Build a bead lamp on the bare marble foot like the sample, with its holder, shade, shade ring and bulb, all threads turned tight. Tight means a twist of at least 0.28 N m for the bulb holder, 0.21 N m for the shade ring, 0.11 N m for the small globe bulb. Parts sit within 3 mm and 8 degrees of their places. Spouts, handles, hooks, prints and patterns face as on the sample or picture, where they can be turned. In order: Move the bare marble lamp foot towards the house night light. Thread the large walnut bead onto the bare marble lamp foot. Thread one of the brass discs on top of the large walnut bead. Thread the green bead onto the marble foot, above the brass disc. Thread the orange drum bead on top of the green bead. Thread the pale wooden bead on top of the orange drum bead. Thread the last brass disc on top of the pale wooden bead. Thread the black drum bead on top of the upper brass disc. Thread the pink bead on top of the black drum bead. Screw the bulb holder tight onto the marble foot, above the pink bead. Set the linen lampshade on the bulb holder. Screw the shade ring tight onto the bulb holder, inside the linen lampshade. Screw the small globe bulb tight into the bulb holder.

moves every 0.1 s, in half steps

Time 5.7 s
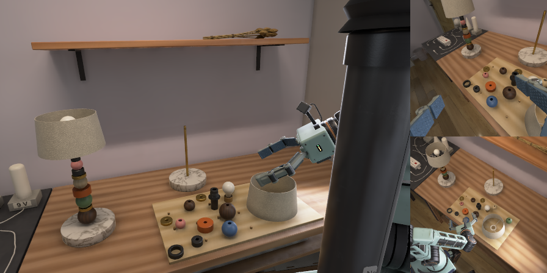C519 R533575400418554521523497597138e563478327

hold
R495502509500500503500
R485502525501502507500
R471504547503504513500
R457506564502506519500
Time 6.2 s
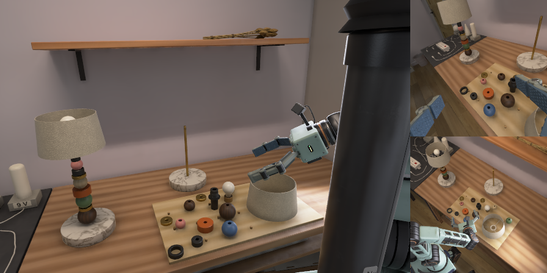C519 R528576408415548523525498597138e566478333

R453506572502508522500
R453506575503508523500
R461504563505506519500
R473504546503506513500
R485502525502504509500
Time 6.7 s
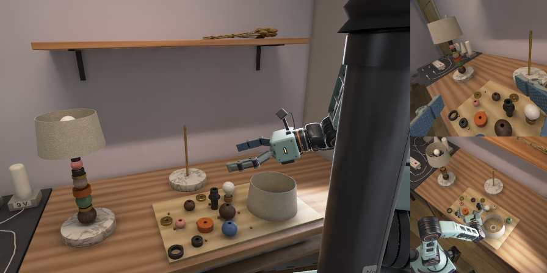C519 R518578423410533528529500596138e571482354

hold
hold
hold
R500500503499502498460
R493502516498504494460
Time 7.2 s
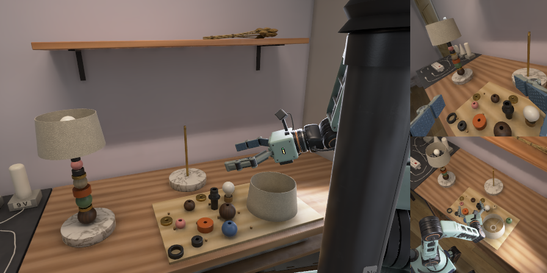C519 R518578425410533529531501595132e571482356

R484504531497508490460
R475506554493512482460
R467510571491514476460
R460512584490516475460
R458512591487518474460
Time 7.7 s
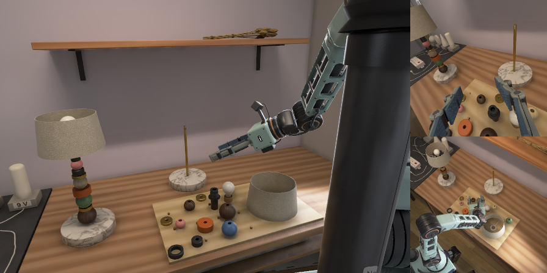C519 R509580442422551535541501591063e567482355

R458512594487520474500
R458512591487518474500
R456512592487518474500
R458510594488518476500
R459510592488520476500
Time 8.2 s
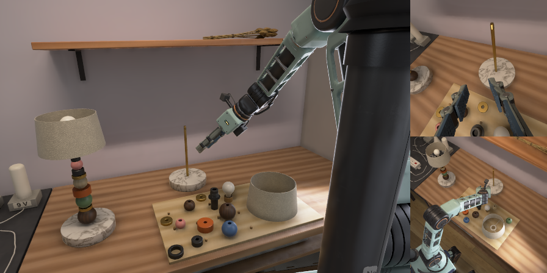C519 R497583467441572538556502583045e560486367

R458512594485520476500
R460512587484518477500
R467510576485516479500
R477508555490514485500
R485506535494510489500
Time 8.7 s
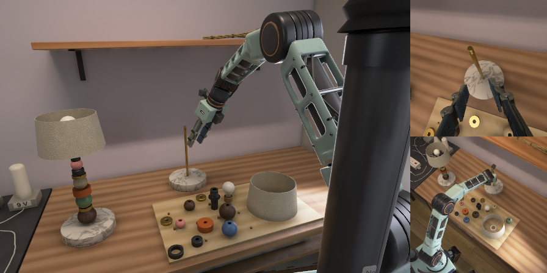C519 R488586487461585534567501574045e541498382

R494502515
R498500504
hold
hold
R492512509
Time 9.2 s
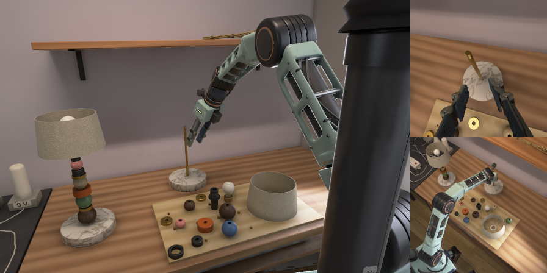C519 R487586488462586534568501573045e539500383

R484526518499500498500
R476536525
R473536527502500499481
R472536528
R472534526
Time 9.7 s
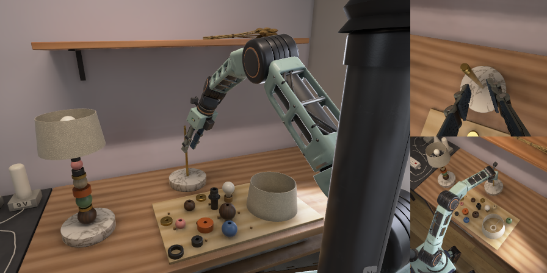C519 R481596495463587534568500574030e534509390

R476528522
R481520518
R490512510
hold
hold
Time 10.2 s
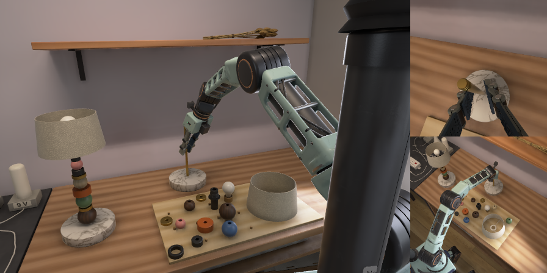C519 R477599498463586534568500573026e531514394

R500500500500500500474
hold
hold
hold
hold
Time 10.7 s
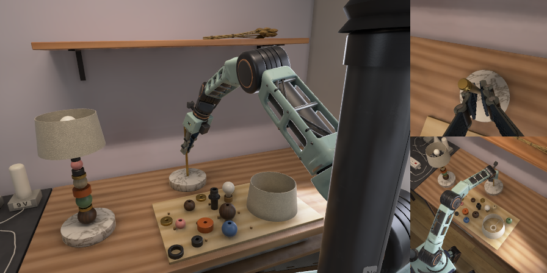C519 R477599498463586534568500574009e531514394

hold
hold
hold
R500486500
R500470500
R504454502
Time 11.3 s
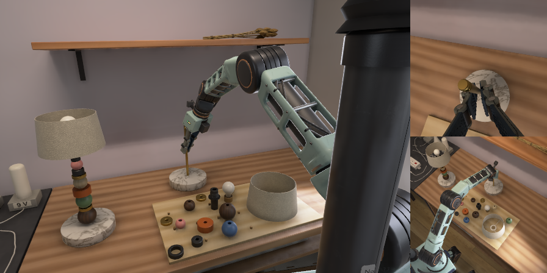C519 R477597498463587533568500574009e531514394

R511444504
R531450506501504502500
R546466509501508502500
R565480514501512502500
R575488516500512500500
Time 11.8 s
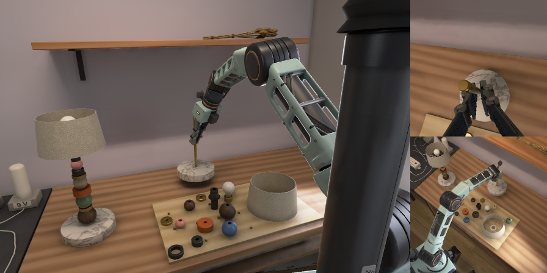C519 R489590501465586536573501569009e535510392

R581490517502512499500
R581492517502512499500
R579490518500512500500
R579490518500512500500
R582492518502514499500
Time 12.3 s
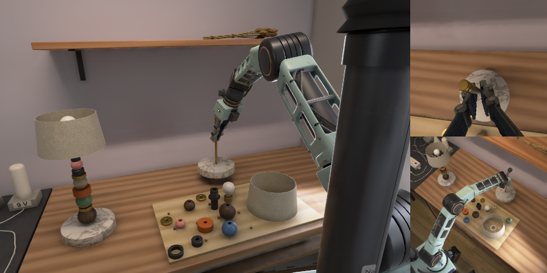C519 R511590507470587540580500560009e543508393

R581490517502514499500
R579492515500512500500
R579490518501512502500
R579492518501512502500
R578490517502512499500
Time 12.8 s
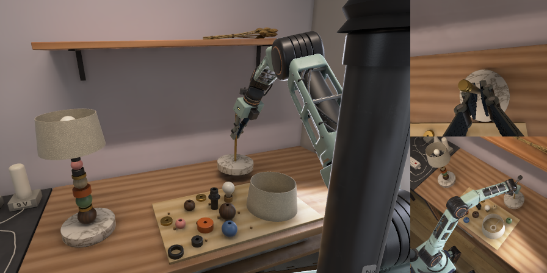C519 R532589512474586543586501550009e550508395

R570492513502512499500
R557492510500510500500
R540492508500506500500
R531492506502504499500
R514490501
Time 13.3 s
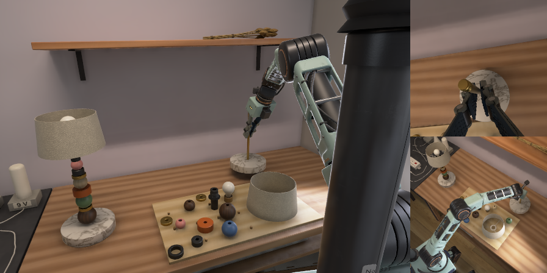C519 R545589515478586545590499544009e554509397

hold
hold
hold
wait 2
R502490496
R502488496
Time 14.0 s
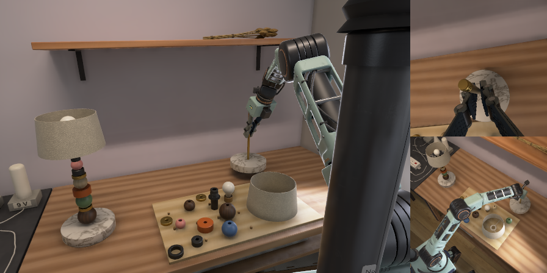C519 R545589515478586545590500544009e554509397

hold
hold
hold
R515492496501502502500
R532492492501504502500
R554492490500508500500
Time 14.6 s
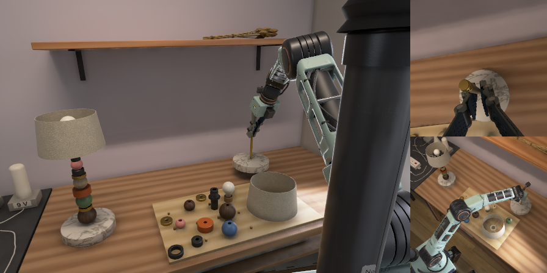C519 R549589514478586546591500542009e555508397

R564492489500510500500
R572494488500512500500
R581492486500512500500
R582490477499512498500
R581492473500514500500
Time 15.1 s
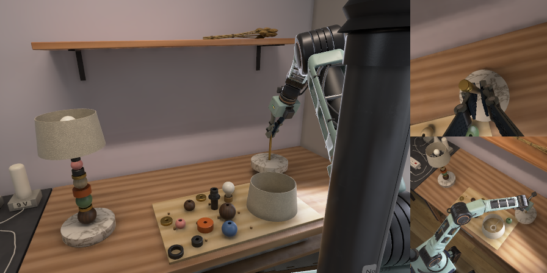C519 R570589510484587547595500532009e561505395

R577494465500514500500
R575494459500514500500
R570496450500512500500
R567494446500510500500
R560494441499510498500
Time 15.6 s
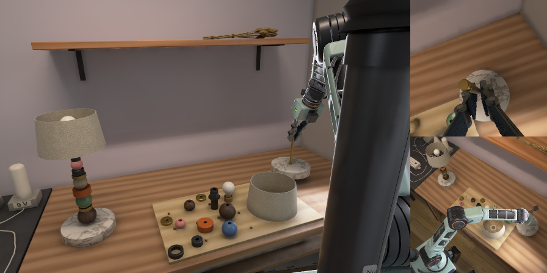C519 R590589499489586549598500521009e567499387

R555496437500510500500
R550498431498510501500
R546498429498508501500
R540498432499508498500
R532498441500508500500
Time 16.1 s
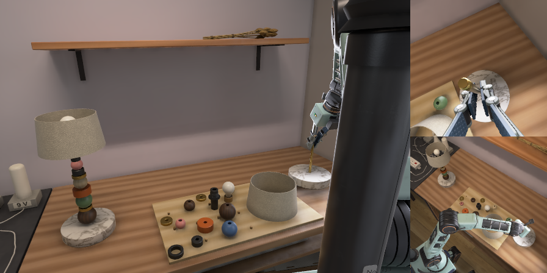C519 R602591481494586550599499512009e570491376

R525504454
R517512470498504501500
R509520482
R504520492
R501516494
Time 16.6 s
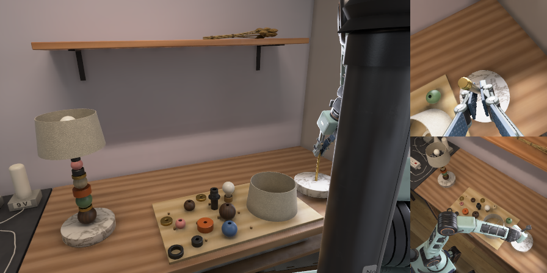C519 R606596475495587550600500510009e572490374

R500510497
R500508497
R500508497
hold
hold
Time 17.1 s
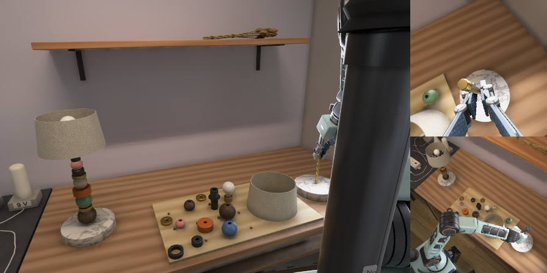C519 R606599475495587550600500510009e573491376

hold
R499502498500500500531
hold
hold
hold
hold
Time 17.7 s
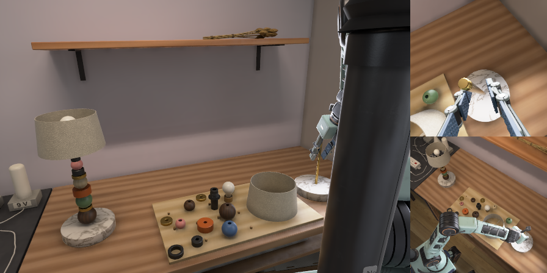C519 R606599475495587550600500510041e573491376

hold
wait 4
R500502500
hold
hold
hold
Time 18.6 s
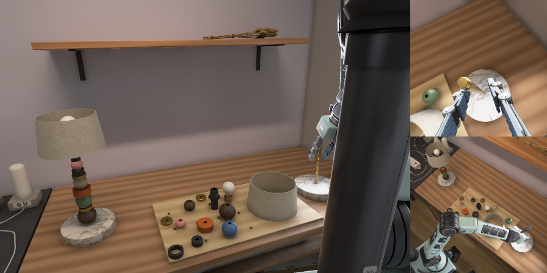C519 R606600475495587550600500510040e573491376

R501488486
R503472469
R505456452
R503450441500498500500
R486452439498494501500
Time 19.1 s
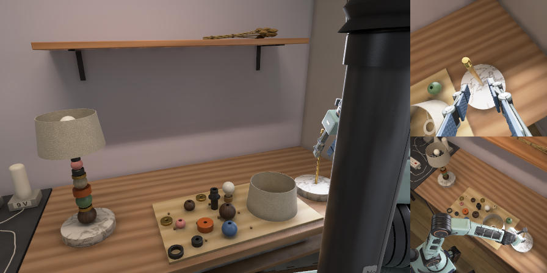C519 R607592466495586550600500510040e572486365

R465464444497486503539
R432480455496478501500
R408492464494470502500
R397498468493468504500
R394500468494470502500
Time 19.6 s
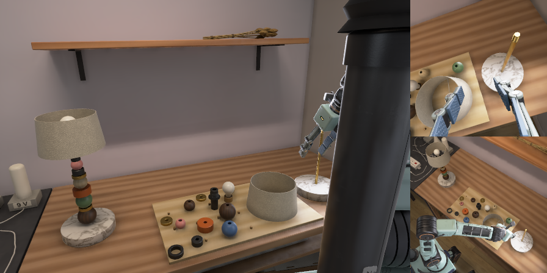C519 R588586454484588545595502531073e568481352

R395500467494472502500
R398500467494472502500
R398502467494472502500
R397504465494472502500
R398512467494470502500
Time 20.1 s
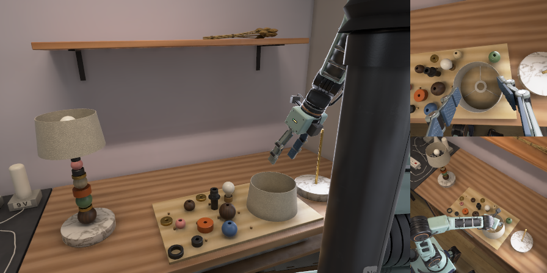C519 R559587444472590535584505554079e565480345

R399522468494466502500
R401536467493466501500
R408544469493468501500
R413554473493468501500
R420560475494470499500
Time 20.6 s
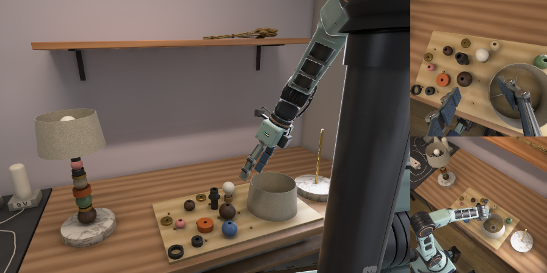C519 R533597436464591519564509577079e562481351

R426566475496472501500
R438562478496476501500
R456550484497482500500
R471532490498488501500
R488514494
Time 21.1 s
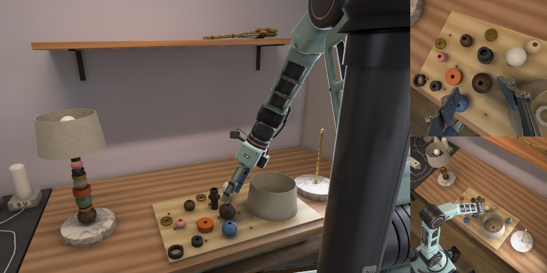C519 R518612431462592508547512588079e557485364

R497504500500500500500
hold
hold
R498514501
R495528504
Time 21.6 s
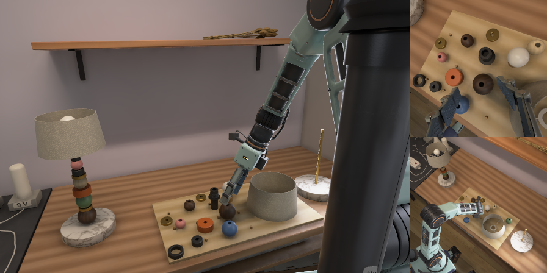C519 R517613431462592508547512588079e557486365

R492542506
R492550506
R495550504
R497540500
R499530498
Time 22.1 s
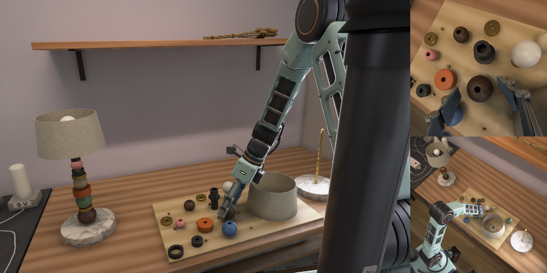C519 R516625432461592508547512588079e556491375

R500522500
R500510500
hold
R502500499
R500500500500500500470
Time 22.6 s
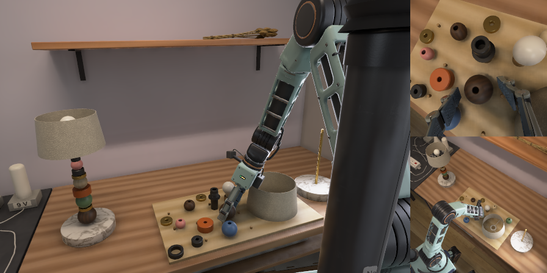C519 R516628432462592508547512588079e556492377

R500500500
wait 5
R500500500500500500496
hold
hold
hold
hold
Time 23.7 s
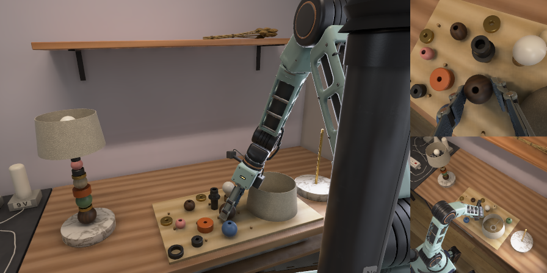C519 R516628432462592508547512588053e556492377

R500480500
R501456502
R514434504500506500500
R529420510500512500500
R545416515500518500500
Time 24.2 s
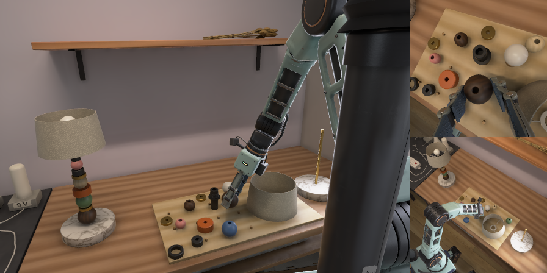C519 R519615433462592510551512585053e557486367

R559418522500524500500
R570420526498526501500
R574422527498526501500
R577426528499528498500
R580430528499528498500
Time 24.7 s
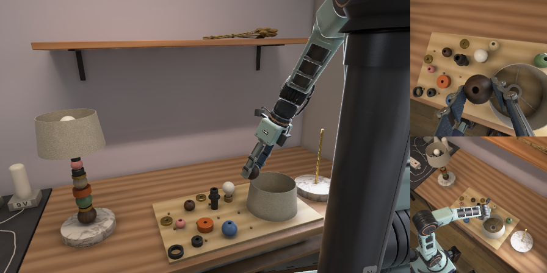C519 R538593439465592519570512571053e562481352

R582436528500526500500
R585440531500526500500
R586444530500524500500
R588446532502524499500
R591448532502524499500
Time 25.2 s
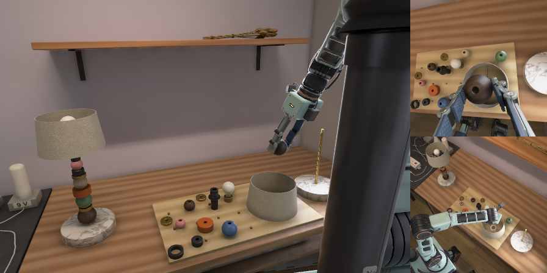C519 R561577447470592526584512552053e565480348

R592450531499524498500
R591454532500524500500
R592454534500526500500
R593456532500528500500
R595460534502528499500
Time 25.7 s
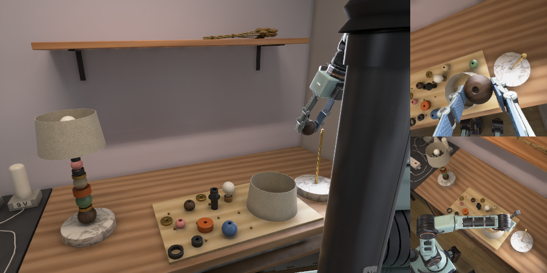C519 R587563456477592532595513530053e568482354

R591474532502528499500
R585488529502526499500
R566502524500518500500
R544508516500512500500
R522506508
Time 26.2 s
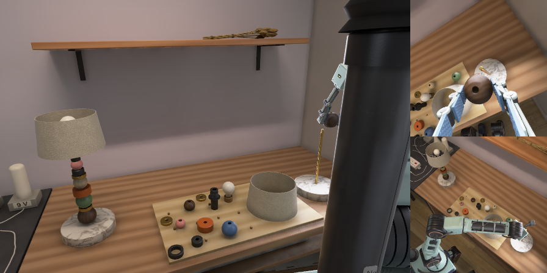C519 R607561463484592536599513511053e572485363

hold
hold
hold
R497504518
R495506538
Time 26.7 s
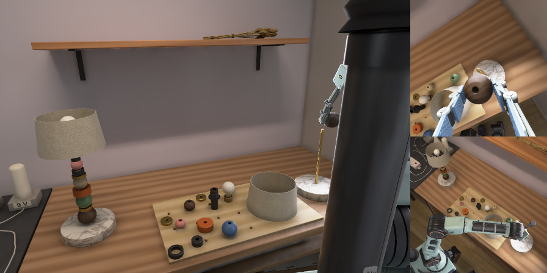C519 R607561464484592536599513510053e572485365

R493510552
R494512549502500499500
R495516532
R499518514
R500520503
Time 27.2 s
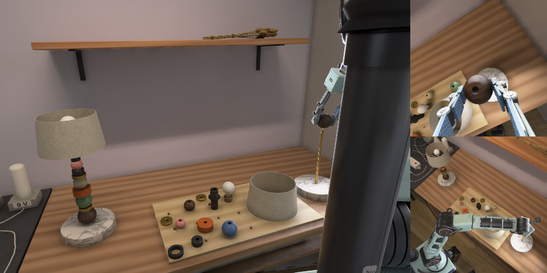C519 R606565474485592536599512510053e573490373

R500524500
R500534500
R500546500
R500562500
R500572500
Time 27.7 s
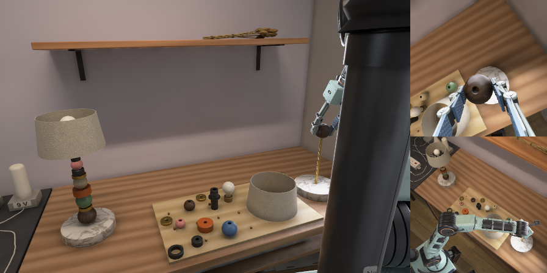C519 R606576474485592537599512510053e573491375

R500574500
R500572500e512512518
R500574500e514514520
R500576500e512516524
R500576500e512520524
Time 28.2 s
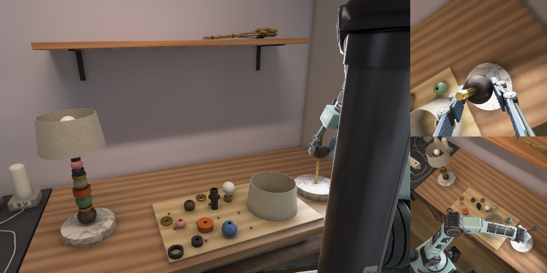C519 R606597475485592537599512510053e576495381

R500574500
R500574500
R502572499
R500564500
R500554500
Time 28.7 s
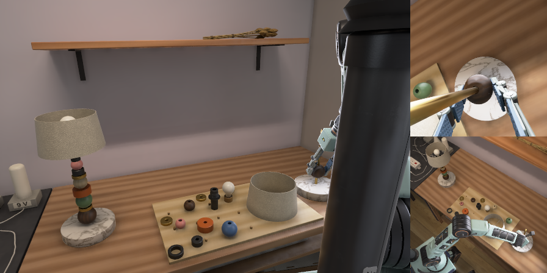C519 R606617475485592537599512510053e580501388

R500536500
R500522500
R499510498
hold
hold
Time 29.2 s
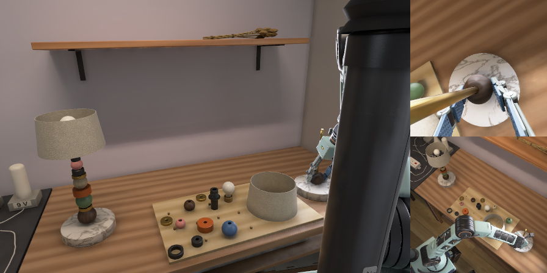C519 R606623474485592537599512510053e581503390

hold
R501500502500500500519
hold
R500500500
hold
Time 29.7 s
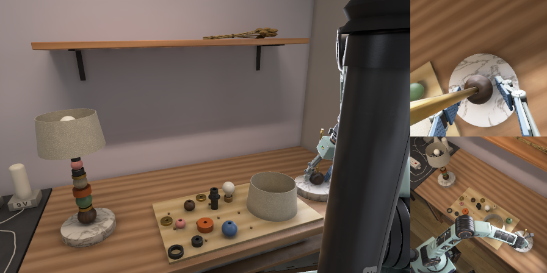C519 R606623475485592537599512510072e581503390

hold
hold
R501488486
R502474467
R504458451
R499448442500500500492
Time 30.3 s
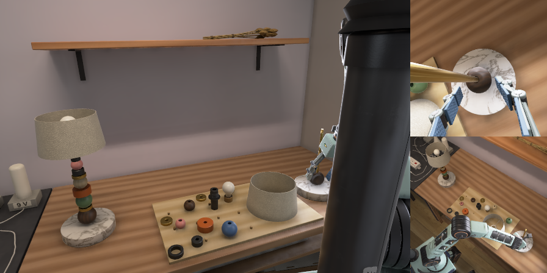C519 R607618468485592537599512510072e580498385

R477442444499496498500
R449442454499490498500
R425448465499486498500
R413452473499484498500
R403460476500484497500
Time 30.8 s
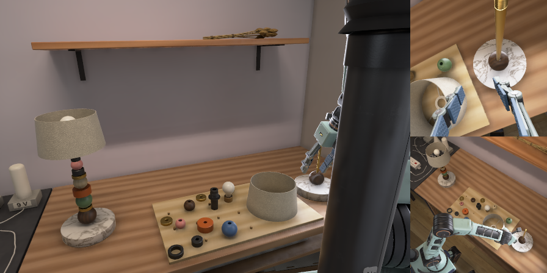C519 R595604457484592536598510517064e572487368

R400468476502484499500
R399474474502484499500
R399478474502484499500
R399486474500486500500
R399492474500486500500
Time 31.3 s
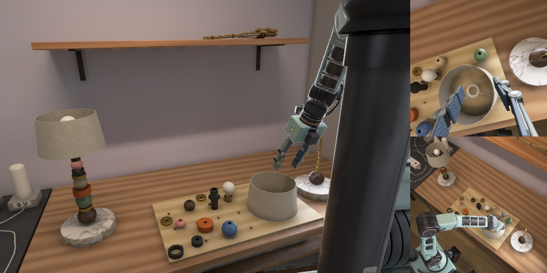C519 R565596450480591535594508532064e565482354

R399498474502486499500
R396502474502486499500
R396506474502486499500
R397510475502486499500
R398512472500486500500
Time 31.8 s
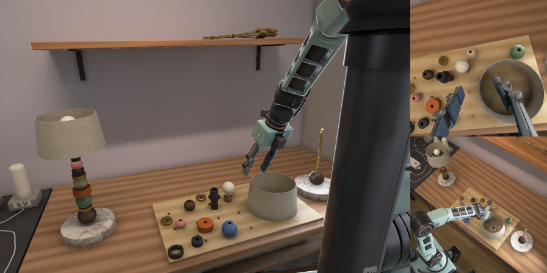C519 R536597443478591534589505544064e561480348

R399514474500486500500
R399516474502486499500
R399518474502486499500
R398520472502486499500
R399522474503486500500
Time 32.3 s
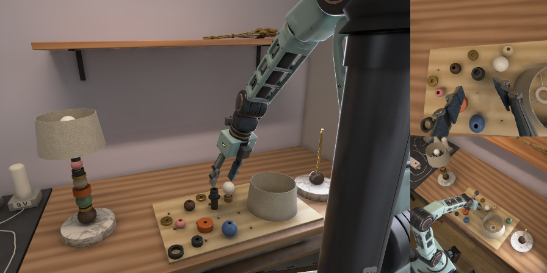C519 R509601436475591532583503555064e554482351

R399524474503486500500
R400526476502486499500
R400528476502486499500e439516514
R405530475503486500500e431518504
R410530475503486500500e429520498
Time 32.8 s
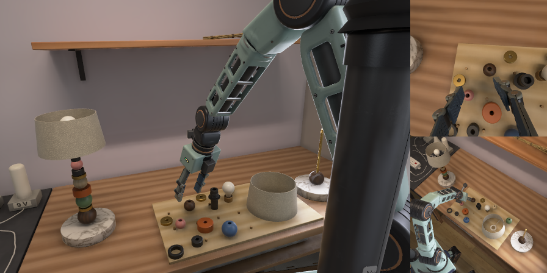C519 R481609428472591530575501566064e539486355

R418530479503488500500e432524496
R438524484501490502500e449520495
R460514489501494502500e466514497
R481506495e483506498
R494502499500498500500
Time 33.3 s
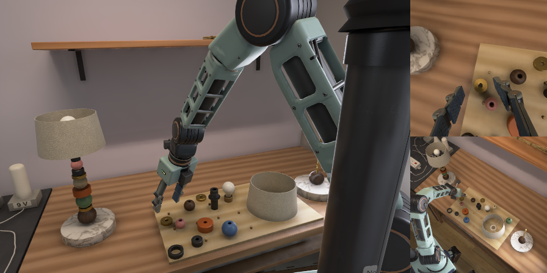C519 R466614425470591529570500571064e526490353

hold
hold
R497512503
R494528505
R494544508
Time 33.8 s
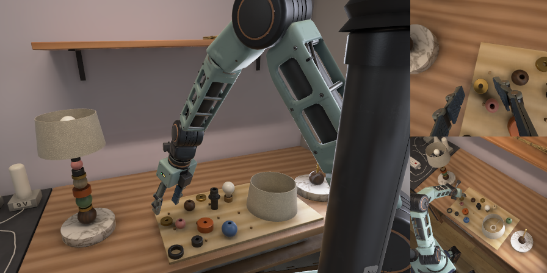C519 R466617425470591529570500572064e525491356

R494550508
R495546507
R498540501
R500530500
R500522500
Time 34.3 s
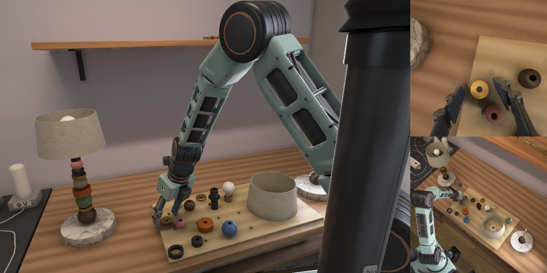C519 R465629426470591529570500572064e521497363

R500512500
hold
hold
R500500500500500500490
R500500500500500500470
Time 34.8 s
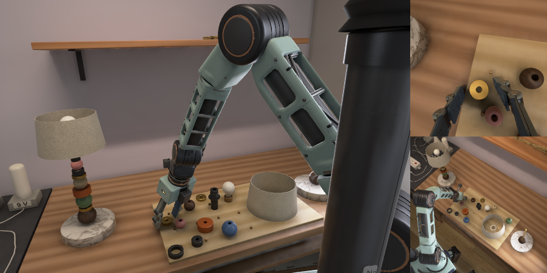C519 R465630426470591529570500572063e520497364

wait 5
R500502500500500500494
hold
hold
hold
hold
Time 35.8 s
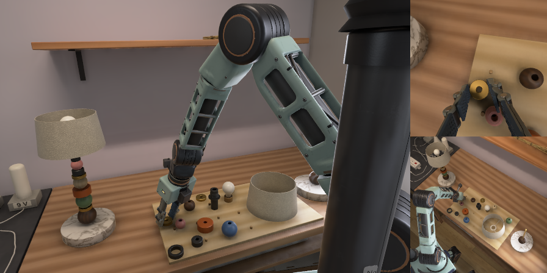C519 R465630426470591529570500572039e521497364

R500482500
R504462502
R521442506500504500500
R541438513500506500500
R567442523500510500500
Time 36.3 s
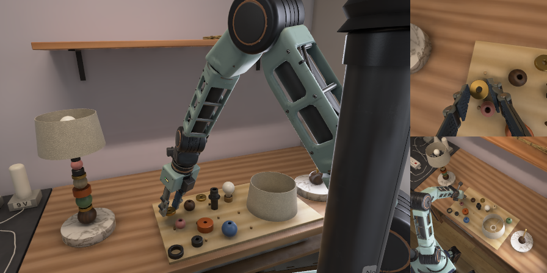C519 R469619428470591530571500570039e526492358

R586454530500514500500
R592460534500514500500
R593460532500514500500
R592460531499514498500
R591460532499514498500
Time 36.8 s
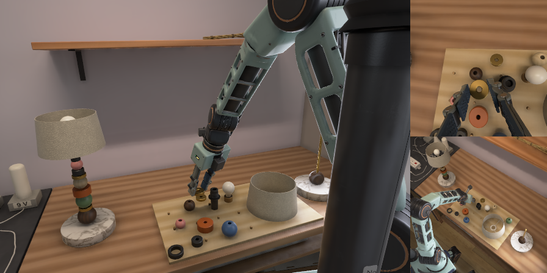C519 R494607436474591533579501561039e540485354

R592462534502514499500
R593460532502514499500
R593460532500514500500
R595458534500512500500
R595460534499512498500
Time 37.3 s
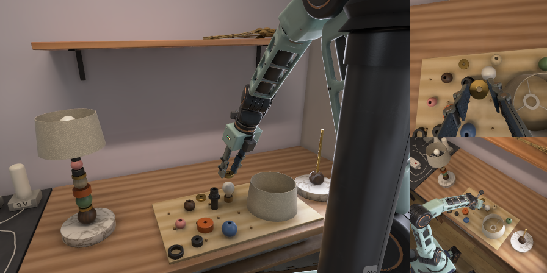C519 R520596445478591536586501550039e551481350

R592460534499514498500
R592460534502514499500
R593458532502512499500
R593458532502512499500
R593460532500514500500
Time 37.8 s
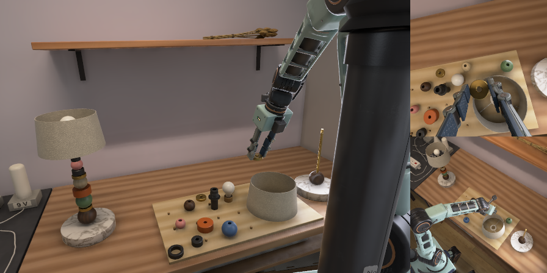C519 R545585454483591538592500540039e556481349

R593460532500514500500
R593460532500514500500
R595458534502514499500
R592458534502514499500
R591460532500512500500
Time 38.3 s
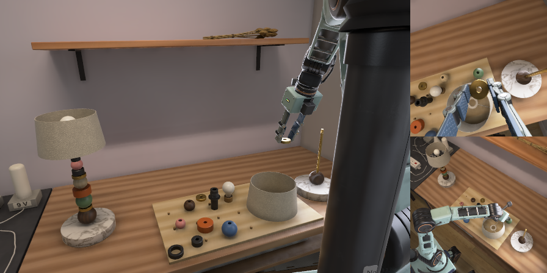C519 R571574463488591540596500528039e558482354

R593460532500514500500
R593460532502514499500
R592460531502514499500
R589472530502514499500
R584488530502514499500
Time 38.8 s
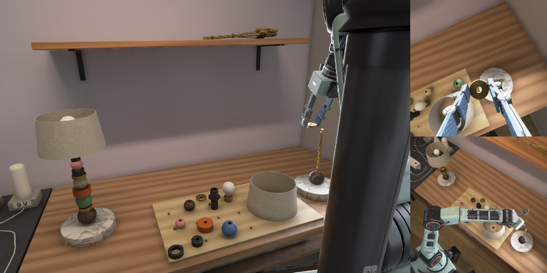C519 R596564471493591541599500516039e560485365

R566500524502510499500
R543506514500506500500
R521504506
hold
hold
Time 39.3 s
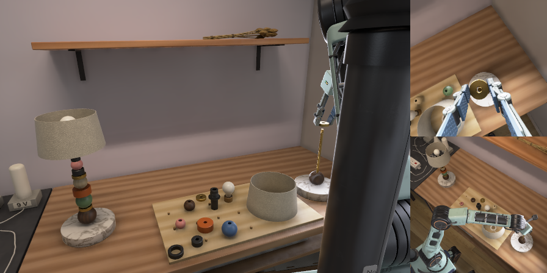C519 R606565475495591542599501511039e563488372

hold
hold
R500510500
R500518500
R500520500
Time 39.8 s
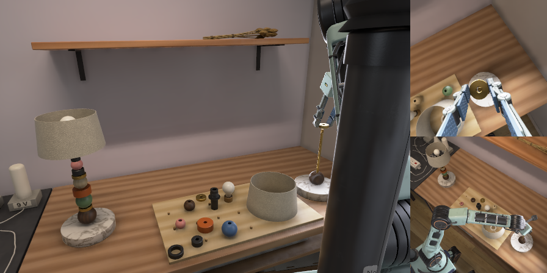C519 R606567475495591542599500510039e563489372

R499520498
R499528498
R500538500
R500552500
R500564500
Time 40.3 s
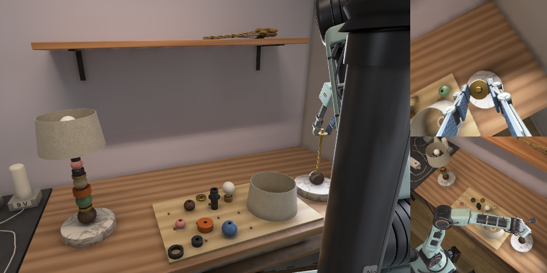C519 R606576475495591542599500511039e563490374

R500572500
R500572500
R502570499
R500570500
R502572499
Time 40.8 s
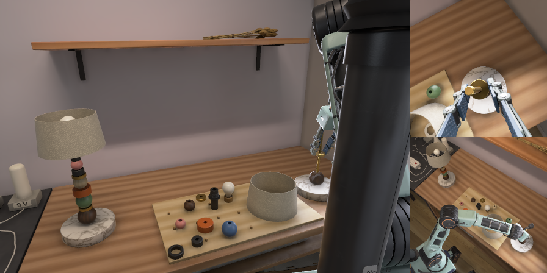C519 R606596475495591541599501511039e564494381

R500568500
R499560498
R500546500
R500532500
R500520500
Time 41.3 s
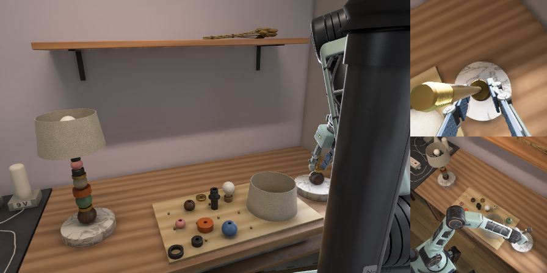C519 R606611475495591542599500510039e566498387

R499508498
hold
hold
hold
R501500502500500500517
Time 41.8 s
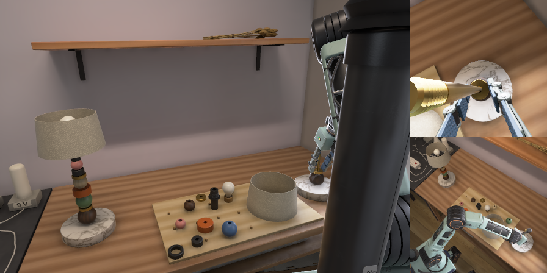C519 R606612475495591542599500510039e567498387

hold
R500500500
hold
hold
hold
R503488485
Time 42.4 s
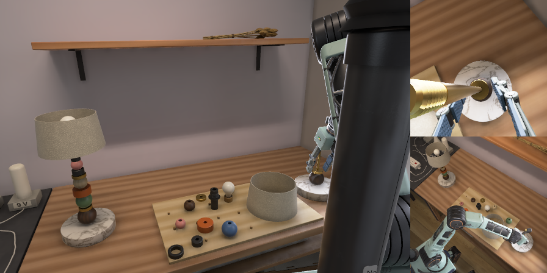C519 R606612475495591542599500510056e567498387

R503474466
R502460449
R498452440500500500516
R479454437
R455464439497502500500
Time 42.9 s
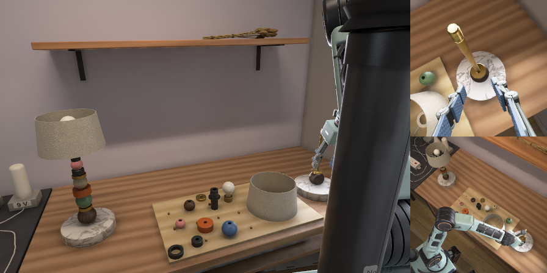C519 R605602461496590542599500510056e565489373

R428472450494502499500
R410476465494502499500
R398476485494504499500
R399478505494504499500
R405492529493504501500
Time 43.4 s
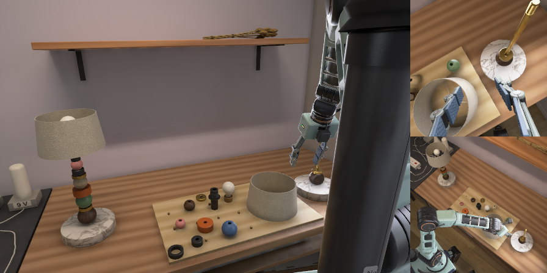C519 R581594454498592539600500507072e558483357

R414510547493504501500
R427536562494504499500
R444556564497504500500
R461564563498502501500
R471564557498502501500
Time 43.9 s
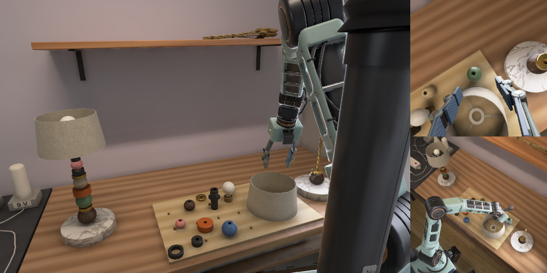C519 R564603468499594535600499504072e545491373

R481552544
R490536529
R499516514
hold
R500500500500500500500
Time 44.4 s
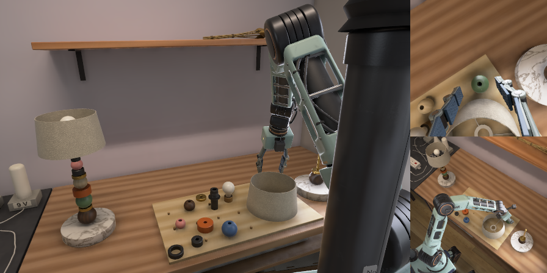C519 R560613476499594534600500503072e542498382

hold
hold
R501512504
R501528507
R499544508
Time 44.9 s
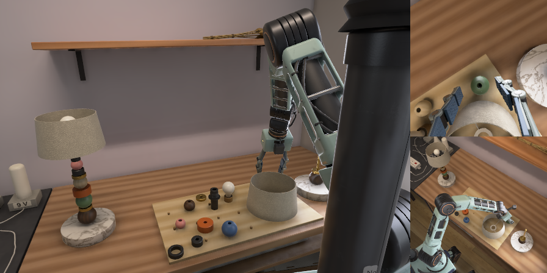C519 R560617477499594534600500503072e542499384

R501552507
R501548504
R500540503
R500530500
R500522500
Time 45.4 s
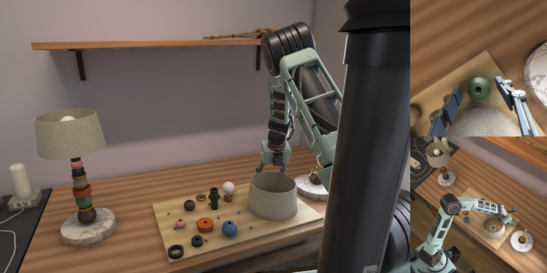C519 R560628478499594534600500503072e543504390

R500512500
hold
R500500500
R500500500500500500470
hold
R500500500
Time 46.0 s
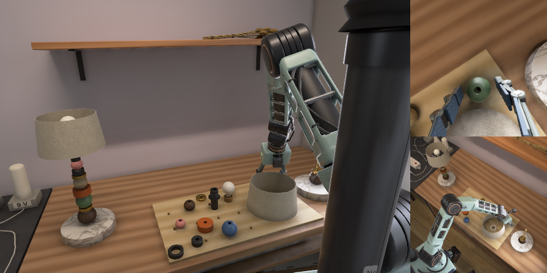C519 R560629478499594534600500503066e543505391

hold
hold
hold
hold
R500500500500500500495
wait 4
R500480500
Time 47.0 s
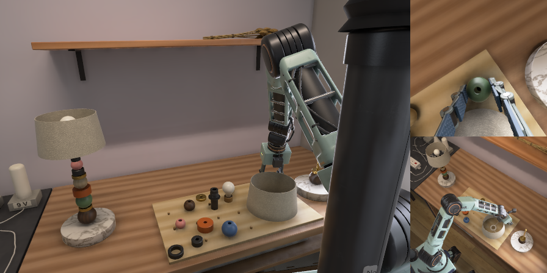C519 R560629478499594534600500503046e543505391

R502458499
R512436498
R522422498
R537412498500498500500
R549410496500496500500
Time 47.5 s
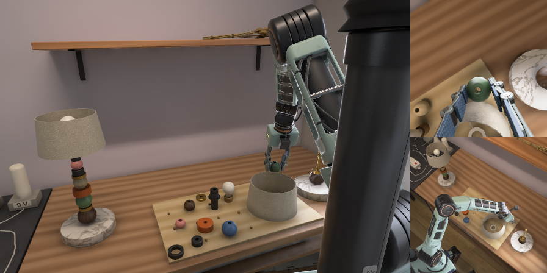C519 R566609478499594534600500504046e544498383

R554410497
R552410497498498501500
R552408497500496500500
R553408495
R552410497500498500500
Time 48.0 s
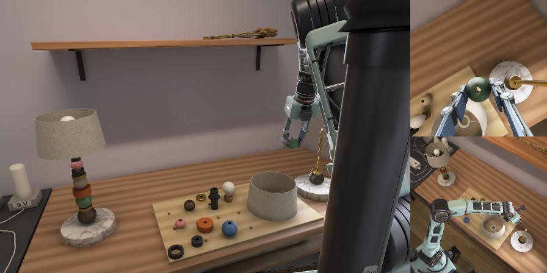C519 R581584476498594534600500507046e552491375

R553408498500498500500
R557412495499496498500
R563418495500496500500
R571442496500496500500
R574470496
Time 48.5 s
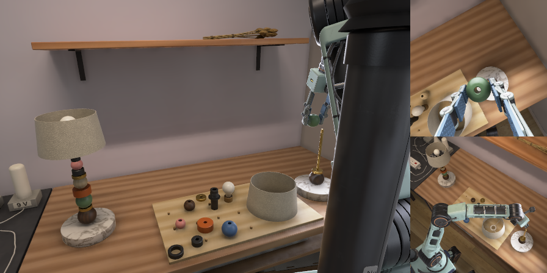C519 R598563475497594534599500510046e559489373

R562494496500498500500
R542506497
R520506499
R506502501
hold
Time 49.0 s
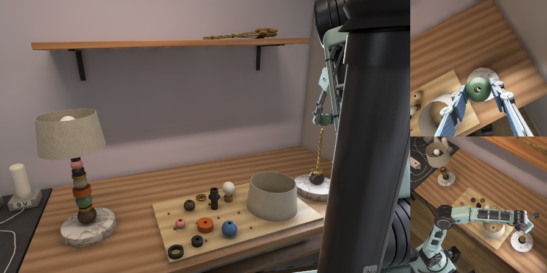C519 R606564475497594534599500511046e563490376

hold
R500508500
R500518500
R500522500
R500522500
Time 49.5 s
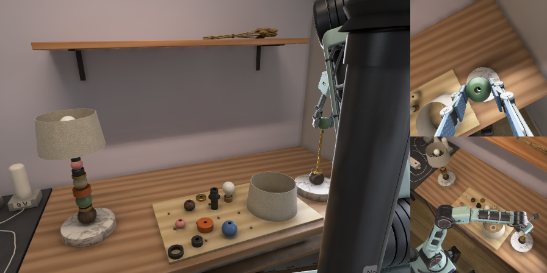C519 R606567475497594534599500511046e563491376

R500526500
R500534500
R501548502
R500560500
R500568500
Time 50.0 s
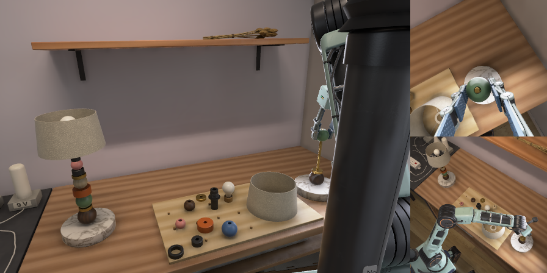C519 R606580475497594534599500511046e563492379

R500570500
R500570500
R499568498
R499566498
R500566500
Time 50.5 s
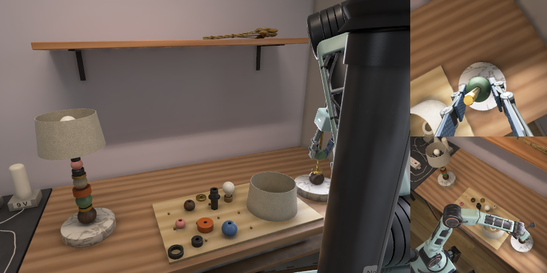C519 R606599475497594534599500511046e563496384

R500556500
R500542500
R502530499
R500520500
hold
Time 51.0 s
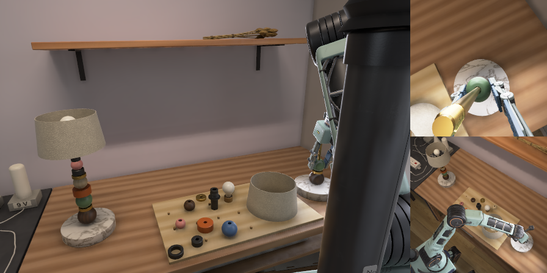C519 R606609475497594534599500511046e565499388

R500502500
hold
hold
R500500500500500500518
hold
hold
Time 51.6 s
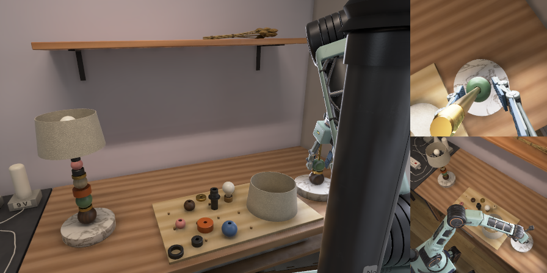C519 R606609475497594534599500511064e565499388

hold
hold
hold
R502488483
R502472465
R501456448
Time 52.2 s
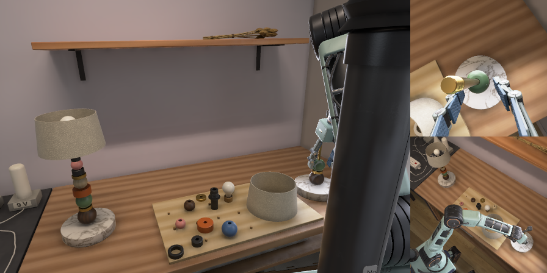C519 R606605470497594534599500511064e565496385

R496452438500498500512
R469458437500496500500
R438470442498492501500
R414484451498488501500
R402492456500486500500
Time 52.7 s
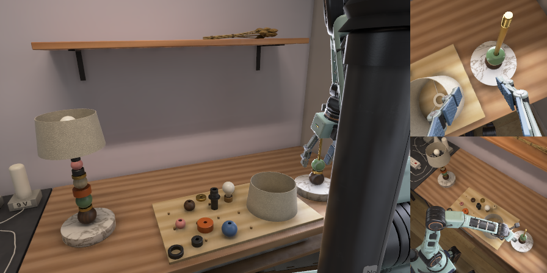C519 R592596455494594534598500517076e561485366

R398496457500488500500
R399498458498488501500
R399500458498488501500
R399502458500490500500
R398504457501490502500
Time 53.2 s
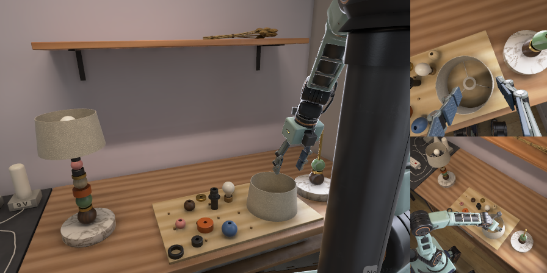C519 R564596443491593535596499528076e560480349

R398504457500488503500
R401506457498488501500
R398508457498488501500
R398512457501490502500
R407516462501490502500
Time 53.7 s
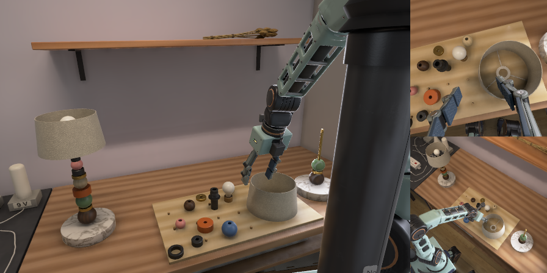C519 R536598431487593534593499537076e561479340

R431514469500492503500
R455512480498494501500
R467510485498494501500
R469510487
R466508487501496502500
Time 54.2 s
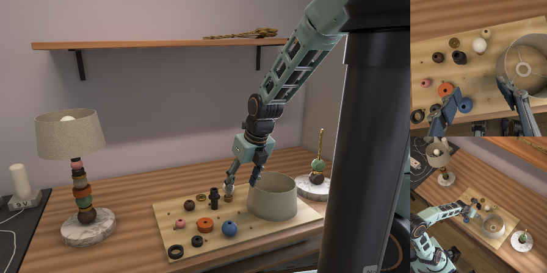C519 R524602426485593533591500542076e559479341

R465510485501494502500e483502498
R448520478500492500500e466504499
R422532468500490500500e448506503
R414538464501490502500e438510504
R420542465501490502500e432512502
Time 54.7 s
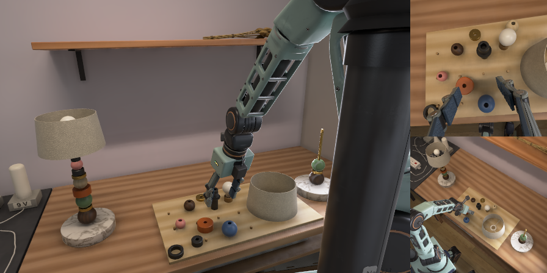C519 R507609419482593533587500549076e549480341

R435536471500490500500e440514500
R452526479e456512500
R476514489500496503500e477506501
R492504496e496500501
Re504500502
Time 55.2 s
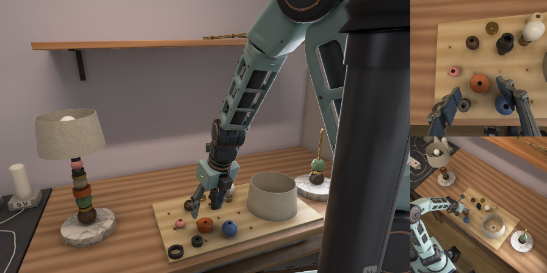C519 R498614415480593532585500553076e538483341

hold
hold
R498508501
R497522505
R496538508
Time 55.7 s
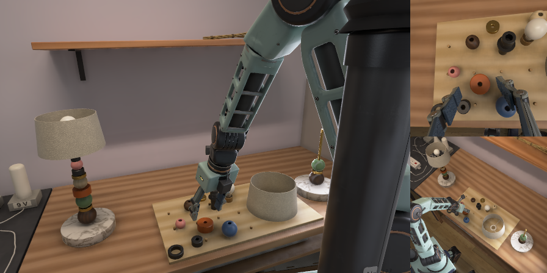C519 R497617416480593532585500553076e537484343

R495550509
R495550507
R498542504
R500532500
R500524500
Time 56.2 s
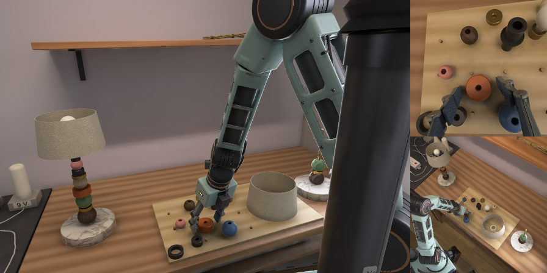C519 R497629417480593532585500552076e533488355

R499512498
R500504500500500500500
R500500500
R500500500500500500471
hold
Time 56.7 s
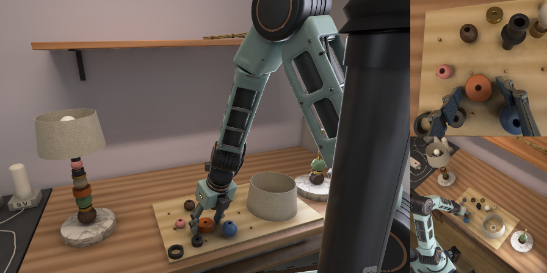C519 R497630417480593532585500552071e533489358

hold
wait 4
R500500500500500500494
hold
hold
hold
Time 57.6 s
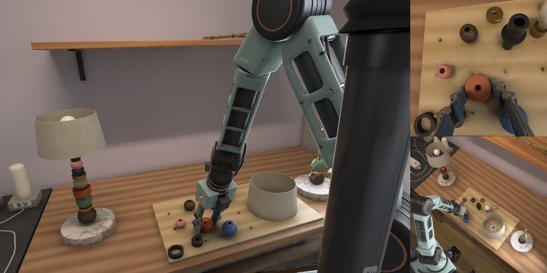C519 R497630417480593532585500552050e533489358

hold
hold
hold
R500480500
R503458503
R516440507500502500500
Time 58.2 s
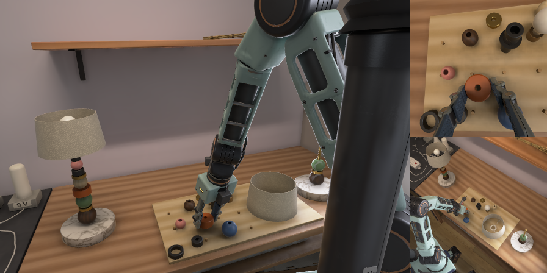C519 R497624418480593532585501553050e533487353

R532432518500506500500
R554432528500508500500
R569438537500510497500
R578442542500512497500
R582446544500512500500
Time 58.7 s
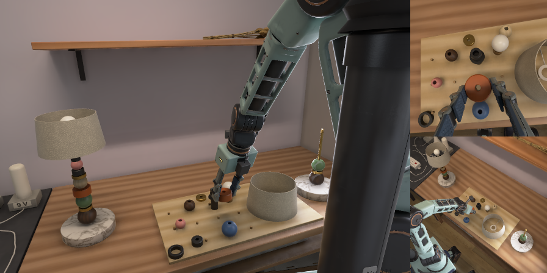C519 R514606426483593533589500545050e544481342

R582448544500510500500
R583450546502510499500
R583452546502510499500
R586454546499510498500
R586456546499510498500
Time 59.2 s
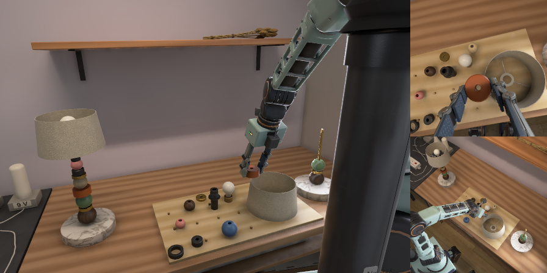C519 R538592438486593534593501537050e556479341

R585458547502510499500
R586460546502510499500
R586460546502510499500
R585460547500510500500e473506530
R585460544500510500500e469510538
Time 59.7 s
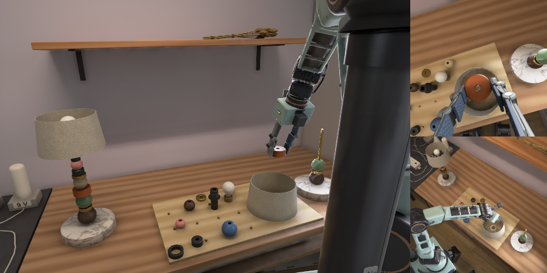C519 R562581451489593536596501528050e554480346

R585460547502510499500
R586458546502510499500
R586456546500510500500
R585456544500510500500
R585456544502510499500
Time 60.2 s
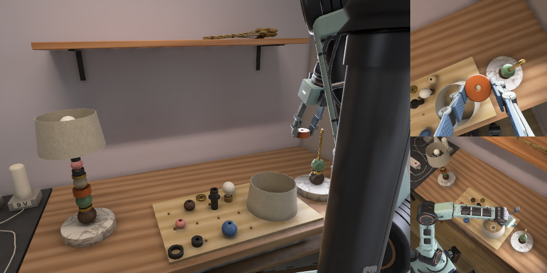C519 R585569463492593536598501519050e550485360

R583458546502512499500
R583468546502512499500
R578484542502510499500
R561498530502506499500
R539506520502504499500
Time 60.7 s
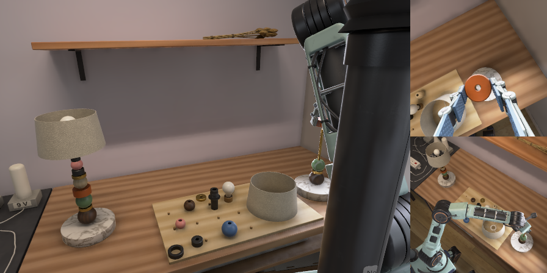C519 R605564473495593537599500511050e554492377

R518504509
R505502503
hold
hold
R499510498
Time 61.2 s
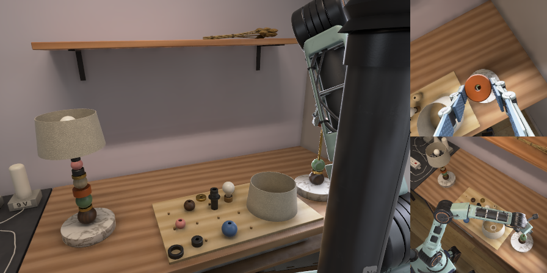C519 R606565474496593537599500511050e555493379

R499518498
R500522500
R500524500
R500532500
R500544500
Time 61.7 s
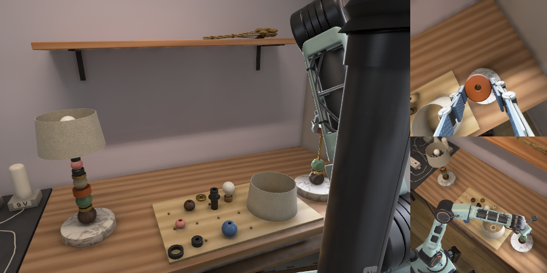C519 R606573474496593537599500511050e555493379

R500560500
R500570500
R500574500
R500572500
R500564500
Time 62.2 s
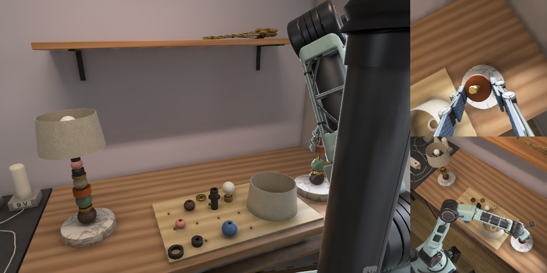C519 R606592474496593537599500511050e555497384

R500554500e498516520
R502538499e497512515
R500522500
R500510500
hold
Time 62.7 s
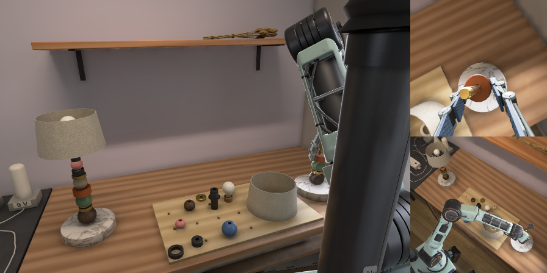C519 R606599474496593537599500511050e555499388

hold
R499500498500500500518
hold
R500500500
hold
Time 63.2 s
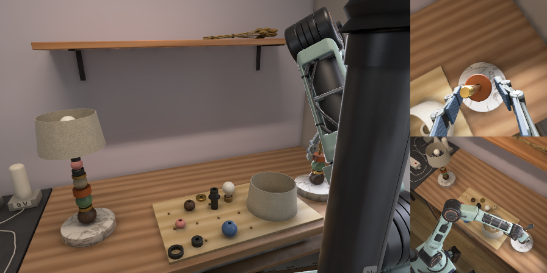C519 R606599474496593537599500511068e555499387

hold
hold
R501488486
R503474469
R502456449
R496452441498500501496
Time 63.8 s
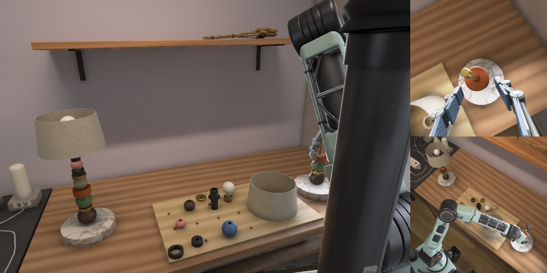C519 R606594468496593538599500511068e555495381

R466460455498504501500
R433476477498506501500
R407492496500506500500
R397502507500508500500
R395510511499508498500
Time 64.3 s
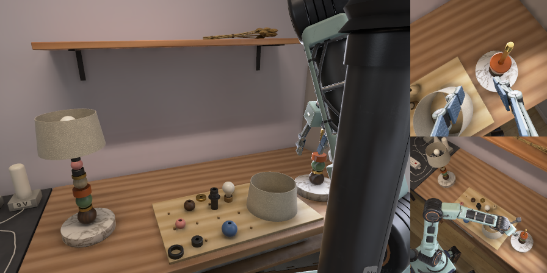C519 R588588462498592538600500505064e547488367

R395512513500506500500e446506485
R394514512500506500500e445510486
R397516509500506500500e446514487
R398520511500506500500
R398526511501506502500
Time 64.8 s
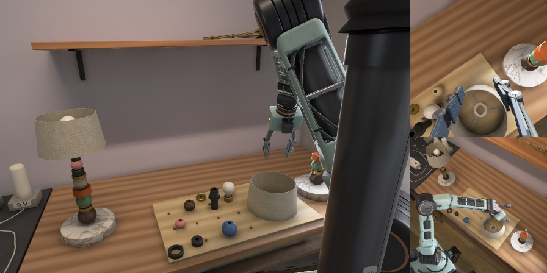C519 R559592465501592538600500499064e532491363

R398532511501508502500
R404538509500508500500
R402546510500506500500
R408552510500506500500e431548504
R417556509501506502500e429556504
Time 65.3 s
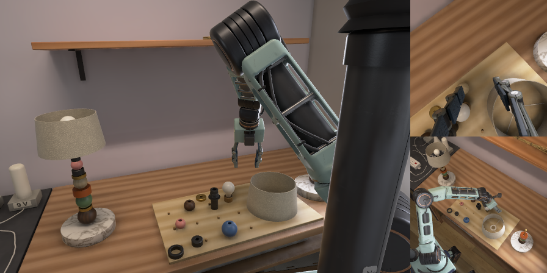C519 R533604468503592538600500492064e514501363

R425556507501506502500e432560502
R447542505e446552500
R465528505500502500500
R483514501
R496504501
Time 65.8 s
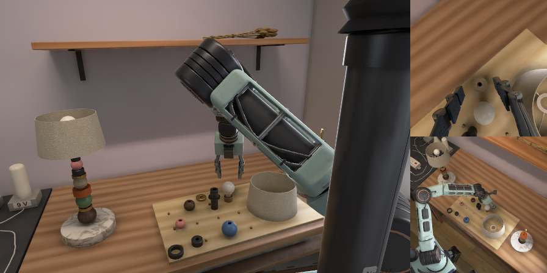C519 R519614469505592538599499488064e502513364

R501500502501500502500
R500500500
hold
R500502500
R501514504
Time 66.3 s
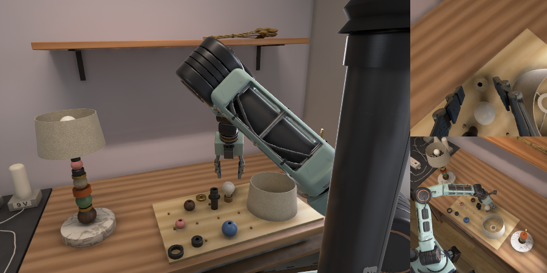C519 R519614469504592539599500488064e502513364

R501526507
R502540509
R503550510
R501550507
R500540503
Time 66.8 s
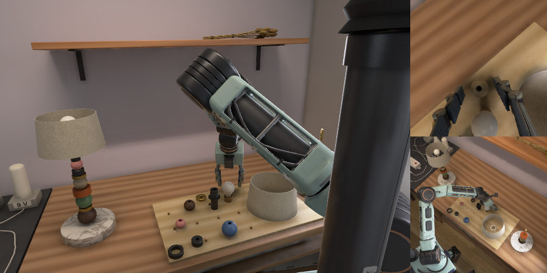C519 R520625471504592538599500488064e501517369

R500530500
R500522500
hold
R500502500
hold
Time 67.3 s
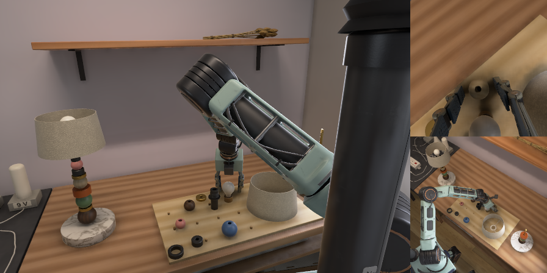C519 R520630471504592538599500488064e501519371

R500500500500500500470
hold
hold
hold
hold
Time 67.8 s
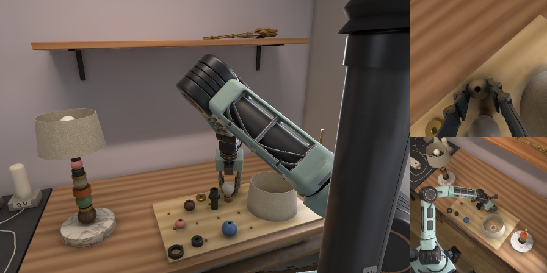C519 R520630471504592538599500488038e501519371

hold
hold
R500500500500500500495
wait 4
R500480500
R503456500
R520438499500498500500
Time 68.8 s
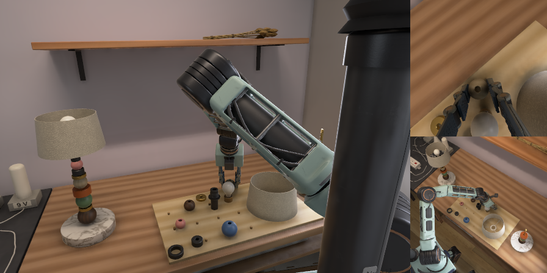C519 R520624471504592539599500489038e502517370

R540430501500496500500
R564428502500494500500
R579432502500494500500
R588436503498494501500
R586436505499494498500
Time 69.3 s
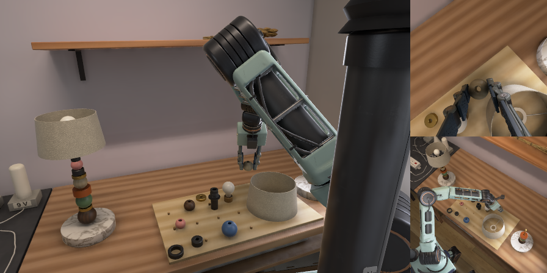C519 R540605472502592539600501494038e514504368

R588436503499494498500
R587436502500494500500e545472505
R589434505500494500500e546474506
R586436505500494500500e548476508
R586436505500494500500e548480508
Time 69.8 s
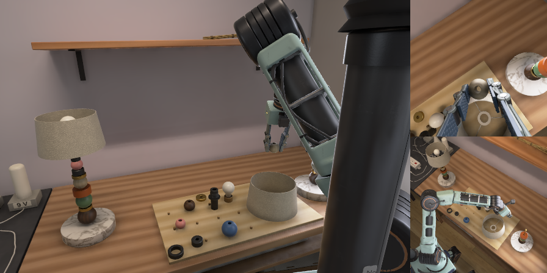C519 R564587473500592539600500500038e527496370

R588436503500494500500e549482509
R588436503500494500500
R588434503500494500500
R585436503500494500500
R586440505500494497500
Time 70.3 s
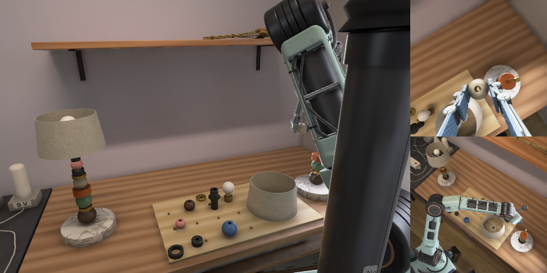C519 R588569474497592538600500506038e541493373

R586456505502494499500
R583472504500494500500
R567492503500496500500
R545504502500498500500
R521506501502498499500
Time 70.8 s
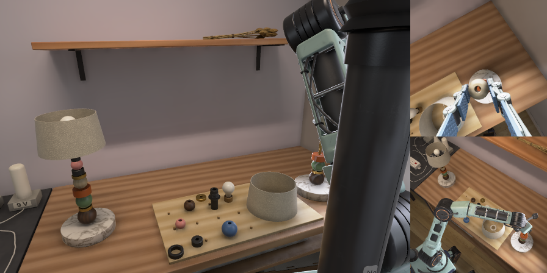C519 R606565474496592538599500510038e552494380

hold
R500500500
hold
R500502500
R498508501
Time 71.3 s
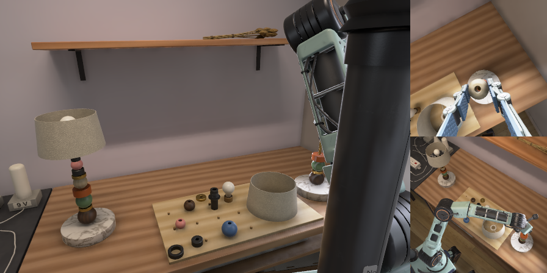C519 R606565474496592538599500511038e552494380

R498516501
R500520500
R500520500
R500524500
R500532500
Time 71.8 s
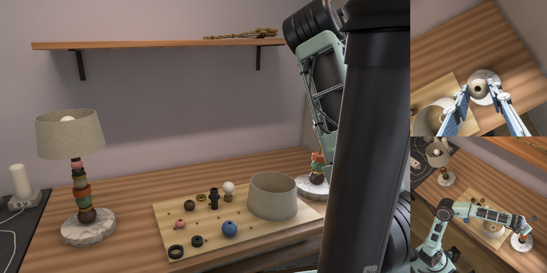C519 R606571475496592538599500511038e552495381

R500546500
R500560500e493514516
R500566500
R500562500
R502554499
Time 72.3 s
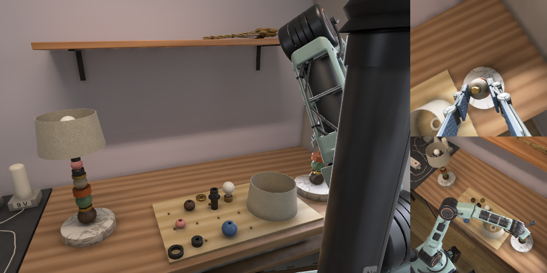C519 R606587475496592538599500511038e551498385

R500542500
R500528500
R499518498
hold
R500502500
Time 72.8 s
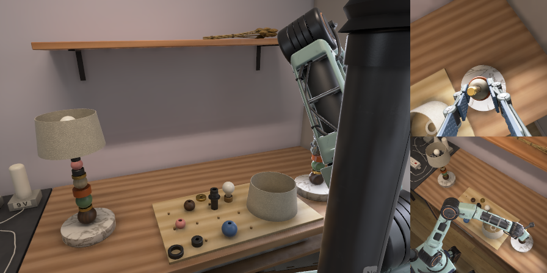C519 R606593475496592539599500511038e551500387

hold
hold
R500502500500500500518
hold
hold
hold
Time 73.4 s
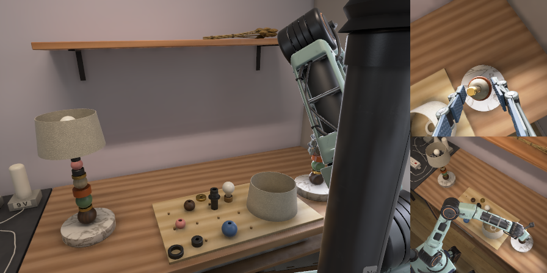C519 R606593475496592539599500511056e551500387

hold
hold
R503488485
R503474469
R502460452
R495456443498498501508
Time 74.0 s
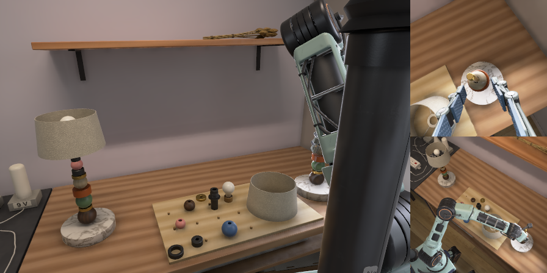C519 R606588469496592539599500511056e551495381

R468470451498490501500
R436494469500482500500
R411514485500476500500e480484462
R400522494500474500500
R395526501500474500500
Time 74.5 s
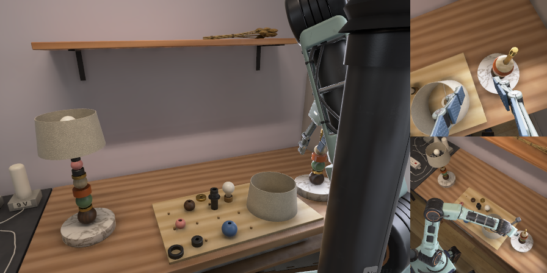C519 R589587461490592538596500527064e548488369

R393526499501474502500
R395522498501476502500
R398520498501478502500
R393522499501478502500
R396522499501478502500
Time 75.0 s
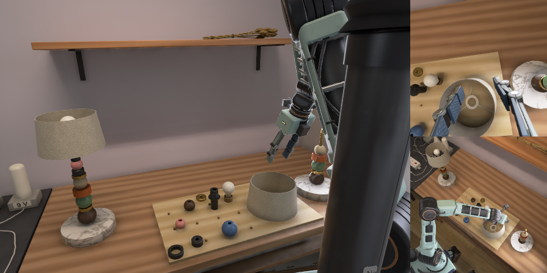C519 R560593460481591536588500547064e544487364

R398520498501478502500
R395522498501478502500e470510501
R398524498501478502500
R396526499501476502500
R399528500501476502500
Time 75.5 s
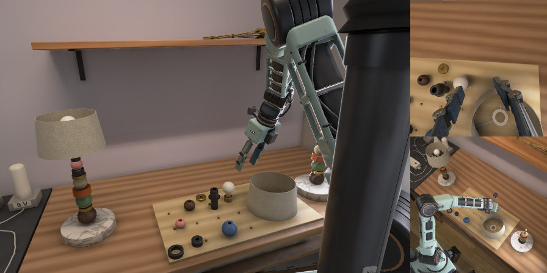C519 R532600460473591532576499565064e536490364

R399532500501476502500
R398536498501476502500
R401536498501476502500
R411538498500476503500
R419536499500478503500
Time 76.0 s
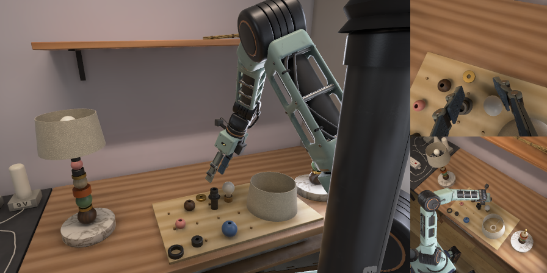C519 R505609460466591525559500580064e528496369

R440530500501484502500
R460520499501490502500
R482508500501494502500
Re494504499
hold
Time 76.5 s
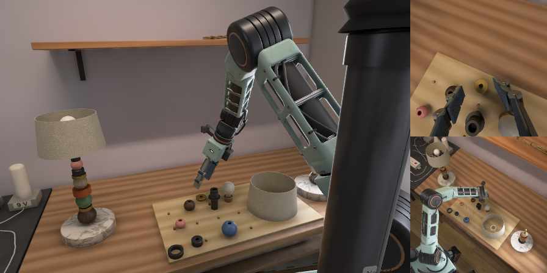C519 R495614460463590522552500586064e524500372

R500500500
R498502501
R497514503
R493528504
R491542505
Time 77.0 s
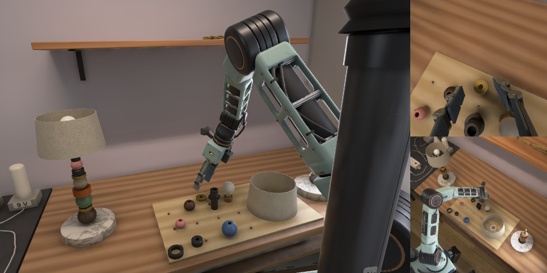C519 R494617460463590522552500586064e523501374

R492550506
R494550505
R497542503
R500532500
R500520500
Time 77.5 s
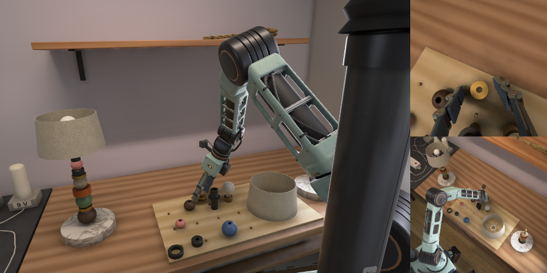C519 R493629461463590522552500586064e521507380

R500510500
R500504500
hold
R502500499500500500470
hold
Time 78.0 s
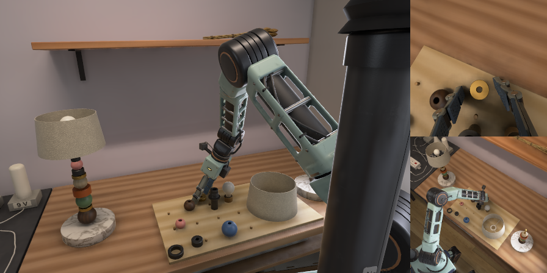C519 R493630461463590522552500586063e521507380

hold
hold
hold
hold
hold
R500502500500500500493
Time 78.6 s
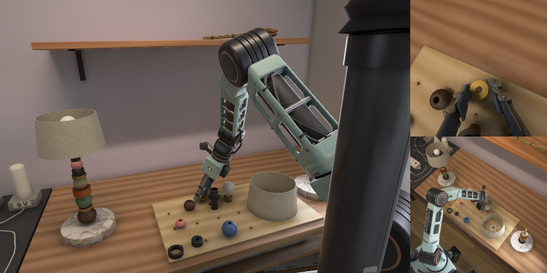C519 R493630461463590523552500586039e521507380

R500502500500500500504
hold
hold
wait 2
R500480500
R503458500
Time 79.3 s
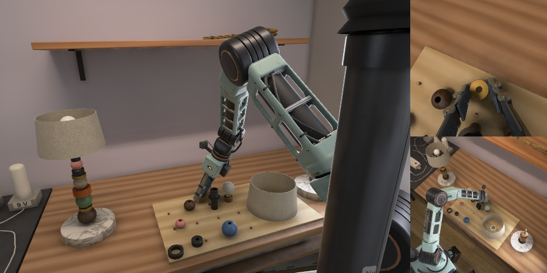C519 R493628461463590522552500585039e521507380

R518434503500506500500
R535426505500510500500
R560428508500516500500e522464467
R580432510500522500500
R587436512500524500500
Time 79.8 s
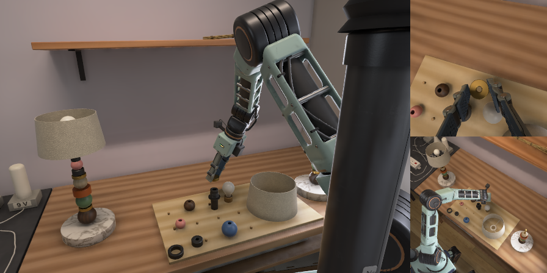C519 R508609463467590528564499577039e527497371

R591440514500524500500
R591444514500524500500
R595446513500524500500
R595448513500522500500
R597450511499520498500
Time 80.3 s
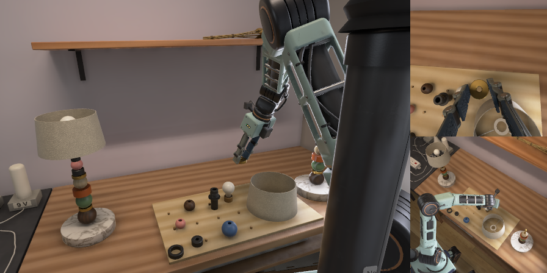C519 R534594466473590535579500562039e536490366

R598452513499522498500e519492495
R598454513500522500500e517494499
R595456513500520500500
R598454513500520500500
R597456511500520500500
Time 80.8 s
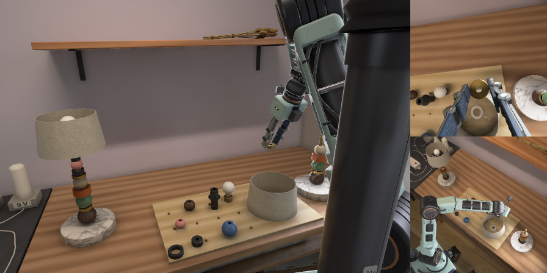C519 R561581469480590539589500545039e542488365

R598454513502522499500
R597452514502522499500
R595452513499522498500
R600450512499524498500
R594454511500524500500
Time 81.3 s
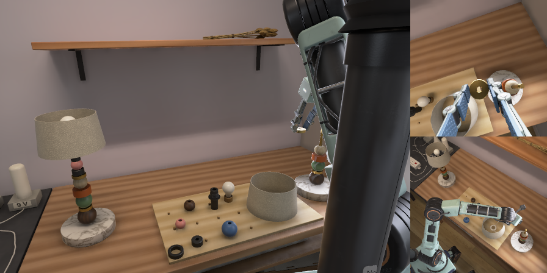C519 R587568473489590541597500525039e548489370

R595464513502524499500
R590480512502522499500e515518537
R569496508500516500500
R545506505500510500500
R521506504
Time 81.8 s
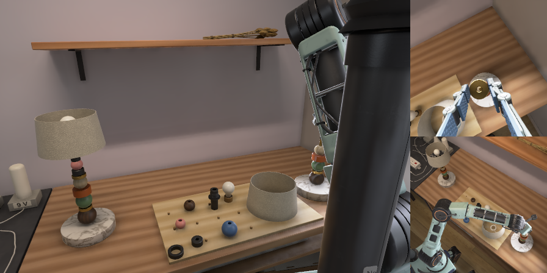C519 R606565475495590543599500511039e552493378

hold
hold
R499498498
hold
hold
R502508499
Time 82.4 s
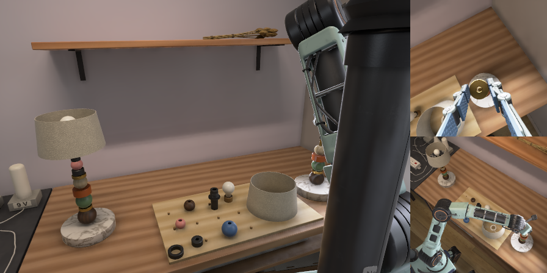C519 R606565475496590543599500511039e552493378

R502516499
R500518500
R499518498
R499522498
R500528500
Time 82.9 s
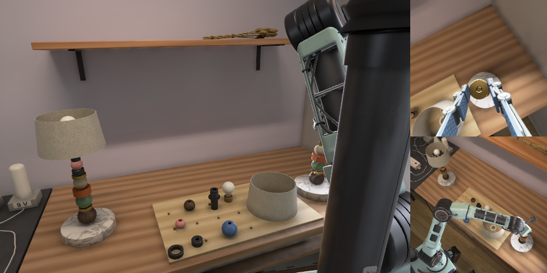C519 R606570475496590543599500511039e552494379

R500542500
R500552500
R500550500
R500536500
R500524500
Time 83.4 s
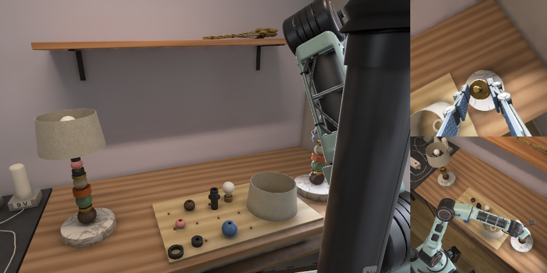C519 R606582475496590543599500511039e552495382

R500516500
R502510499
hold
hold
R500500500
R500500500500500500517
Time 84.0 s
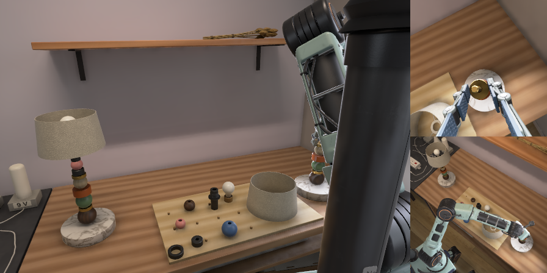C519 R606585475495590543599500511039e552496382

hold
hold
hold
hold
hold
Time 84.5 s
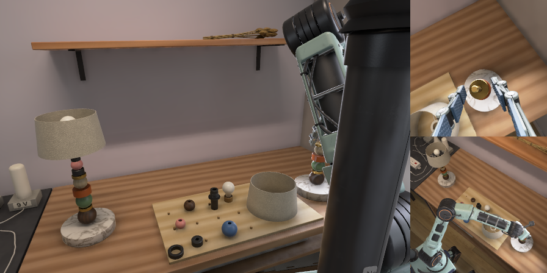C519 R606585475495590543599500511056e552496382

R500488484
R502472465
R503456446
R497454436500498500503e497462433
R474474436500488500500
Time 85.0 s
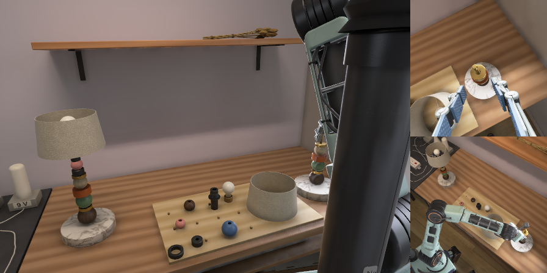C519 R606576462495590544599499512059e552489371

R446500443497476500500
R426518450497466500500
R415528453497464500500
R407532452497464500500
R404532452496464498500
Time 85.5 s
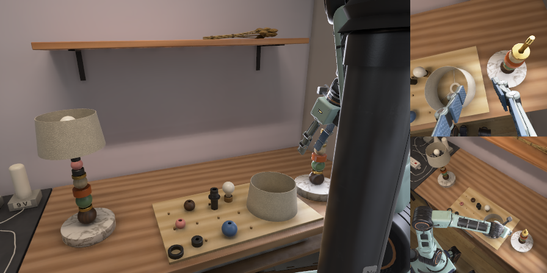C519 R584582449483591539591499542059e555482353

R406532451496464498500
R406534451497466500500
R407534449498468501500
R406534451497468500500
R407532452497470500500
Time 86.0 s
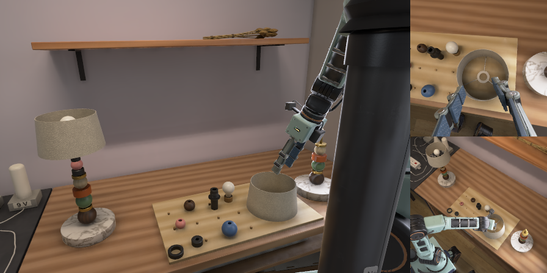C519 R558591435474592530573498568059e562479342

R406532451497470500500
R407532449497470500500
R407532449497470500500
R404534449498468501500
R406532451500468500500
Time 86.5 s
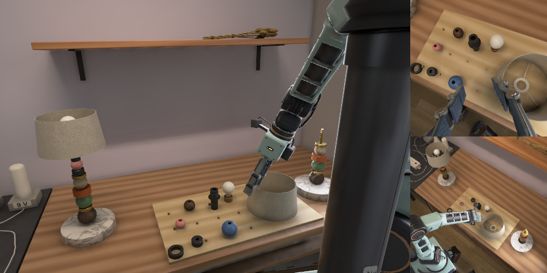C519 R535599423468592521554499584059e562479340

R406532451499466498500
R408532451497466500500
R407534449497464500500e445508514
R408532451500464500500
R410530452500464500500
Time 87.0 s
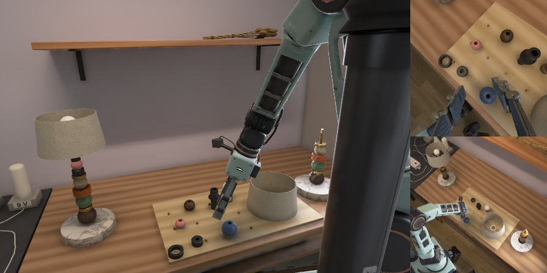C519 R506610408465593508520499598059e550481343

R419528458500468500500
R438522468500476500500
R458514477498484501500
R482504491498492501500
hold
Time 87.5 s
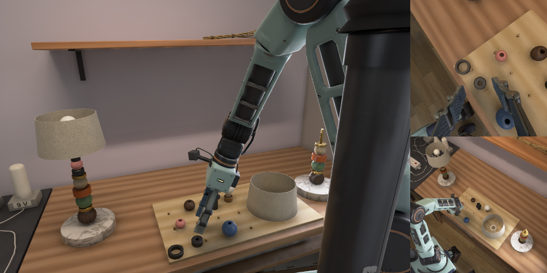C519 R494614402465594501503500600059e540483346

hold
hold
R500500500
R500502500
R496514501
R493528501
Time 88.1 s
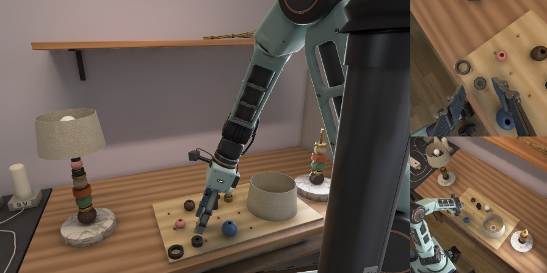C519 R494615402464593501503500600059e539484346

R490542500
R492550499
R496550501
R498542501
R498530501
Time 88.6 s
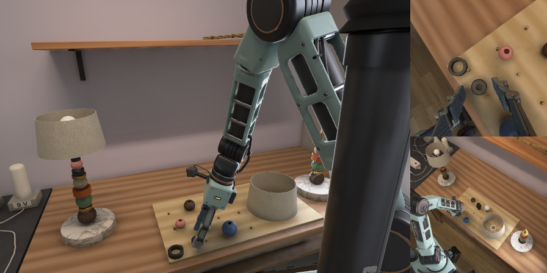C519 R492627402464593501503500600059e530489354

R500520500
R500510500
hold
R500500500
R500500500500500500469
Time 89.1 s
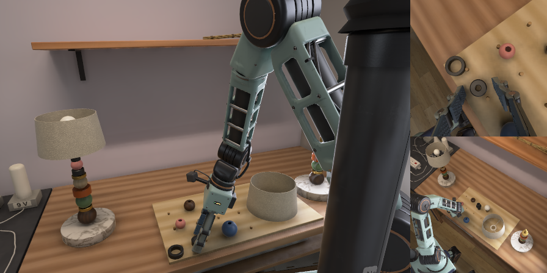C519 R492630402464593501503500600059e528490356

hold
hold
hold
hold
hold
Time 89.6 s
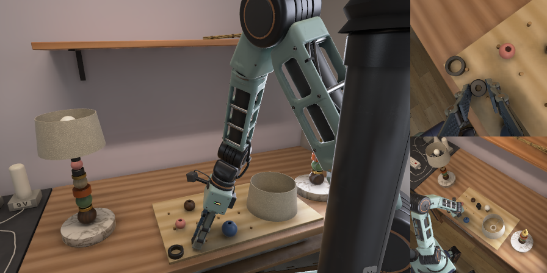C519 R492630402464593501503500600033e528490356

R500500500500500500493
R500500500500500500504
hold
hold
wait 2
R500480500
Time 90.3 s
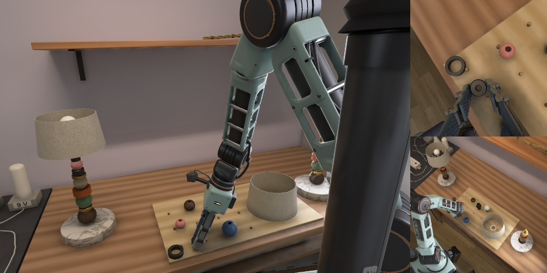C519 R492630402464593501503500600033e528490356

R503460500500502500500
R518444509500506500500
R535440523500514500500
R556444537500524500500e548478471
R575450547500530500500
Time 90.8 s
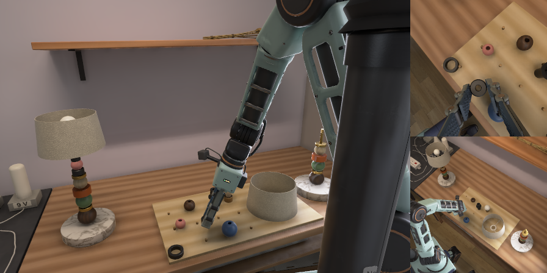C519 R499616407464593506514499599033e540484348

R580456551500532500500
R581458552499532498500
R581458552499532498500
R580458554502530499500
R581458555502530499500
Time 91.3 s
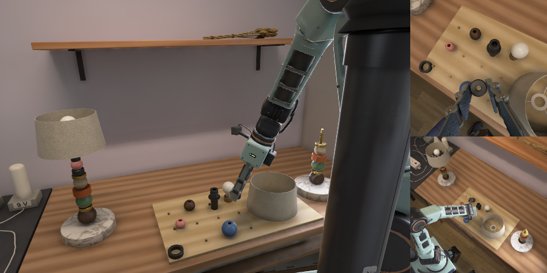C519 R524603422467593517545500589033e552480344

R581458552499528498500
R581456552499528498500
R583456554502528499500
R581456552502526499500
R579458552500526500500e489502514
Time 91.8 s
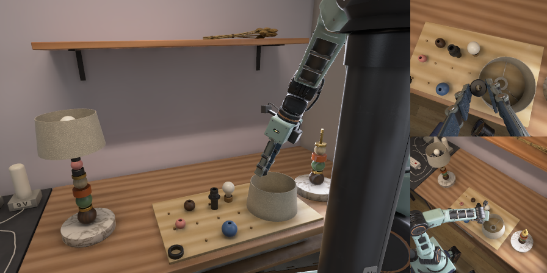C519 R546590436473593524566500575033e557480344

R580458554500526500500e479506522
R579458552499526498500
R581458552500528497500
R581458552502528499500
R581458552502528499500
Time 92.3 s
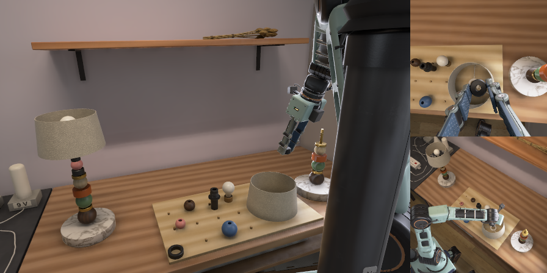C519 R568579450480593530583500556033e552482352

R583456554500530500500
R579458552500530500500
R581456552502530499500
R581456552502532499500
R581460552502534499500
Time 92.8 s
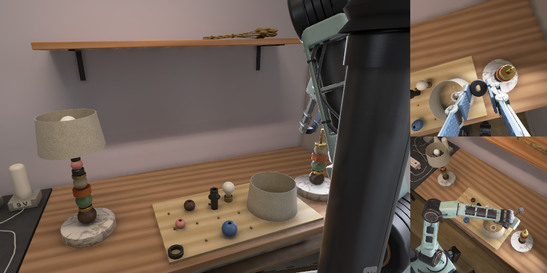C519 R591567464489594534596500530033e549488367

R579474549502532499500
R573488546502528499500
R556500537503520500500
R537506524503512500500
R519504510
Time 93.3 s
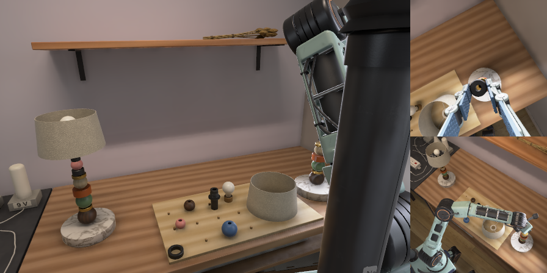C519 R606565474496593536599500511033e552495381

hold
hold
hold
R499510498
R499518498
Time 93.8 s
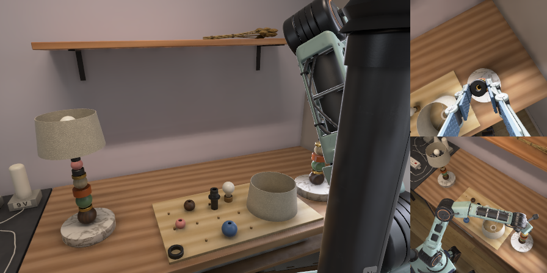C519 R606567474496593536599500511033e552495381

R498522501e492508509
R500524500e490508510
R500532500e495506509
R500540500e498506507
R500546500
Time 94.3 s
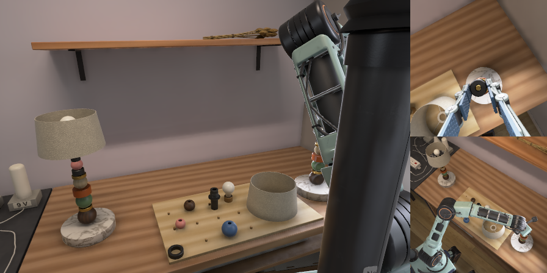C519 R606575474496593536599500511033e551497384

R500546500499500498500
R502536499
R500522500
R499510498
hold
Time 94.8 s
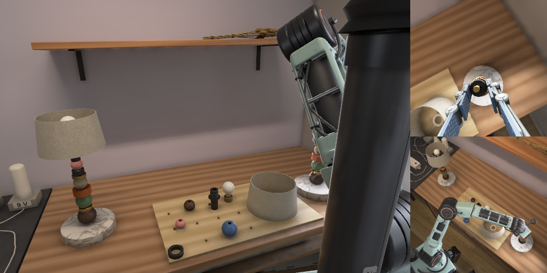C519 R606582474497593536599500511033e551498385

R500500500
hold
R500500500500500500517
hold
hold
hold
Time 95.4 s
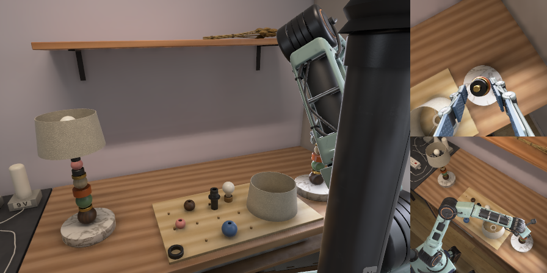C519 R606582474496593536599500511050e550498385

hold
hold
R503488485
R503472466
R501458448
R495456440500498500507
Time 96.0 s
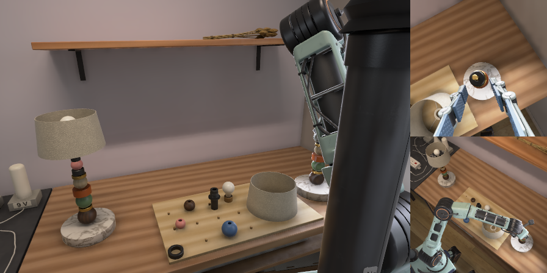C519 R606577468497593536599499511050e550494379

R475470443498488501500
R453492455498476501500
R436514469500468500500
R429522476500466500500
R421526476500464500500
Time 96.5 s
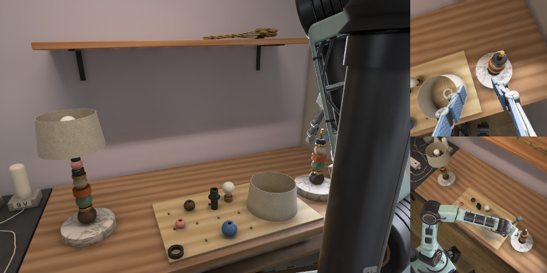C519 R593576456489593535595499532057e551486364

R420526478500464500500
R416528476500462503500e498490476
R412530474500462503500
R408530472498464501500
R404532470500462500500
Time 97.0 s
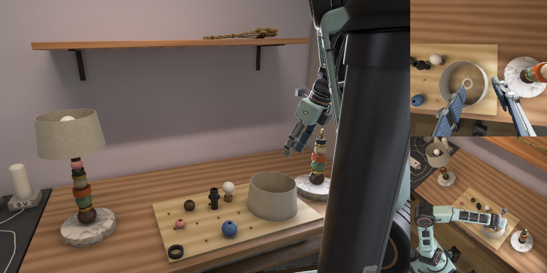C519 R570583449477593529578500563057e551483356

R405532472501464502500
R402534471500464503500
R402532471498464501500
R401532470500464500500
R402532469501464502500
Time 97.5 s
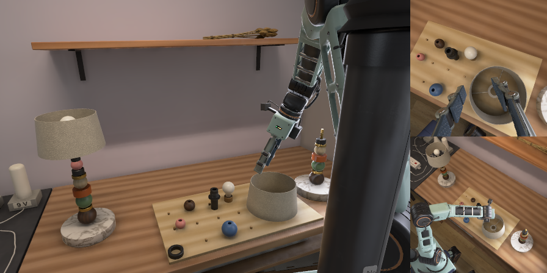C519 R543593442469593520552499585057e549483354

R404532470500464503500
R405532472500464503500e466510512
R408530472501464502500
R406530471501462502500
R409530474500462503500
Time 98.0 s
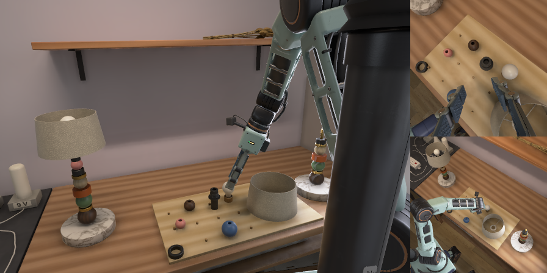C519 R517601433463593508520499598057e541485356

R409530474500462503500
R413530473500464500500
R413528473501464502500
R416528473500464503500
R424526477500466503500
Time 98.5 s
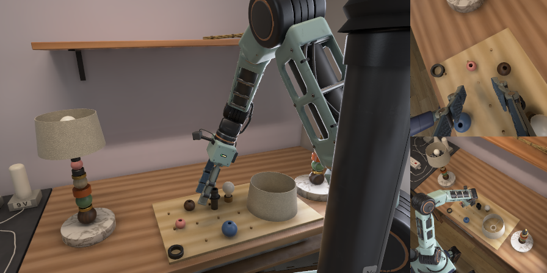C519 R493610426462592494485500599057e531491362

R428524478500468503500
R445518483501476502500e466522509
R466512489500484500500
R485506494
hold
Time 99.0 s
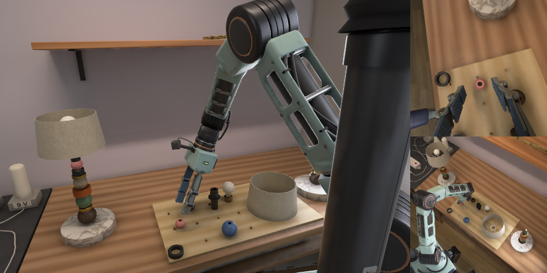C519 R480614422463592487466500594057e524496364

R500500500501500502500
hold
hold
R497512500
R493528498
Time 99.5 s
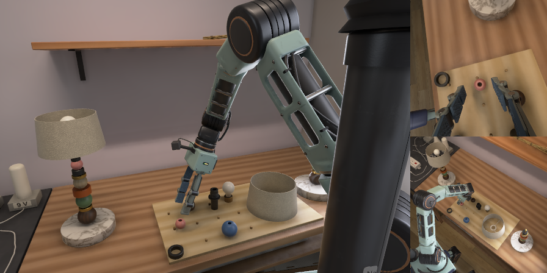C519 R480615422463592487466499594057e524496365

R492544496
R492550496
R493548498
R497542500
R500532500
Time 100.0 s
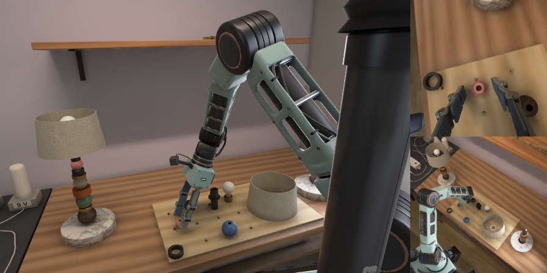C519 R478627421463592487466500594057e519501370

R500522500
R500510500
hold
hold
R500500500500500500470
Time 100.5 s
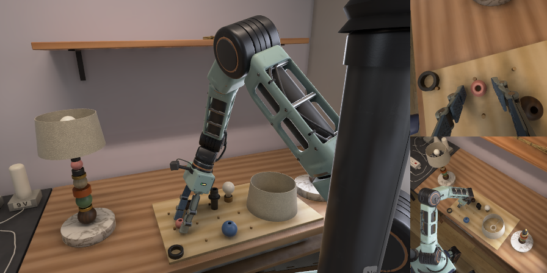C519 R478630421463592487466499594057e518502371

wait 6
R500500500500500500495
hold
hold
hold
hold
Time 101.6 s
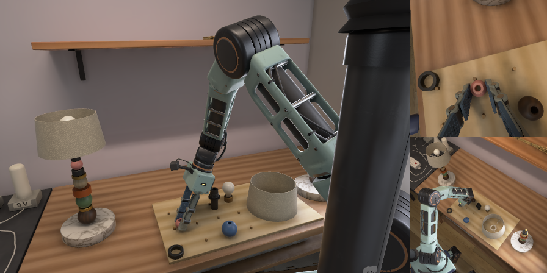C519 R478630421463592487466499594031e518502371

R500480500
R501460502
R516444507500506500500
R533442515500514500500
R553448521498524501500
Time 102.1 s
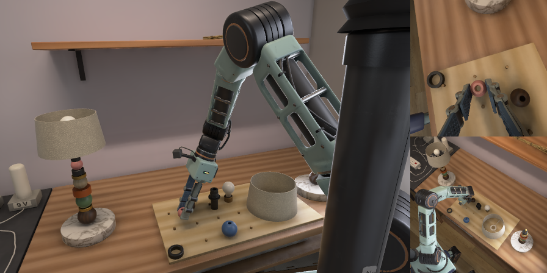C519 R481619423462592489471499596031e524497366

R568460527497532500500
R575464532499536498500e532476482
R579464534500536500500e530478480
R582462534500536500500e536478481
R583460536499536498500
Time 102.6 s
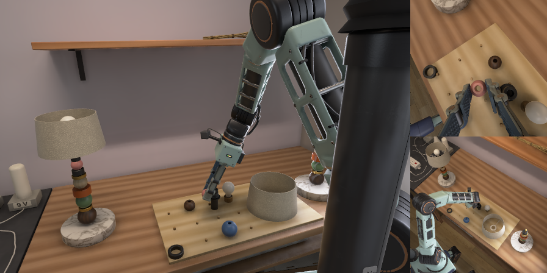C519 R502609431460592502503500600031e534490362

R586458536500534497500
R589458536502534499500
R590458538500536500500
R590458538499536498500
R588458539499534498500
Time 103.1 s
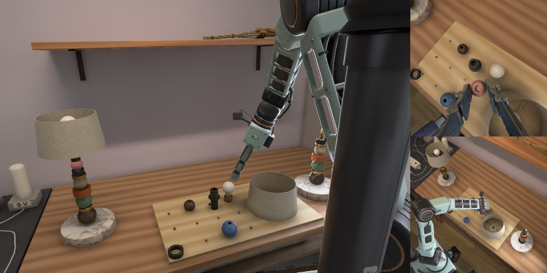C519 R526597441463592514535500593031e544485358

R590458538500532500500
R587458537500532500500
R590456538502534499500e508498501
R591456539502534499500
R587460537499532498500
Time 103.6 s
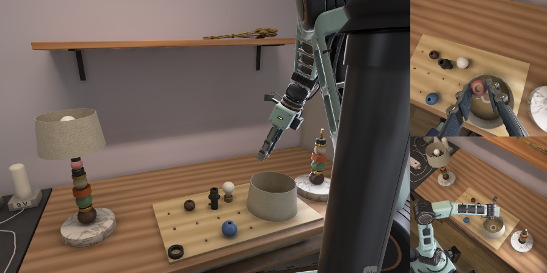C519 R551585452469592526563500578031e548484358

R587460537499534498500
R590458538502536499500
R589458536502536499500
R587458537500536500500
R583460536500536500500
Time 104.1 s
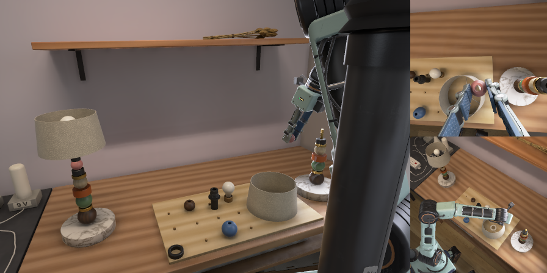C519 R575573462479592534585500553031e549486364

R581462532502536499500
R581462532502536499500
R578466532500536500500
R578478532500534500500e499524547
R575490532502530499500
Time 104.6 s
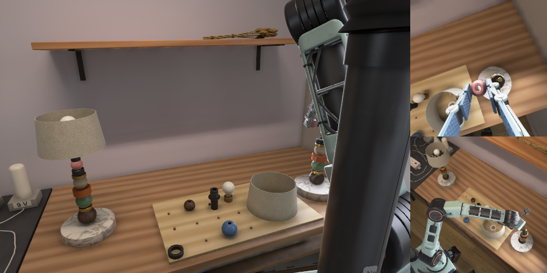C519 R594564470490592538597500525031e550491374

R557502526502522499500
R540508517502514499500
R521506506502508499500
hold
R500498500
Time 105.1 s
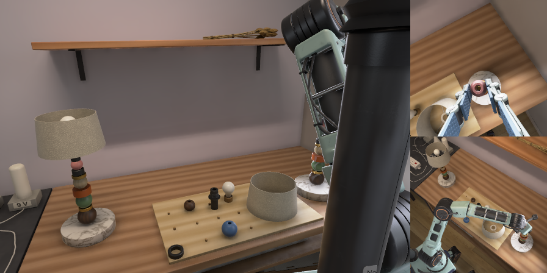C519 R606565474496592540599500510031e551494380

hold
R500502500
R499508498
R499516498
R498520501
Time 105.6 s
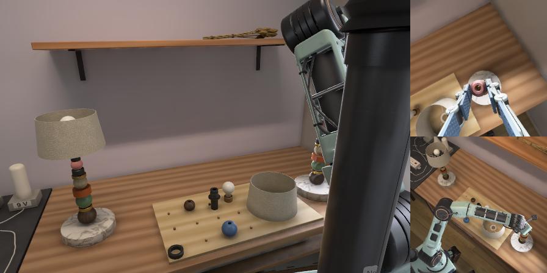C519 R606567474496592540599500510031e551494380

R498520501
R500522500
R502526499
R502530499
R500530500
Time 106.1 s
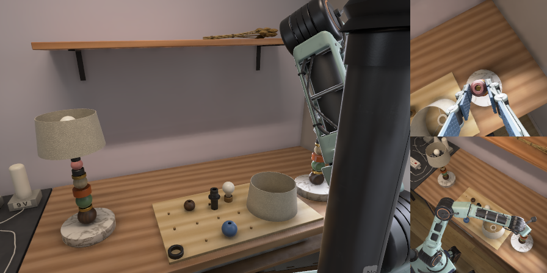C519 R606573474496592540599500510031e551495381

R500526500
R500518500
R500510500
hold
hold
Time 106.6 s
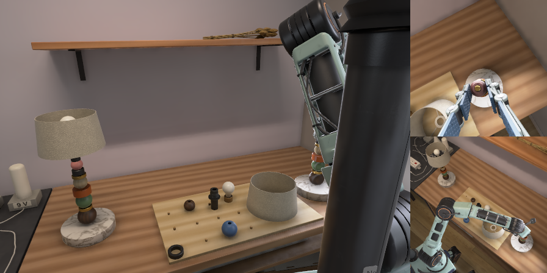C519 R606578474496592540599500510031e551496382

R500500500500500500518
hold
hold
hold
hold
hold
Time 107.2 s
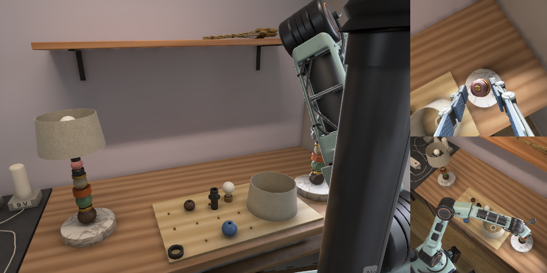C519 R606578474496592540599500510049e551496382

R501488486
R503474469
R505460452
R504456445
R505462452
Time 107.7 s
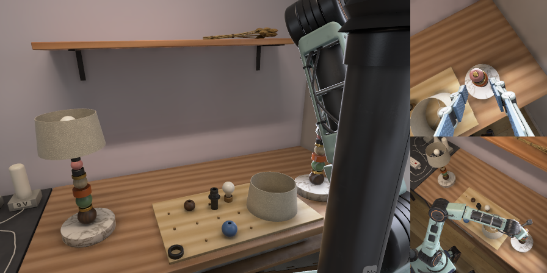C519 R607570465497591540599499510049e551490373

R503474466e499488473
R503488485e495498491
hold
hold
hold
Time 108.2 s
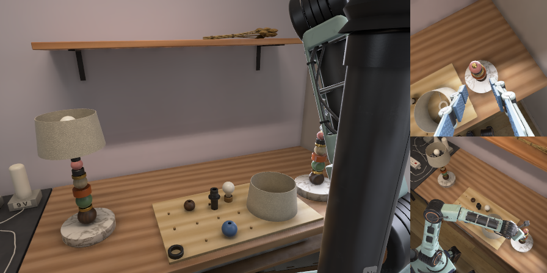C519 R607566461496592540599499510049e551488369

hold
R500494500e500492500
R500482500e500482500
R500470500e500470500
R500460500e502462499
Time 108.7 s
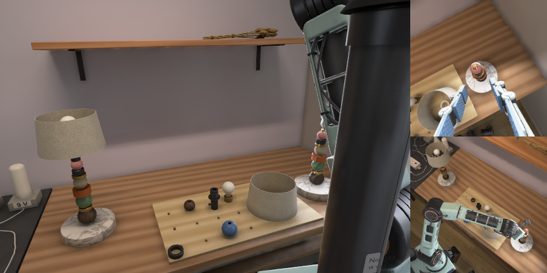C519 R607561461496592540599499510049e551485369

R500450500e500458497
R500450500e502458499
R500458500e500460500
R500462500e500460500
R500460500e500460500
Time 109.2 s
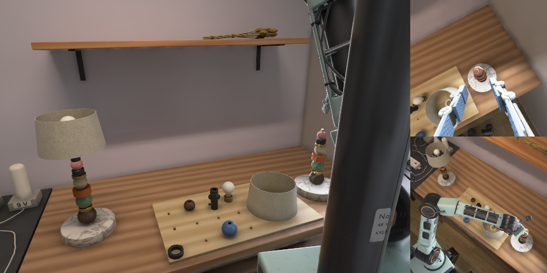C519 R607549461496592540599499510049e551473369

R500458500e500460500
R500462500e500460500
R500462500e500460500
R500460500e500460500
R500460500e500460500
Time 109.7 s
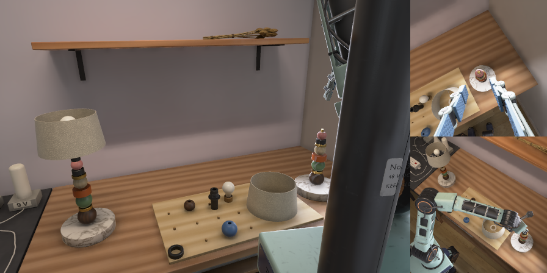C519 R607538461496592540599499510049e551462369

R500462500e500460500
R500460500e500460500
R500462500e500460500
R500462500e500460500
R500466500e500460503
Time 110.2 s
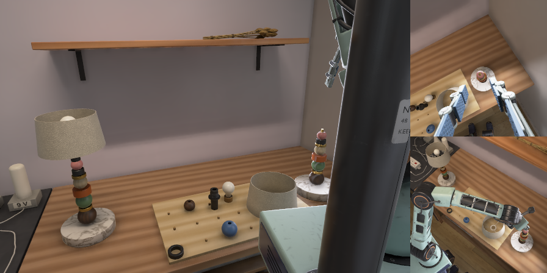C519 R607527461496592540599499510049e551451369

R500476500e498464504
R500488500e500480503
hold
hold
hold
hold
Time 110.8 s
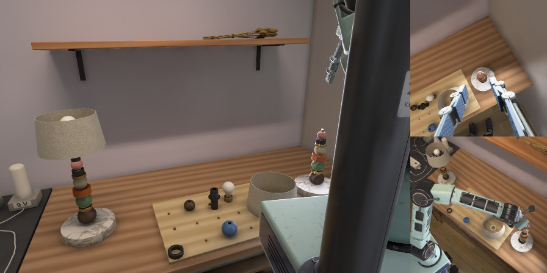C519 R607525461496592540599499510049e551447369

R487508497497494500503
R473520496496486498500
R454532494496478498500
R441542491493470498500
R434548489492468499500
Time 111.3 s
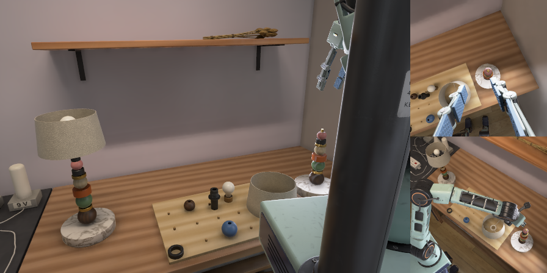C519 R599531459492593535597499526052e550447368

R430552490490466498500
R427552490492466496500
R424554489493466495500
R426554488493466495500
R423556488495464494500
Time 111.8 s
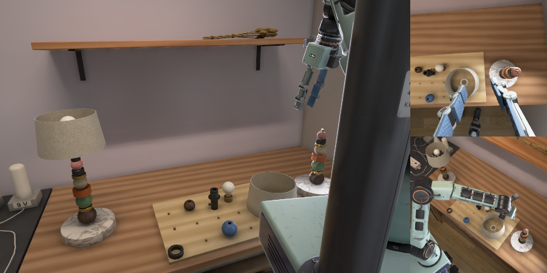C519 R579546456486596525584498555052e546448369

R422558489495464494500
R422556486495466494500
R420558488495466494500e465516511
R420558488495466494500
R417562487494466492500
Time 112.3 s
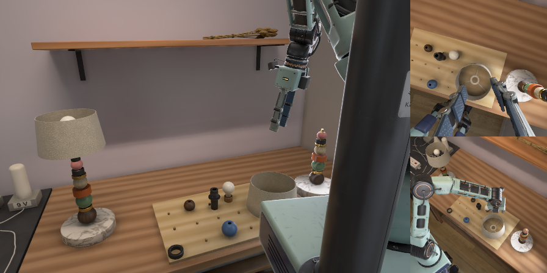C519 R557562453486598515561497580052e537451371

R417560487495466494500
R419558489495466494500
R422558489495466494500
R422558489495466494500
R423556488495466494500
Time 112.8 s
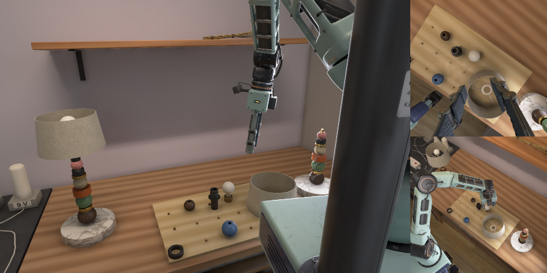C519 R534579450489599505532498595052e527459376

R426554488496466493500
R427552490498466494500
R427552490499466493500
R430552490499466493500
R434548489501466492500e456538500
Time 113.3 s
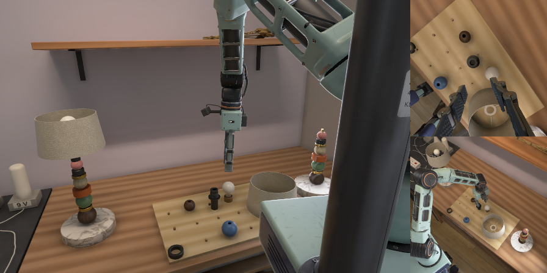C519 R514594447496600500500500600052e516468379

R444542491501470494500e459534497
R458532493502478496500e473524499
R472522497500486497500e484516500
R487508500500494500500e493508501
Re497500500
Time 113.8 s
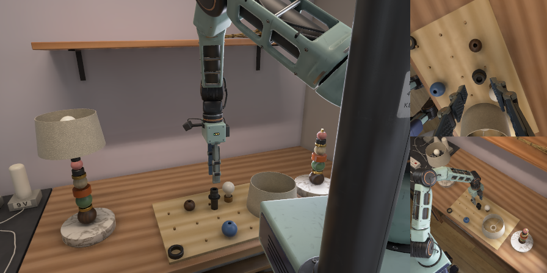C519 R504602445500600500481500598052e509475378

hold
hold
R500514500
R500530500
R501546502502500499500
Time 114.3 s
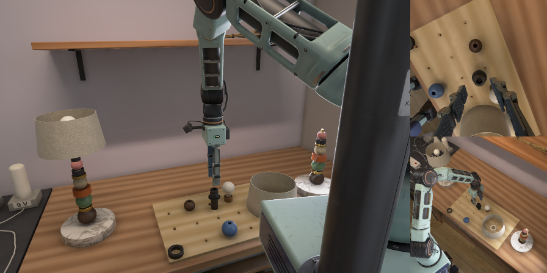C519 R504604445500600500481500598052e508476380

R501552502
R501550502
R501540502
R500530500
R500522500
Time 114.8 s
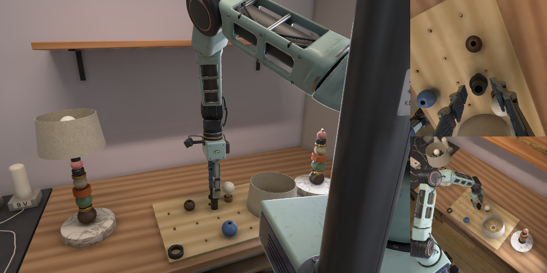C519 R504617446500600500481500598052e506483384

R500512500
hold
hold
R500500500500500500470
R500500500
hold
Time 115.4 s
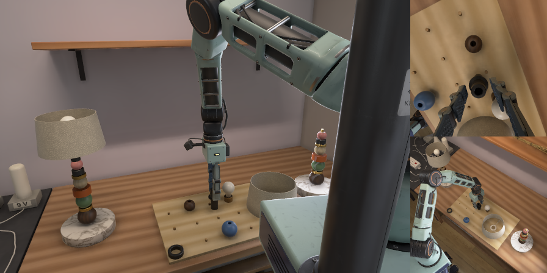C519 R504618446500600501481499598046e506484385

hold
hold
hold
hold
R500500500500500500493
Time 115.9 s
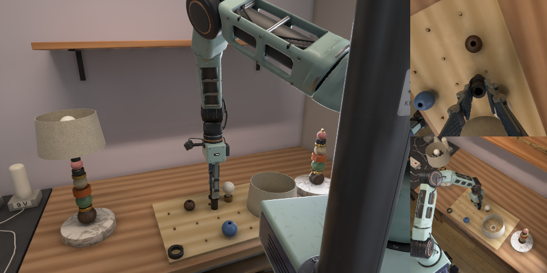C519 R504618446500600501481499598027e506484385

R500500500500500500504
hold
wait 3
R500480500
R500458500
R506438501500498500500
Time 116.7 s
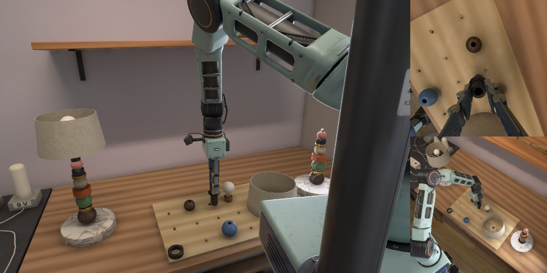C519 R504612446500600501481499598027e507481383

R514430504500494500500
R532432510498482501500
R548442515499470498500
R559452516499466498500
R562452519500466500500
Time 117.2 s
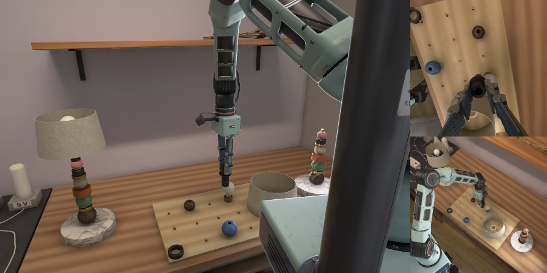C519 R516596449500600501459499591027e516470381

R565454519500466500500
R569454521499464498500
R570454520499464498500
R572454522500466500500
R576456523500466500500
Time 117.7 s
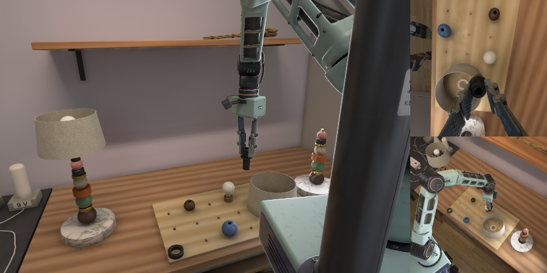C519 R535583455500600501432499573027e529462383

R576458523500466500500
R580460525500464500500e542490507
R584458524500464500500
R587458525500464500500
R585460526500466500500
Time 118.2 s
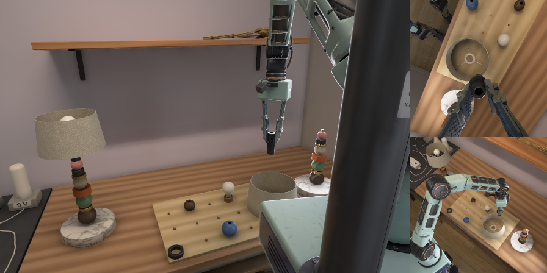C519 R558572462500600501411499546027e542459385

R585460526500464497500
R580462525502466499500
R579460524500464500500
R577460522500464500500
R576462523500464500500
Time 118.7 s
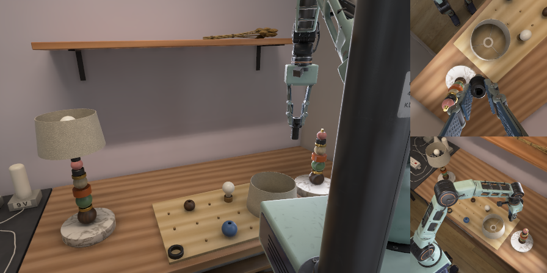C519 R580561468500600501401500514027e555459389

R572462522500466500500
R569462521502466499500
R568466520502466499500
R568478520500466500500
R566494521500470500500
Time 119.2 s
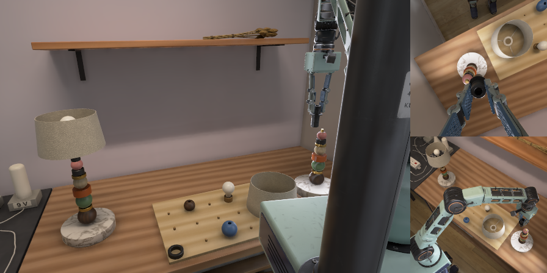C519 R599553474500600500402500482027e567462393

R554504515500478500500
R537506511502486499500
R518504506502494499500
hold
hold
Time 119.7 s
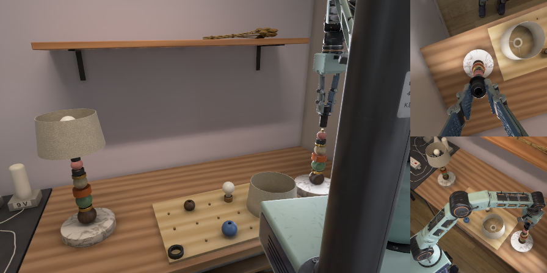C519 R606554476500600501404500473027e572465396

hold
R500502500
R500504500
R500508500
R500508500
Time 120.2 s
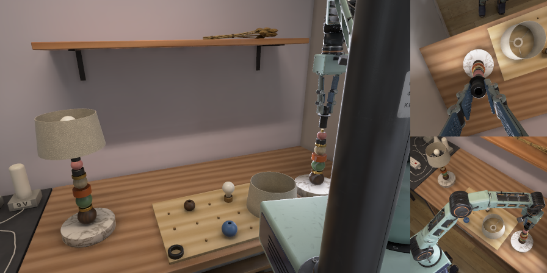C519 R606555476500600501404500474027e572466396

R500508500
R499506498
R499506498500476500500
R500506500500432500500
R500504500500402500500e513498497
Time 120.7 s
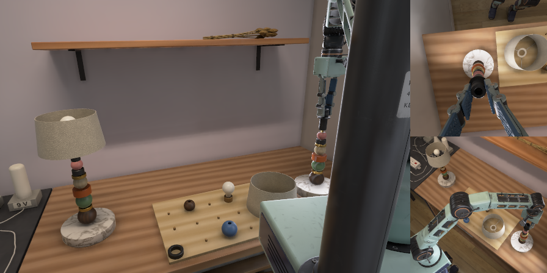C519 R606557476500600501412500452027e573466396

R500502500500396500500
R500502500500394500500
R502504499500392500500
R500506500500418500500
R500508500500460500500
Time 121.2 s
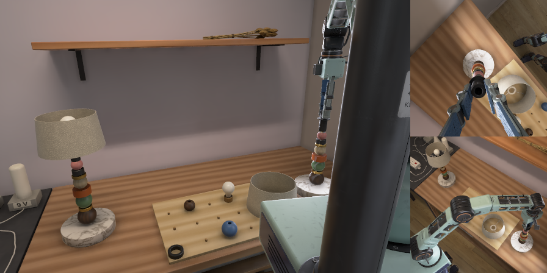C519 R606558476500600500489500401027e578465395

R500510500
R500514500
R500500500
hold
hold
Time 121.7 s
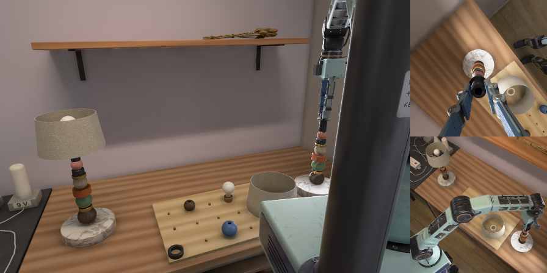C519 R606558476500600500490500400027e578465395

hold
R500500500500500500500
hold
R500500500500508500500
R500500500500544500500
R500500500500582500500
R500500500500598500500
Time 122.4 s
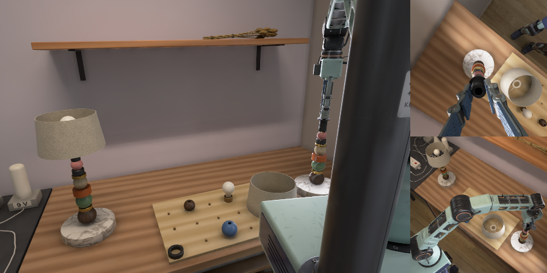C519 R606558476500600500459500409027e577465395

R500500500500598500500
R500500500500598500500
R500500500500598500500
R500500500500600500500
R500500500500600500500
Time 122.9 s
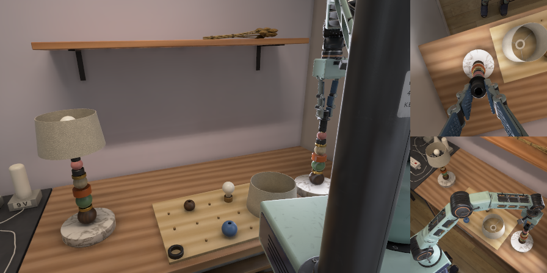C519 R606558476500600501405500469027e572466397

R500500500500600500500
R500500500500598500500e475510510
R500500500500598500500
R500500500500600500500
R500500500500600500500
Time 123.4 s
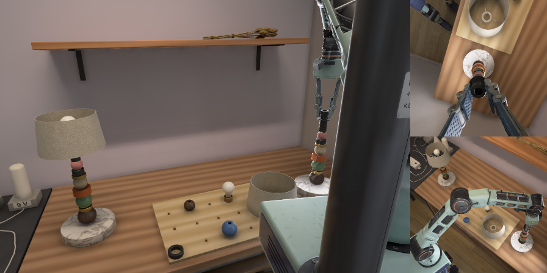C519 R606558476500600501425500566027e566469399

R500500500500600500500
R500500500500598500500
R500500500500598500500
R500500500500600500500
R500500500500594500500e478514511
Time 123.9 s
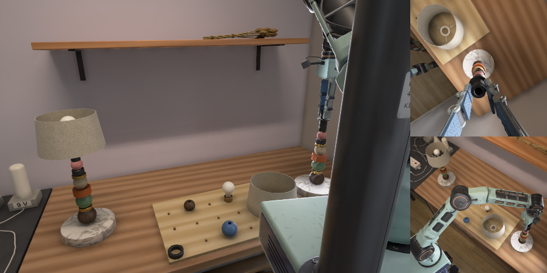C519 R606558476500600501508499600027e561471401

R500500500500570500500
R500500500500546500500
R500500500500534500500
R500500500500532500500
R500500500500532500500
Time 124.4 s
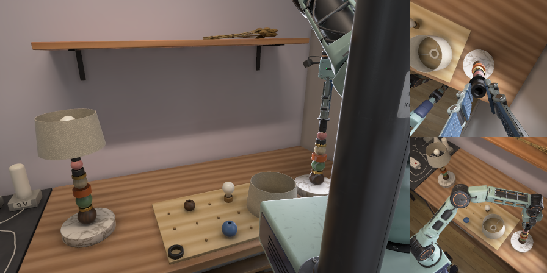C519 R606558475500600501553499585027e558473403

R500500500500538500500
R500500500500562500500
R500502500500588500500
R500502500500598500500
R500502500500590500500
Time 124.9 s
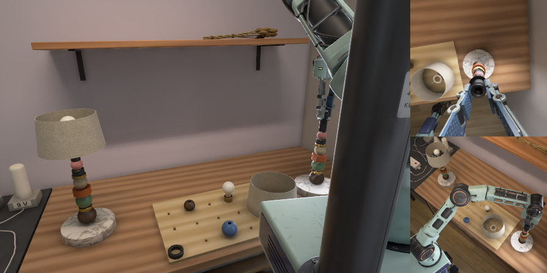C519 R606558475500600501593499536027e555476404

R500502500500556500500e486514509
hold
hold
R501500502500500500512
R501502502
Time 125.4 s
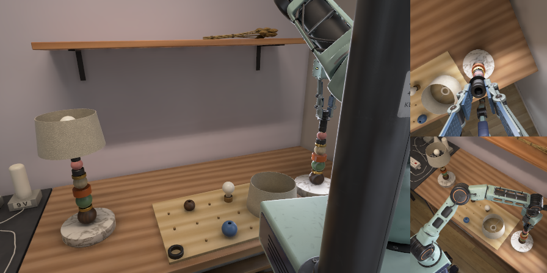C519 R606558475500600501599499512027e553477405

hold
hold
hold
R500498500500472500500
R500500500500428500500
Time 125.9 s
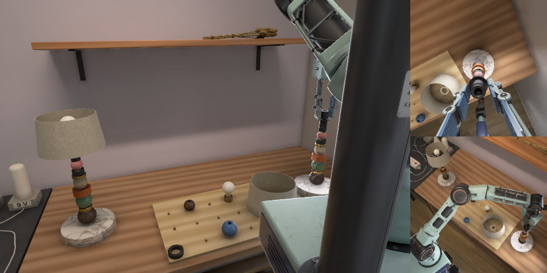C519 R606559476500600501598499519039e554477405

R500500500500400500500
R500500500498392501500
R500498500498392501500
R500500500500394500500
R500498500500392500500e514488491
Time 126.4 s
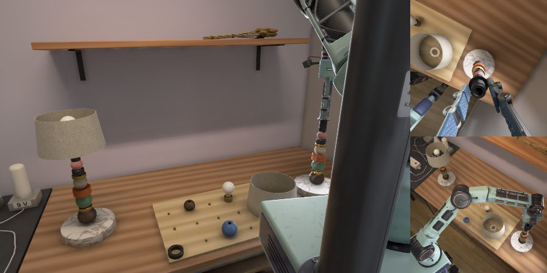C519 R606558476500600500539500592039e559473402

R500500500500392500500
R501500502500394500500
R500500500501394502500
R500500500501394502500
R500498500500394500500
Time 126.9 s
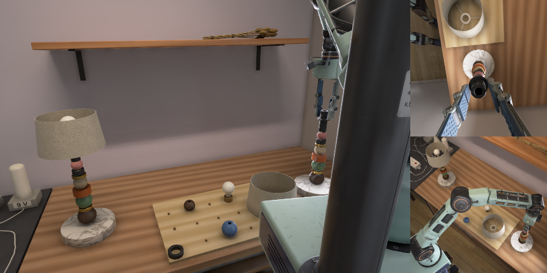C519 R606558476500600500443500582039e565469400

R500500500500392500500
R500500500500392500500e516494495
R502500499500392500500
R500500500500392500500
R500500500500392500500
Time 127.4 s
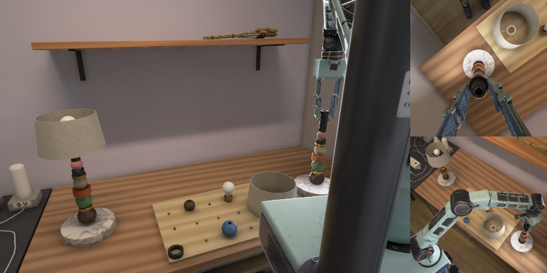C519 R606558476500600500400500495039e570467398

R500500500500392500500
R498500501500392500500
R500500500498392501500
R500500500498392501500
R500500500501392502500
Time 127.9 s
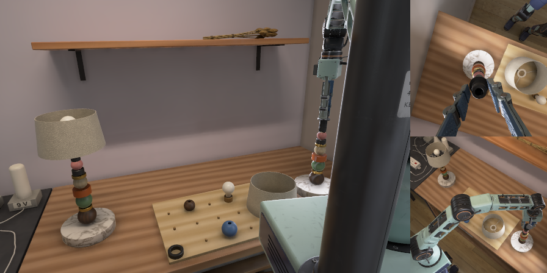C519 R606558476500600500451500413039e577466396

R500500500501392502500e516496492
R500500500500392500500
R498500501500392500500
R500500500500394500500
R502500499500420500500
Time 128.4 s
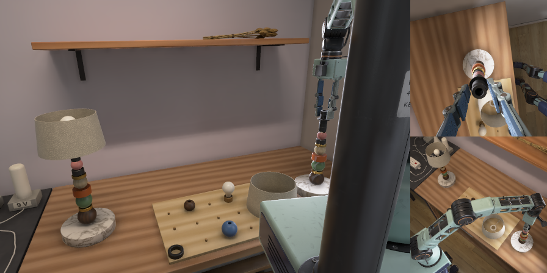C519 R606558476500600500539500408039e582465394

R500500500501464502500
hold
R500500500500500500484
hold
R500500500
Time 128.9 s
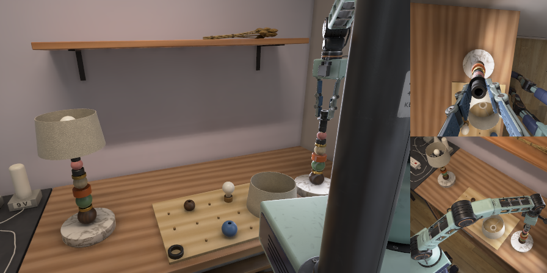C519 R606558476500600500562500422032e584465393

hold
hold
R500500500500528500494
R500500500500570500500
R500500500500594500500
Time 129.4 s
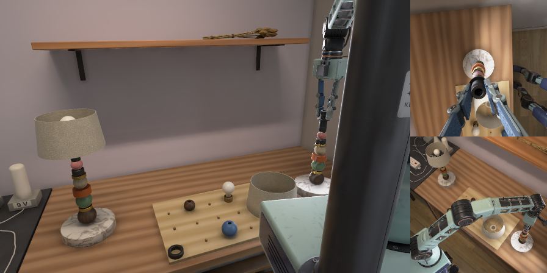C519 R606558476500600500540500409027e582465394

R500500500500600500500
R500500500499602498500
R500500500499602498500
R500500500500604500500
R500500500500600500500e472506510
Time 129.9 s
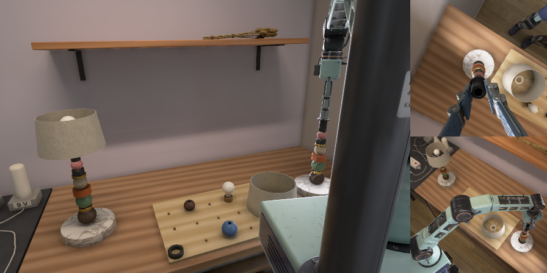C519 R606558476500600501449500414027e577465395

R500500500499602498500
R498500501499602498500
R501500502500602500500
R501500502500604500500
R500500500500604500500
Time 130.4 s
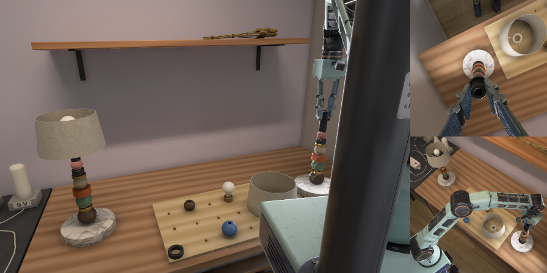C519 R606559476500600500400500493027e570467398

R500500500500602500500
R500500500500602500500
R500500500500602500500
R500500500500604500500
R502500499500604500500
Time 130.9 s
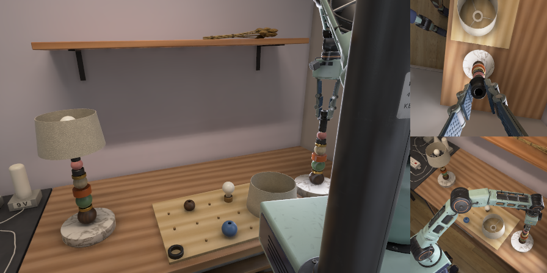C519 R606559476500600501430500572027e565469399

R502500499500602500500e474514513
R502500499499602498500
R500500500499602498500
R500500500499602498500
R500500500500602500500
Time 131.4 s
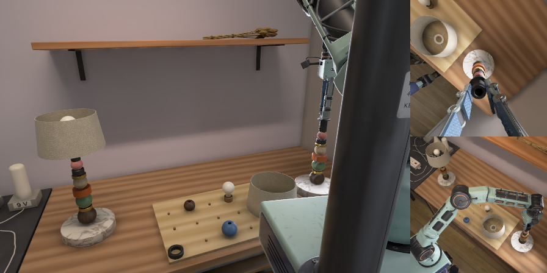C519 R606559476500600501529499596027e559473402

R500500500498600501500
R500500500498584501500
R500500500500556500500
R499500498500540500500
R499500498500536500500
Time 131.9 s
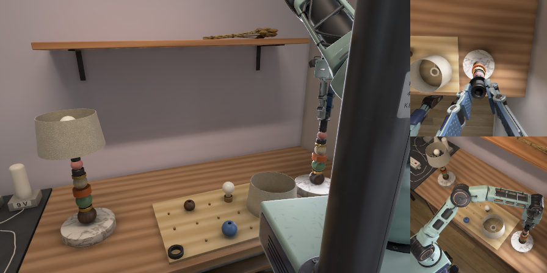C519 R606559476500600501582500557027e556475404

R499500498498534501500
R500500500498534501500
R499500498500552500500e485514510
R499500498500578500500
R500500500498568501500
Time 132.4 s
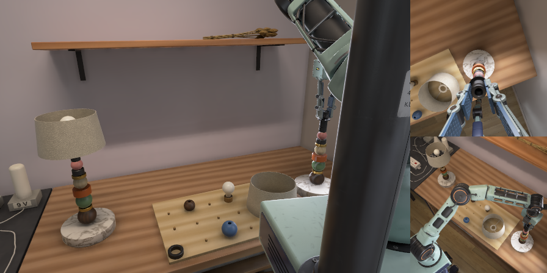C519 R606559476500600501599500511027e553478405

R500500500498532501500
hold
R500500500500500500500
R500500500500500500511
hold
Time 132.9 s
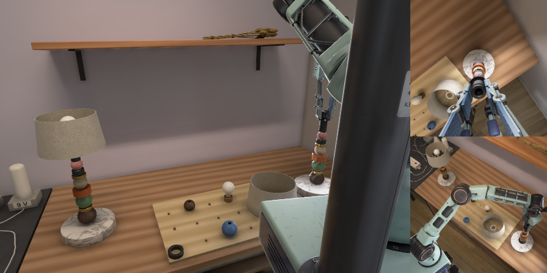C519 R606559476500600500600500497027e553479406

hold
hold
hold
R500500500500472500500
R500500500500432500500
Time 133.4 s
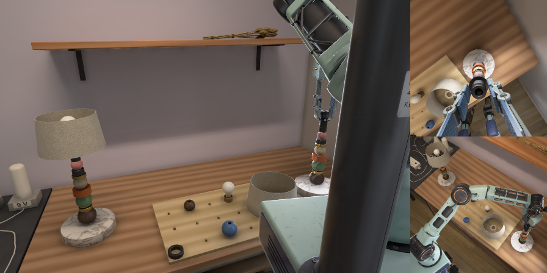C519 R606559476500600500600500505038e553478406

R500498500500406500500
R500498500500398500500
R500500500500398500500
R500500500500398500500
R500500500500398500500e514488491
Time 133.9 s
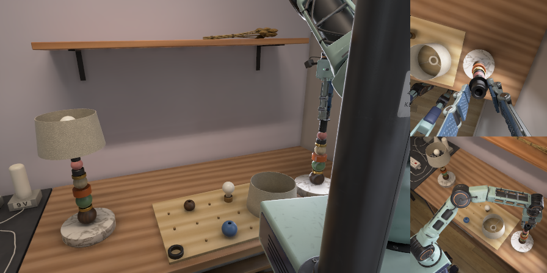C519 R606559476500600500556500583038e558474403

R500498500500398500500
R499500498500398500500
R500500500500398500500
R500500500498398501500
R500500500498398501500
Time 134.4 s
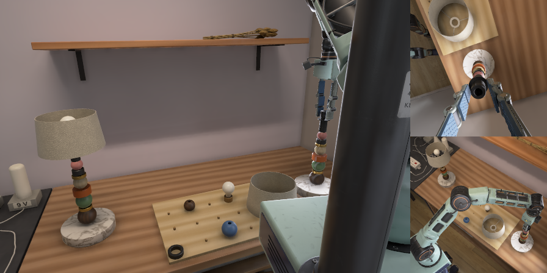C519 R606559476501600500464500593038e563470401

R500498500501398502500
R500498500501400502500e515492493
R500500500500398500500
R500502500500396500500
R502500499500396500500
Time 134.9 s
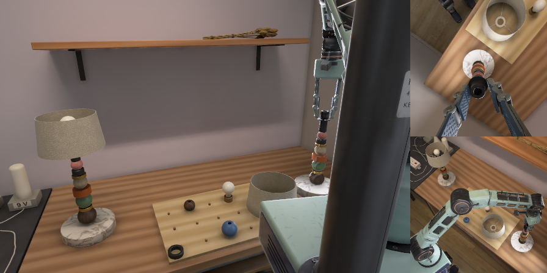C519 R606559476500600500403500523038e569468398

R502500499500398500500
R498500501500398500500
R500500500500396500500
R500500500500398500500
R500500500500398500500
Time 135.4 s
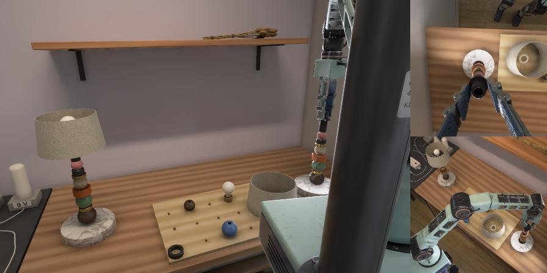C519 R606559476500600500425500433038e575466396

R500500500500396500500
R500500500500396500500e516498495
R500500500500398500500
R500500500500396500500
R500500500498398501500
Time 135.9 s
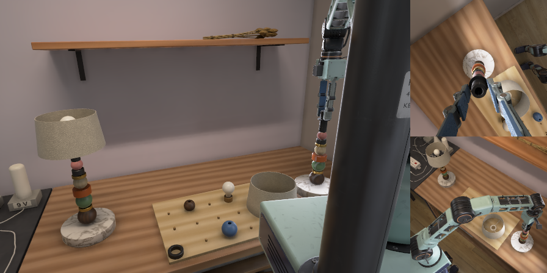C519 R606559476500600500513500401038e580465394

R500500500498398501500
R500500500501424502500
R500500500501466502500
hold
R498500501500500500485
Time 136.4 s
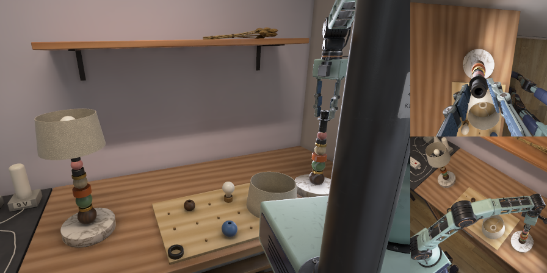C519 R606559476500600500562500422038e584466393

hold
hold
hold
hold
R500500500500528500500
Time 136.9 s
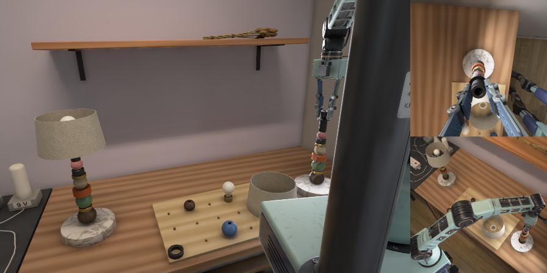C519 R606559476500600500562500421027e584465393

R500500500500568500494
R500500500500594500500
R500500500500602500500
R500500500499602498500e471502508
R500500500499604498500
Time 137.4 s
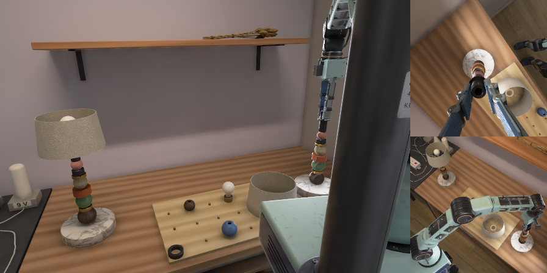C519 R606559476500600500486500401027e579466395

R500500500499604498500
R500500500499602498500
R500500500499602498500
R500500500500602500500
R500500500500604500500
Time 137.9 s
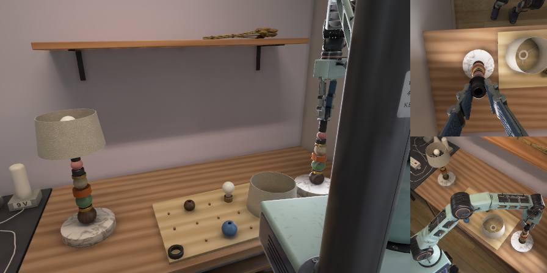C519 R606559476500600500415500447027e573466397

R500500500500602500500
R499500498500604500500
R499500498500602500500e473510511
R499500498500602500500
R500500500499602498500
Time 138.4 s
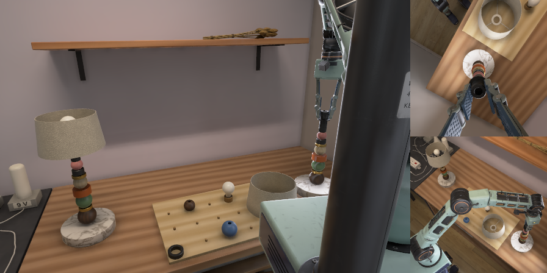C519 R606559476500600501413500549027e567468399

R500500500500602500500
R500500500500602500500
R500500500500602500500
R500500500500602500500
R500500500500604500500
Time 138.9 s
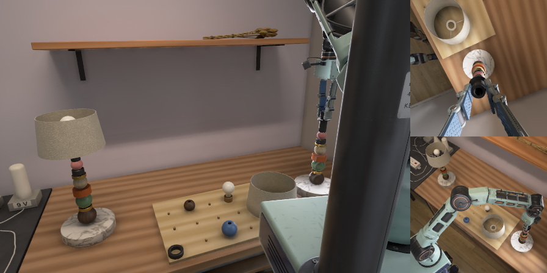C519 R606559476500600501491499600027e562471401

R500500500500602500500
R500500500499602498500e477518513
R500500500499602498500
R500500500500604500500
R500500500500604500500
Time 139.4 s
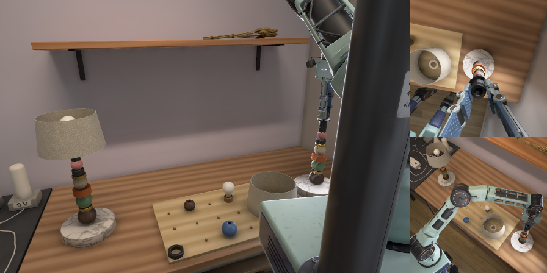C519 R606559476500600500576499564027e556475404

R500500500500602500500
R500500500500602500500e482520512
R500500500500576500500
R500500500498534501500
hold
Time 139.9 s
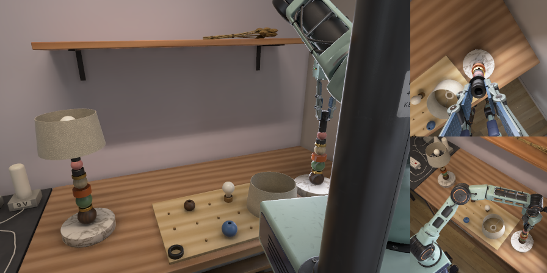C519 R606559476500600500600500497027e553478406

R500500500500500500500
hold
R500500500500500500511
hold
hold
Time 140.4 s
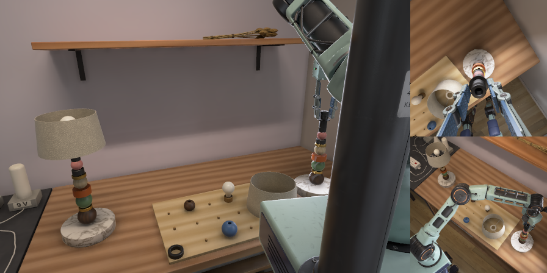C519 R606559476500600500600500497038e553479406

hold
hold
R500500500500472500500
R501500502500432500500
R501498502500404500500
R500498500500398500500
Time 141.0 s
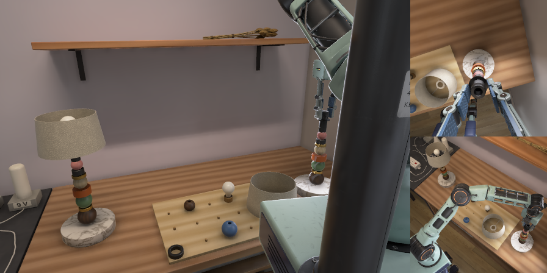C519 R606559476500600500592500539038e555476405

R500500500500398500500e514488491
R500500500500398500500
R500500500500398500500
R500498500500398500500
R499500498498398501500
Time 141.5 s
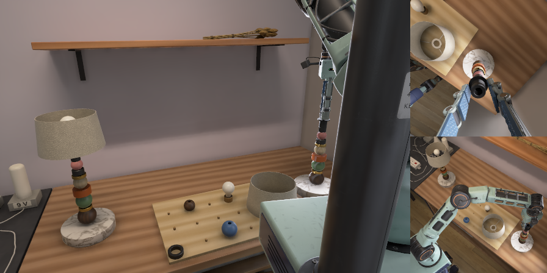C519 R606559476501600500521500598038e560472402

R500500500498396501500
R501500502500398500500e516490495
R500500500501398502500
R499500498501396502500
R502500499500396500500
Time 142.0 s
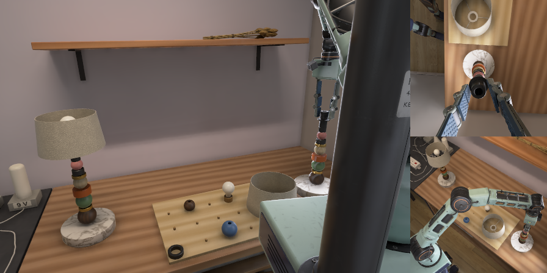C519 R606559476500600501431500572038e565469400

R500500500500400500500
R498500501500398500500
R500500500500396500500
R500500500500398500500e516496495
R500500500500398500500
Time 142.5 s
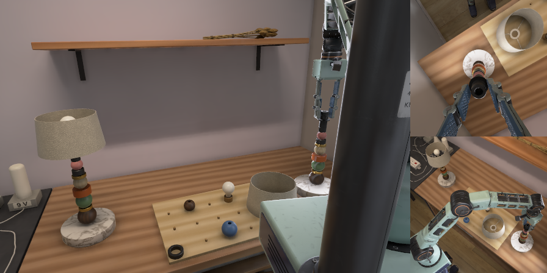C519 R606559476500600500401500484038e571467397

R500500500500398500500
R502500499498396501500
R500500500498396501500
R500500500500396500500
R500500500500398500500
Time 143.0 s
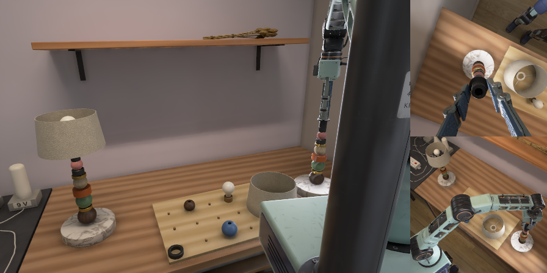C519 R606559476500600500457500410038e577466395

R500500500500400500500
R500500500501398502500
R500500500501396502500e516496495
R500500500500396500500
R498500501500424500500
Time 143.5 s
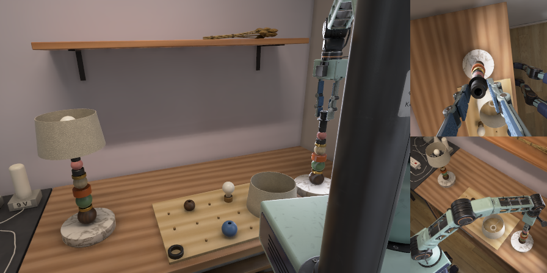C519 R606559476500600500541500409038e582465394

R500500500500466500500
hold
R500500500500500500485
hold
hold
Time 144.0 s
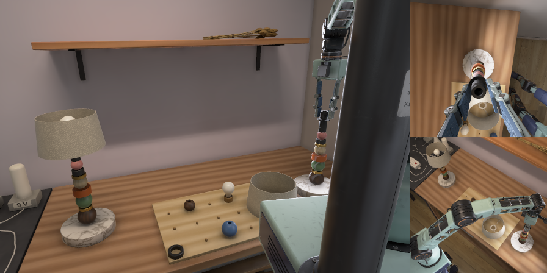C519 R606559476500600500562500422029e583465394

hold
R500500500500502500500
R500500500500528500500
R500500500500568500494
R500500500500594500500
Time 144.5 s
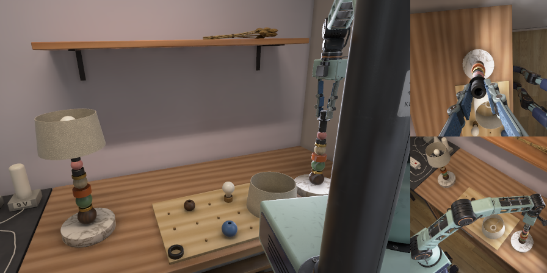C519 R606559476500600500541500409027e582465394

R500500500500600500500
R500500500500604500500
R500500500499604498500
R500500500499602498500
R500500500499602498500
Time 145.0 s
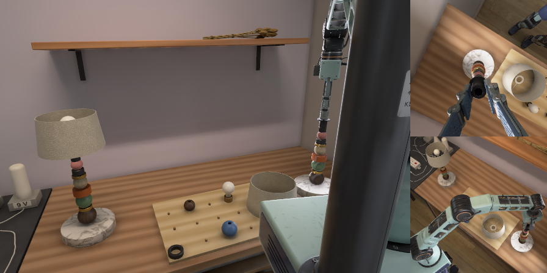C519 R606559476500600500449500414027e577466396

R500500500499600498500e474506509
R500500500500602500500
R500500500500602500500
R500500500499604498500
R500500500499604498500
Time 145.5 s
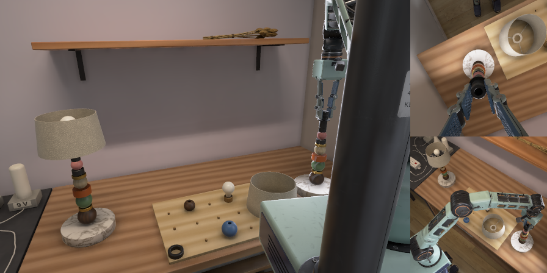C519 R606559476500600500400500494027e571467398

R500500500500600500500
R500500500500602500500
R500500500500602500500e473512511
R500500500499604498500
R500500500499602498500
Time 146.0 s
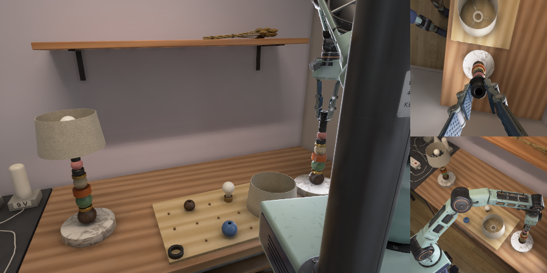C519 R606559476500600500437500578027e564470400

R502500499499602498500
R502500499499602498500
R500500500499602498500
R500500500499602498500
R500500500499602498500
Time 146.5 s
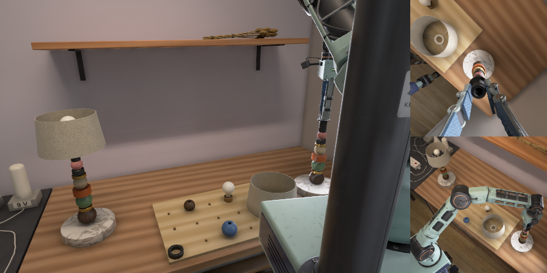C519 R606559476500600501529499596027e560472402

R500500500499602498500
R502500499499602498500e479522515
R502500499499604498500
R500500500500604500500
R500500500500600500500
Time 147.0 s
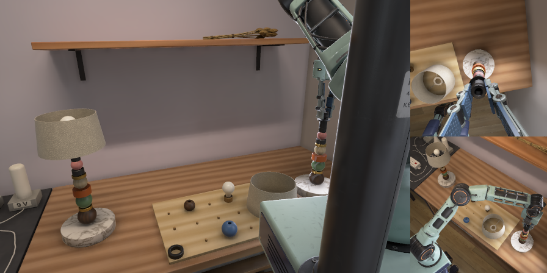C519 R606559476500600500592499539027e554477405

R500500500500574500500
R500500500500532500500
R500500500500508500500
hold
R500500500500500500511
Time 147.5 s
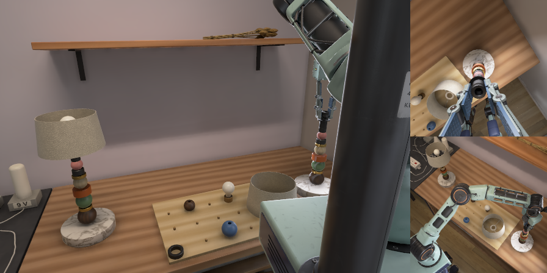C519 R606559476500600500600500497027e553478406

hold
hold
hold
hold
R500500500498472501500
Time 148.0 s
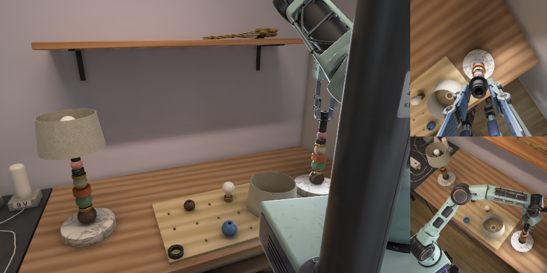C519 R606559476500600500600500497038e553478406

R500500500498432501500
R500500500500406500500e511488494
R500498500500398500500
R500500500500398500500
R501500502501396502500
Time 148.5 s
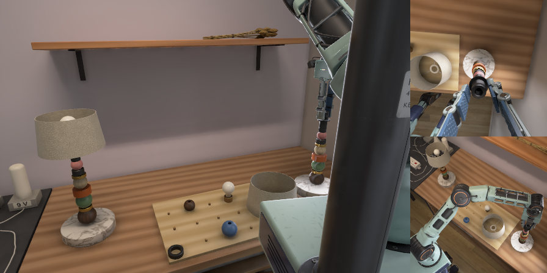C519 R606559476500600500571500571038e557475404

R500500500501398502500
R500498500500398500500
R500500500500396500500e515490493
R500500500500398500500
R500500500500398500500
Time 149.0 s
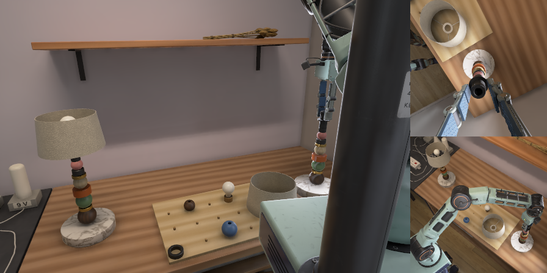C519 R606559476500600500481500598038e562471401

R500500500500398500500
R500500500500398500500
R500500500498398501500
R500500500498398501500
R500500500501398502500
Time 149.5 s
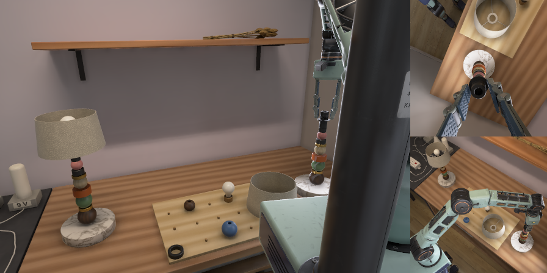C519 R606559476500600500409501541038e568469399

R499500498501398502500e515492493
R500500500500398500500
R498500501500396500500
R500500500500398500500
R502500499500398500500
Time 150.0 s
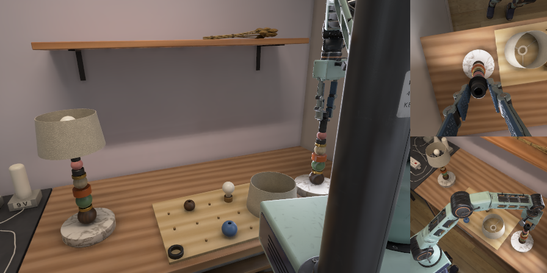C519 R606559476500600500415500448038e573466397

R500500500500398500500
R500500500498396501500
R500500500498396501500
R500500500501398502500
R500500500501398502500
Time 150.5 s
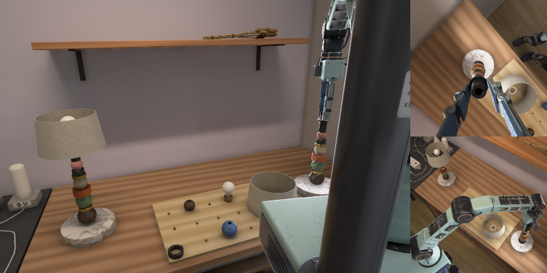C519 R606559476500600500494500400038e580466395

R500500500500398500500
R498500501500398500500e515500496
R500500500500424500500
R500498500500464500500
hold
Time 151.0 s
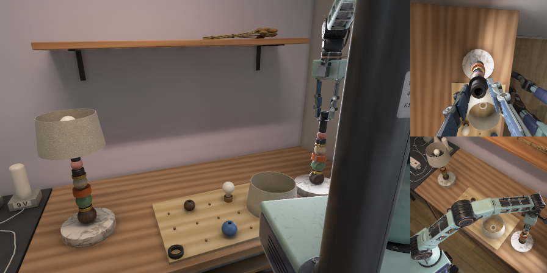C519 R606559476500600500562500422038e583466394

R500500500500500500482
hold
hold
hold
hold
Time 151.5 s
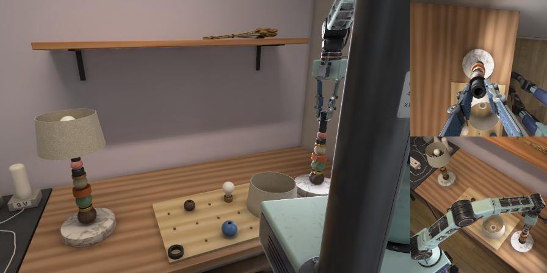C519 R606559476500600500562500422027e583466394

hold
R500500500500502500490
R500500500500528500500
R500502500500570500500
R500502500500596500500
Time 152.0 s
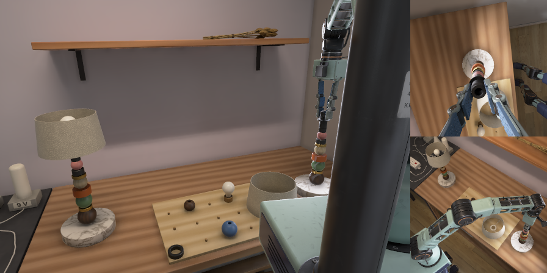C519 R606559476500600500532500405026e582466394

R500502500500606500500
R500504500500604500500
R500504500500604500500
R500504500499606498500
R500506500499604498500e469504510
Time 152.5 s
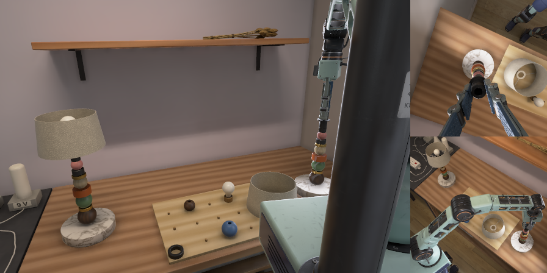C519 R606559476499600500438500421026e577466396

R500506500499606498500
R500506500499604498500
R500506500499604498500
R500508500499606498500
R500508500499604498500
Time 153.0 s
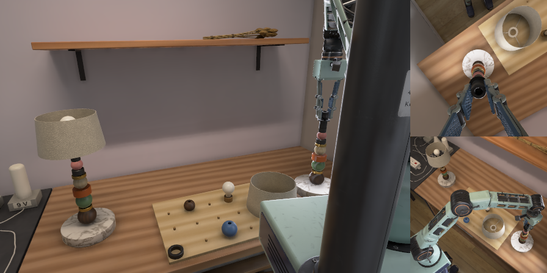C519 R606559476500600501400500509026e570467398

R500508500499604498500
R500510500499604498500
R500510500499606498500
R500510500497606500500e473518514
R500512500497606500500e471520516
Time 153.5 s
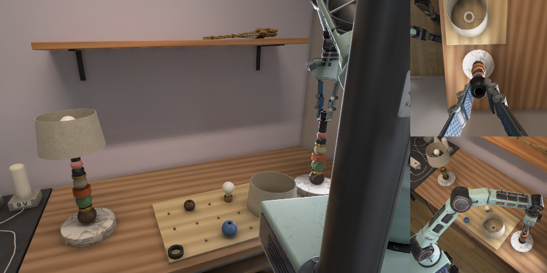C519 R606559476500600501452499588026e564470400

R500512500497604500500
R500512500497604500500
R500512500497606500500
R500514500497606500500
R500514500497598500500
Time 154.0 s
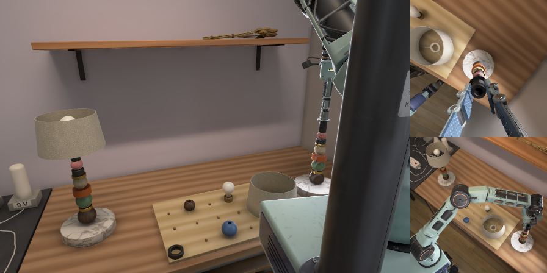C519 R606559476500600501546499589026e559473403

R500514500497580500500
R500514500497570500500
R500514500497568500500e484522513
R500514500497550500500
R500514500497522500500
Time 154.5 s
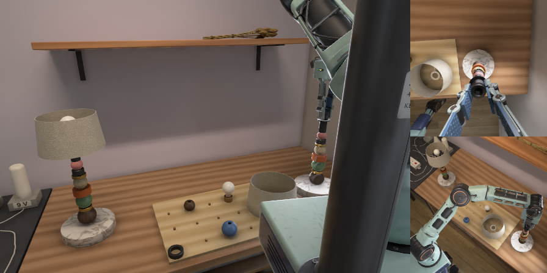C519 R606559476501600501586499551026e555476404

hold
hold
R500514500498524501500
R500514500498546501500
R500514500498554501500
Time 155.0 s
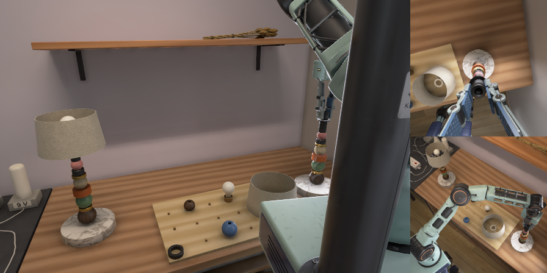C519 R606559476501600501593499536026e554477405

R500514500498556501500
R500514500498556501500
R500512500498552501500
R500512500498534501500
hold
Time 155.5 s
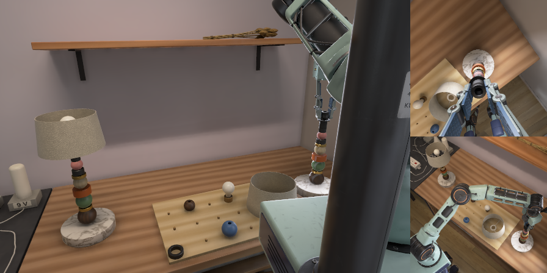C519 R606559476501600501600499491026e553479406

hold
R499506498
R499500498498500501512
hold
hold
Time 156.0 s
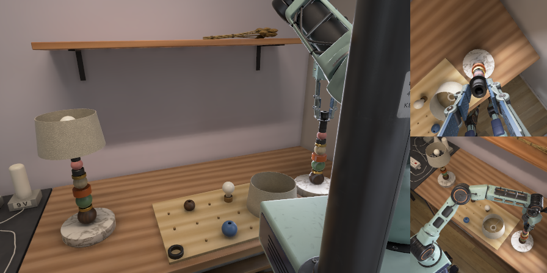C519 R605559476501600500600500491039e552479406

R502500499
R502500499500492500500
R500500500500456500500
R500500500500416500500e510490497
R501500502500398500500
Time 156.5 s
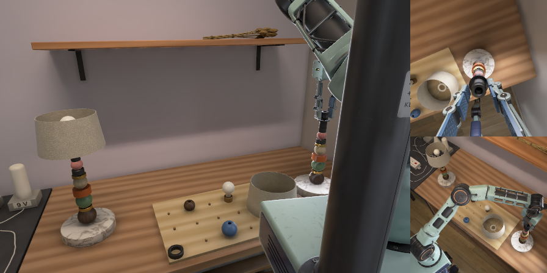C519 R606559476501600500595499533039e554478405

R500500500500394500500
R500500500500396500500
R500500500498402501500
R500500500498436501500
hold
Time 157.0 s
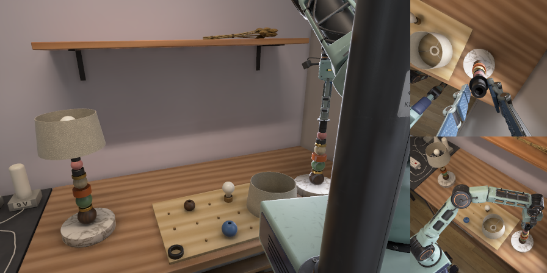C519 R606559476500600499545500589039e559474403

hold
R500500500501500502481
hold
hold
hold
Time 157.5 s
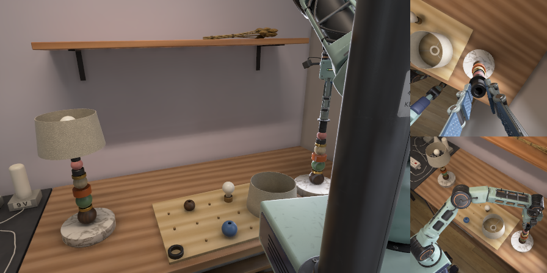C519 R606559476500600500545500590027e559473403

hold
hold
R499502498500502500490
R499514498
R500524500
R500528500499506498500
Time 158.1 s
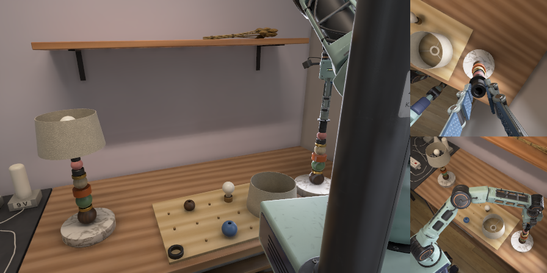C519 R606559476500600500545500589026e559474403

R500528500499510498500
hold
hold
R500528500498518501500
R500528500498532501500e486514509
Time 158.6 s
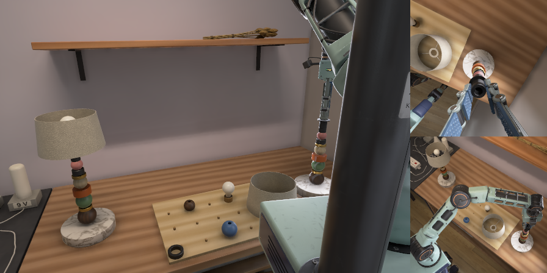C519 R606559476500600501552499586026e559474403

R500528500499538498500
R498528501497538500500
R500528500497538500500
R500528500498538501500
R500526500498538501500
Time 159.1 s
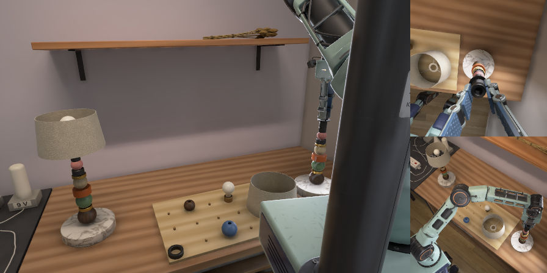C519 R606559476500600501576499565026e556476404

R500526500497538500500
R500526500497538500500
R498526501497536500500
R498526501497522500500
hold
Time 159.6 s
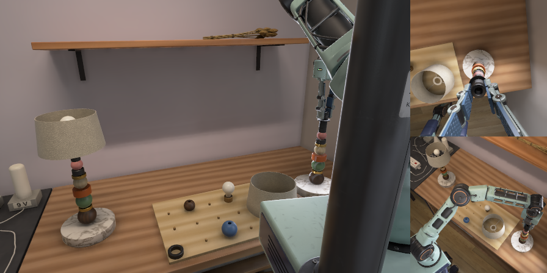C519 R606559476500600501591499541026e555477405

hold
R500514500
R500502500497504500515
R500500500
hold
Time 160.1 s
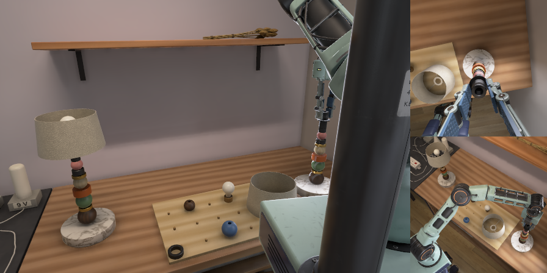C519 R606559476500600500592500540034e555477405

hold
hold
hold
R500480500
R499456498
R486444489503498503500
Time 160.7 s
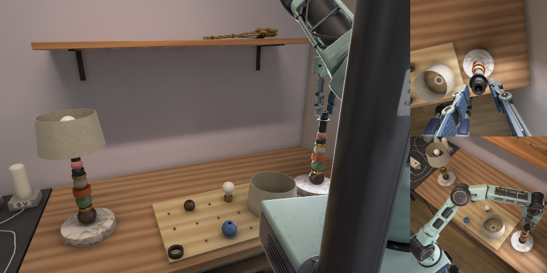C519 R606554476501600500592500539042e555475404

R467448478507498505497
R441484466509498508500e455452451
R422528452512498511500e446452443
R417556449512498511500
R420560449510498510500
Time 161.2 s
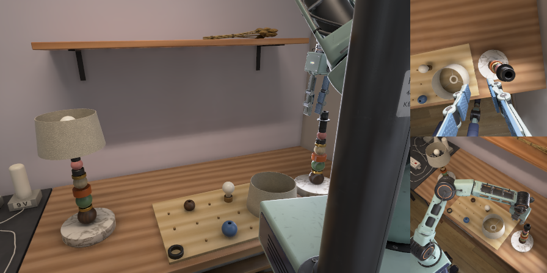C519 R590554466493599509591503541038e545463391

R421566451510498510500
R425566453509498508500
R425570453508498509500
R427570454508498509500
R429570454510498510500
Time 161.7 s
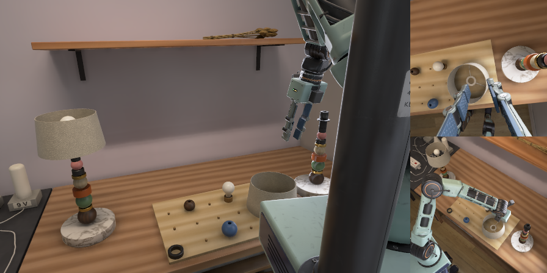C519 R569573453484597518590506543038e540456380

R427570454512498511500e497490484
R427568454510498510500
R424568454510498510500
R428564456512498511500
R437556458510498512500
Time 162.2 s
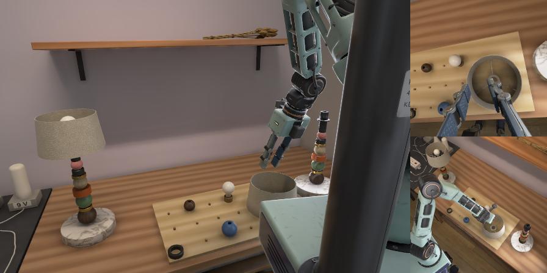C519 R549592440475592529588510546039e540454378

R452542467508498509500
R465528479507498505500
R482514491
hold
hold
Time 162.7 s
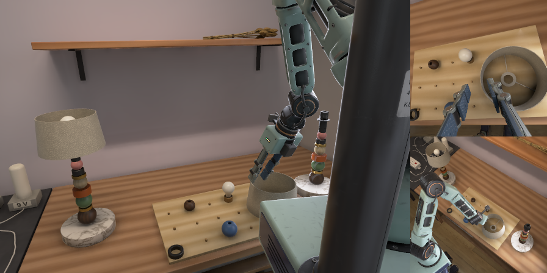C519 R541599435471590532587512547038e538457381

hold
R498500501
R498502501
R498514504
R496526508498500501500
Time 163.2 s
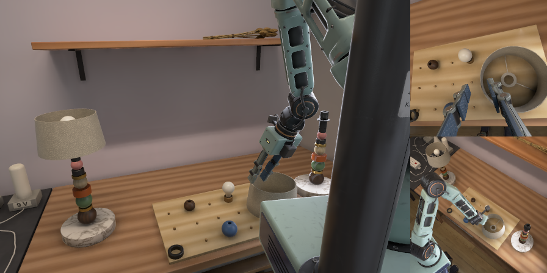C519 R541601436470590532587512547038e538458382

R493542511e476540537
R493552511e473550543
R496550508501500502500e478548539
R500542503
R500530500
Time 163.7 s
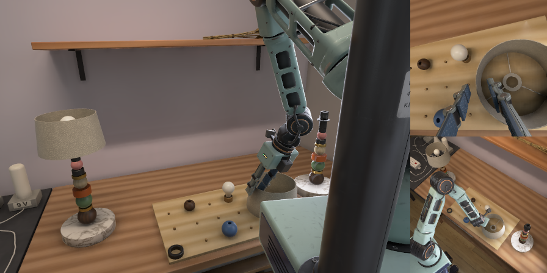C519 R540613438469590532587513547038e532469392

R500522500
R500512500
hold
R502500499
R502500499500500500461
hold
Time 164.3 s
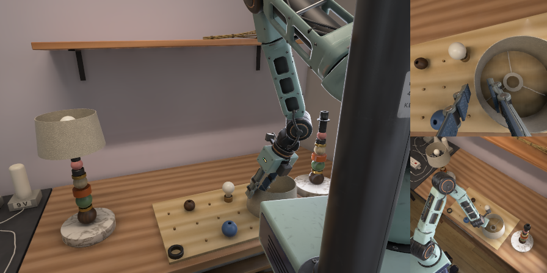C519 R540615438469590532587513547038e531472394

hold
hold
hold
hold
hold
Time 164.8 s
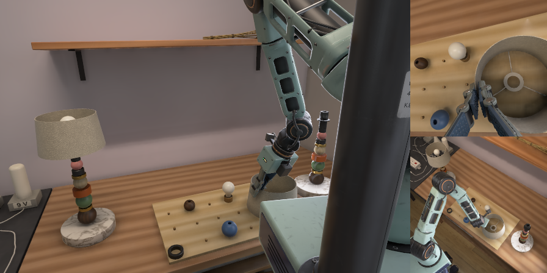C519 R540615438469590532587513547003e532472394

hold
hold
hold
R500480500
R501458502
R505432503500502500500
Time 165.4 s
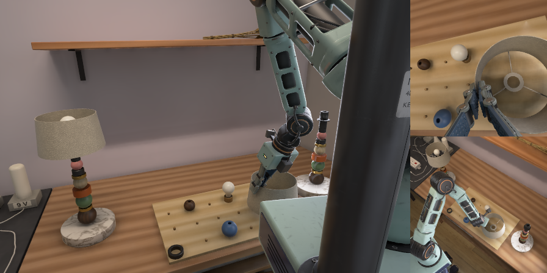C519 R540611438469590532587513547003e533468391

R508416506500504500500
R513404510500506500500
R519398513500508500500e539432422
R522396518500508500500e534442421
R524396519500508500500e531452424
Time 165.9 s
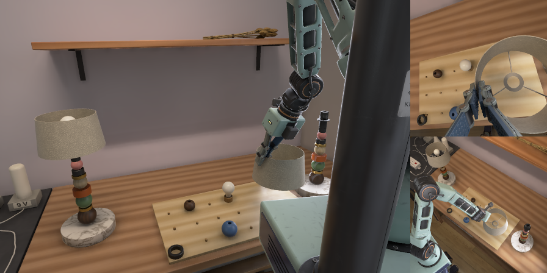C519 R544584441471590534590513542003e544449371

R526400520500508500500
R529398523500510500500
R529402523499510498500
R531404526500510500500
R536404528500510500500
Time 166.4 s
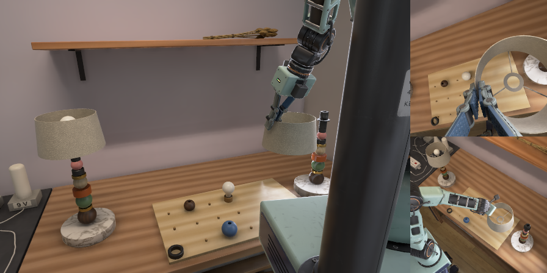C519 R552557447475590537593513533003e552441354

R540408530500510500500
R543408534500512500500
R549412538500512500500
R554420541500510500500
R561432546500510500500
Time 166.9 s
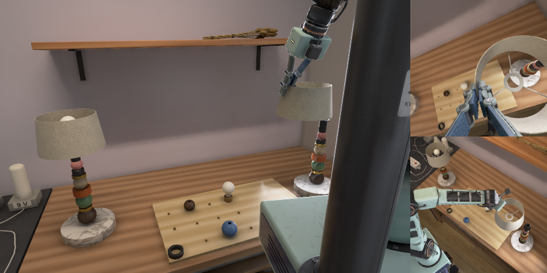C519 R565532456478590539596513523003e556439350

R570462554500512500500
R575498557500514500500
R571528556502514499500e482534579
R562542548502512499500e491534572
R549532535503508500500e500526554
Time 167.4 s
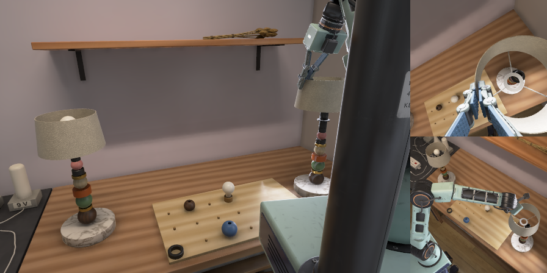C519 R583532470482590540598514512003e551447370

R535516523503504500500
R517506512502502499500
hold
hold
hold
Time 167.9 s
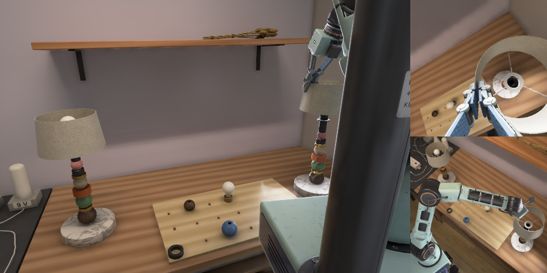C519 R588535474483590541598514510003e552449375

R499508498
R497516500
R497520500
R500518500
R500520500
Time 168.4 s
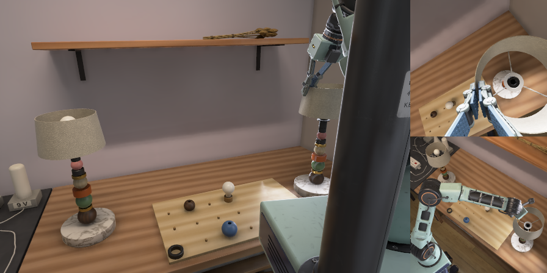C519 R588538474483590541598514510003e552450375

R500522500
R500524500
R500526500502500499500
R502524499
R502516499
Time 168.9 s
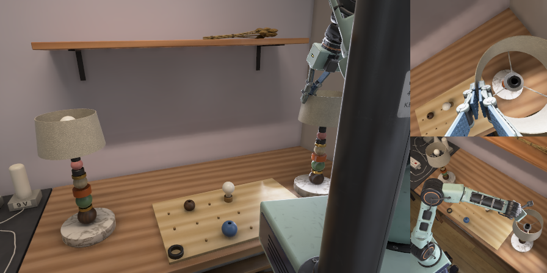C519 R588545474483589542599513511003e552451377

R500508500
hold
hold
hold
R500502500498500501521
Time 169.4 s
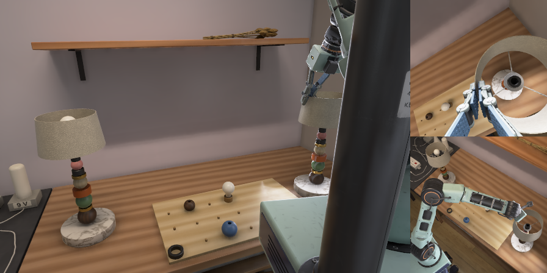C519 R588546474484590542599513511003e552451378

hold
R500500500500500500500
hold
hold
hold
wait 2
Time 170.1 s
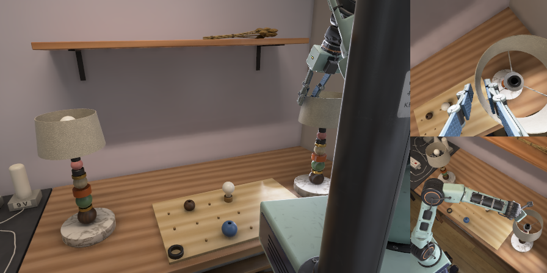C519 R588546473484590541599513510027e552451378

R500480497
R502458493
R499438486
R492432478500496500540
R468452467496482498540
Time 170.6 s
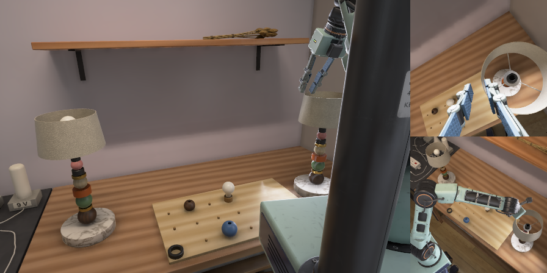C519 R586533470483590541598513513031e552447371

R447480458495470497540
R432500455493466495500
R430510452492464496500
R428518450492462496500
R430524452493462495500
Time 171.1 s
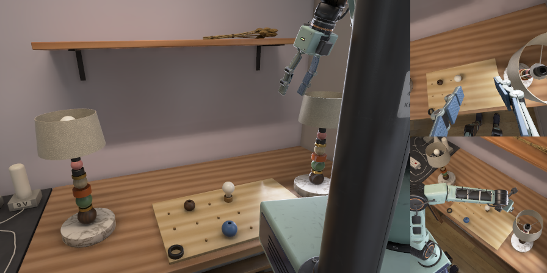C519 R568534457475593528589510544067e553443360

R430528452495464494500
R428534450496464493500
R426544450498464491500
R426550450498464491500
R427554448498464494500
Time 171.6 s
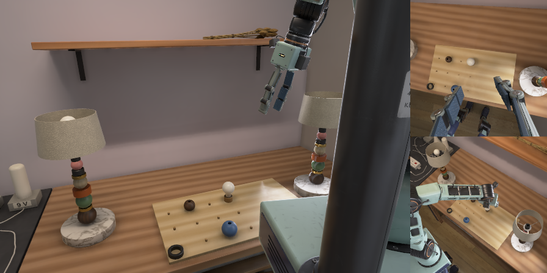C519 R548546443475595518570505571067e553441353

R427558448498464494500e481502495
R431562450498466491500
R431564453498466491500
R435562455496464493500
R438560455496464493500
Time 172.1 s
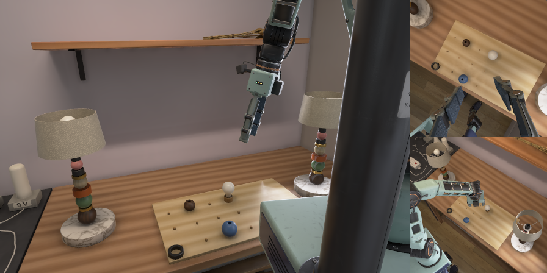C519 R529563430479597507543503590067e546442354

R438560455499464493500
R435560455499464493500
R435560455499464493500
R435562455499464493500
R437562454498464491500
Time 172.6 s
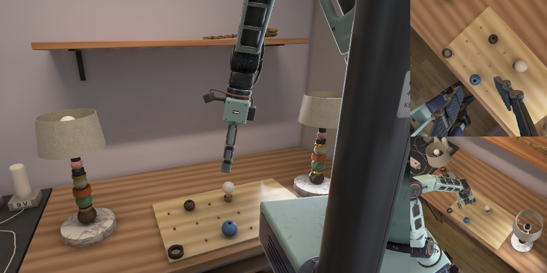C519 R512580418485599500510501599067e535446357

R438562455498464491500
R436562457499464493500
R435562455501464494500
R435560455502464496500
R436560457503464495500
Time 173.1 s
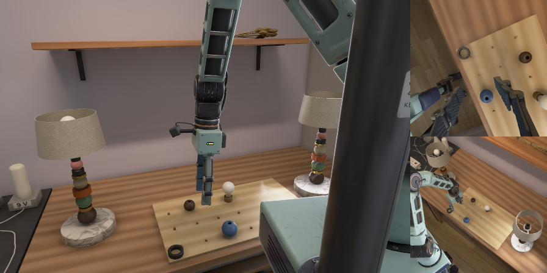C519 R494597406493600497476502597067e520454360

R437560458505466493500
R436562457506464495500
R440558458505466496500
R444552463505468496500
R459540472503476497500
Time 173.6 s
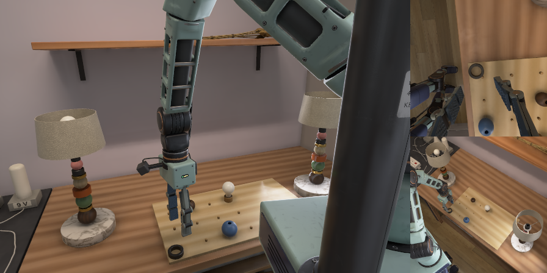C519 R478612394499600500447500585067e504466358

R472526479502484499500
R488512492
R496504498
R500500500500500500500
hold
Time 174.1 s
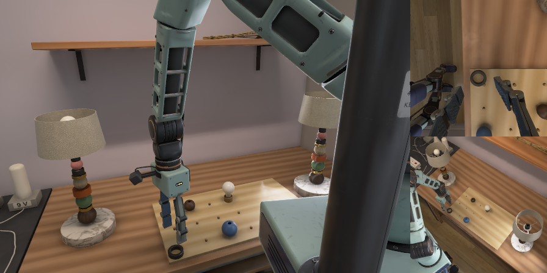C519 R475615393500600500443500582067e501469356

hold
R501514502
R500530500
R500544500
R500550500
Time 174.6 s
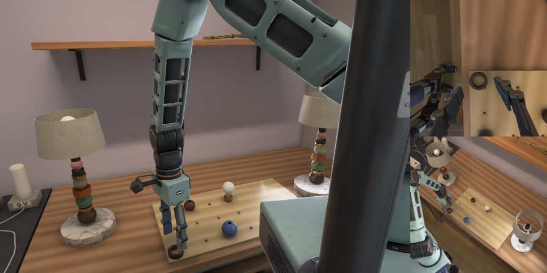C519 R476622393500600500443500582068e499472359

R500548500
R500542500
R500530500
R500522500
hold
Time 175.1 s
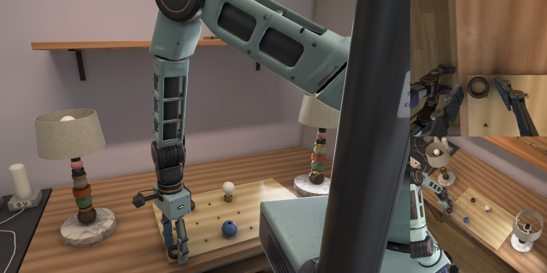C519 R475631393500600500443500582067e495480364

R500504500
hold
R500500500500500500469
hold
hold
hold
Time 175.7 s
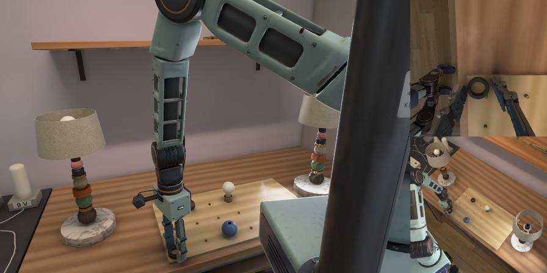C519 R475631393500600500443500582048e495480364

hold
hold
hold
hold
R500500500500500500492
hold
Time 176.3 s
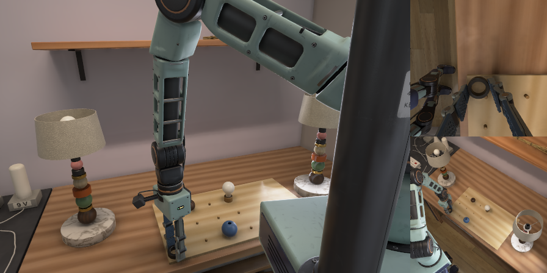C519 R475631393500600500443500582042e495480364

hold
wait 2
R500480500
R503458500
R509436505500498500500
R521426514500492500500
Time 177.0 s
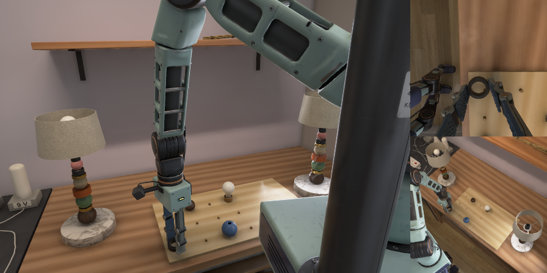C519 R476623393499600500443499582042e498474361

R544426529500482500500
R567436541499474498500
R576438549499470498500
R575440547499470498500
R573438549500470500500
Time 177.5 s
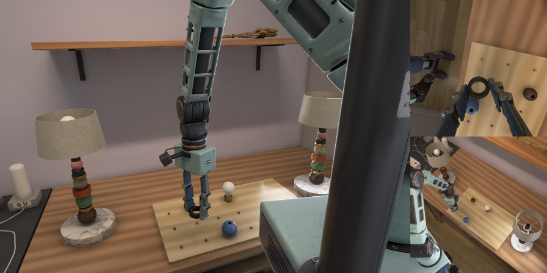C519 R493604404499600500425499566042e516459364

R575440547502472499500
R575440547500472497500
R573438549499472498500
R570438548499472498500
R573436549502472499500
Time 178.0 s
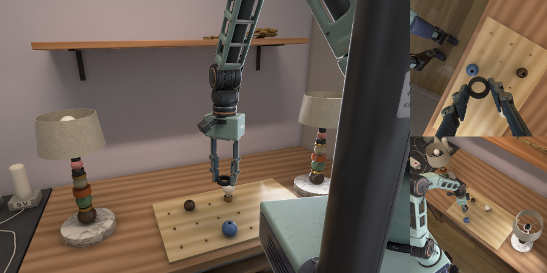C519 R513587417499600500410499544042e534449364

R573436546502474499500
R573434546499474498500
R573436549499472498500
R573436549499472498500
R571438546500474500500
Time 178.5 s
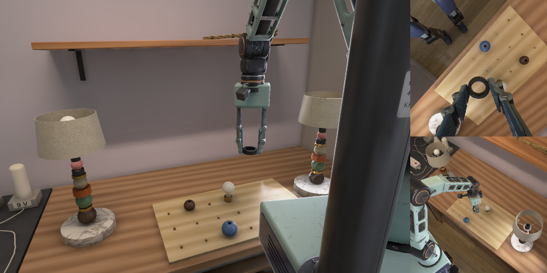C519 R533569430499600500402500519042e547445362

R572438547502474499500
R572438547502474499500
R572438547499474498500
R575440547499474498500
R576440549500474500500
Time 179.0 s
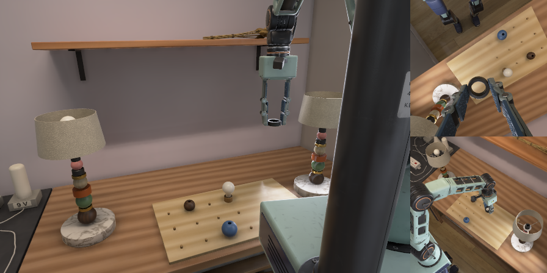C519 R554552443500600500400500494042e555444363

R576444549502474499500e512508521
R577444551502472499500e510510528
R576446552500470500500
R577450551500468500500
R583454554502466499500
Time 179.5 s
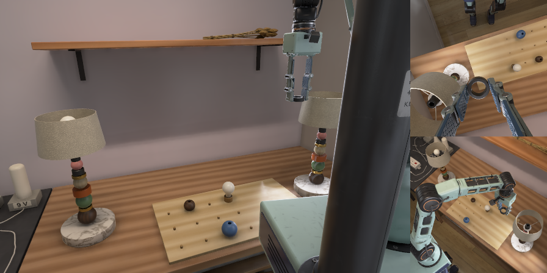C519 R575537456500600500406500467042e559447372

R583460554502468499500
R584476555502470499500
R588494557502470499500
R585522554500474500500
R573546549500476500500
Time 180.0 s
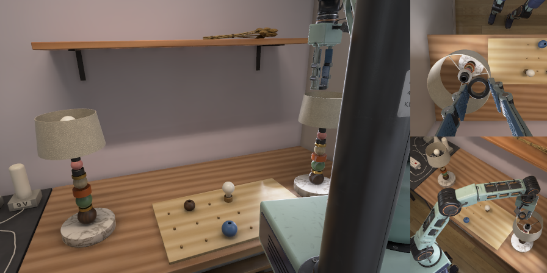C519 R598533471500600500419500442042e570458388

R548570533502486499500
R527584517
R508568506
R503546503
R501522502
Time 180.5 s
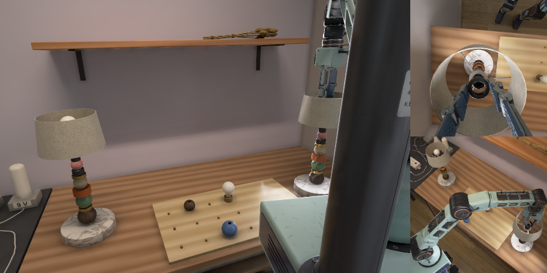C519 R606550476500600500423500437042e574465395

hold
hold
hold
hold
R499504498
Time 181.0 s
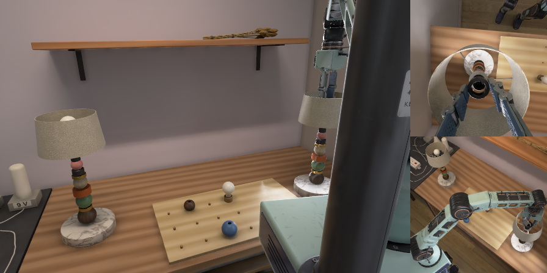C519 R606551476500600500422500437042e574465395

R499506498
R497506500
R497506500500492500500
R499506498500454500500
R502506499500416500500
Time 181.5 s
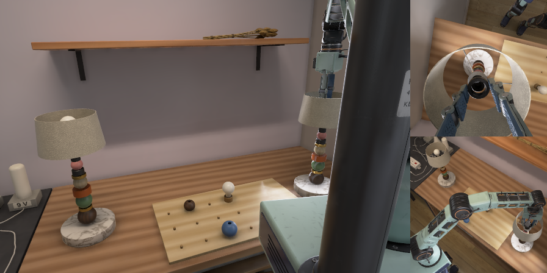C519 R605553476500600500440501420042e575465395

R502504499501398502500
R500504500501394502500
R499504498500396500500
R499504498500402500500e513500497
R500506500500440500500
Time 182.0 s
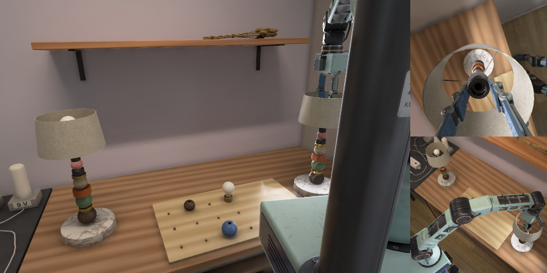C519 R606554476500600501527501404042e580464393

R500510500500478500500
R500512500
R500512500
R500512500500500500500
R500512500
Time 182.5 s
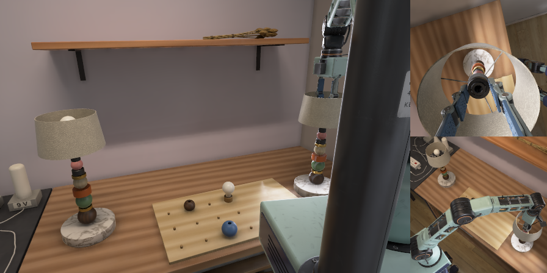C519 R606557476500600501531501405042e581465394

R500510500
R500510500
R500510500
R500514500
R500500500
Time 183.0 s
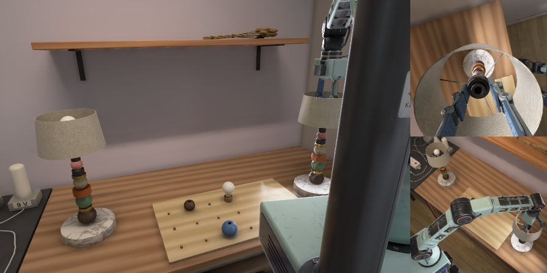C519 R606558476500600501531501405042e581465394

hold
hold
hold
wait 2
R500502500500542500500
R500502500500584500500
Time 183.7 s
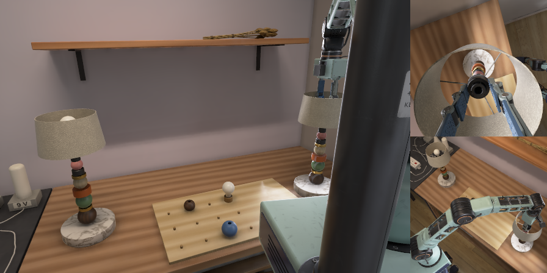C519 R606558476500600501519501402042e580465394

R500502500500598500500
R500502500500600500500
R500502500500600500500
R501502502500600500500
R501502502500602500500
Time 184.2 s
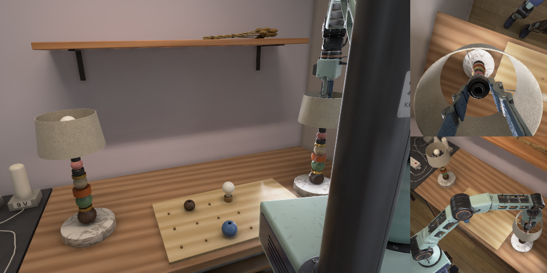C519 R606558476500600501433501426042e575466396

R501502502500600500500
R502502499500602500500
R502502499500602500500e473508511
R502502499500600500500
R500502500499594498500
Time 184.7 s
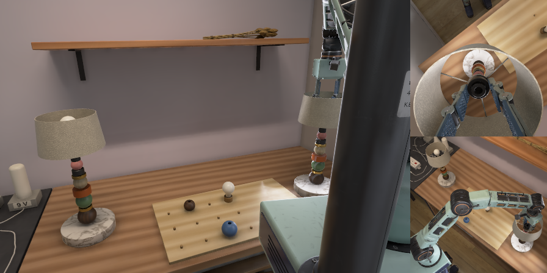C519 R606558476500600501401500511042e569467398

R500502500500572500500
R500502500500548500500
R500502500500534500500
R500502500500532500500
R500502500500534500500
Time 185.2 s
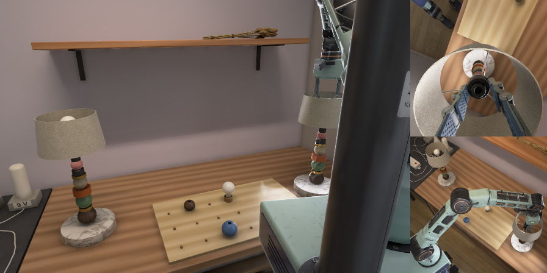C519 R606558476500600500418500557042e566469399

R500502500500538500500
R500502500500560500500
R500502500500586500500
R500502500500598500500
R500502500500598500500
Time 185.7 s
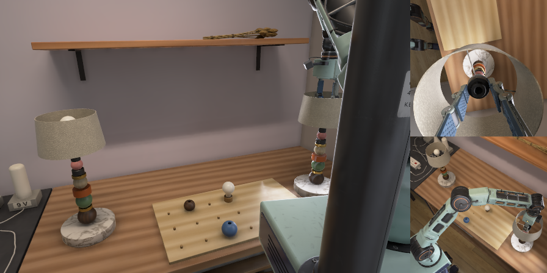C519 R606558476500600500469500595042e563470401

R500502500500598500500e478516511
R500502500500600500500
R499502498500600500500
R499502498500602500500
R499502498500602500500
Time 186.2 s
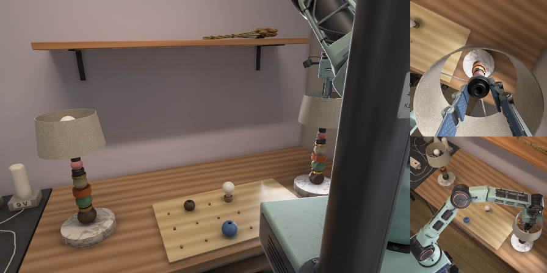C519 R606559476500600500559500581042e558474403

R500502500500594500500
R500502500500572500500
R500502500500546500500
R500502500500536500500
R500502500500534500500e489510506
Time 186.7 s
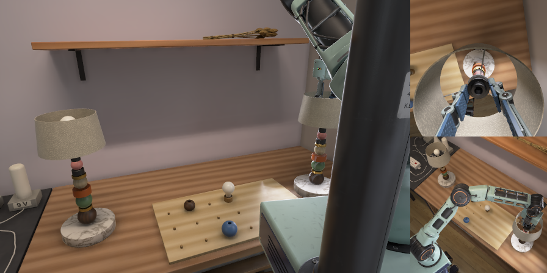C519 R606559476500600500595500533042e555476404

R500502500500532500500
R500502500500530500500
R500502500500518500500
hold
hold
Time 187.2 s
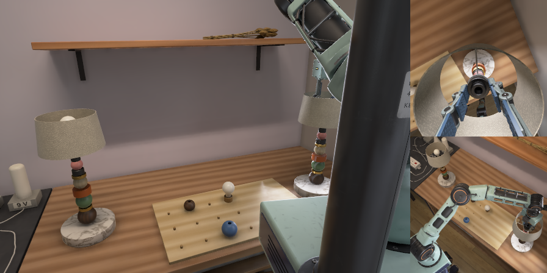C519 R606559476500600500599500512042e553478405

R500502500500500500513
hold
hold
hold
R500500500500492500500
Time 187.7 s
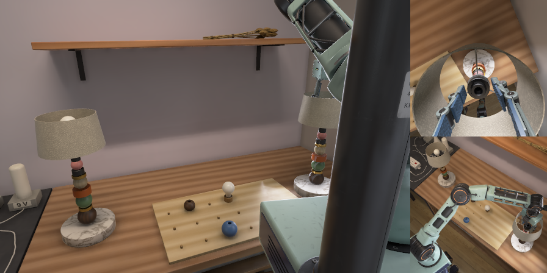C519 R606559476500600500599500512055e553478405

R500500500500458500500
R500498500500420500500
R501498502500402500500
R501500502500400500500
R500500500500400500500e513488494
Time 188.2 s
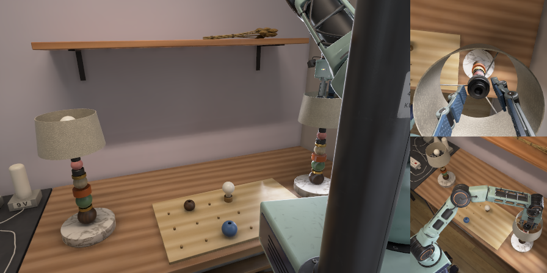C519 R606559476500600500569500573055e557474403

R500498500500398500500
R498498501500398500500
R500500500500398500500
R500500500500400500500
R500498500500400500500
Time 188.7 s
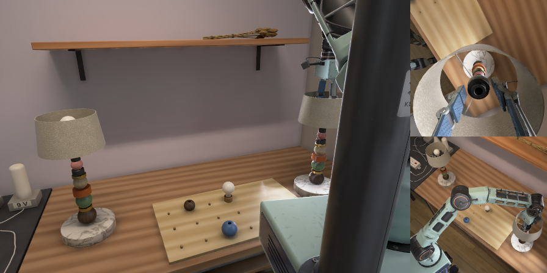C519 R606559476500600500480500598055e562471401

R500498500500400500500
R500500500500400500500
R500500500500400500500e516494495
R500500500500400500500
R500498500498400501500
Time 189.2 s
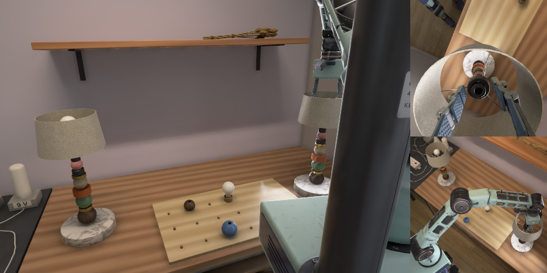C519 R605558476501600501409500541055e567468399

R502498499498400501500
R500500500500400500500
R498500501500398500500
R500500500500400500500
R500500500500400500500
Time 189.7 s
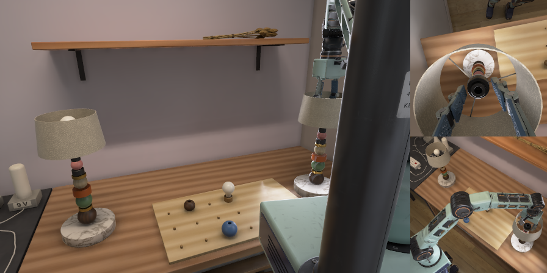C519 R606558476501600500413501450055e573466397

R500500500501400502500e516496495
R500498500500398500500
R500500500500398500500
R500500500500406500500
R500498500500442500500
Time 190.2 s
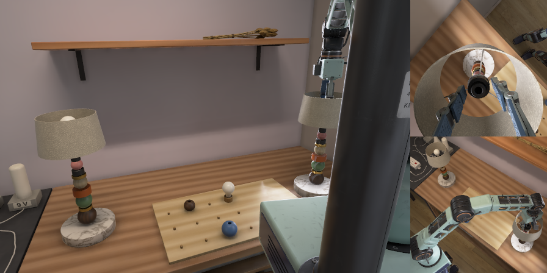C519 R606558476500600501480501402055e578465395

R500498500
R500500500500498500500
R500500500500500500484
hold
hold
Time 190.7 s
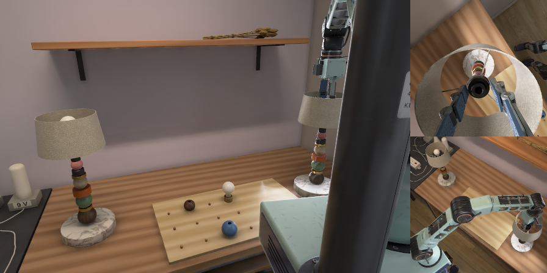C519 R606558476500600500498500400043e579465395

hold
R500500500500508500500
R500500500500544500495
R500500500500582500500
R500500500500600500500
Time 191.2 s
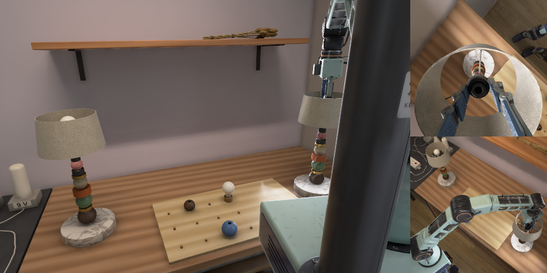C519 R606558476500600501466501406043e577465395

R500500500500604500500
R500500500500604500500
R500500500500604500500
R500500500500604500500e472506510
R500500500500604500500
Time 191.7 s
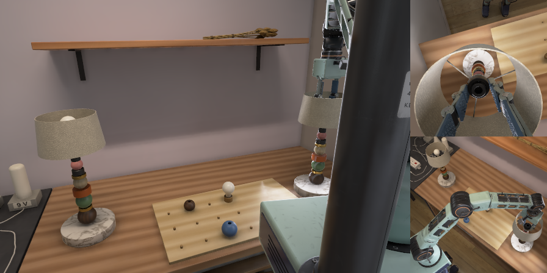C519 R606558476500600500403500476043e571467397

R500500500500604500500
R500500500500604500500
R500500500500604500500
R500500500500604500500
R500500500500602500500
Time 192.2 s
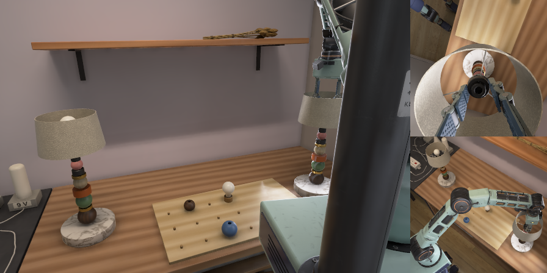C519 R606558476500600500426500567043e566469399

R500500500500604500500
R500500500500606500500
R500500500500604500500e475516510
R498500501500604500500
R498500501499602498500
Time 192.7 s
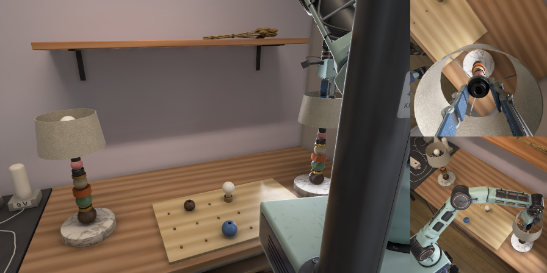C519 R606558476500600500515500599043e560472402

R500500500500604500500
R500500500500604500500
R500500500500604500500
R500500500499604498500
R500500500499604498500e479520512
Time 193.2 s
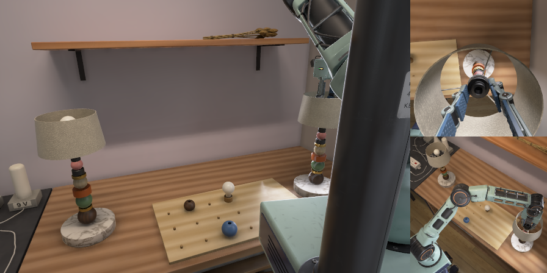C519 R605558476500600500590500543043e555476404

R500500500500598500500
R500500500500562500500
R500500500500522500500
hold
hold
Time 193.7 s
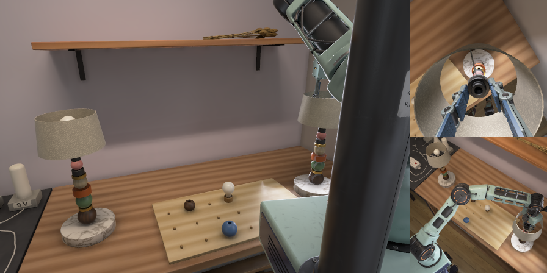C519 R605558476500600500600500497043e553478406

R502500499500500500512
hold
hold
R500500500
R500500500500492500500
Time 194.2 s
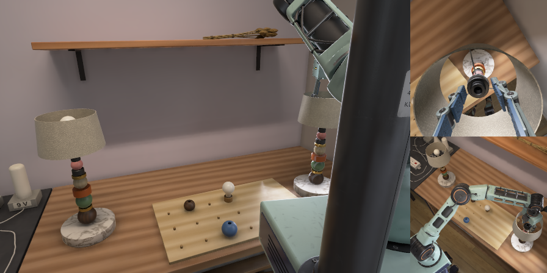C519 R606558476500600500600500497055e553478406

R500500500500456500500
R500500500500418500500
R500500500500398500500e515486493
R500500500500396500500
R500500500500394500500
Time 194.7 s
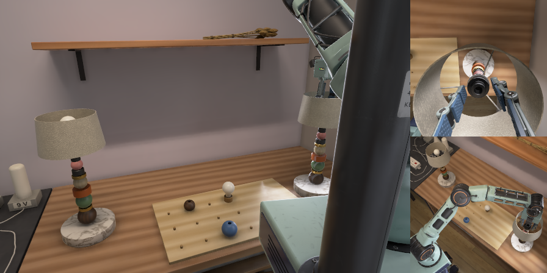C519 R606558476500600500577499564055e556475404

R500500500500398500500
R500500500500396500500
R500500500500396500500e516490495
R500500500500394500500
R500500500500396500500
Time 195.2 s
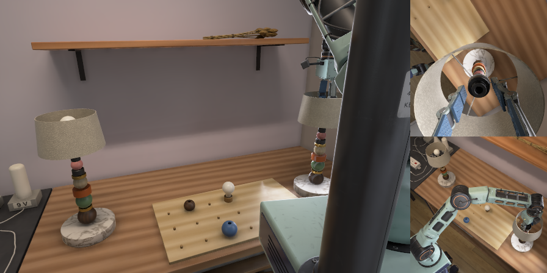C519 R606558476501600501490499599055e561471401

R500498500498396501500
R500498500498396501500
R500500500500398500500
R500500500500396500500
R500500500500396500500
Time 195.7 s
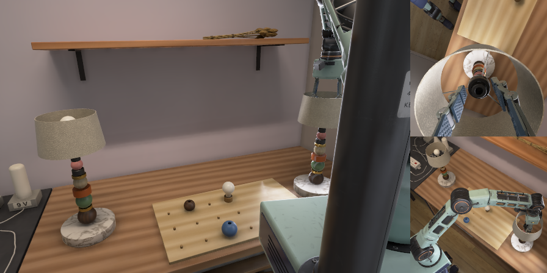C519 R606558476500600500411500546055e567468399

R502500499500398500500e515492493
R500500500500396500500
R498500501500396500500
R500500500500398500500
R500500500498396501500
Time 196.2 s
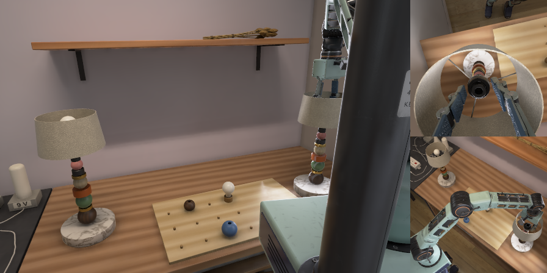C519 R606558476501600500412501452055e573466397

R500500500498396501500
R500500500500394500500
R502500499501396502500
R500500500500404500500
R500500500500442500500
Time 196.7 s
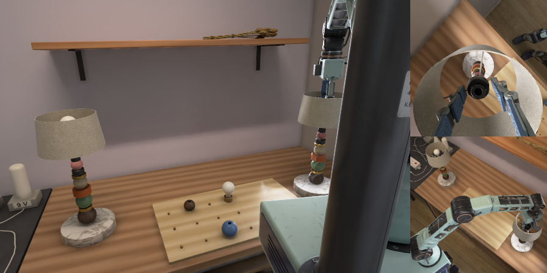C519 R606558476500600500489500401055e579466395

R498500501500478500500
hold
R500500500500500500485
hold
hold
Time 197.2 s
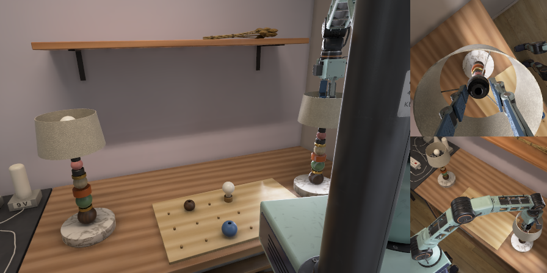C519 R606558476500600500499500400043e580465395

hold
R500500500500508500500
R500500500500544500495e484502505
R502500499500584500500
R500500500500600500500
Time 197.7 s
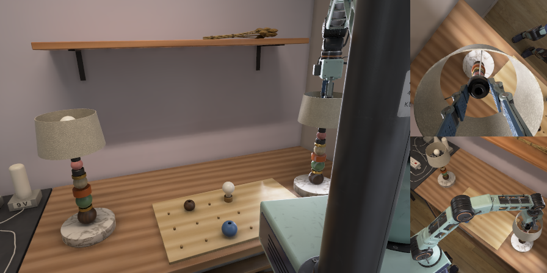C519 R606558476500600500467500406043e577466396

R500500500500604500500
R500500500500604500500
R500500500500604500500
R501500502499606498500
R501500502499604498500
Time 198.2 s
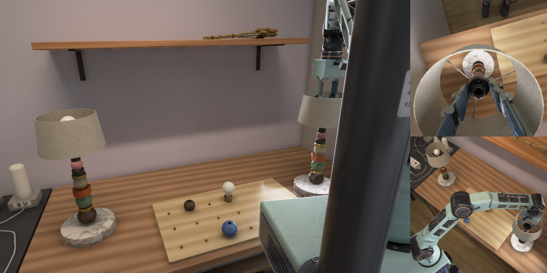C519 R606558476500600500403500475043e572467397

R503500500502604499500
R502500499502604499500e472506507
R502500499499604498500
R498500501499604498500
R500500500499604498500
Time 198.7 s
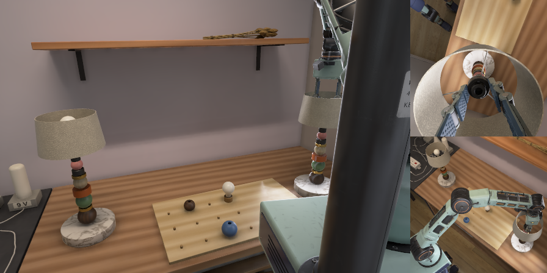C519 R606559476500600500426500567043e566469400

R500500500499604498500
R500500500499604498500
R500500500499604498500
R500500500499604498500
R500500500499604498500e473518511
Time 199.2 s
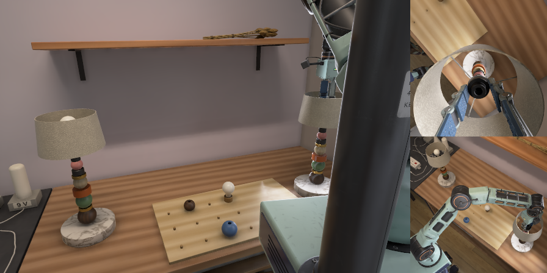C519 R606559476500600501514499599043e561472402

R500500500499604498500
R500500500499606498500
R500500500500606500500
R500500497500604500500
R499500498500602500500
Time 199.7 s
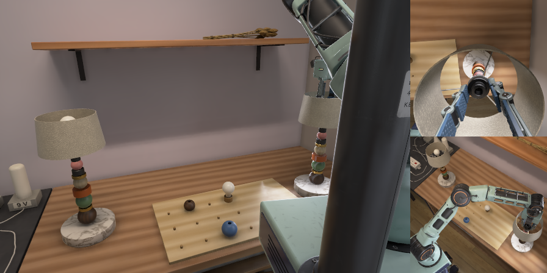C519 R606559476500600500590499543043e555476404

R499500498500596500500e483518511
R500500500500560500500
R500500500500522500500
hold
hold
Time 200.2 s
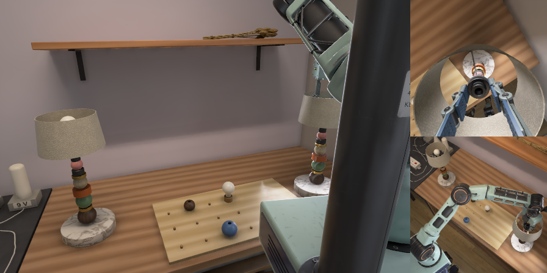C519 R606559476500600500600500498043e553479406

R500500500500500500512
hold
hold
hold
R500500500500492500500
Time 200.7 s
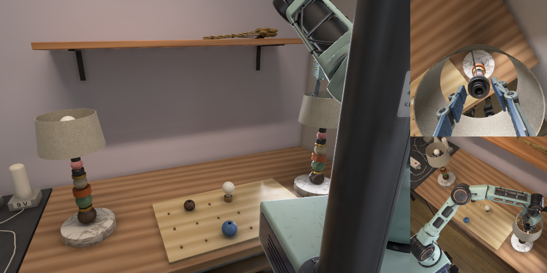C519 R606559476500600500600500498055e553479406

R500500500500456500500
R500498500500418500500
R500498500500400500500
R500500500500394500500e515488493
R500500500498394501500
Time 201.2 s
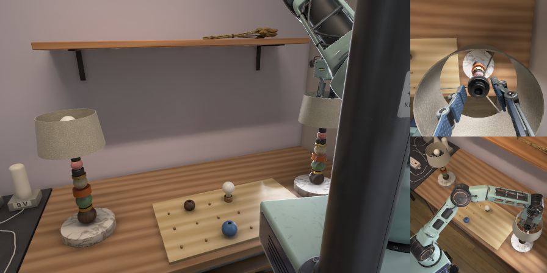C519 R606559476501600500583499556055e556475404

R497500500498396501500
R500500500500398500500
R500500500500398500500
R500500500500396500500
R500498500501396502500
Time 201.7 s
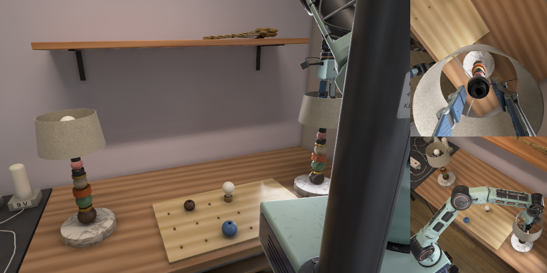C519 R606559476501600500490500599055e562472401

R502500499500396500500e516488492
R500500500500398500500
R498500501500396500500
R500500500500396500500
R502500499498396501500
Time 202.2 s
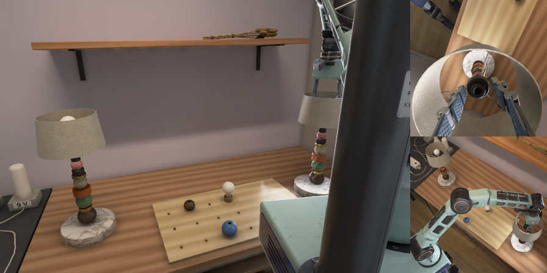C519 R606559476501600501411500546055e567468399

R500500500498398501500
R500500500500396500500e516494495
R500500500500396500500
R500500500500398500500
R500500500501396502500
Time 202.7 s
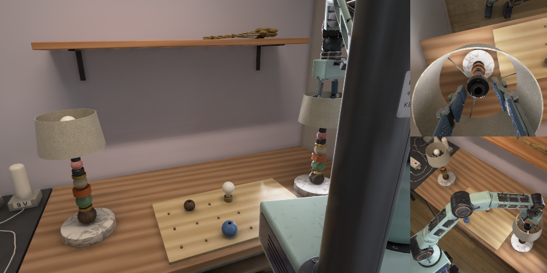C519 R606559476501600500412500452055e573467397

R499500498500398500500
R500500500500396500500
R500500500500396500500
R500500500500404500500
R500498500500440500500
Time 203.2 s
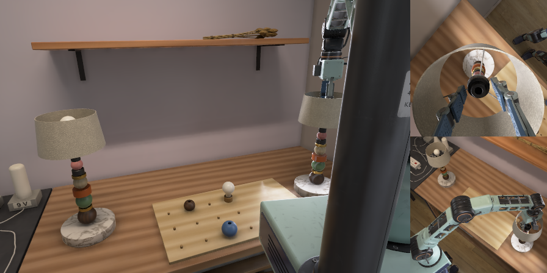C519 R606559476500600500488500401055e579465395

hold
R500500500500498500500
R500500500500500500481
hold
hold
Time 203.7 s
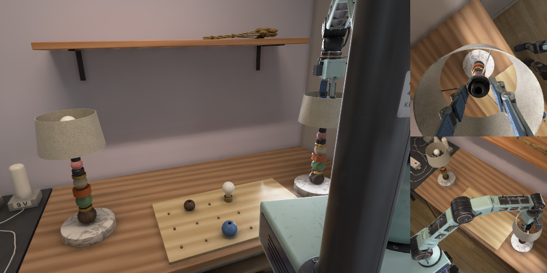C519 R606558476501600500498500400043e579465395

hold
hold
hold
R500502500500508500490
R500502500500544500500
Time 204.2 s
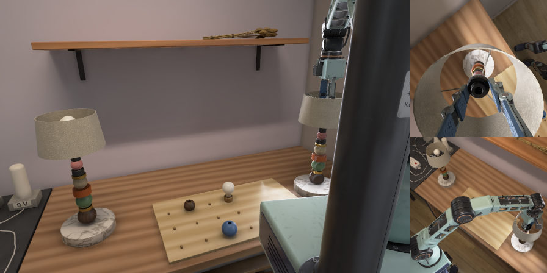C519 R606558476500600500495500400042e579465395

R500502500500582500500e476504509
R500504500500600500500
R500504500500604500500
R500504500500604500500
R500506500500604500500
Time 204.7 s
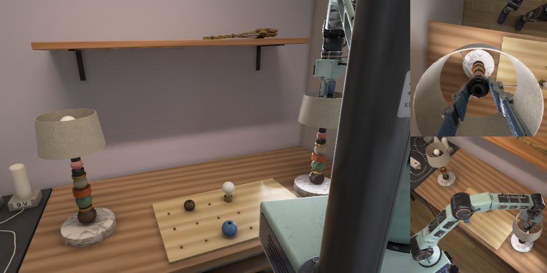C519 R606558476500600500420500440042e574467397

R500506500500604500500
R500506500500604500500
R499508498500604500500
R499508498499604498500
R499508498499604498500e472512513
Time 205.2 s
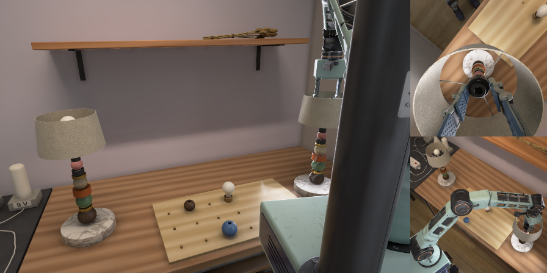C519 R606559476500600501406500534042e568468399

R499510498499602498500e472514513
R497510500499602498500e474514513
R497510500499604498500e476514512
R497512500499604498500e476516512
R497512500500604500500e477516513
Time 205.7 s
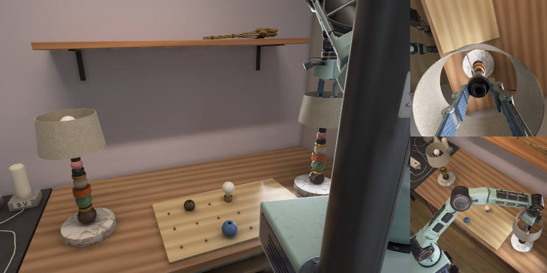C519 R606559476500600501476499597042e562471401

R498512501498604501500
R498514501498604501500
R498514501500604500500
R498516501499604498500
R498516501498606501500
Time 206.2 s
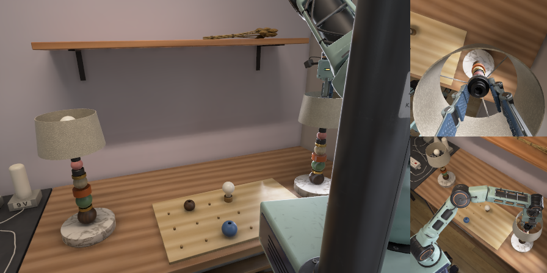C519 R606559476500600501567499575042e557475404

R498516501500600500500
R498516501499574498500
R498516501498550501500e485518510
R498516501498538501500e489516509
R498516501497534500500
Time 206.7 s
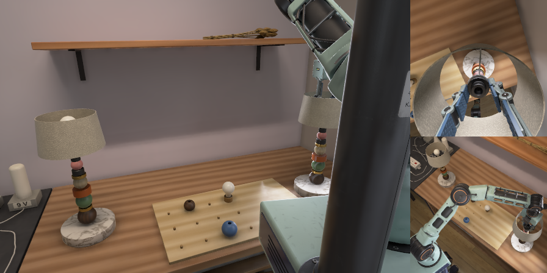C519 R606559476500600501598500519042e554478406

R498516501498534501500
R498516501500534500500
R498516501500522500500
hold
hold
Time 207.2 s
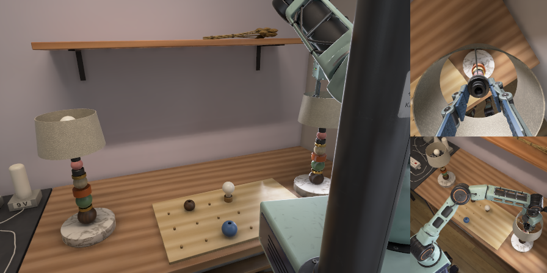C519 R606559476500600501600500498042e553479406

R500516500497512500500
R500516500497522500500
R500516500498526501500
R499516498498526501500
R499516498498516501500
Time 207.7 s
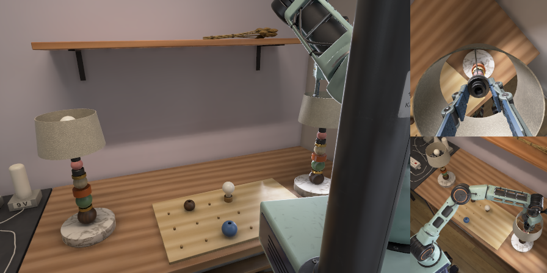C519 R606559476501600501598500480042e552480406

hold
R500516500
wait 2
R500518500
R500520500498502501500
R500520500498506501500
R500520500498510501500
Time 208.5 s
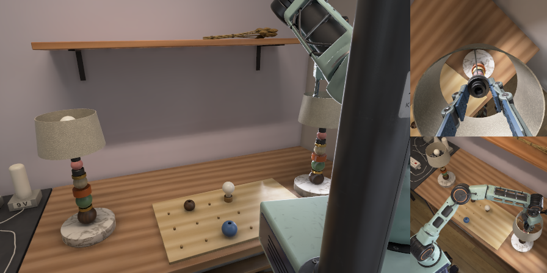C519 R606559476501600501597500475042e552480407

R500520500498508501500
hold
hold
R499510498
R499502498498502501515
hold
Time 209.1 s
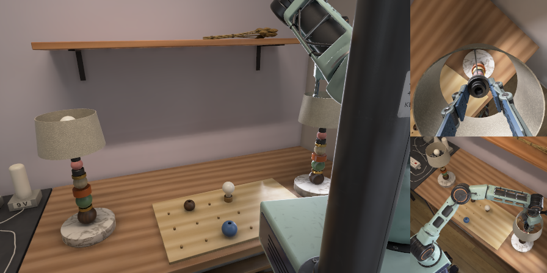C519 R606559476500600501596500473045e552480406

R500500500
hold
R500500500
hold
hold
R500480500
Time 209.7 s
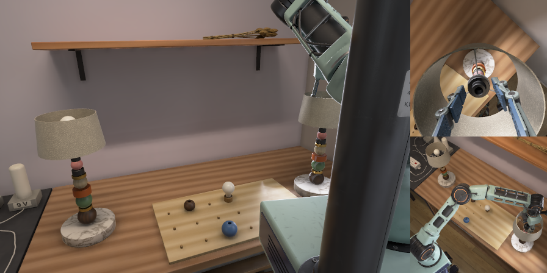C519 R606559476500600500596500472058e552480407

R500456500
R500426500
R500410500
R500398500e520482489
R496398498500498500512
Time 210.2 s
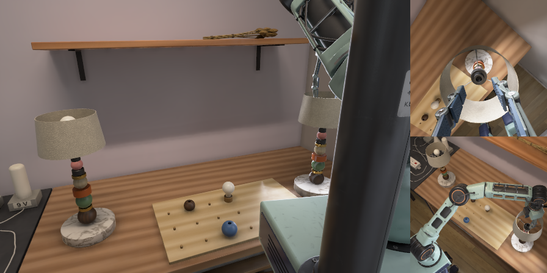C519 R606538476500600500596500472058e555475404

R475420495500488500500
R456446490500480500500
R433478487498470501500
R423502485498464501500
R416518483499462498500
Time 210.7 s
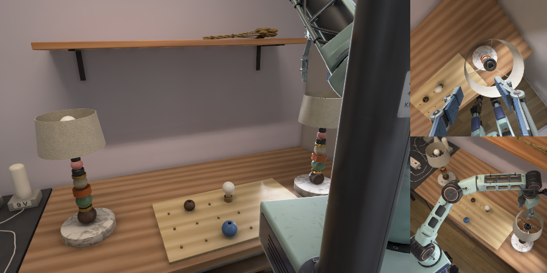C519 R592527473500600500600500494070e549468397

R412526481500464500500
R410536481500464500500e440486464
R410544481498464501500
R407552481498466501500
R410556481500466500500
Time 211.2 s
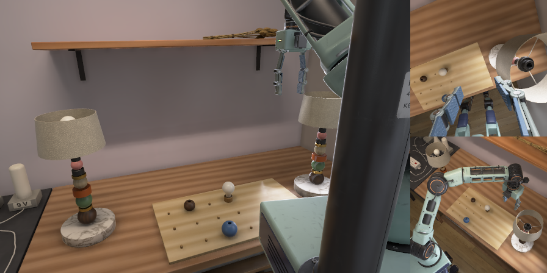C519 R568537468500600500596500527070e534463387

R421556482500466500500
R425556484500464500500
R432558486500464500500
R435562486500464500500
R436570485498464501500
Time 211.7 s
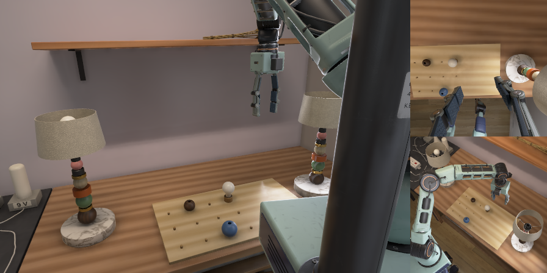C519 R547553464501600501582499558069e525463380

R437574486498464501500
R441576488500464500500
R444582489500462500500e471522503
R447586489501462502500e472526507
R450588489501464502500
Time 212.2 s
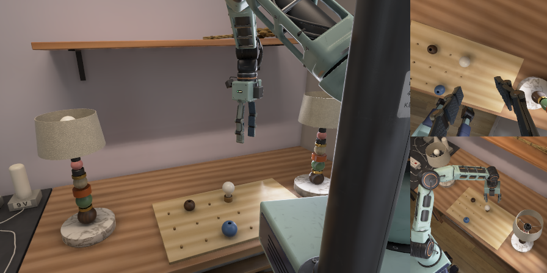C519 R532575460500600500556500583070e518469381

R451594488500464500500
R456594490500464500500
R460592492500466500500
R467580494501470502500
R475562495501476502500
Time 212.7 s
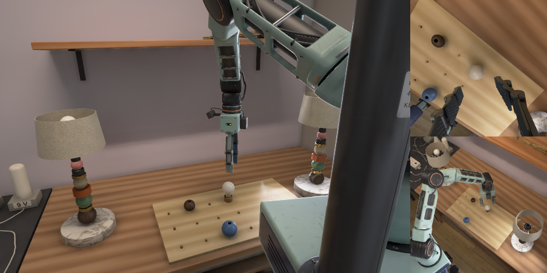C519 R520600458501600500527500596070e513479386

R485540497501484502500
R492520499501492502500
hold
hold
R500498500500500500500
R500502500
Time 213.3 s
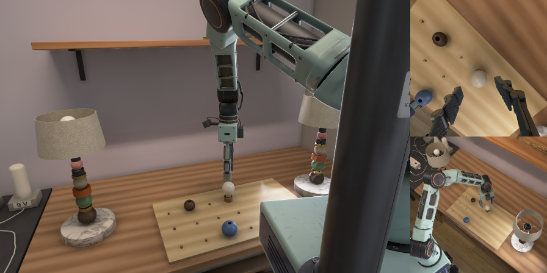C519 R518605457500600500519500598070e512481388

R500514500
R500528500
R500542500
R498550501
R500550500
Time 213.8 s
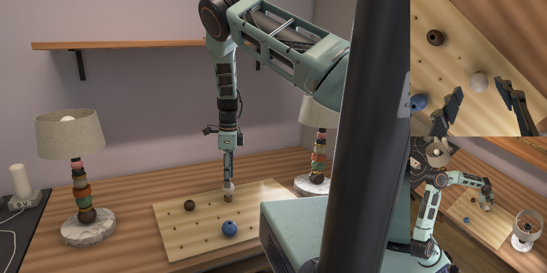C519 R518614457500600500520500598070e512486391

R500542500
R500530500
R500520500
R500510500
hold
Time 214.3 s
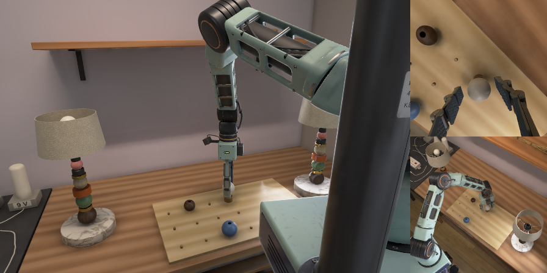C519 R518622457500600500519500598070e511491394

R500500500
R500500500500500500471
hold
hold
hold
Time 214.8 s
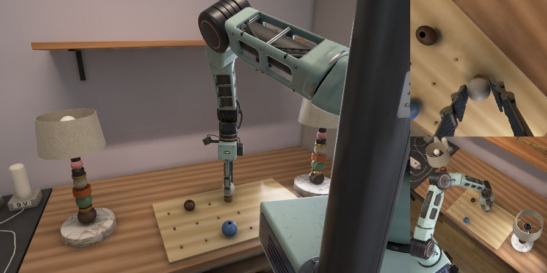C519 R518622457500600500519500598043e511491394

hold
hold
hold
R500500500500500500497
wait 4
R500480500
R500456500
R506434501500496500500e502462477
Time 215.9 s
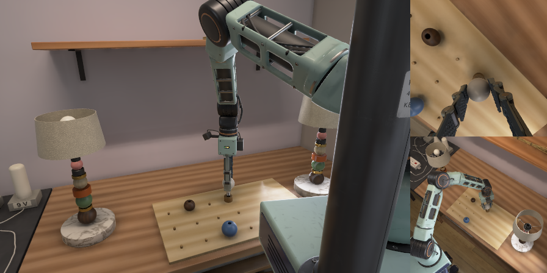C519 R518615457500600500519500598043e512487392

R515424503500492500500
R528426506500480500500
R543430509500468500500
R552432510497464500500
R554428513499464498500
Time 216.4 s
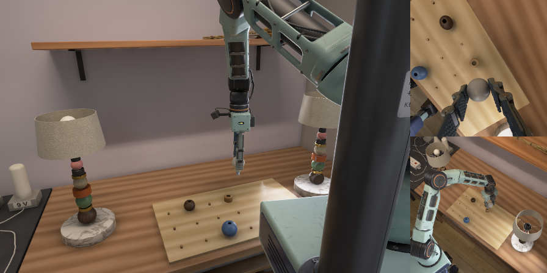C519 R528595459500600500495500600043e519475388

R554424513500462500500
R557420513500462500500
R560414513500462500500
R560412513499464498500
R560412513499466498500
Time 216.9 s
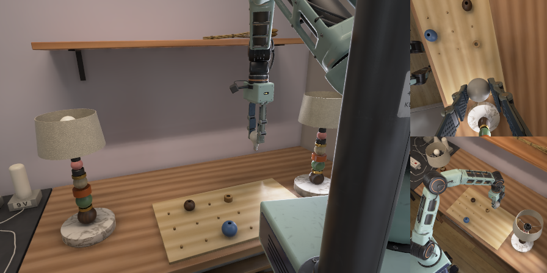C519 R544572463500600501460499592043e532463385

R561410515499466498500
R561412515500466500500e538478492
R561412515498468501500
R561412512499468498500
R565412514499468498500
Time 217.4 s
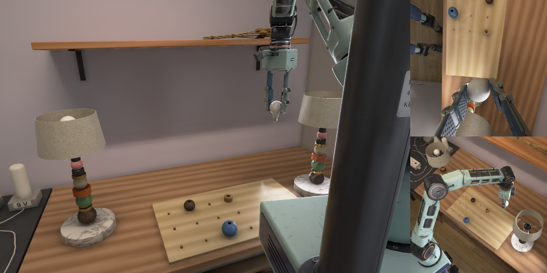C519 R561547467501600500433500575043e543456382

R563416514500466500500
R561420515500464500500
R558428514500462500500
R557434513500462500500
R557442513500462500500
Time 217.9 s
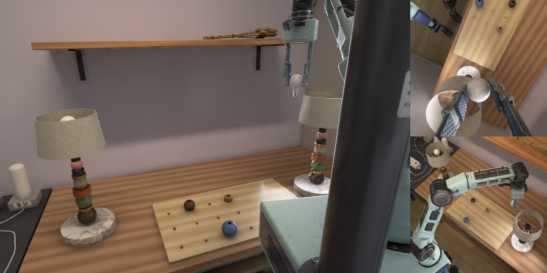C519 R577527470500600501412500547043e554455384

R560452513500464500500
R574472517500464500500
R589492520500466500500
R590516519500468500500
R578538517500470500500
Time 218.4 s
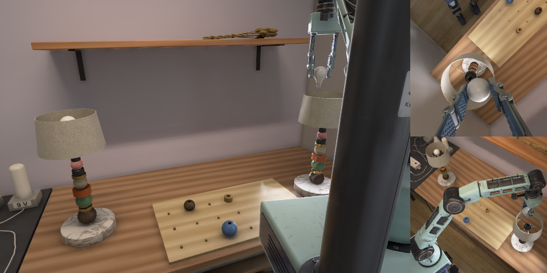C519 R599524475500600500401500516043e566461392

R554564513502482499500
R532580508
R515572503
R506548501e492506509
R500522500500500500500
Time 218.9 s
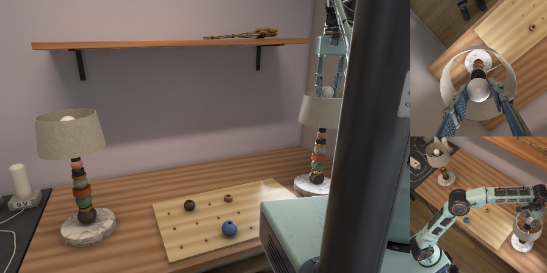C519 R606541476500600500401500511043e569465396

R500506500
R500500500
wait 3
R500502500
R500506500
R500508500
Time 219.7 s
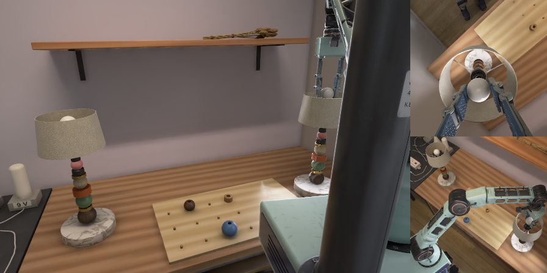C519 R606541476500600501401500511043e569465396

R500508500
R500508500
R500508500
R498508501
R498510501
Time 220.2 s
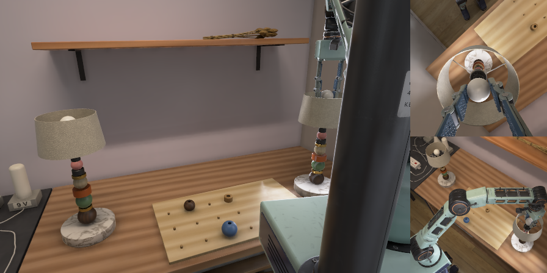C519 R606543476500600501401500511043e569466396

R500508500499476498500
R499506498500432500500
R502504499500402500500
R500504500500396500500
R498504501500394500500
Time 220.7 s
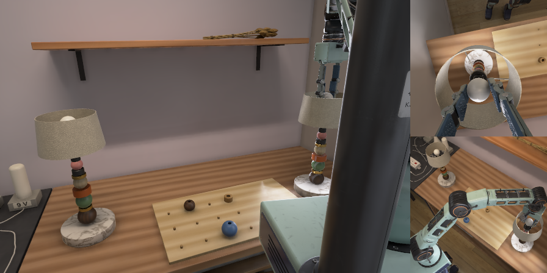C519 R606545476501600500413501451043e572465395

R499502498501394502500
R499504498501420502500
R500508500500460500500
R498510501
R500510500
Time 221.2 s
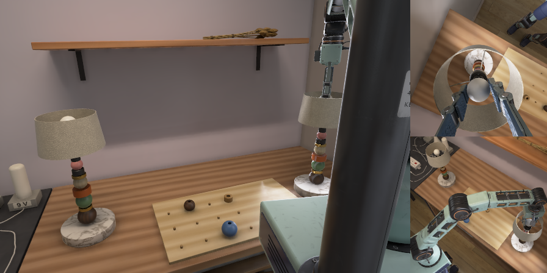C519 R606547476500600501454501411043e575464394

R500510500
R500500500
hold
hold
hold
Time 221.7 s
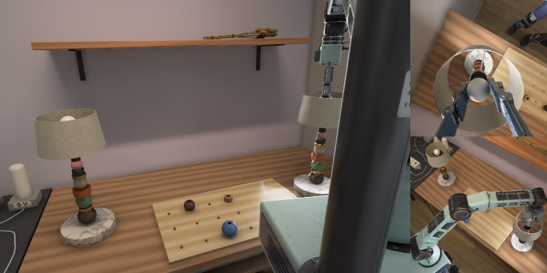C519 R606547476500600501454501411043e575464394

hold
hold
R500500500500542500500
R500500500500584500500
R500502500500600500500
R500502500500600500500
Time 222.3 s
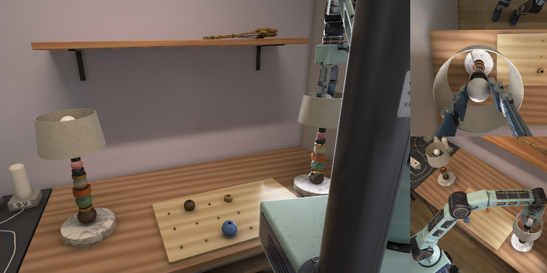C519 R606547476500600501412501452043e573464395

R500502500500598500500
R500502500500598500500
R500502500500600500500
R500502500500600500500
R502502499500600500500
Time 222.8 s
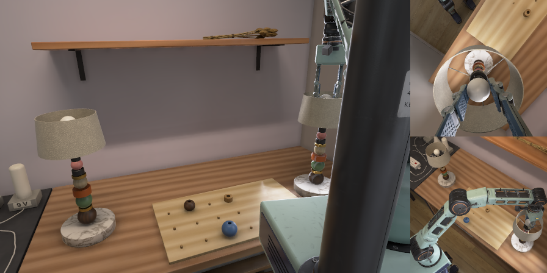C519 R606547476500600501409500542043e569466397

R502502499500600500500e478510511
R502502499500600500500
R500502500500598500500
R502502499500598500500
R502502499499602498500
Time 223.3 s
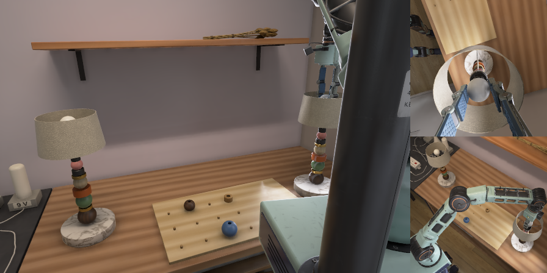C519 R606547476500600500480500598043e564468399

R502502499499602498500
R502502499500600500500
R502502499500598500500
R500502500500594500500e480516511
R500502500500570500500
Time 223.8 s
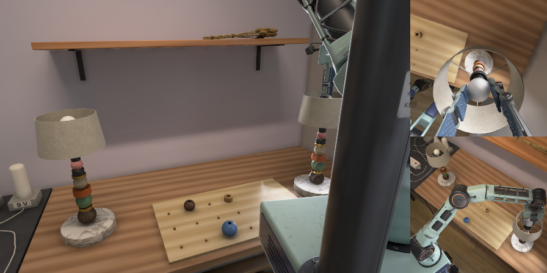C519 R606547476500600500565500576043e559472401

R500502500499546498500
R500502500499534498500
R500502500500532500500
R500502500500532500500
R500502500500538500500
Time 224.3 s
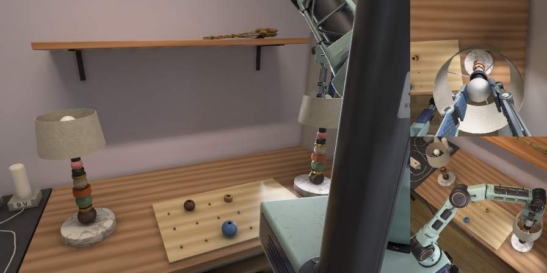C519 R606547476500600500587500550043e558473402

R500502500500560500500
R500502500500578500500
R500502500500554500500
R500502500500522500500
hold
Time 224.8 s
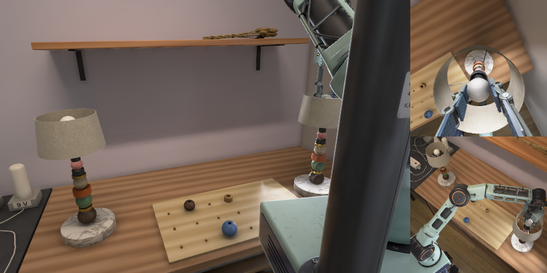C519 R606547476500600500600500509043e556475403

hold
R500502500500498500512
hold
hold
hold
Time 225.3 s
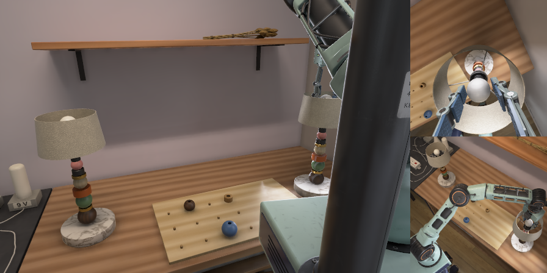C519 R606548476500600500599500510055e556475403

R500500500500494500500
R500500500500458500500
R500500500500420500500
R501498502500404500500e511490494
R501498502500400500500
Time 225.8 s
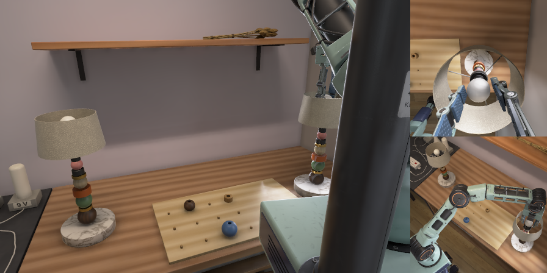C519 R606547476500600500577500563055e558473402

R500500500500400500500
R498500501500398500500
R500500500500400500500
R500500500500400500500
R500500500501398502500
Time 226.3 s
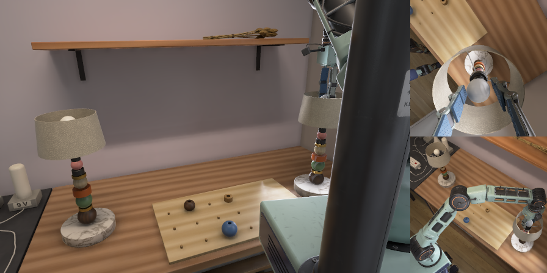C519 R606548476501600500494500600055e562469400

R500498500501400502500e512492493
R500500500500400500500
R500500500500398500500
R500500500500398500500
R500500500500400500500
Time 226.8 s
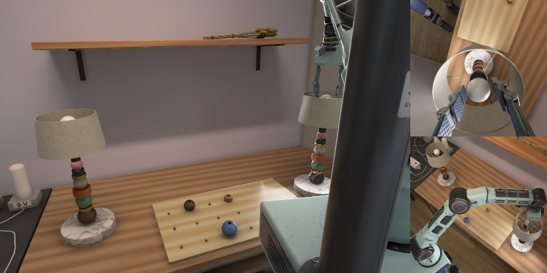C519 R606548476500600501415500553055e567467398

R498500501500400500500
R500498500500400500500
R502500499500400500500
R500500500500400500500
R500500500500400500500
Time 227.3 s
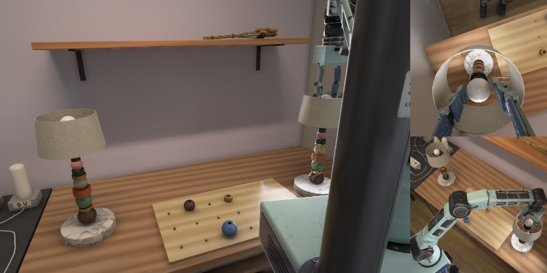C519 R606547476500600501407501462055e572465395

R500500500500398500500
R500500500500400500500e513498497
R500500500500408500500
R500500500500442500500
R500500500500480500500
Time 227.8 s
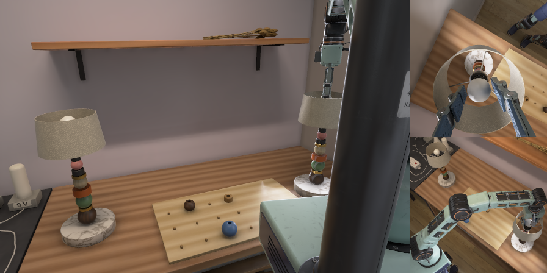C519 R606547476500600501457501410055e576464394

hold
R499500498500500500486
hold
R500500500
hold
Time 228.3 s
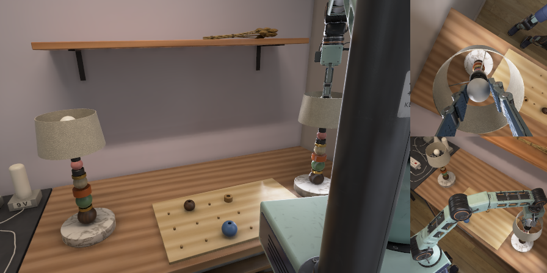C519 R606547476500600501457501410043e576464394

R500500500500508500496
R500500500500544500500
R500500500500582500500
R500500500500598500500
R500500500500600500500
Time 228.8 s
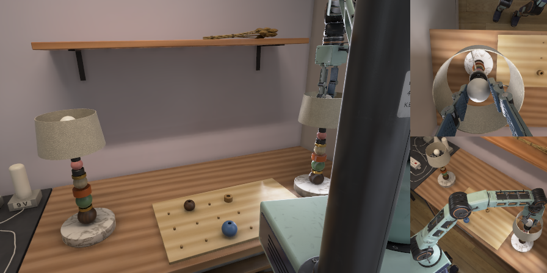C519 R606547476500600501413500450042e573464395

R500500500500602500500
R500500500500602500500
R500500500500602500500
R500500500500604500500e476510512
R500500500500602500500
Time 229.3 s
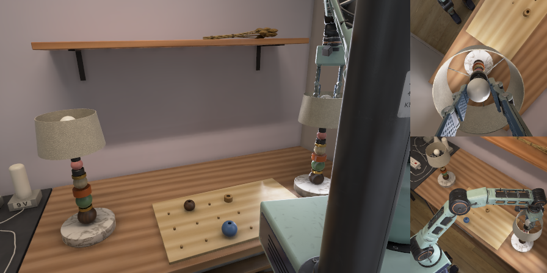C519 R606548476500600500410500543042e568466397

R500500500500602500500
R500500500500602500500
R500500500500602500500
R500500500500604500500
R500500500500602500500
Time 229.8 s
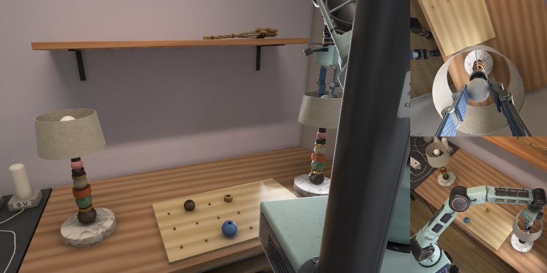C519 R606548476500600500484500599042e564468399

R498500501500602500500
R498500501500600500500
R498500501500602500500e478516511
R500500500500602500500
R500500500499604498500
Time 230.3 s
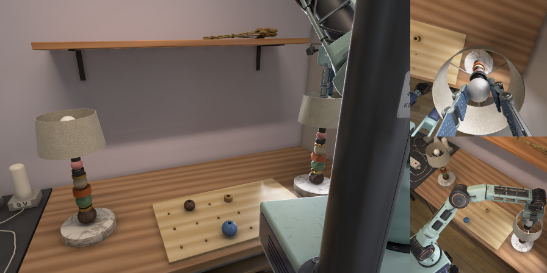C519 R606548476500600500572500570042e559472402

R500500500499602498500
R500500500500602500500
R500500500500594500500
R500500500500558500500
R500500500500520500500
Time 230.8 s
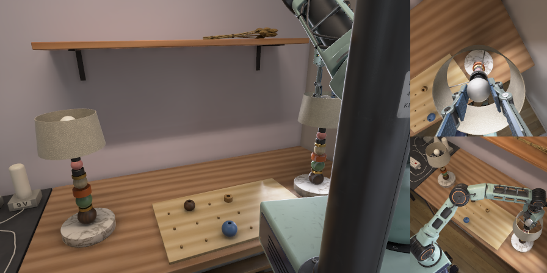C519 R606548476500600500600500503042e556475404

hold
hold
R500500500500500500512
hold
hold
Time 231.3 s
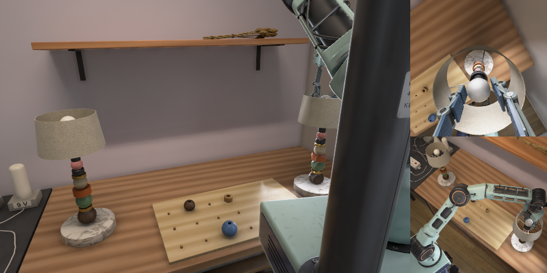C519 R606548476500600500600500502054e555475404

hold
R502500499500478500500
R502500499500436500500e505494496
R500500500500408500500
R500500500500398500500
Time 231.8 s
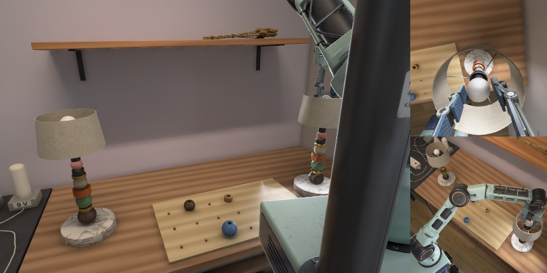C519 R606548476500600500587500550054e557474403

R500500500500396500500
R502500499500396500500
R501498502500398500500
R500498500500398500500
R500500500500396500500e512490493
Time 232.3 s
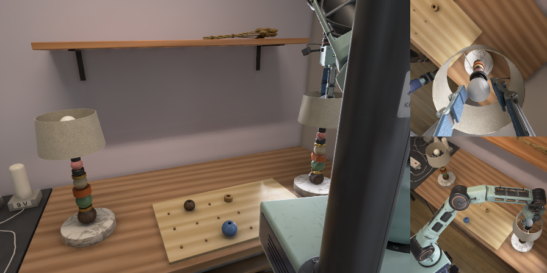C519 R606548476500600500508500600054e562470400

R500500500500398500500
R498500501500398500500
R500500500500398500500
R502500499500398500500
R500500500500396500500
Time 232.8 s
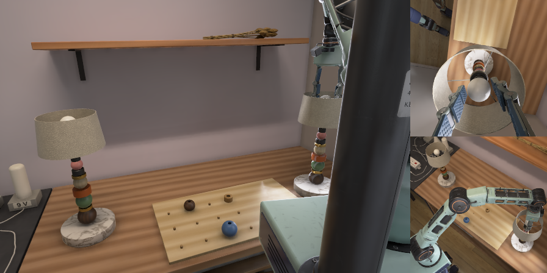C519 R606548476501600501423500564054e566467398

R500500500498398501500
R500498500498398501500
R500500500500398500500e513494494
R500500500500396500500
R499500498500398500500
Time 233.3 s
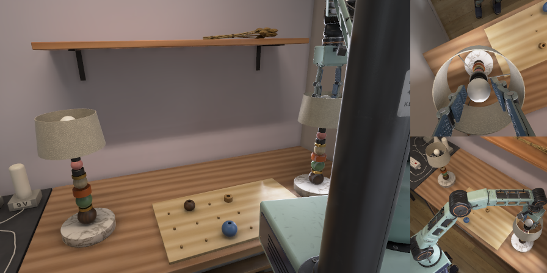C519 R606548476500600500404500473054e571465396

R500500500500398500500
R500500500500398500500
R500500500500400500500
R500500500500420500500
R500500500500462500500
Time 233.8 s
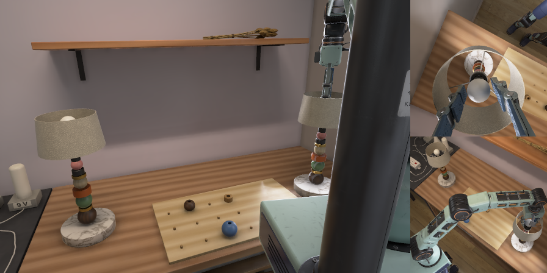C519 R606548476500600500455501411054e576464394

R500500500500490500500
hold
R500500500500502500486
hold
R500500500
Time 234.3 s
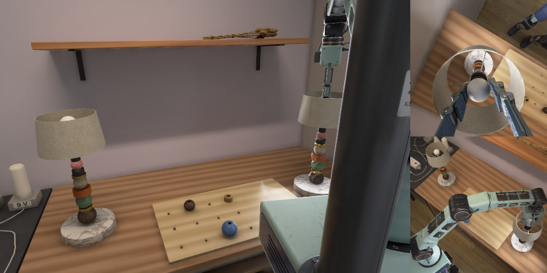C519 R606548476501600500456501410043e576464394

hold
hold
hold
R500500500500522500496
R500502500500564500500
R500502500500592500500e479506509
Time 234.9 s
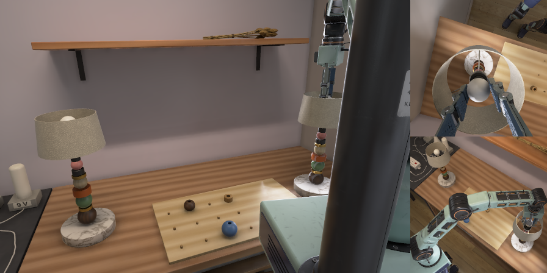C519 R606548476500600500430501428043e575464394

R500502500500600500500
R500504500500600500500
R500504500500602500500
R500504500500602500500
R500506500500604500500
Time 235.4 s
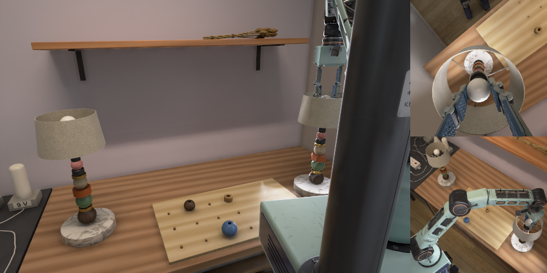C519 R606548476500600500401500515043e570465396

R502506499500604500500
R502506499500602500500e476512512
R503506500500602500500
R501508502500602500500
R501508502500602500500
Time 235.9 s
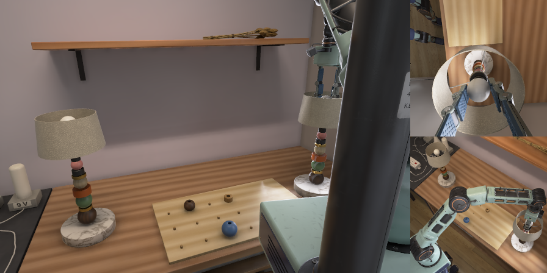C519 R606548476500600500456500590043e565468399

R500508500500602500500
R500510500500602500500
R500510500500602500500
R501510502500602500500
R501510502500602500500
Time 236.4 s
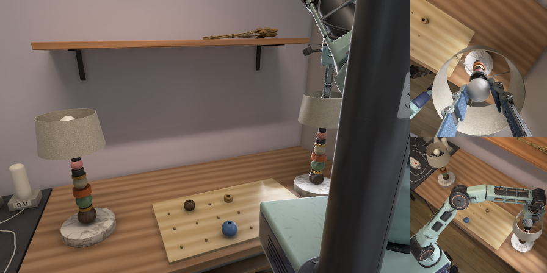C519 R606548476500600500548500588043e561471401

R500512500499600498500
R500512500499602498500e476520515
R500512500500588500500
R500512500500560500500
R500512500499540498500
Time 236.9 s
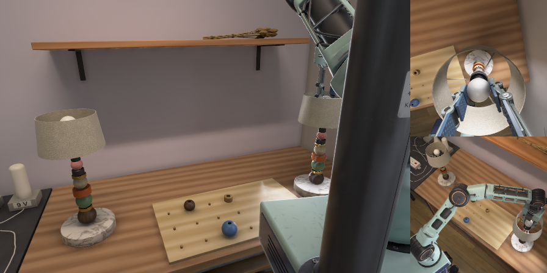C519 R606548476500600501594500534043e556474403

R500512500499536498500
R500512500499536498500
R500512500498534501500
R500512500498526501500
R500512500499514498500
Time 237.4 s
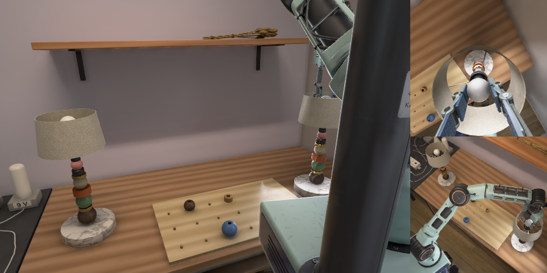C519 R606548476500600501600500504043e555475404

hold
hold
R500506500498500501500
R500500500498500501516
hold
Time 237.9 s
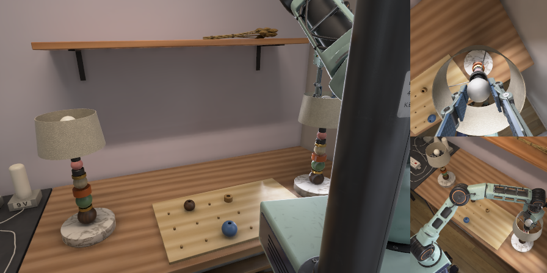C519 R606548476501600500600499502048e555475404

hold
hold
hold
hold
R500480500
R500458500
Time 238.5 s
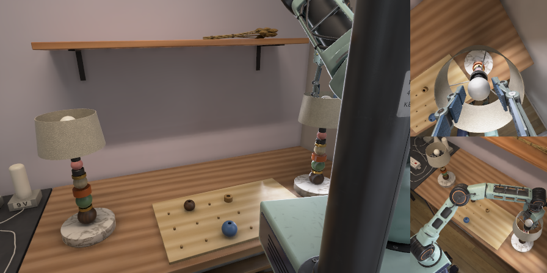C519 R606545476500600500600500502059e555475404

R500434500
R500418497
R496414485
R492420468
R483442444e469456458
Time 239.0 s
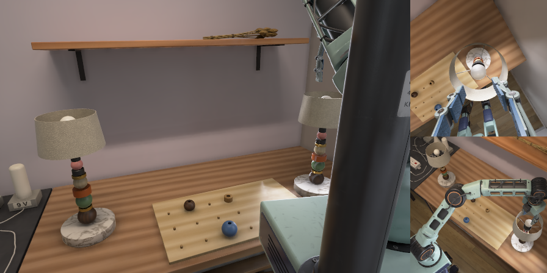C519 R605524471501600500600499502059e558468399

R479468430
R481484438
R487492456
R495498478
hold
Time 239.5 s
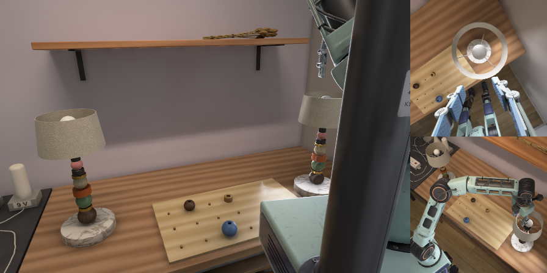C519 R601521459501600501600499502059e550459388

hold
hold
hold
hold
hold
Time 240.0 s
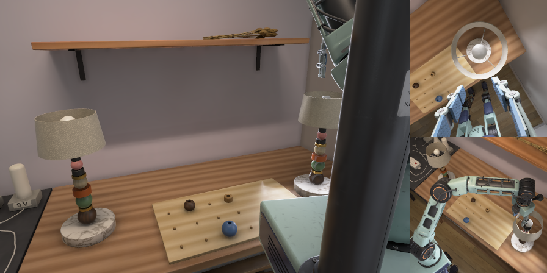C519 R601521459501600500600499502059e550459388

hold
hold
hold
hold
hold
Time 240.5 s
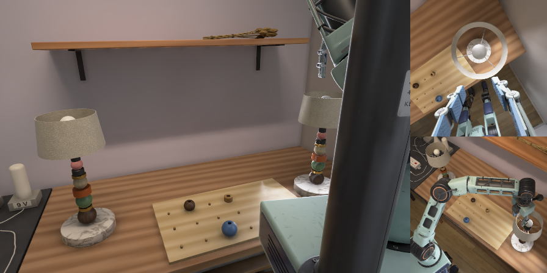C519 R601521459501600500600499502059e550459388

done
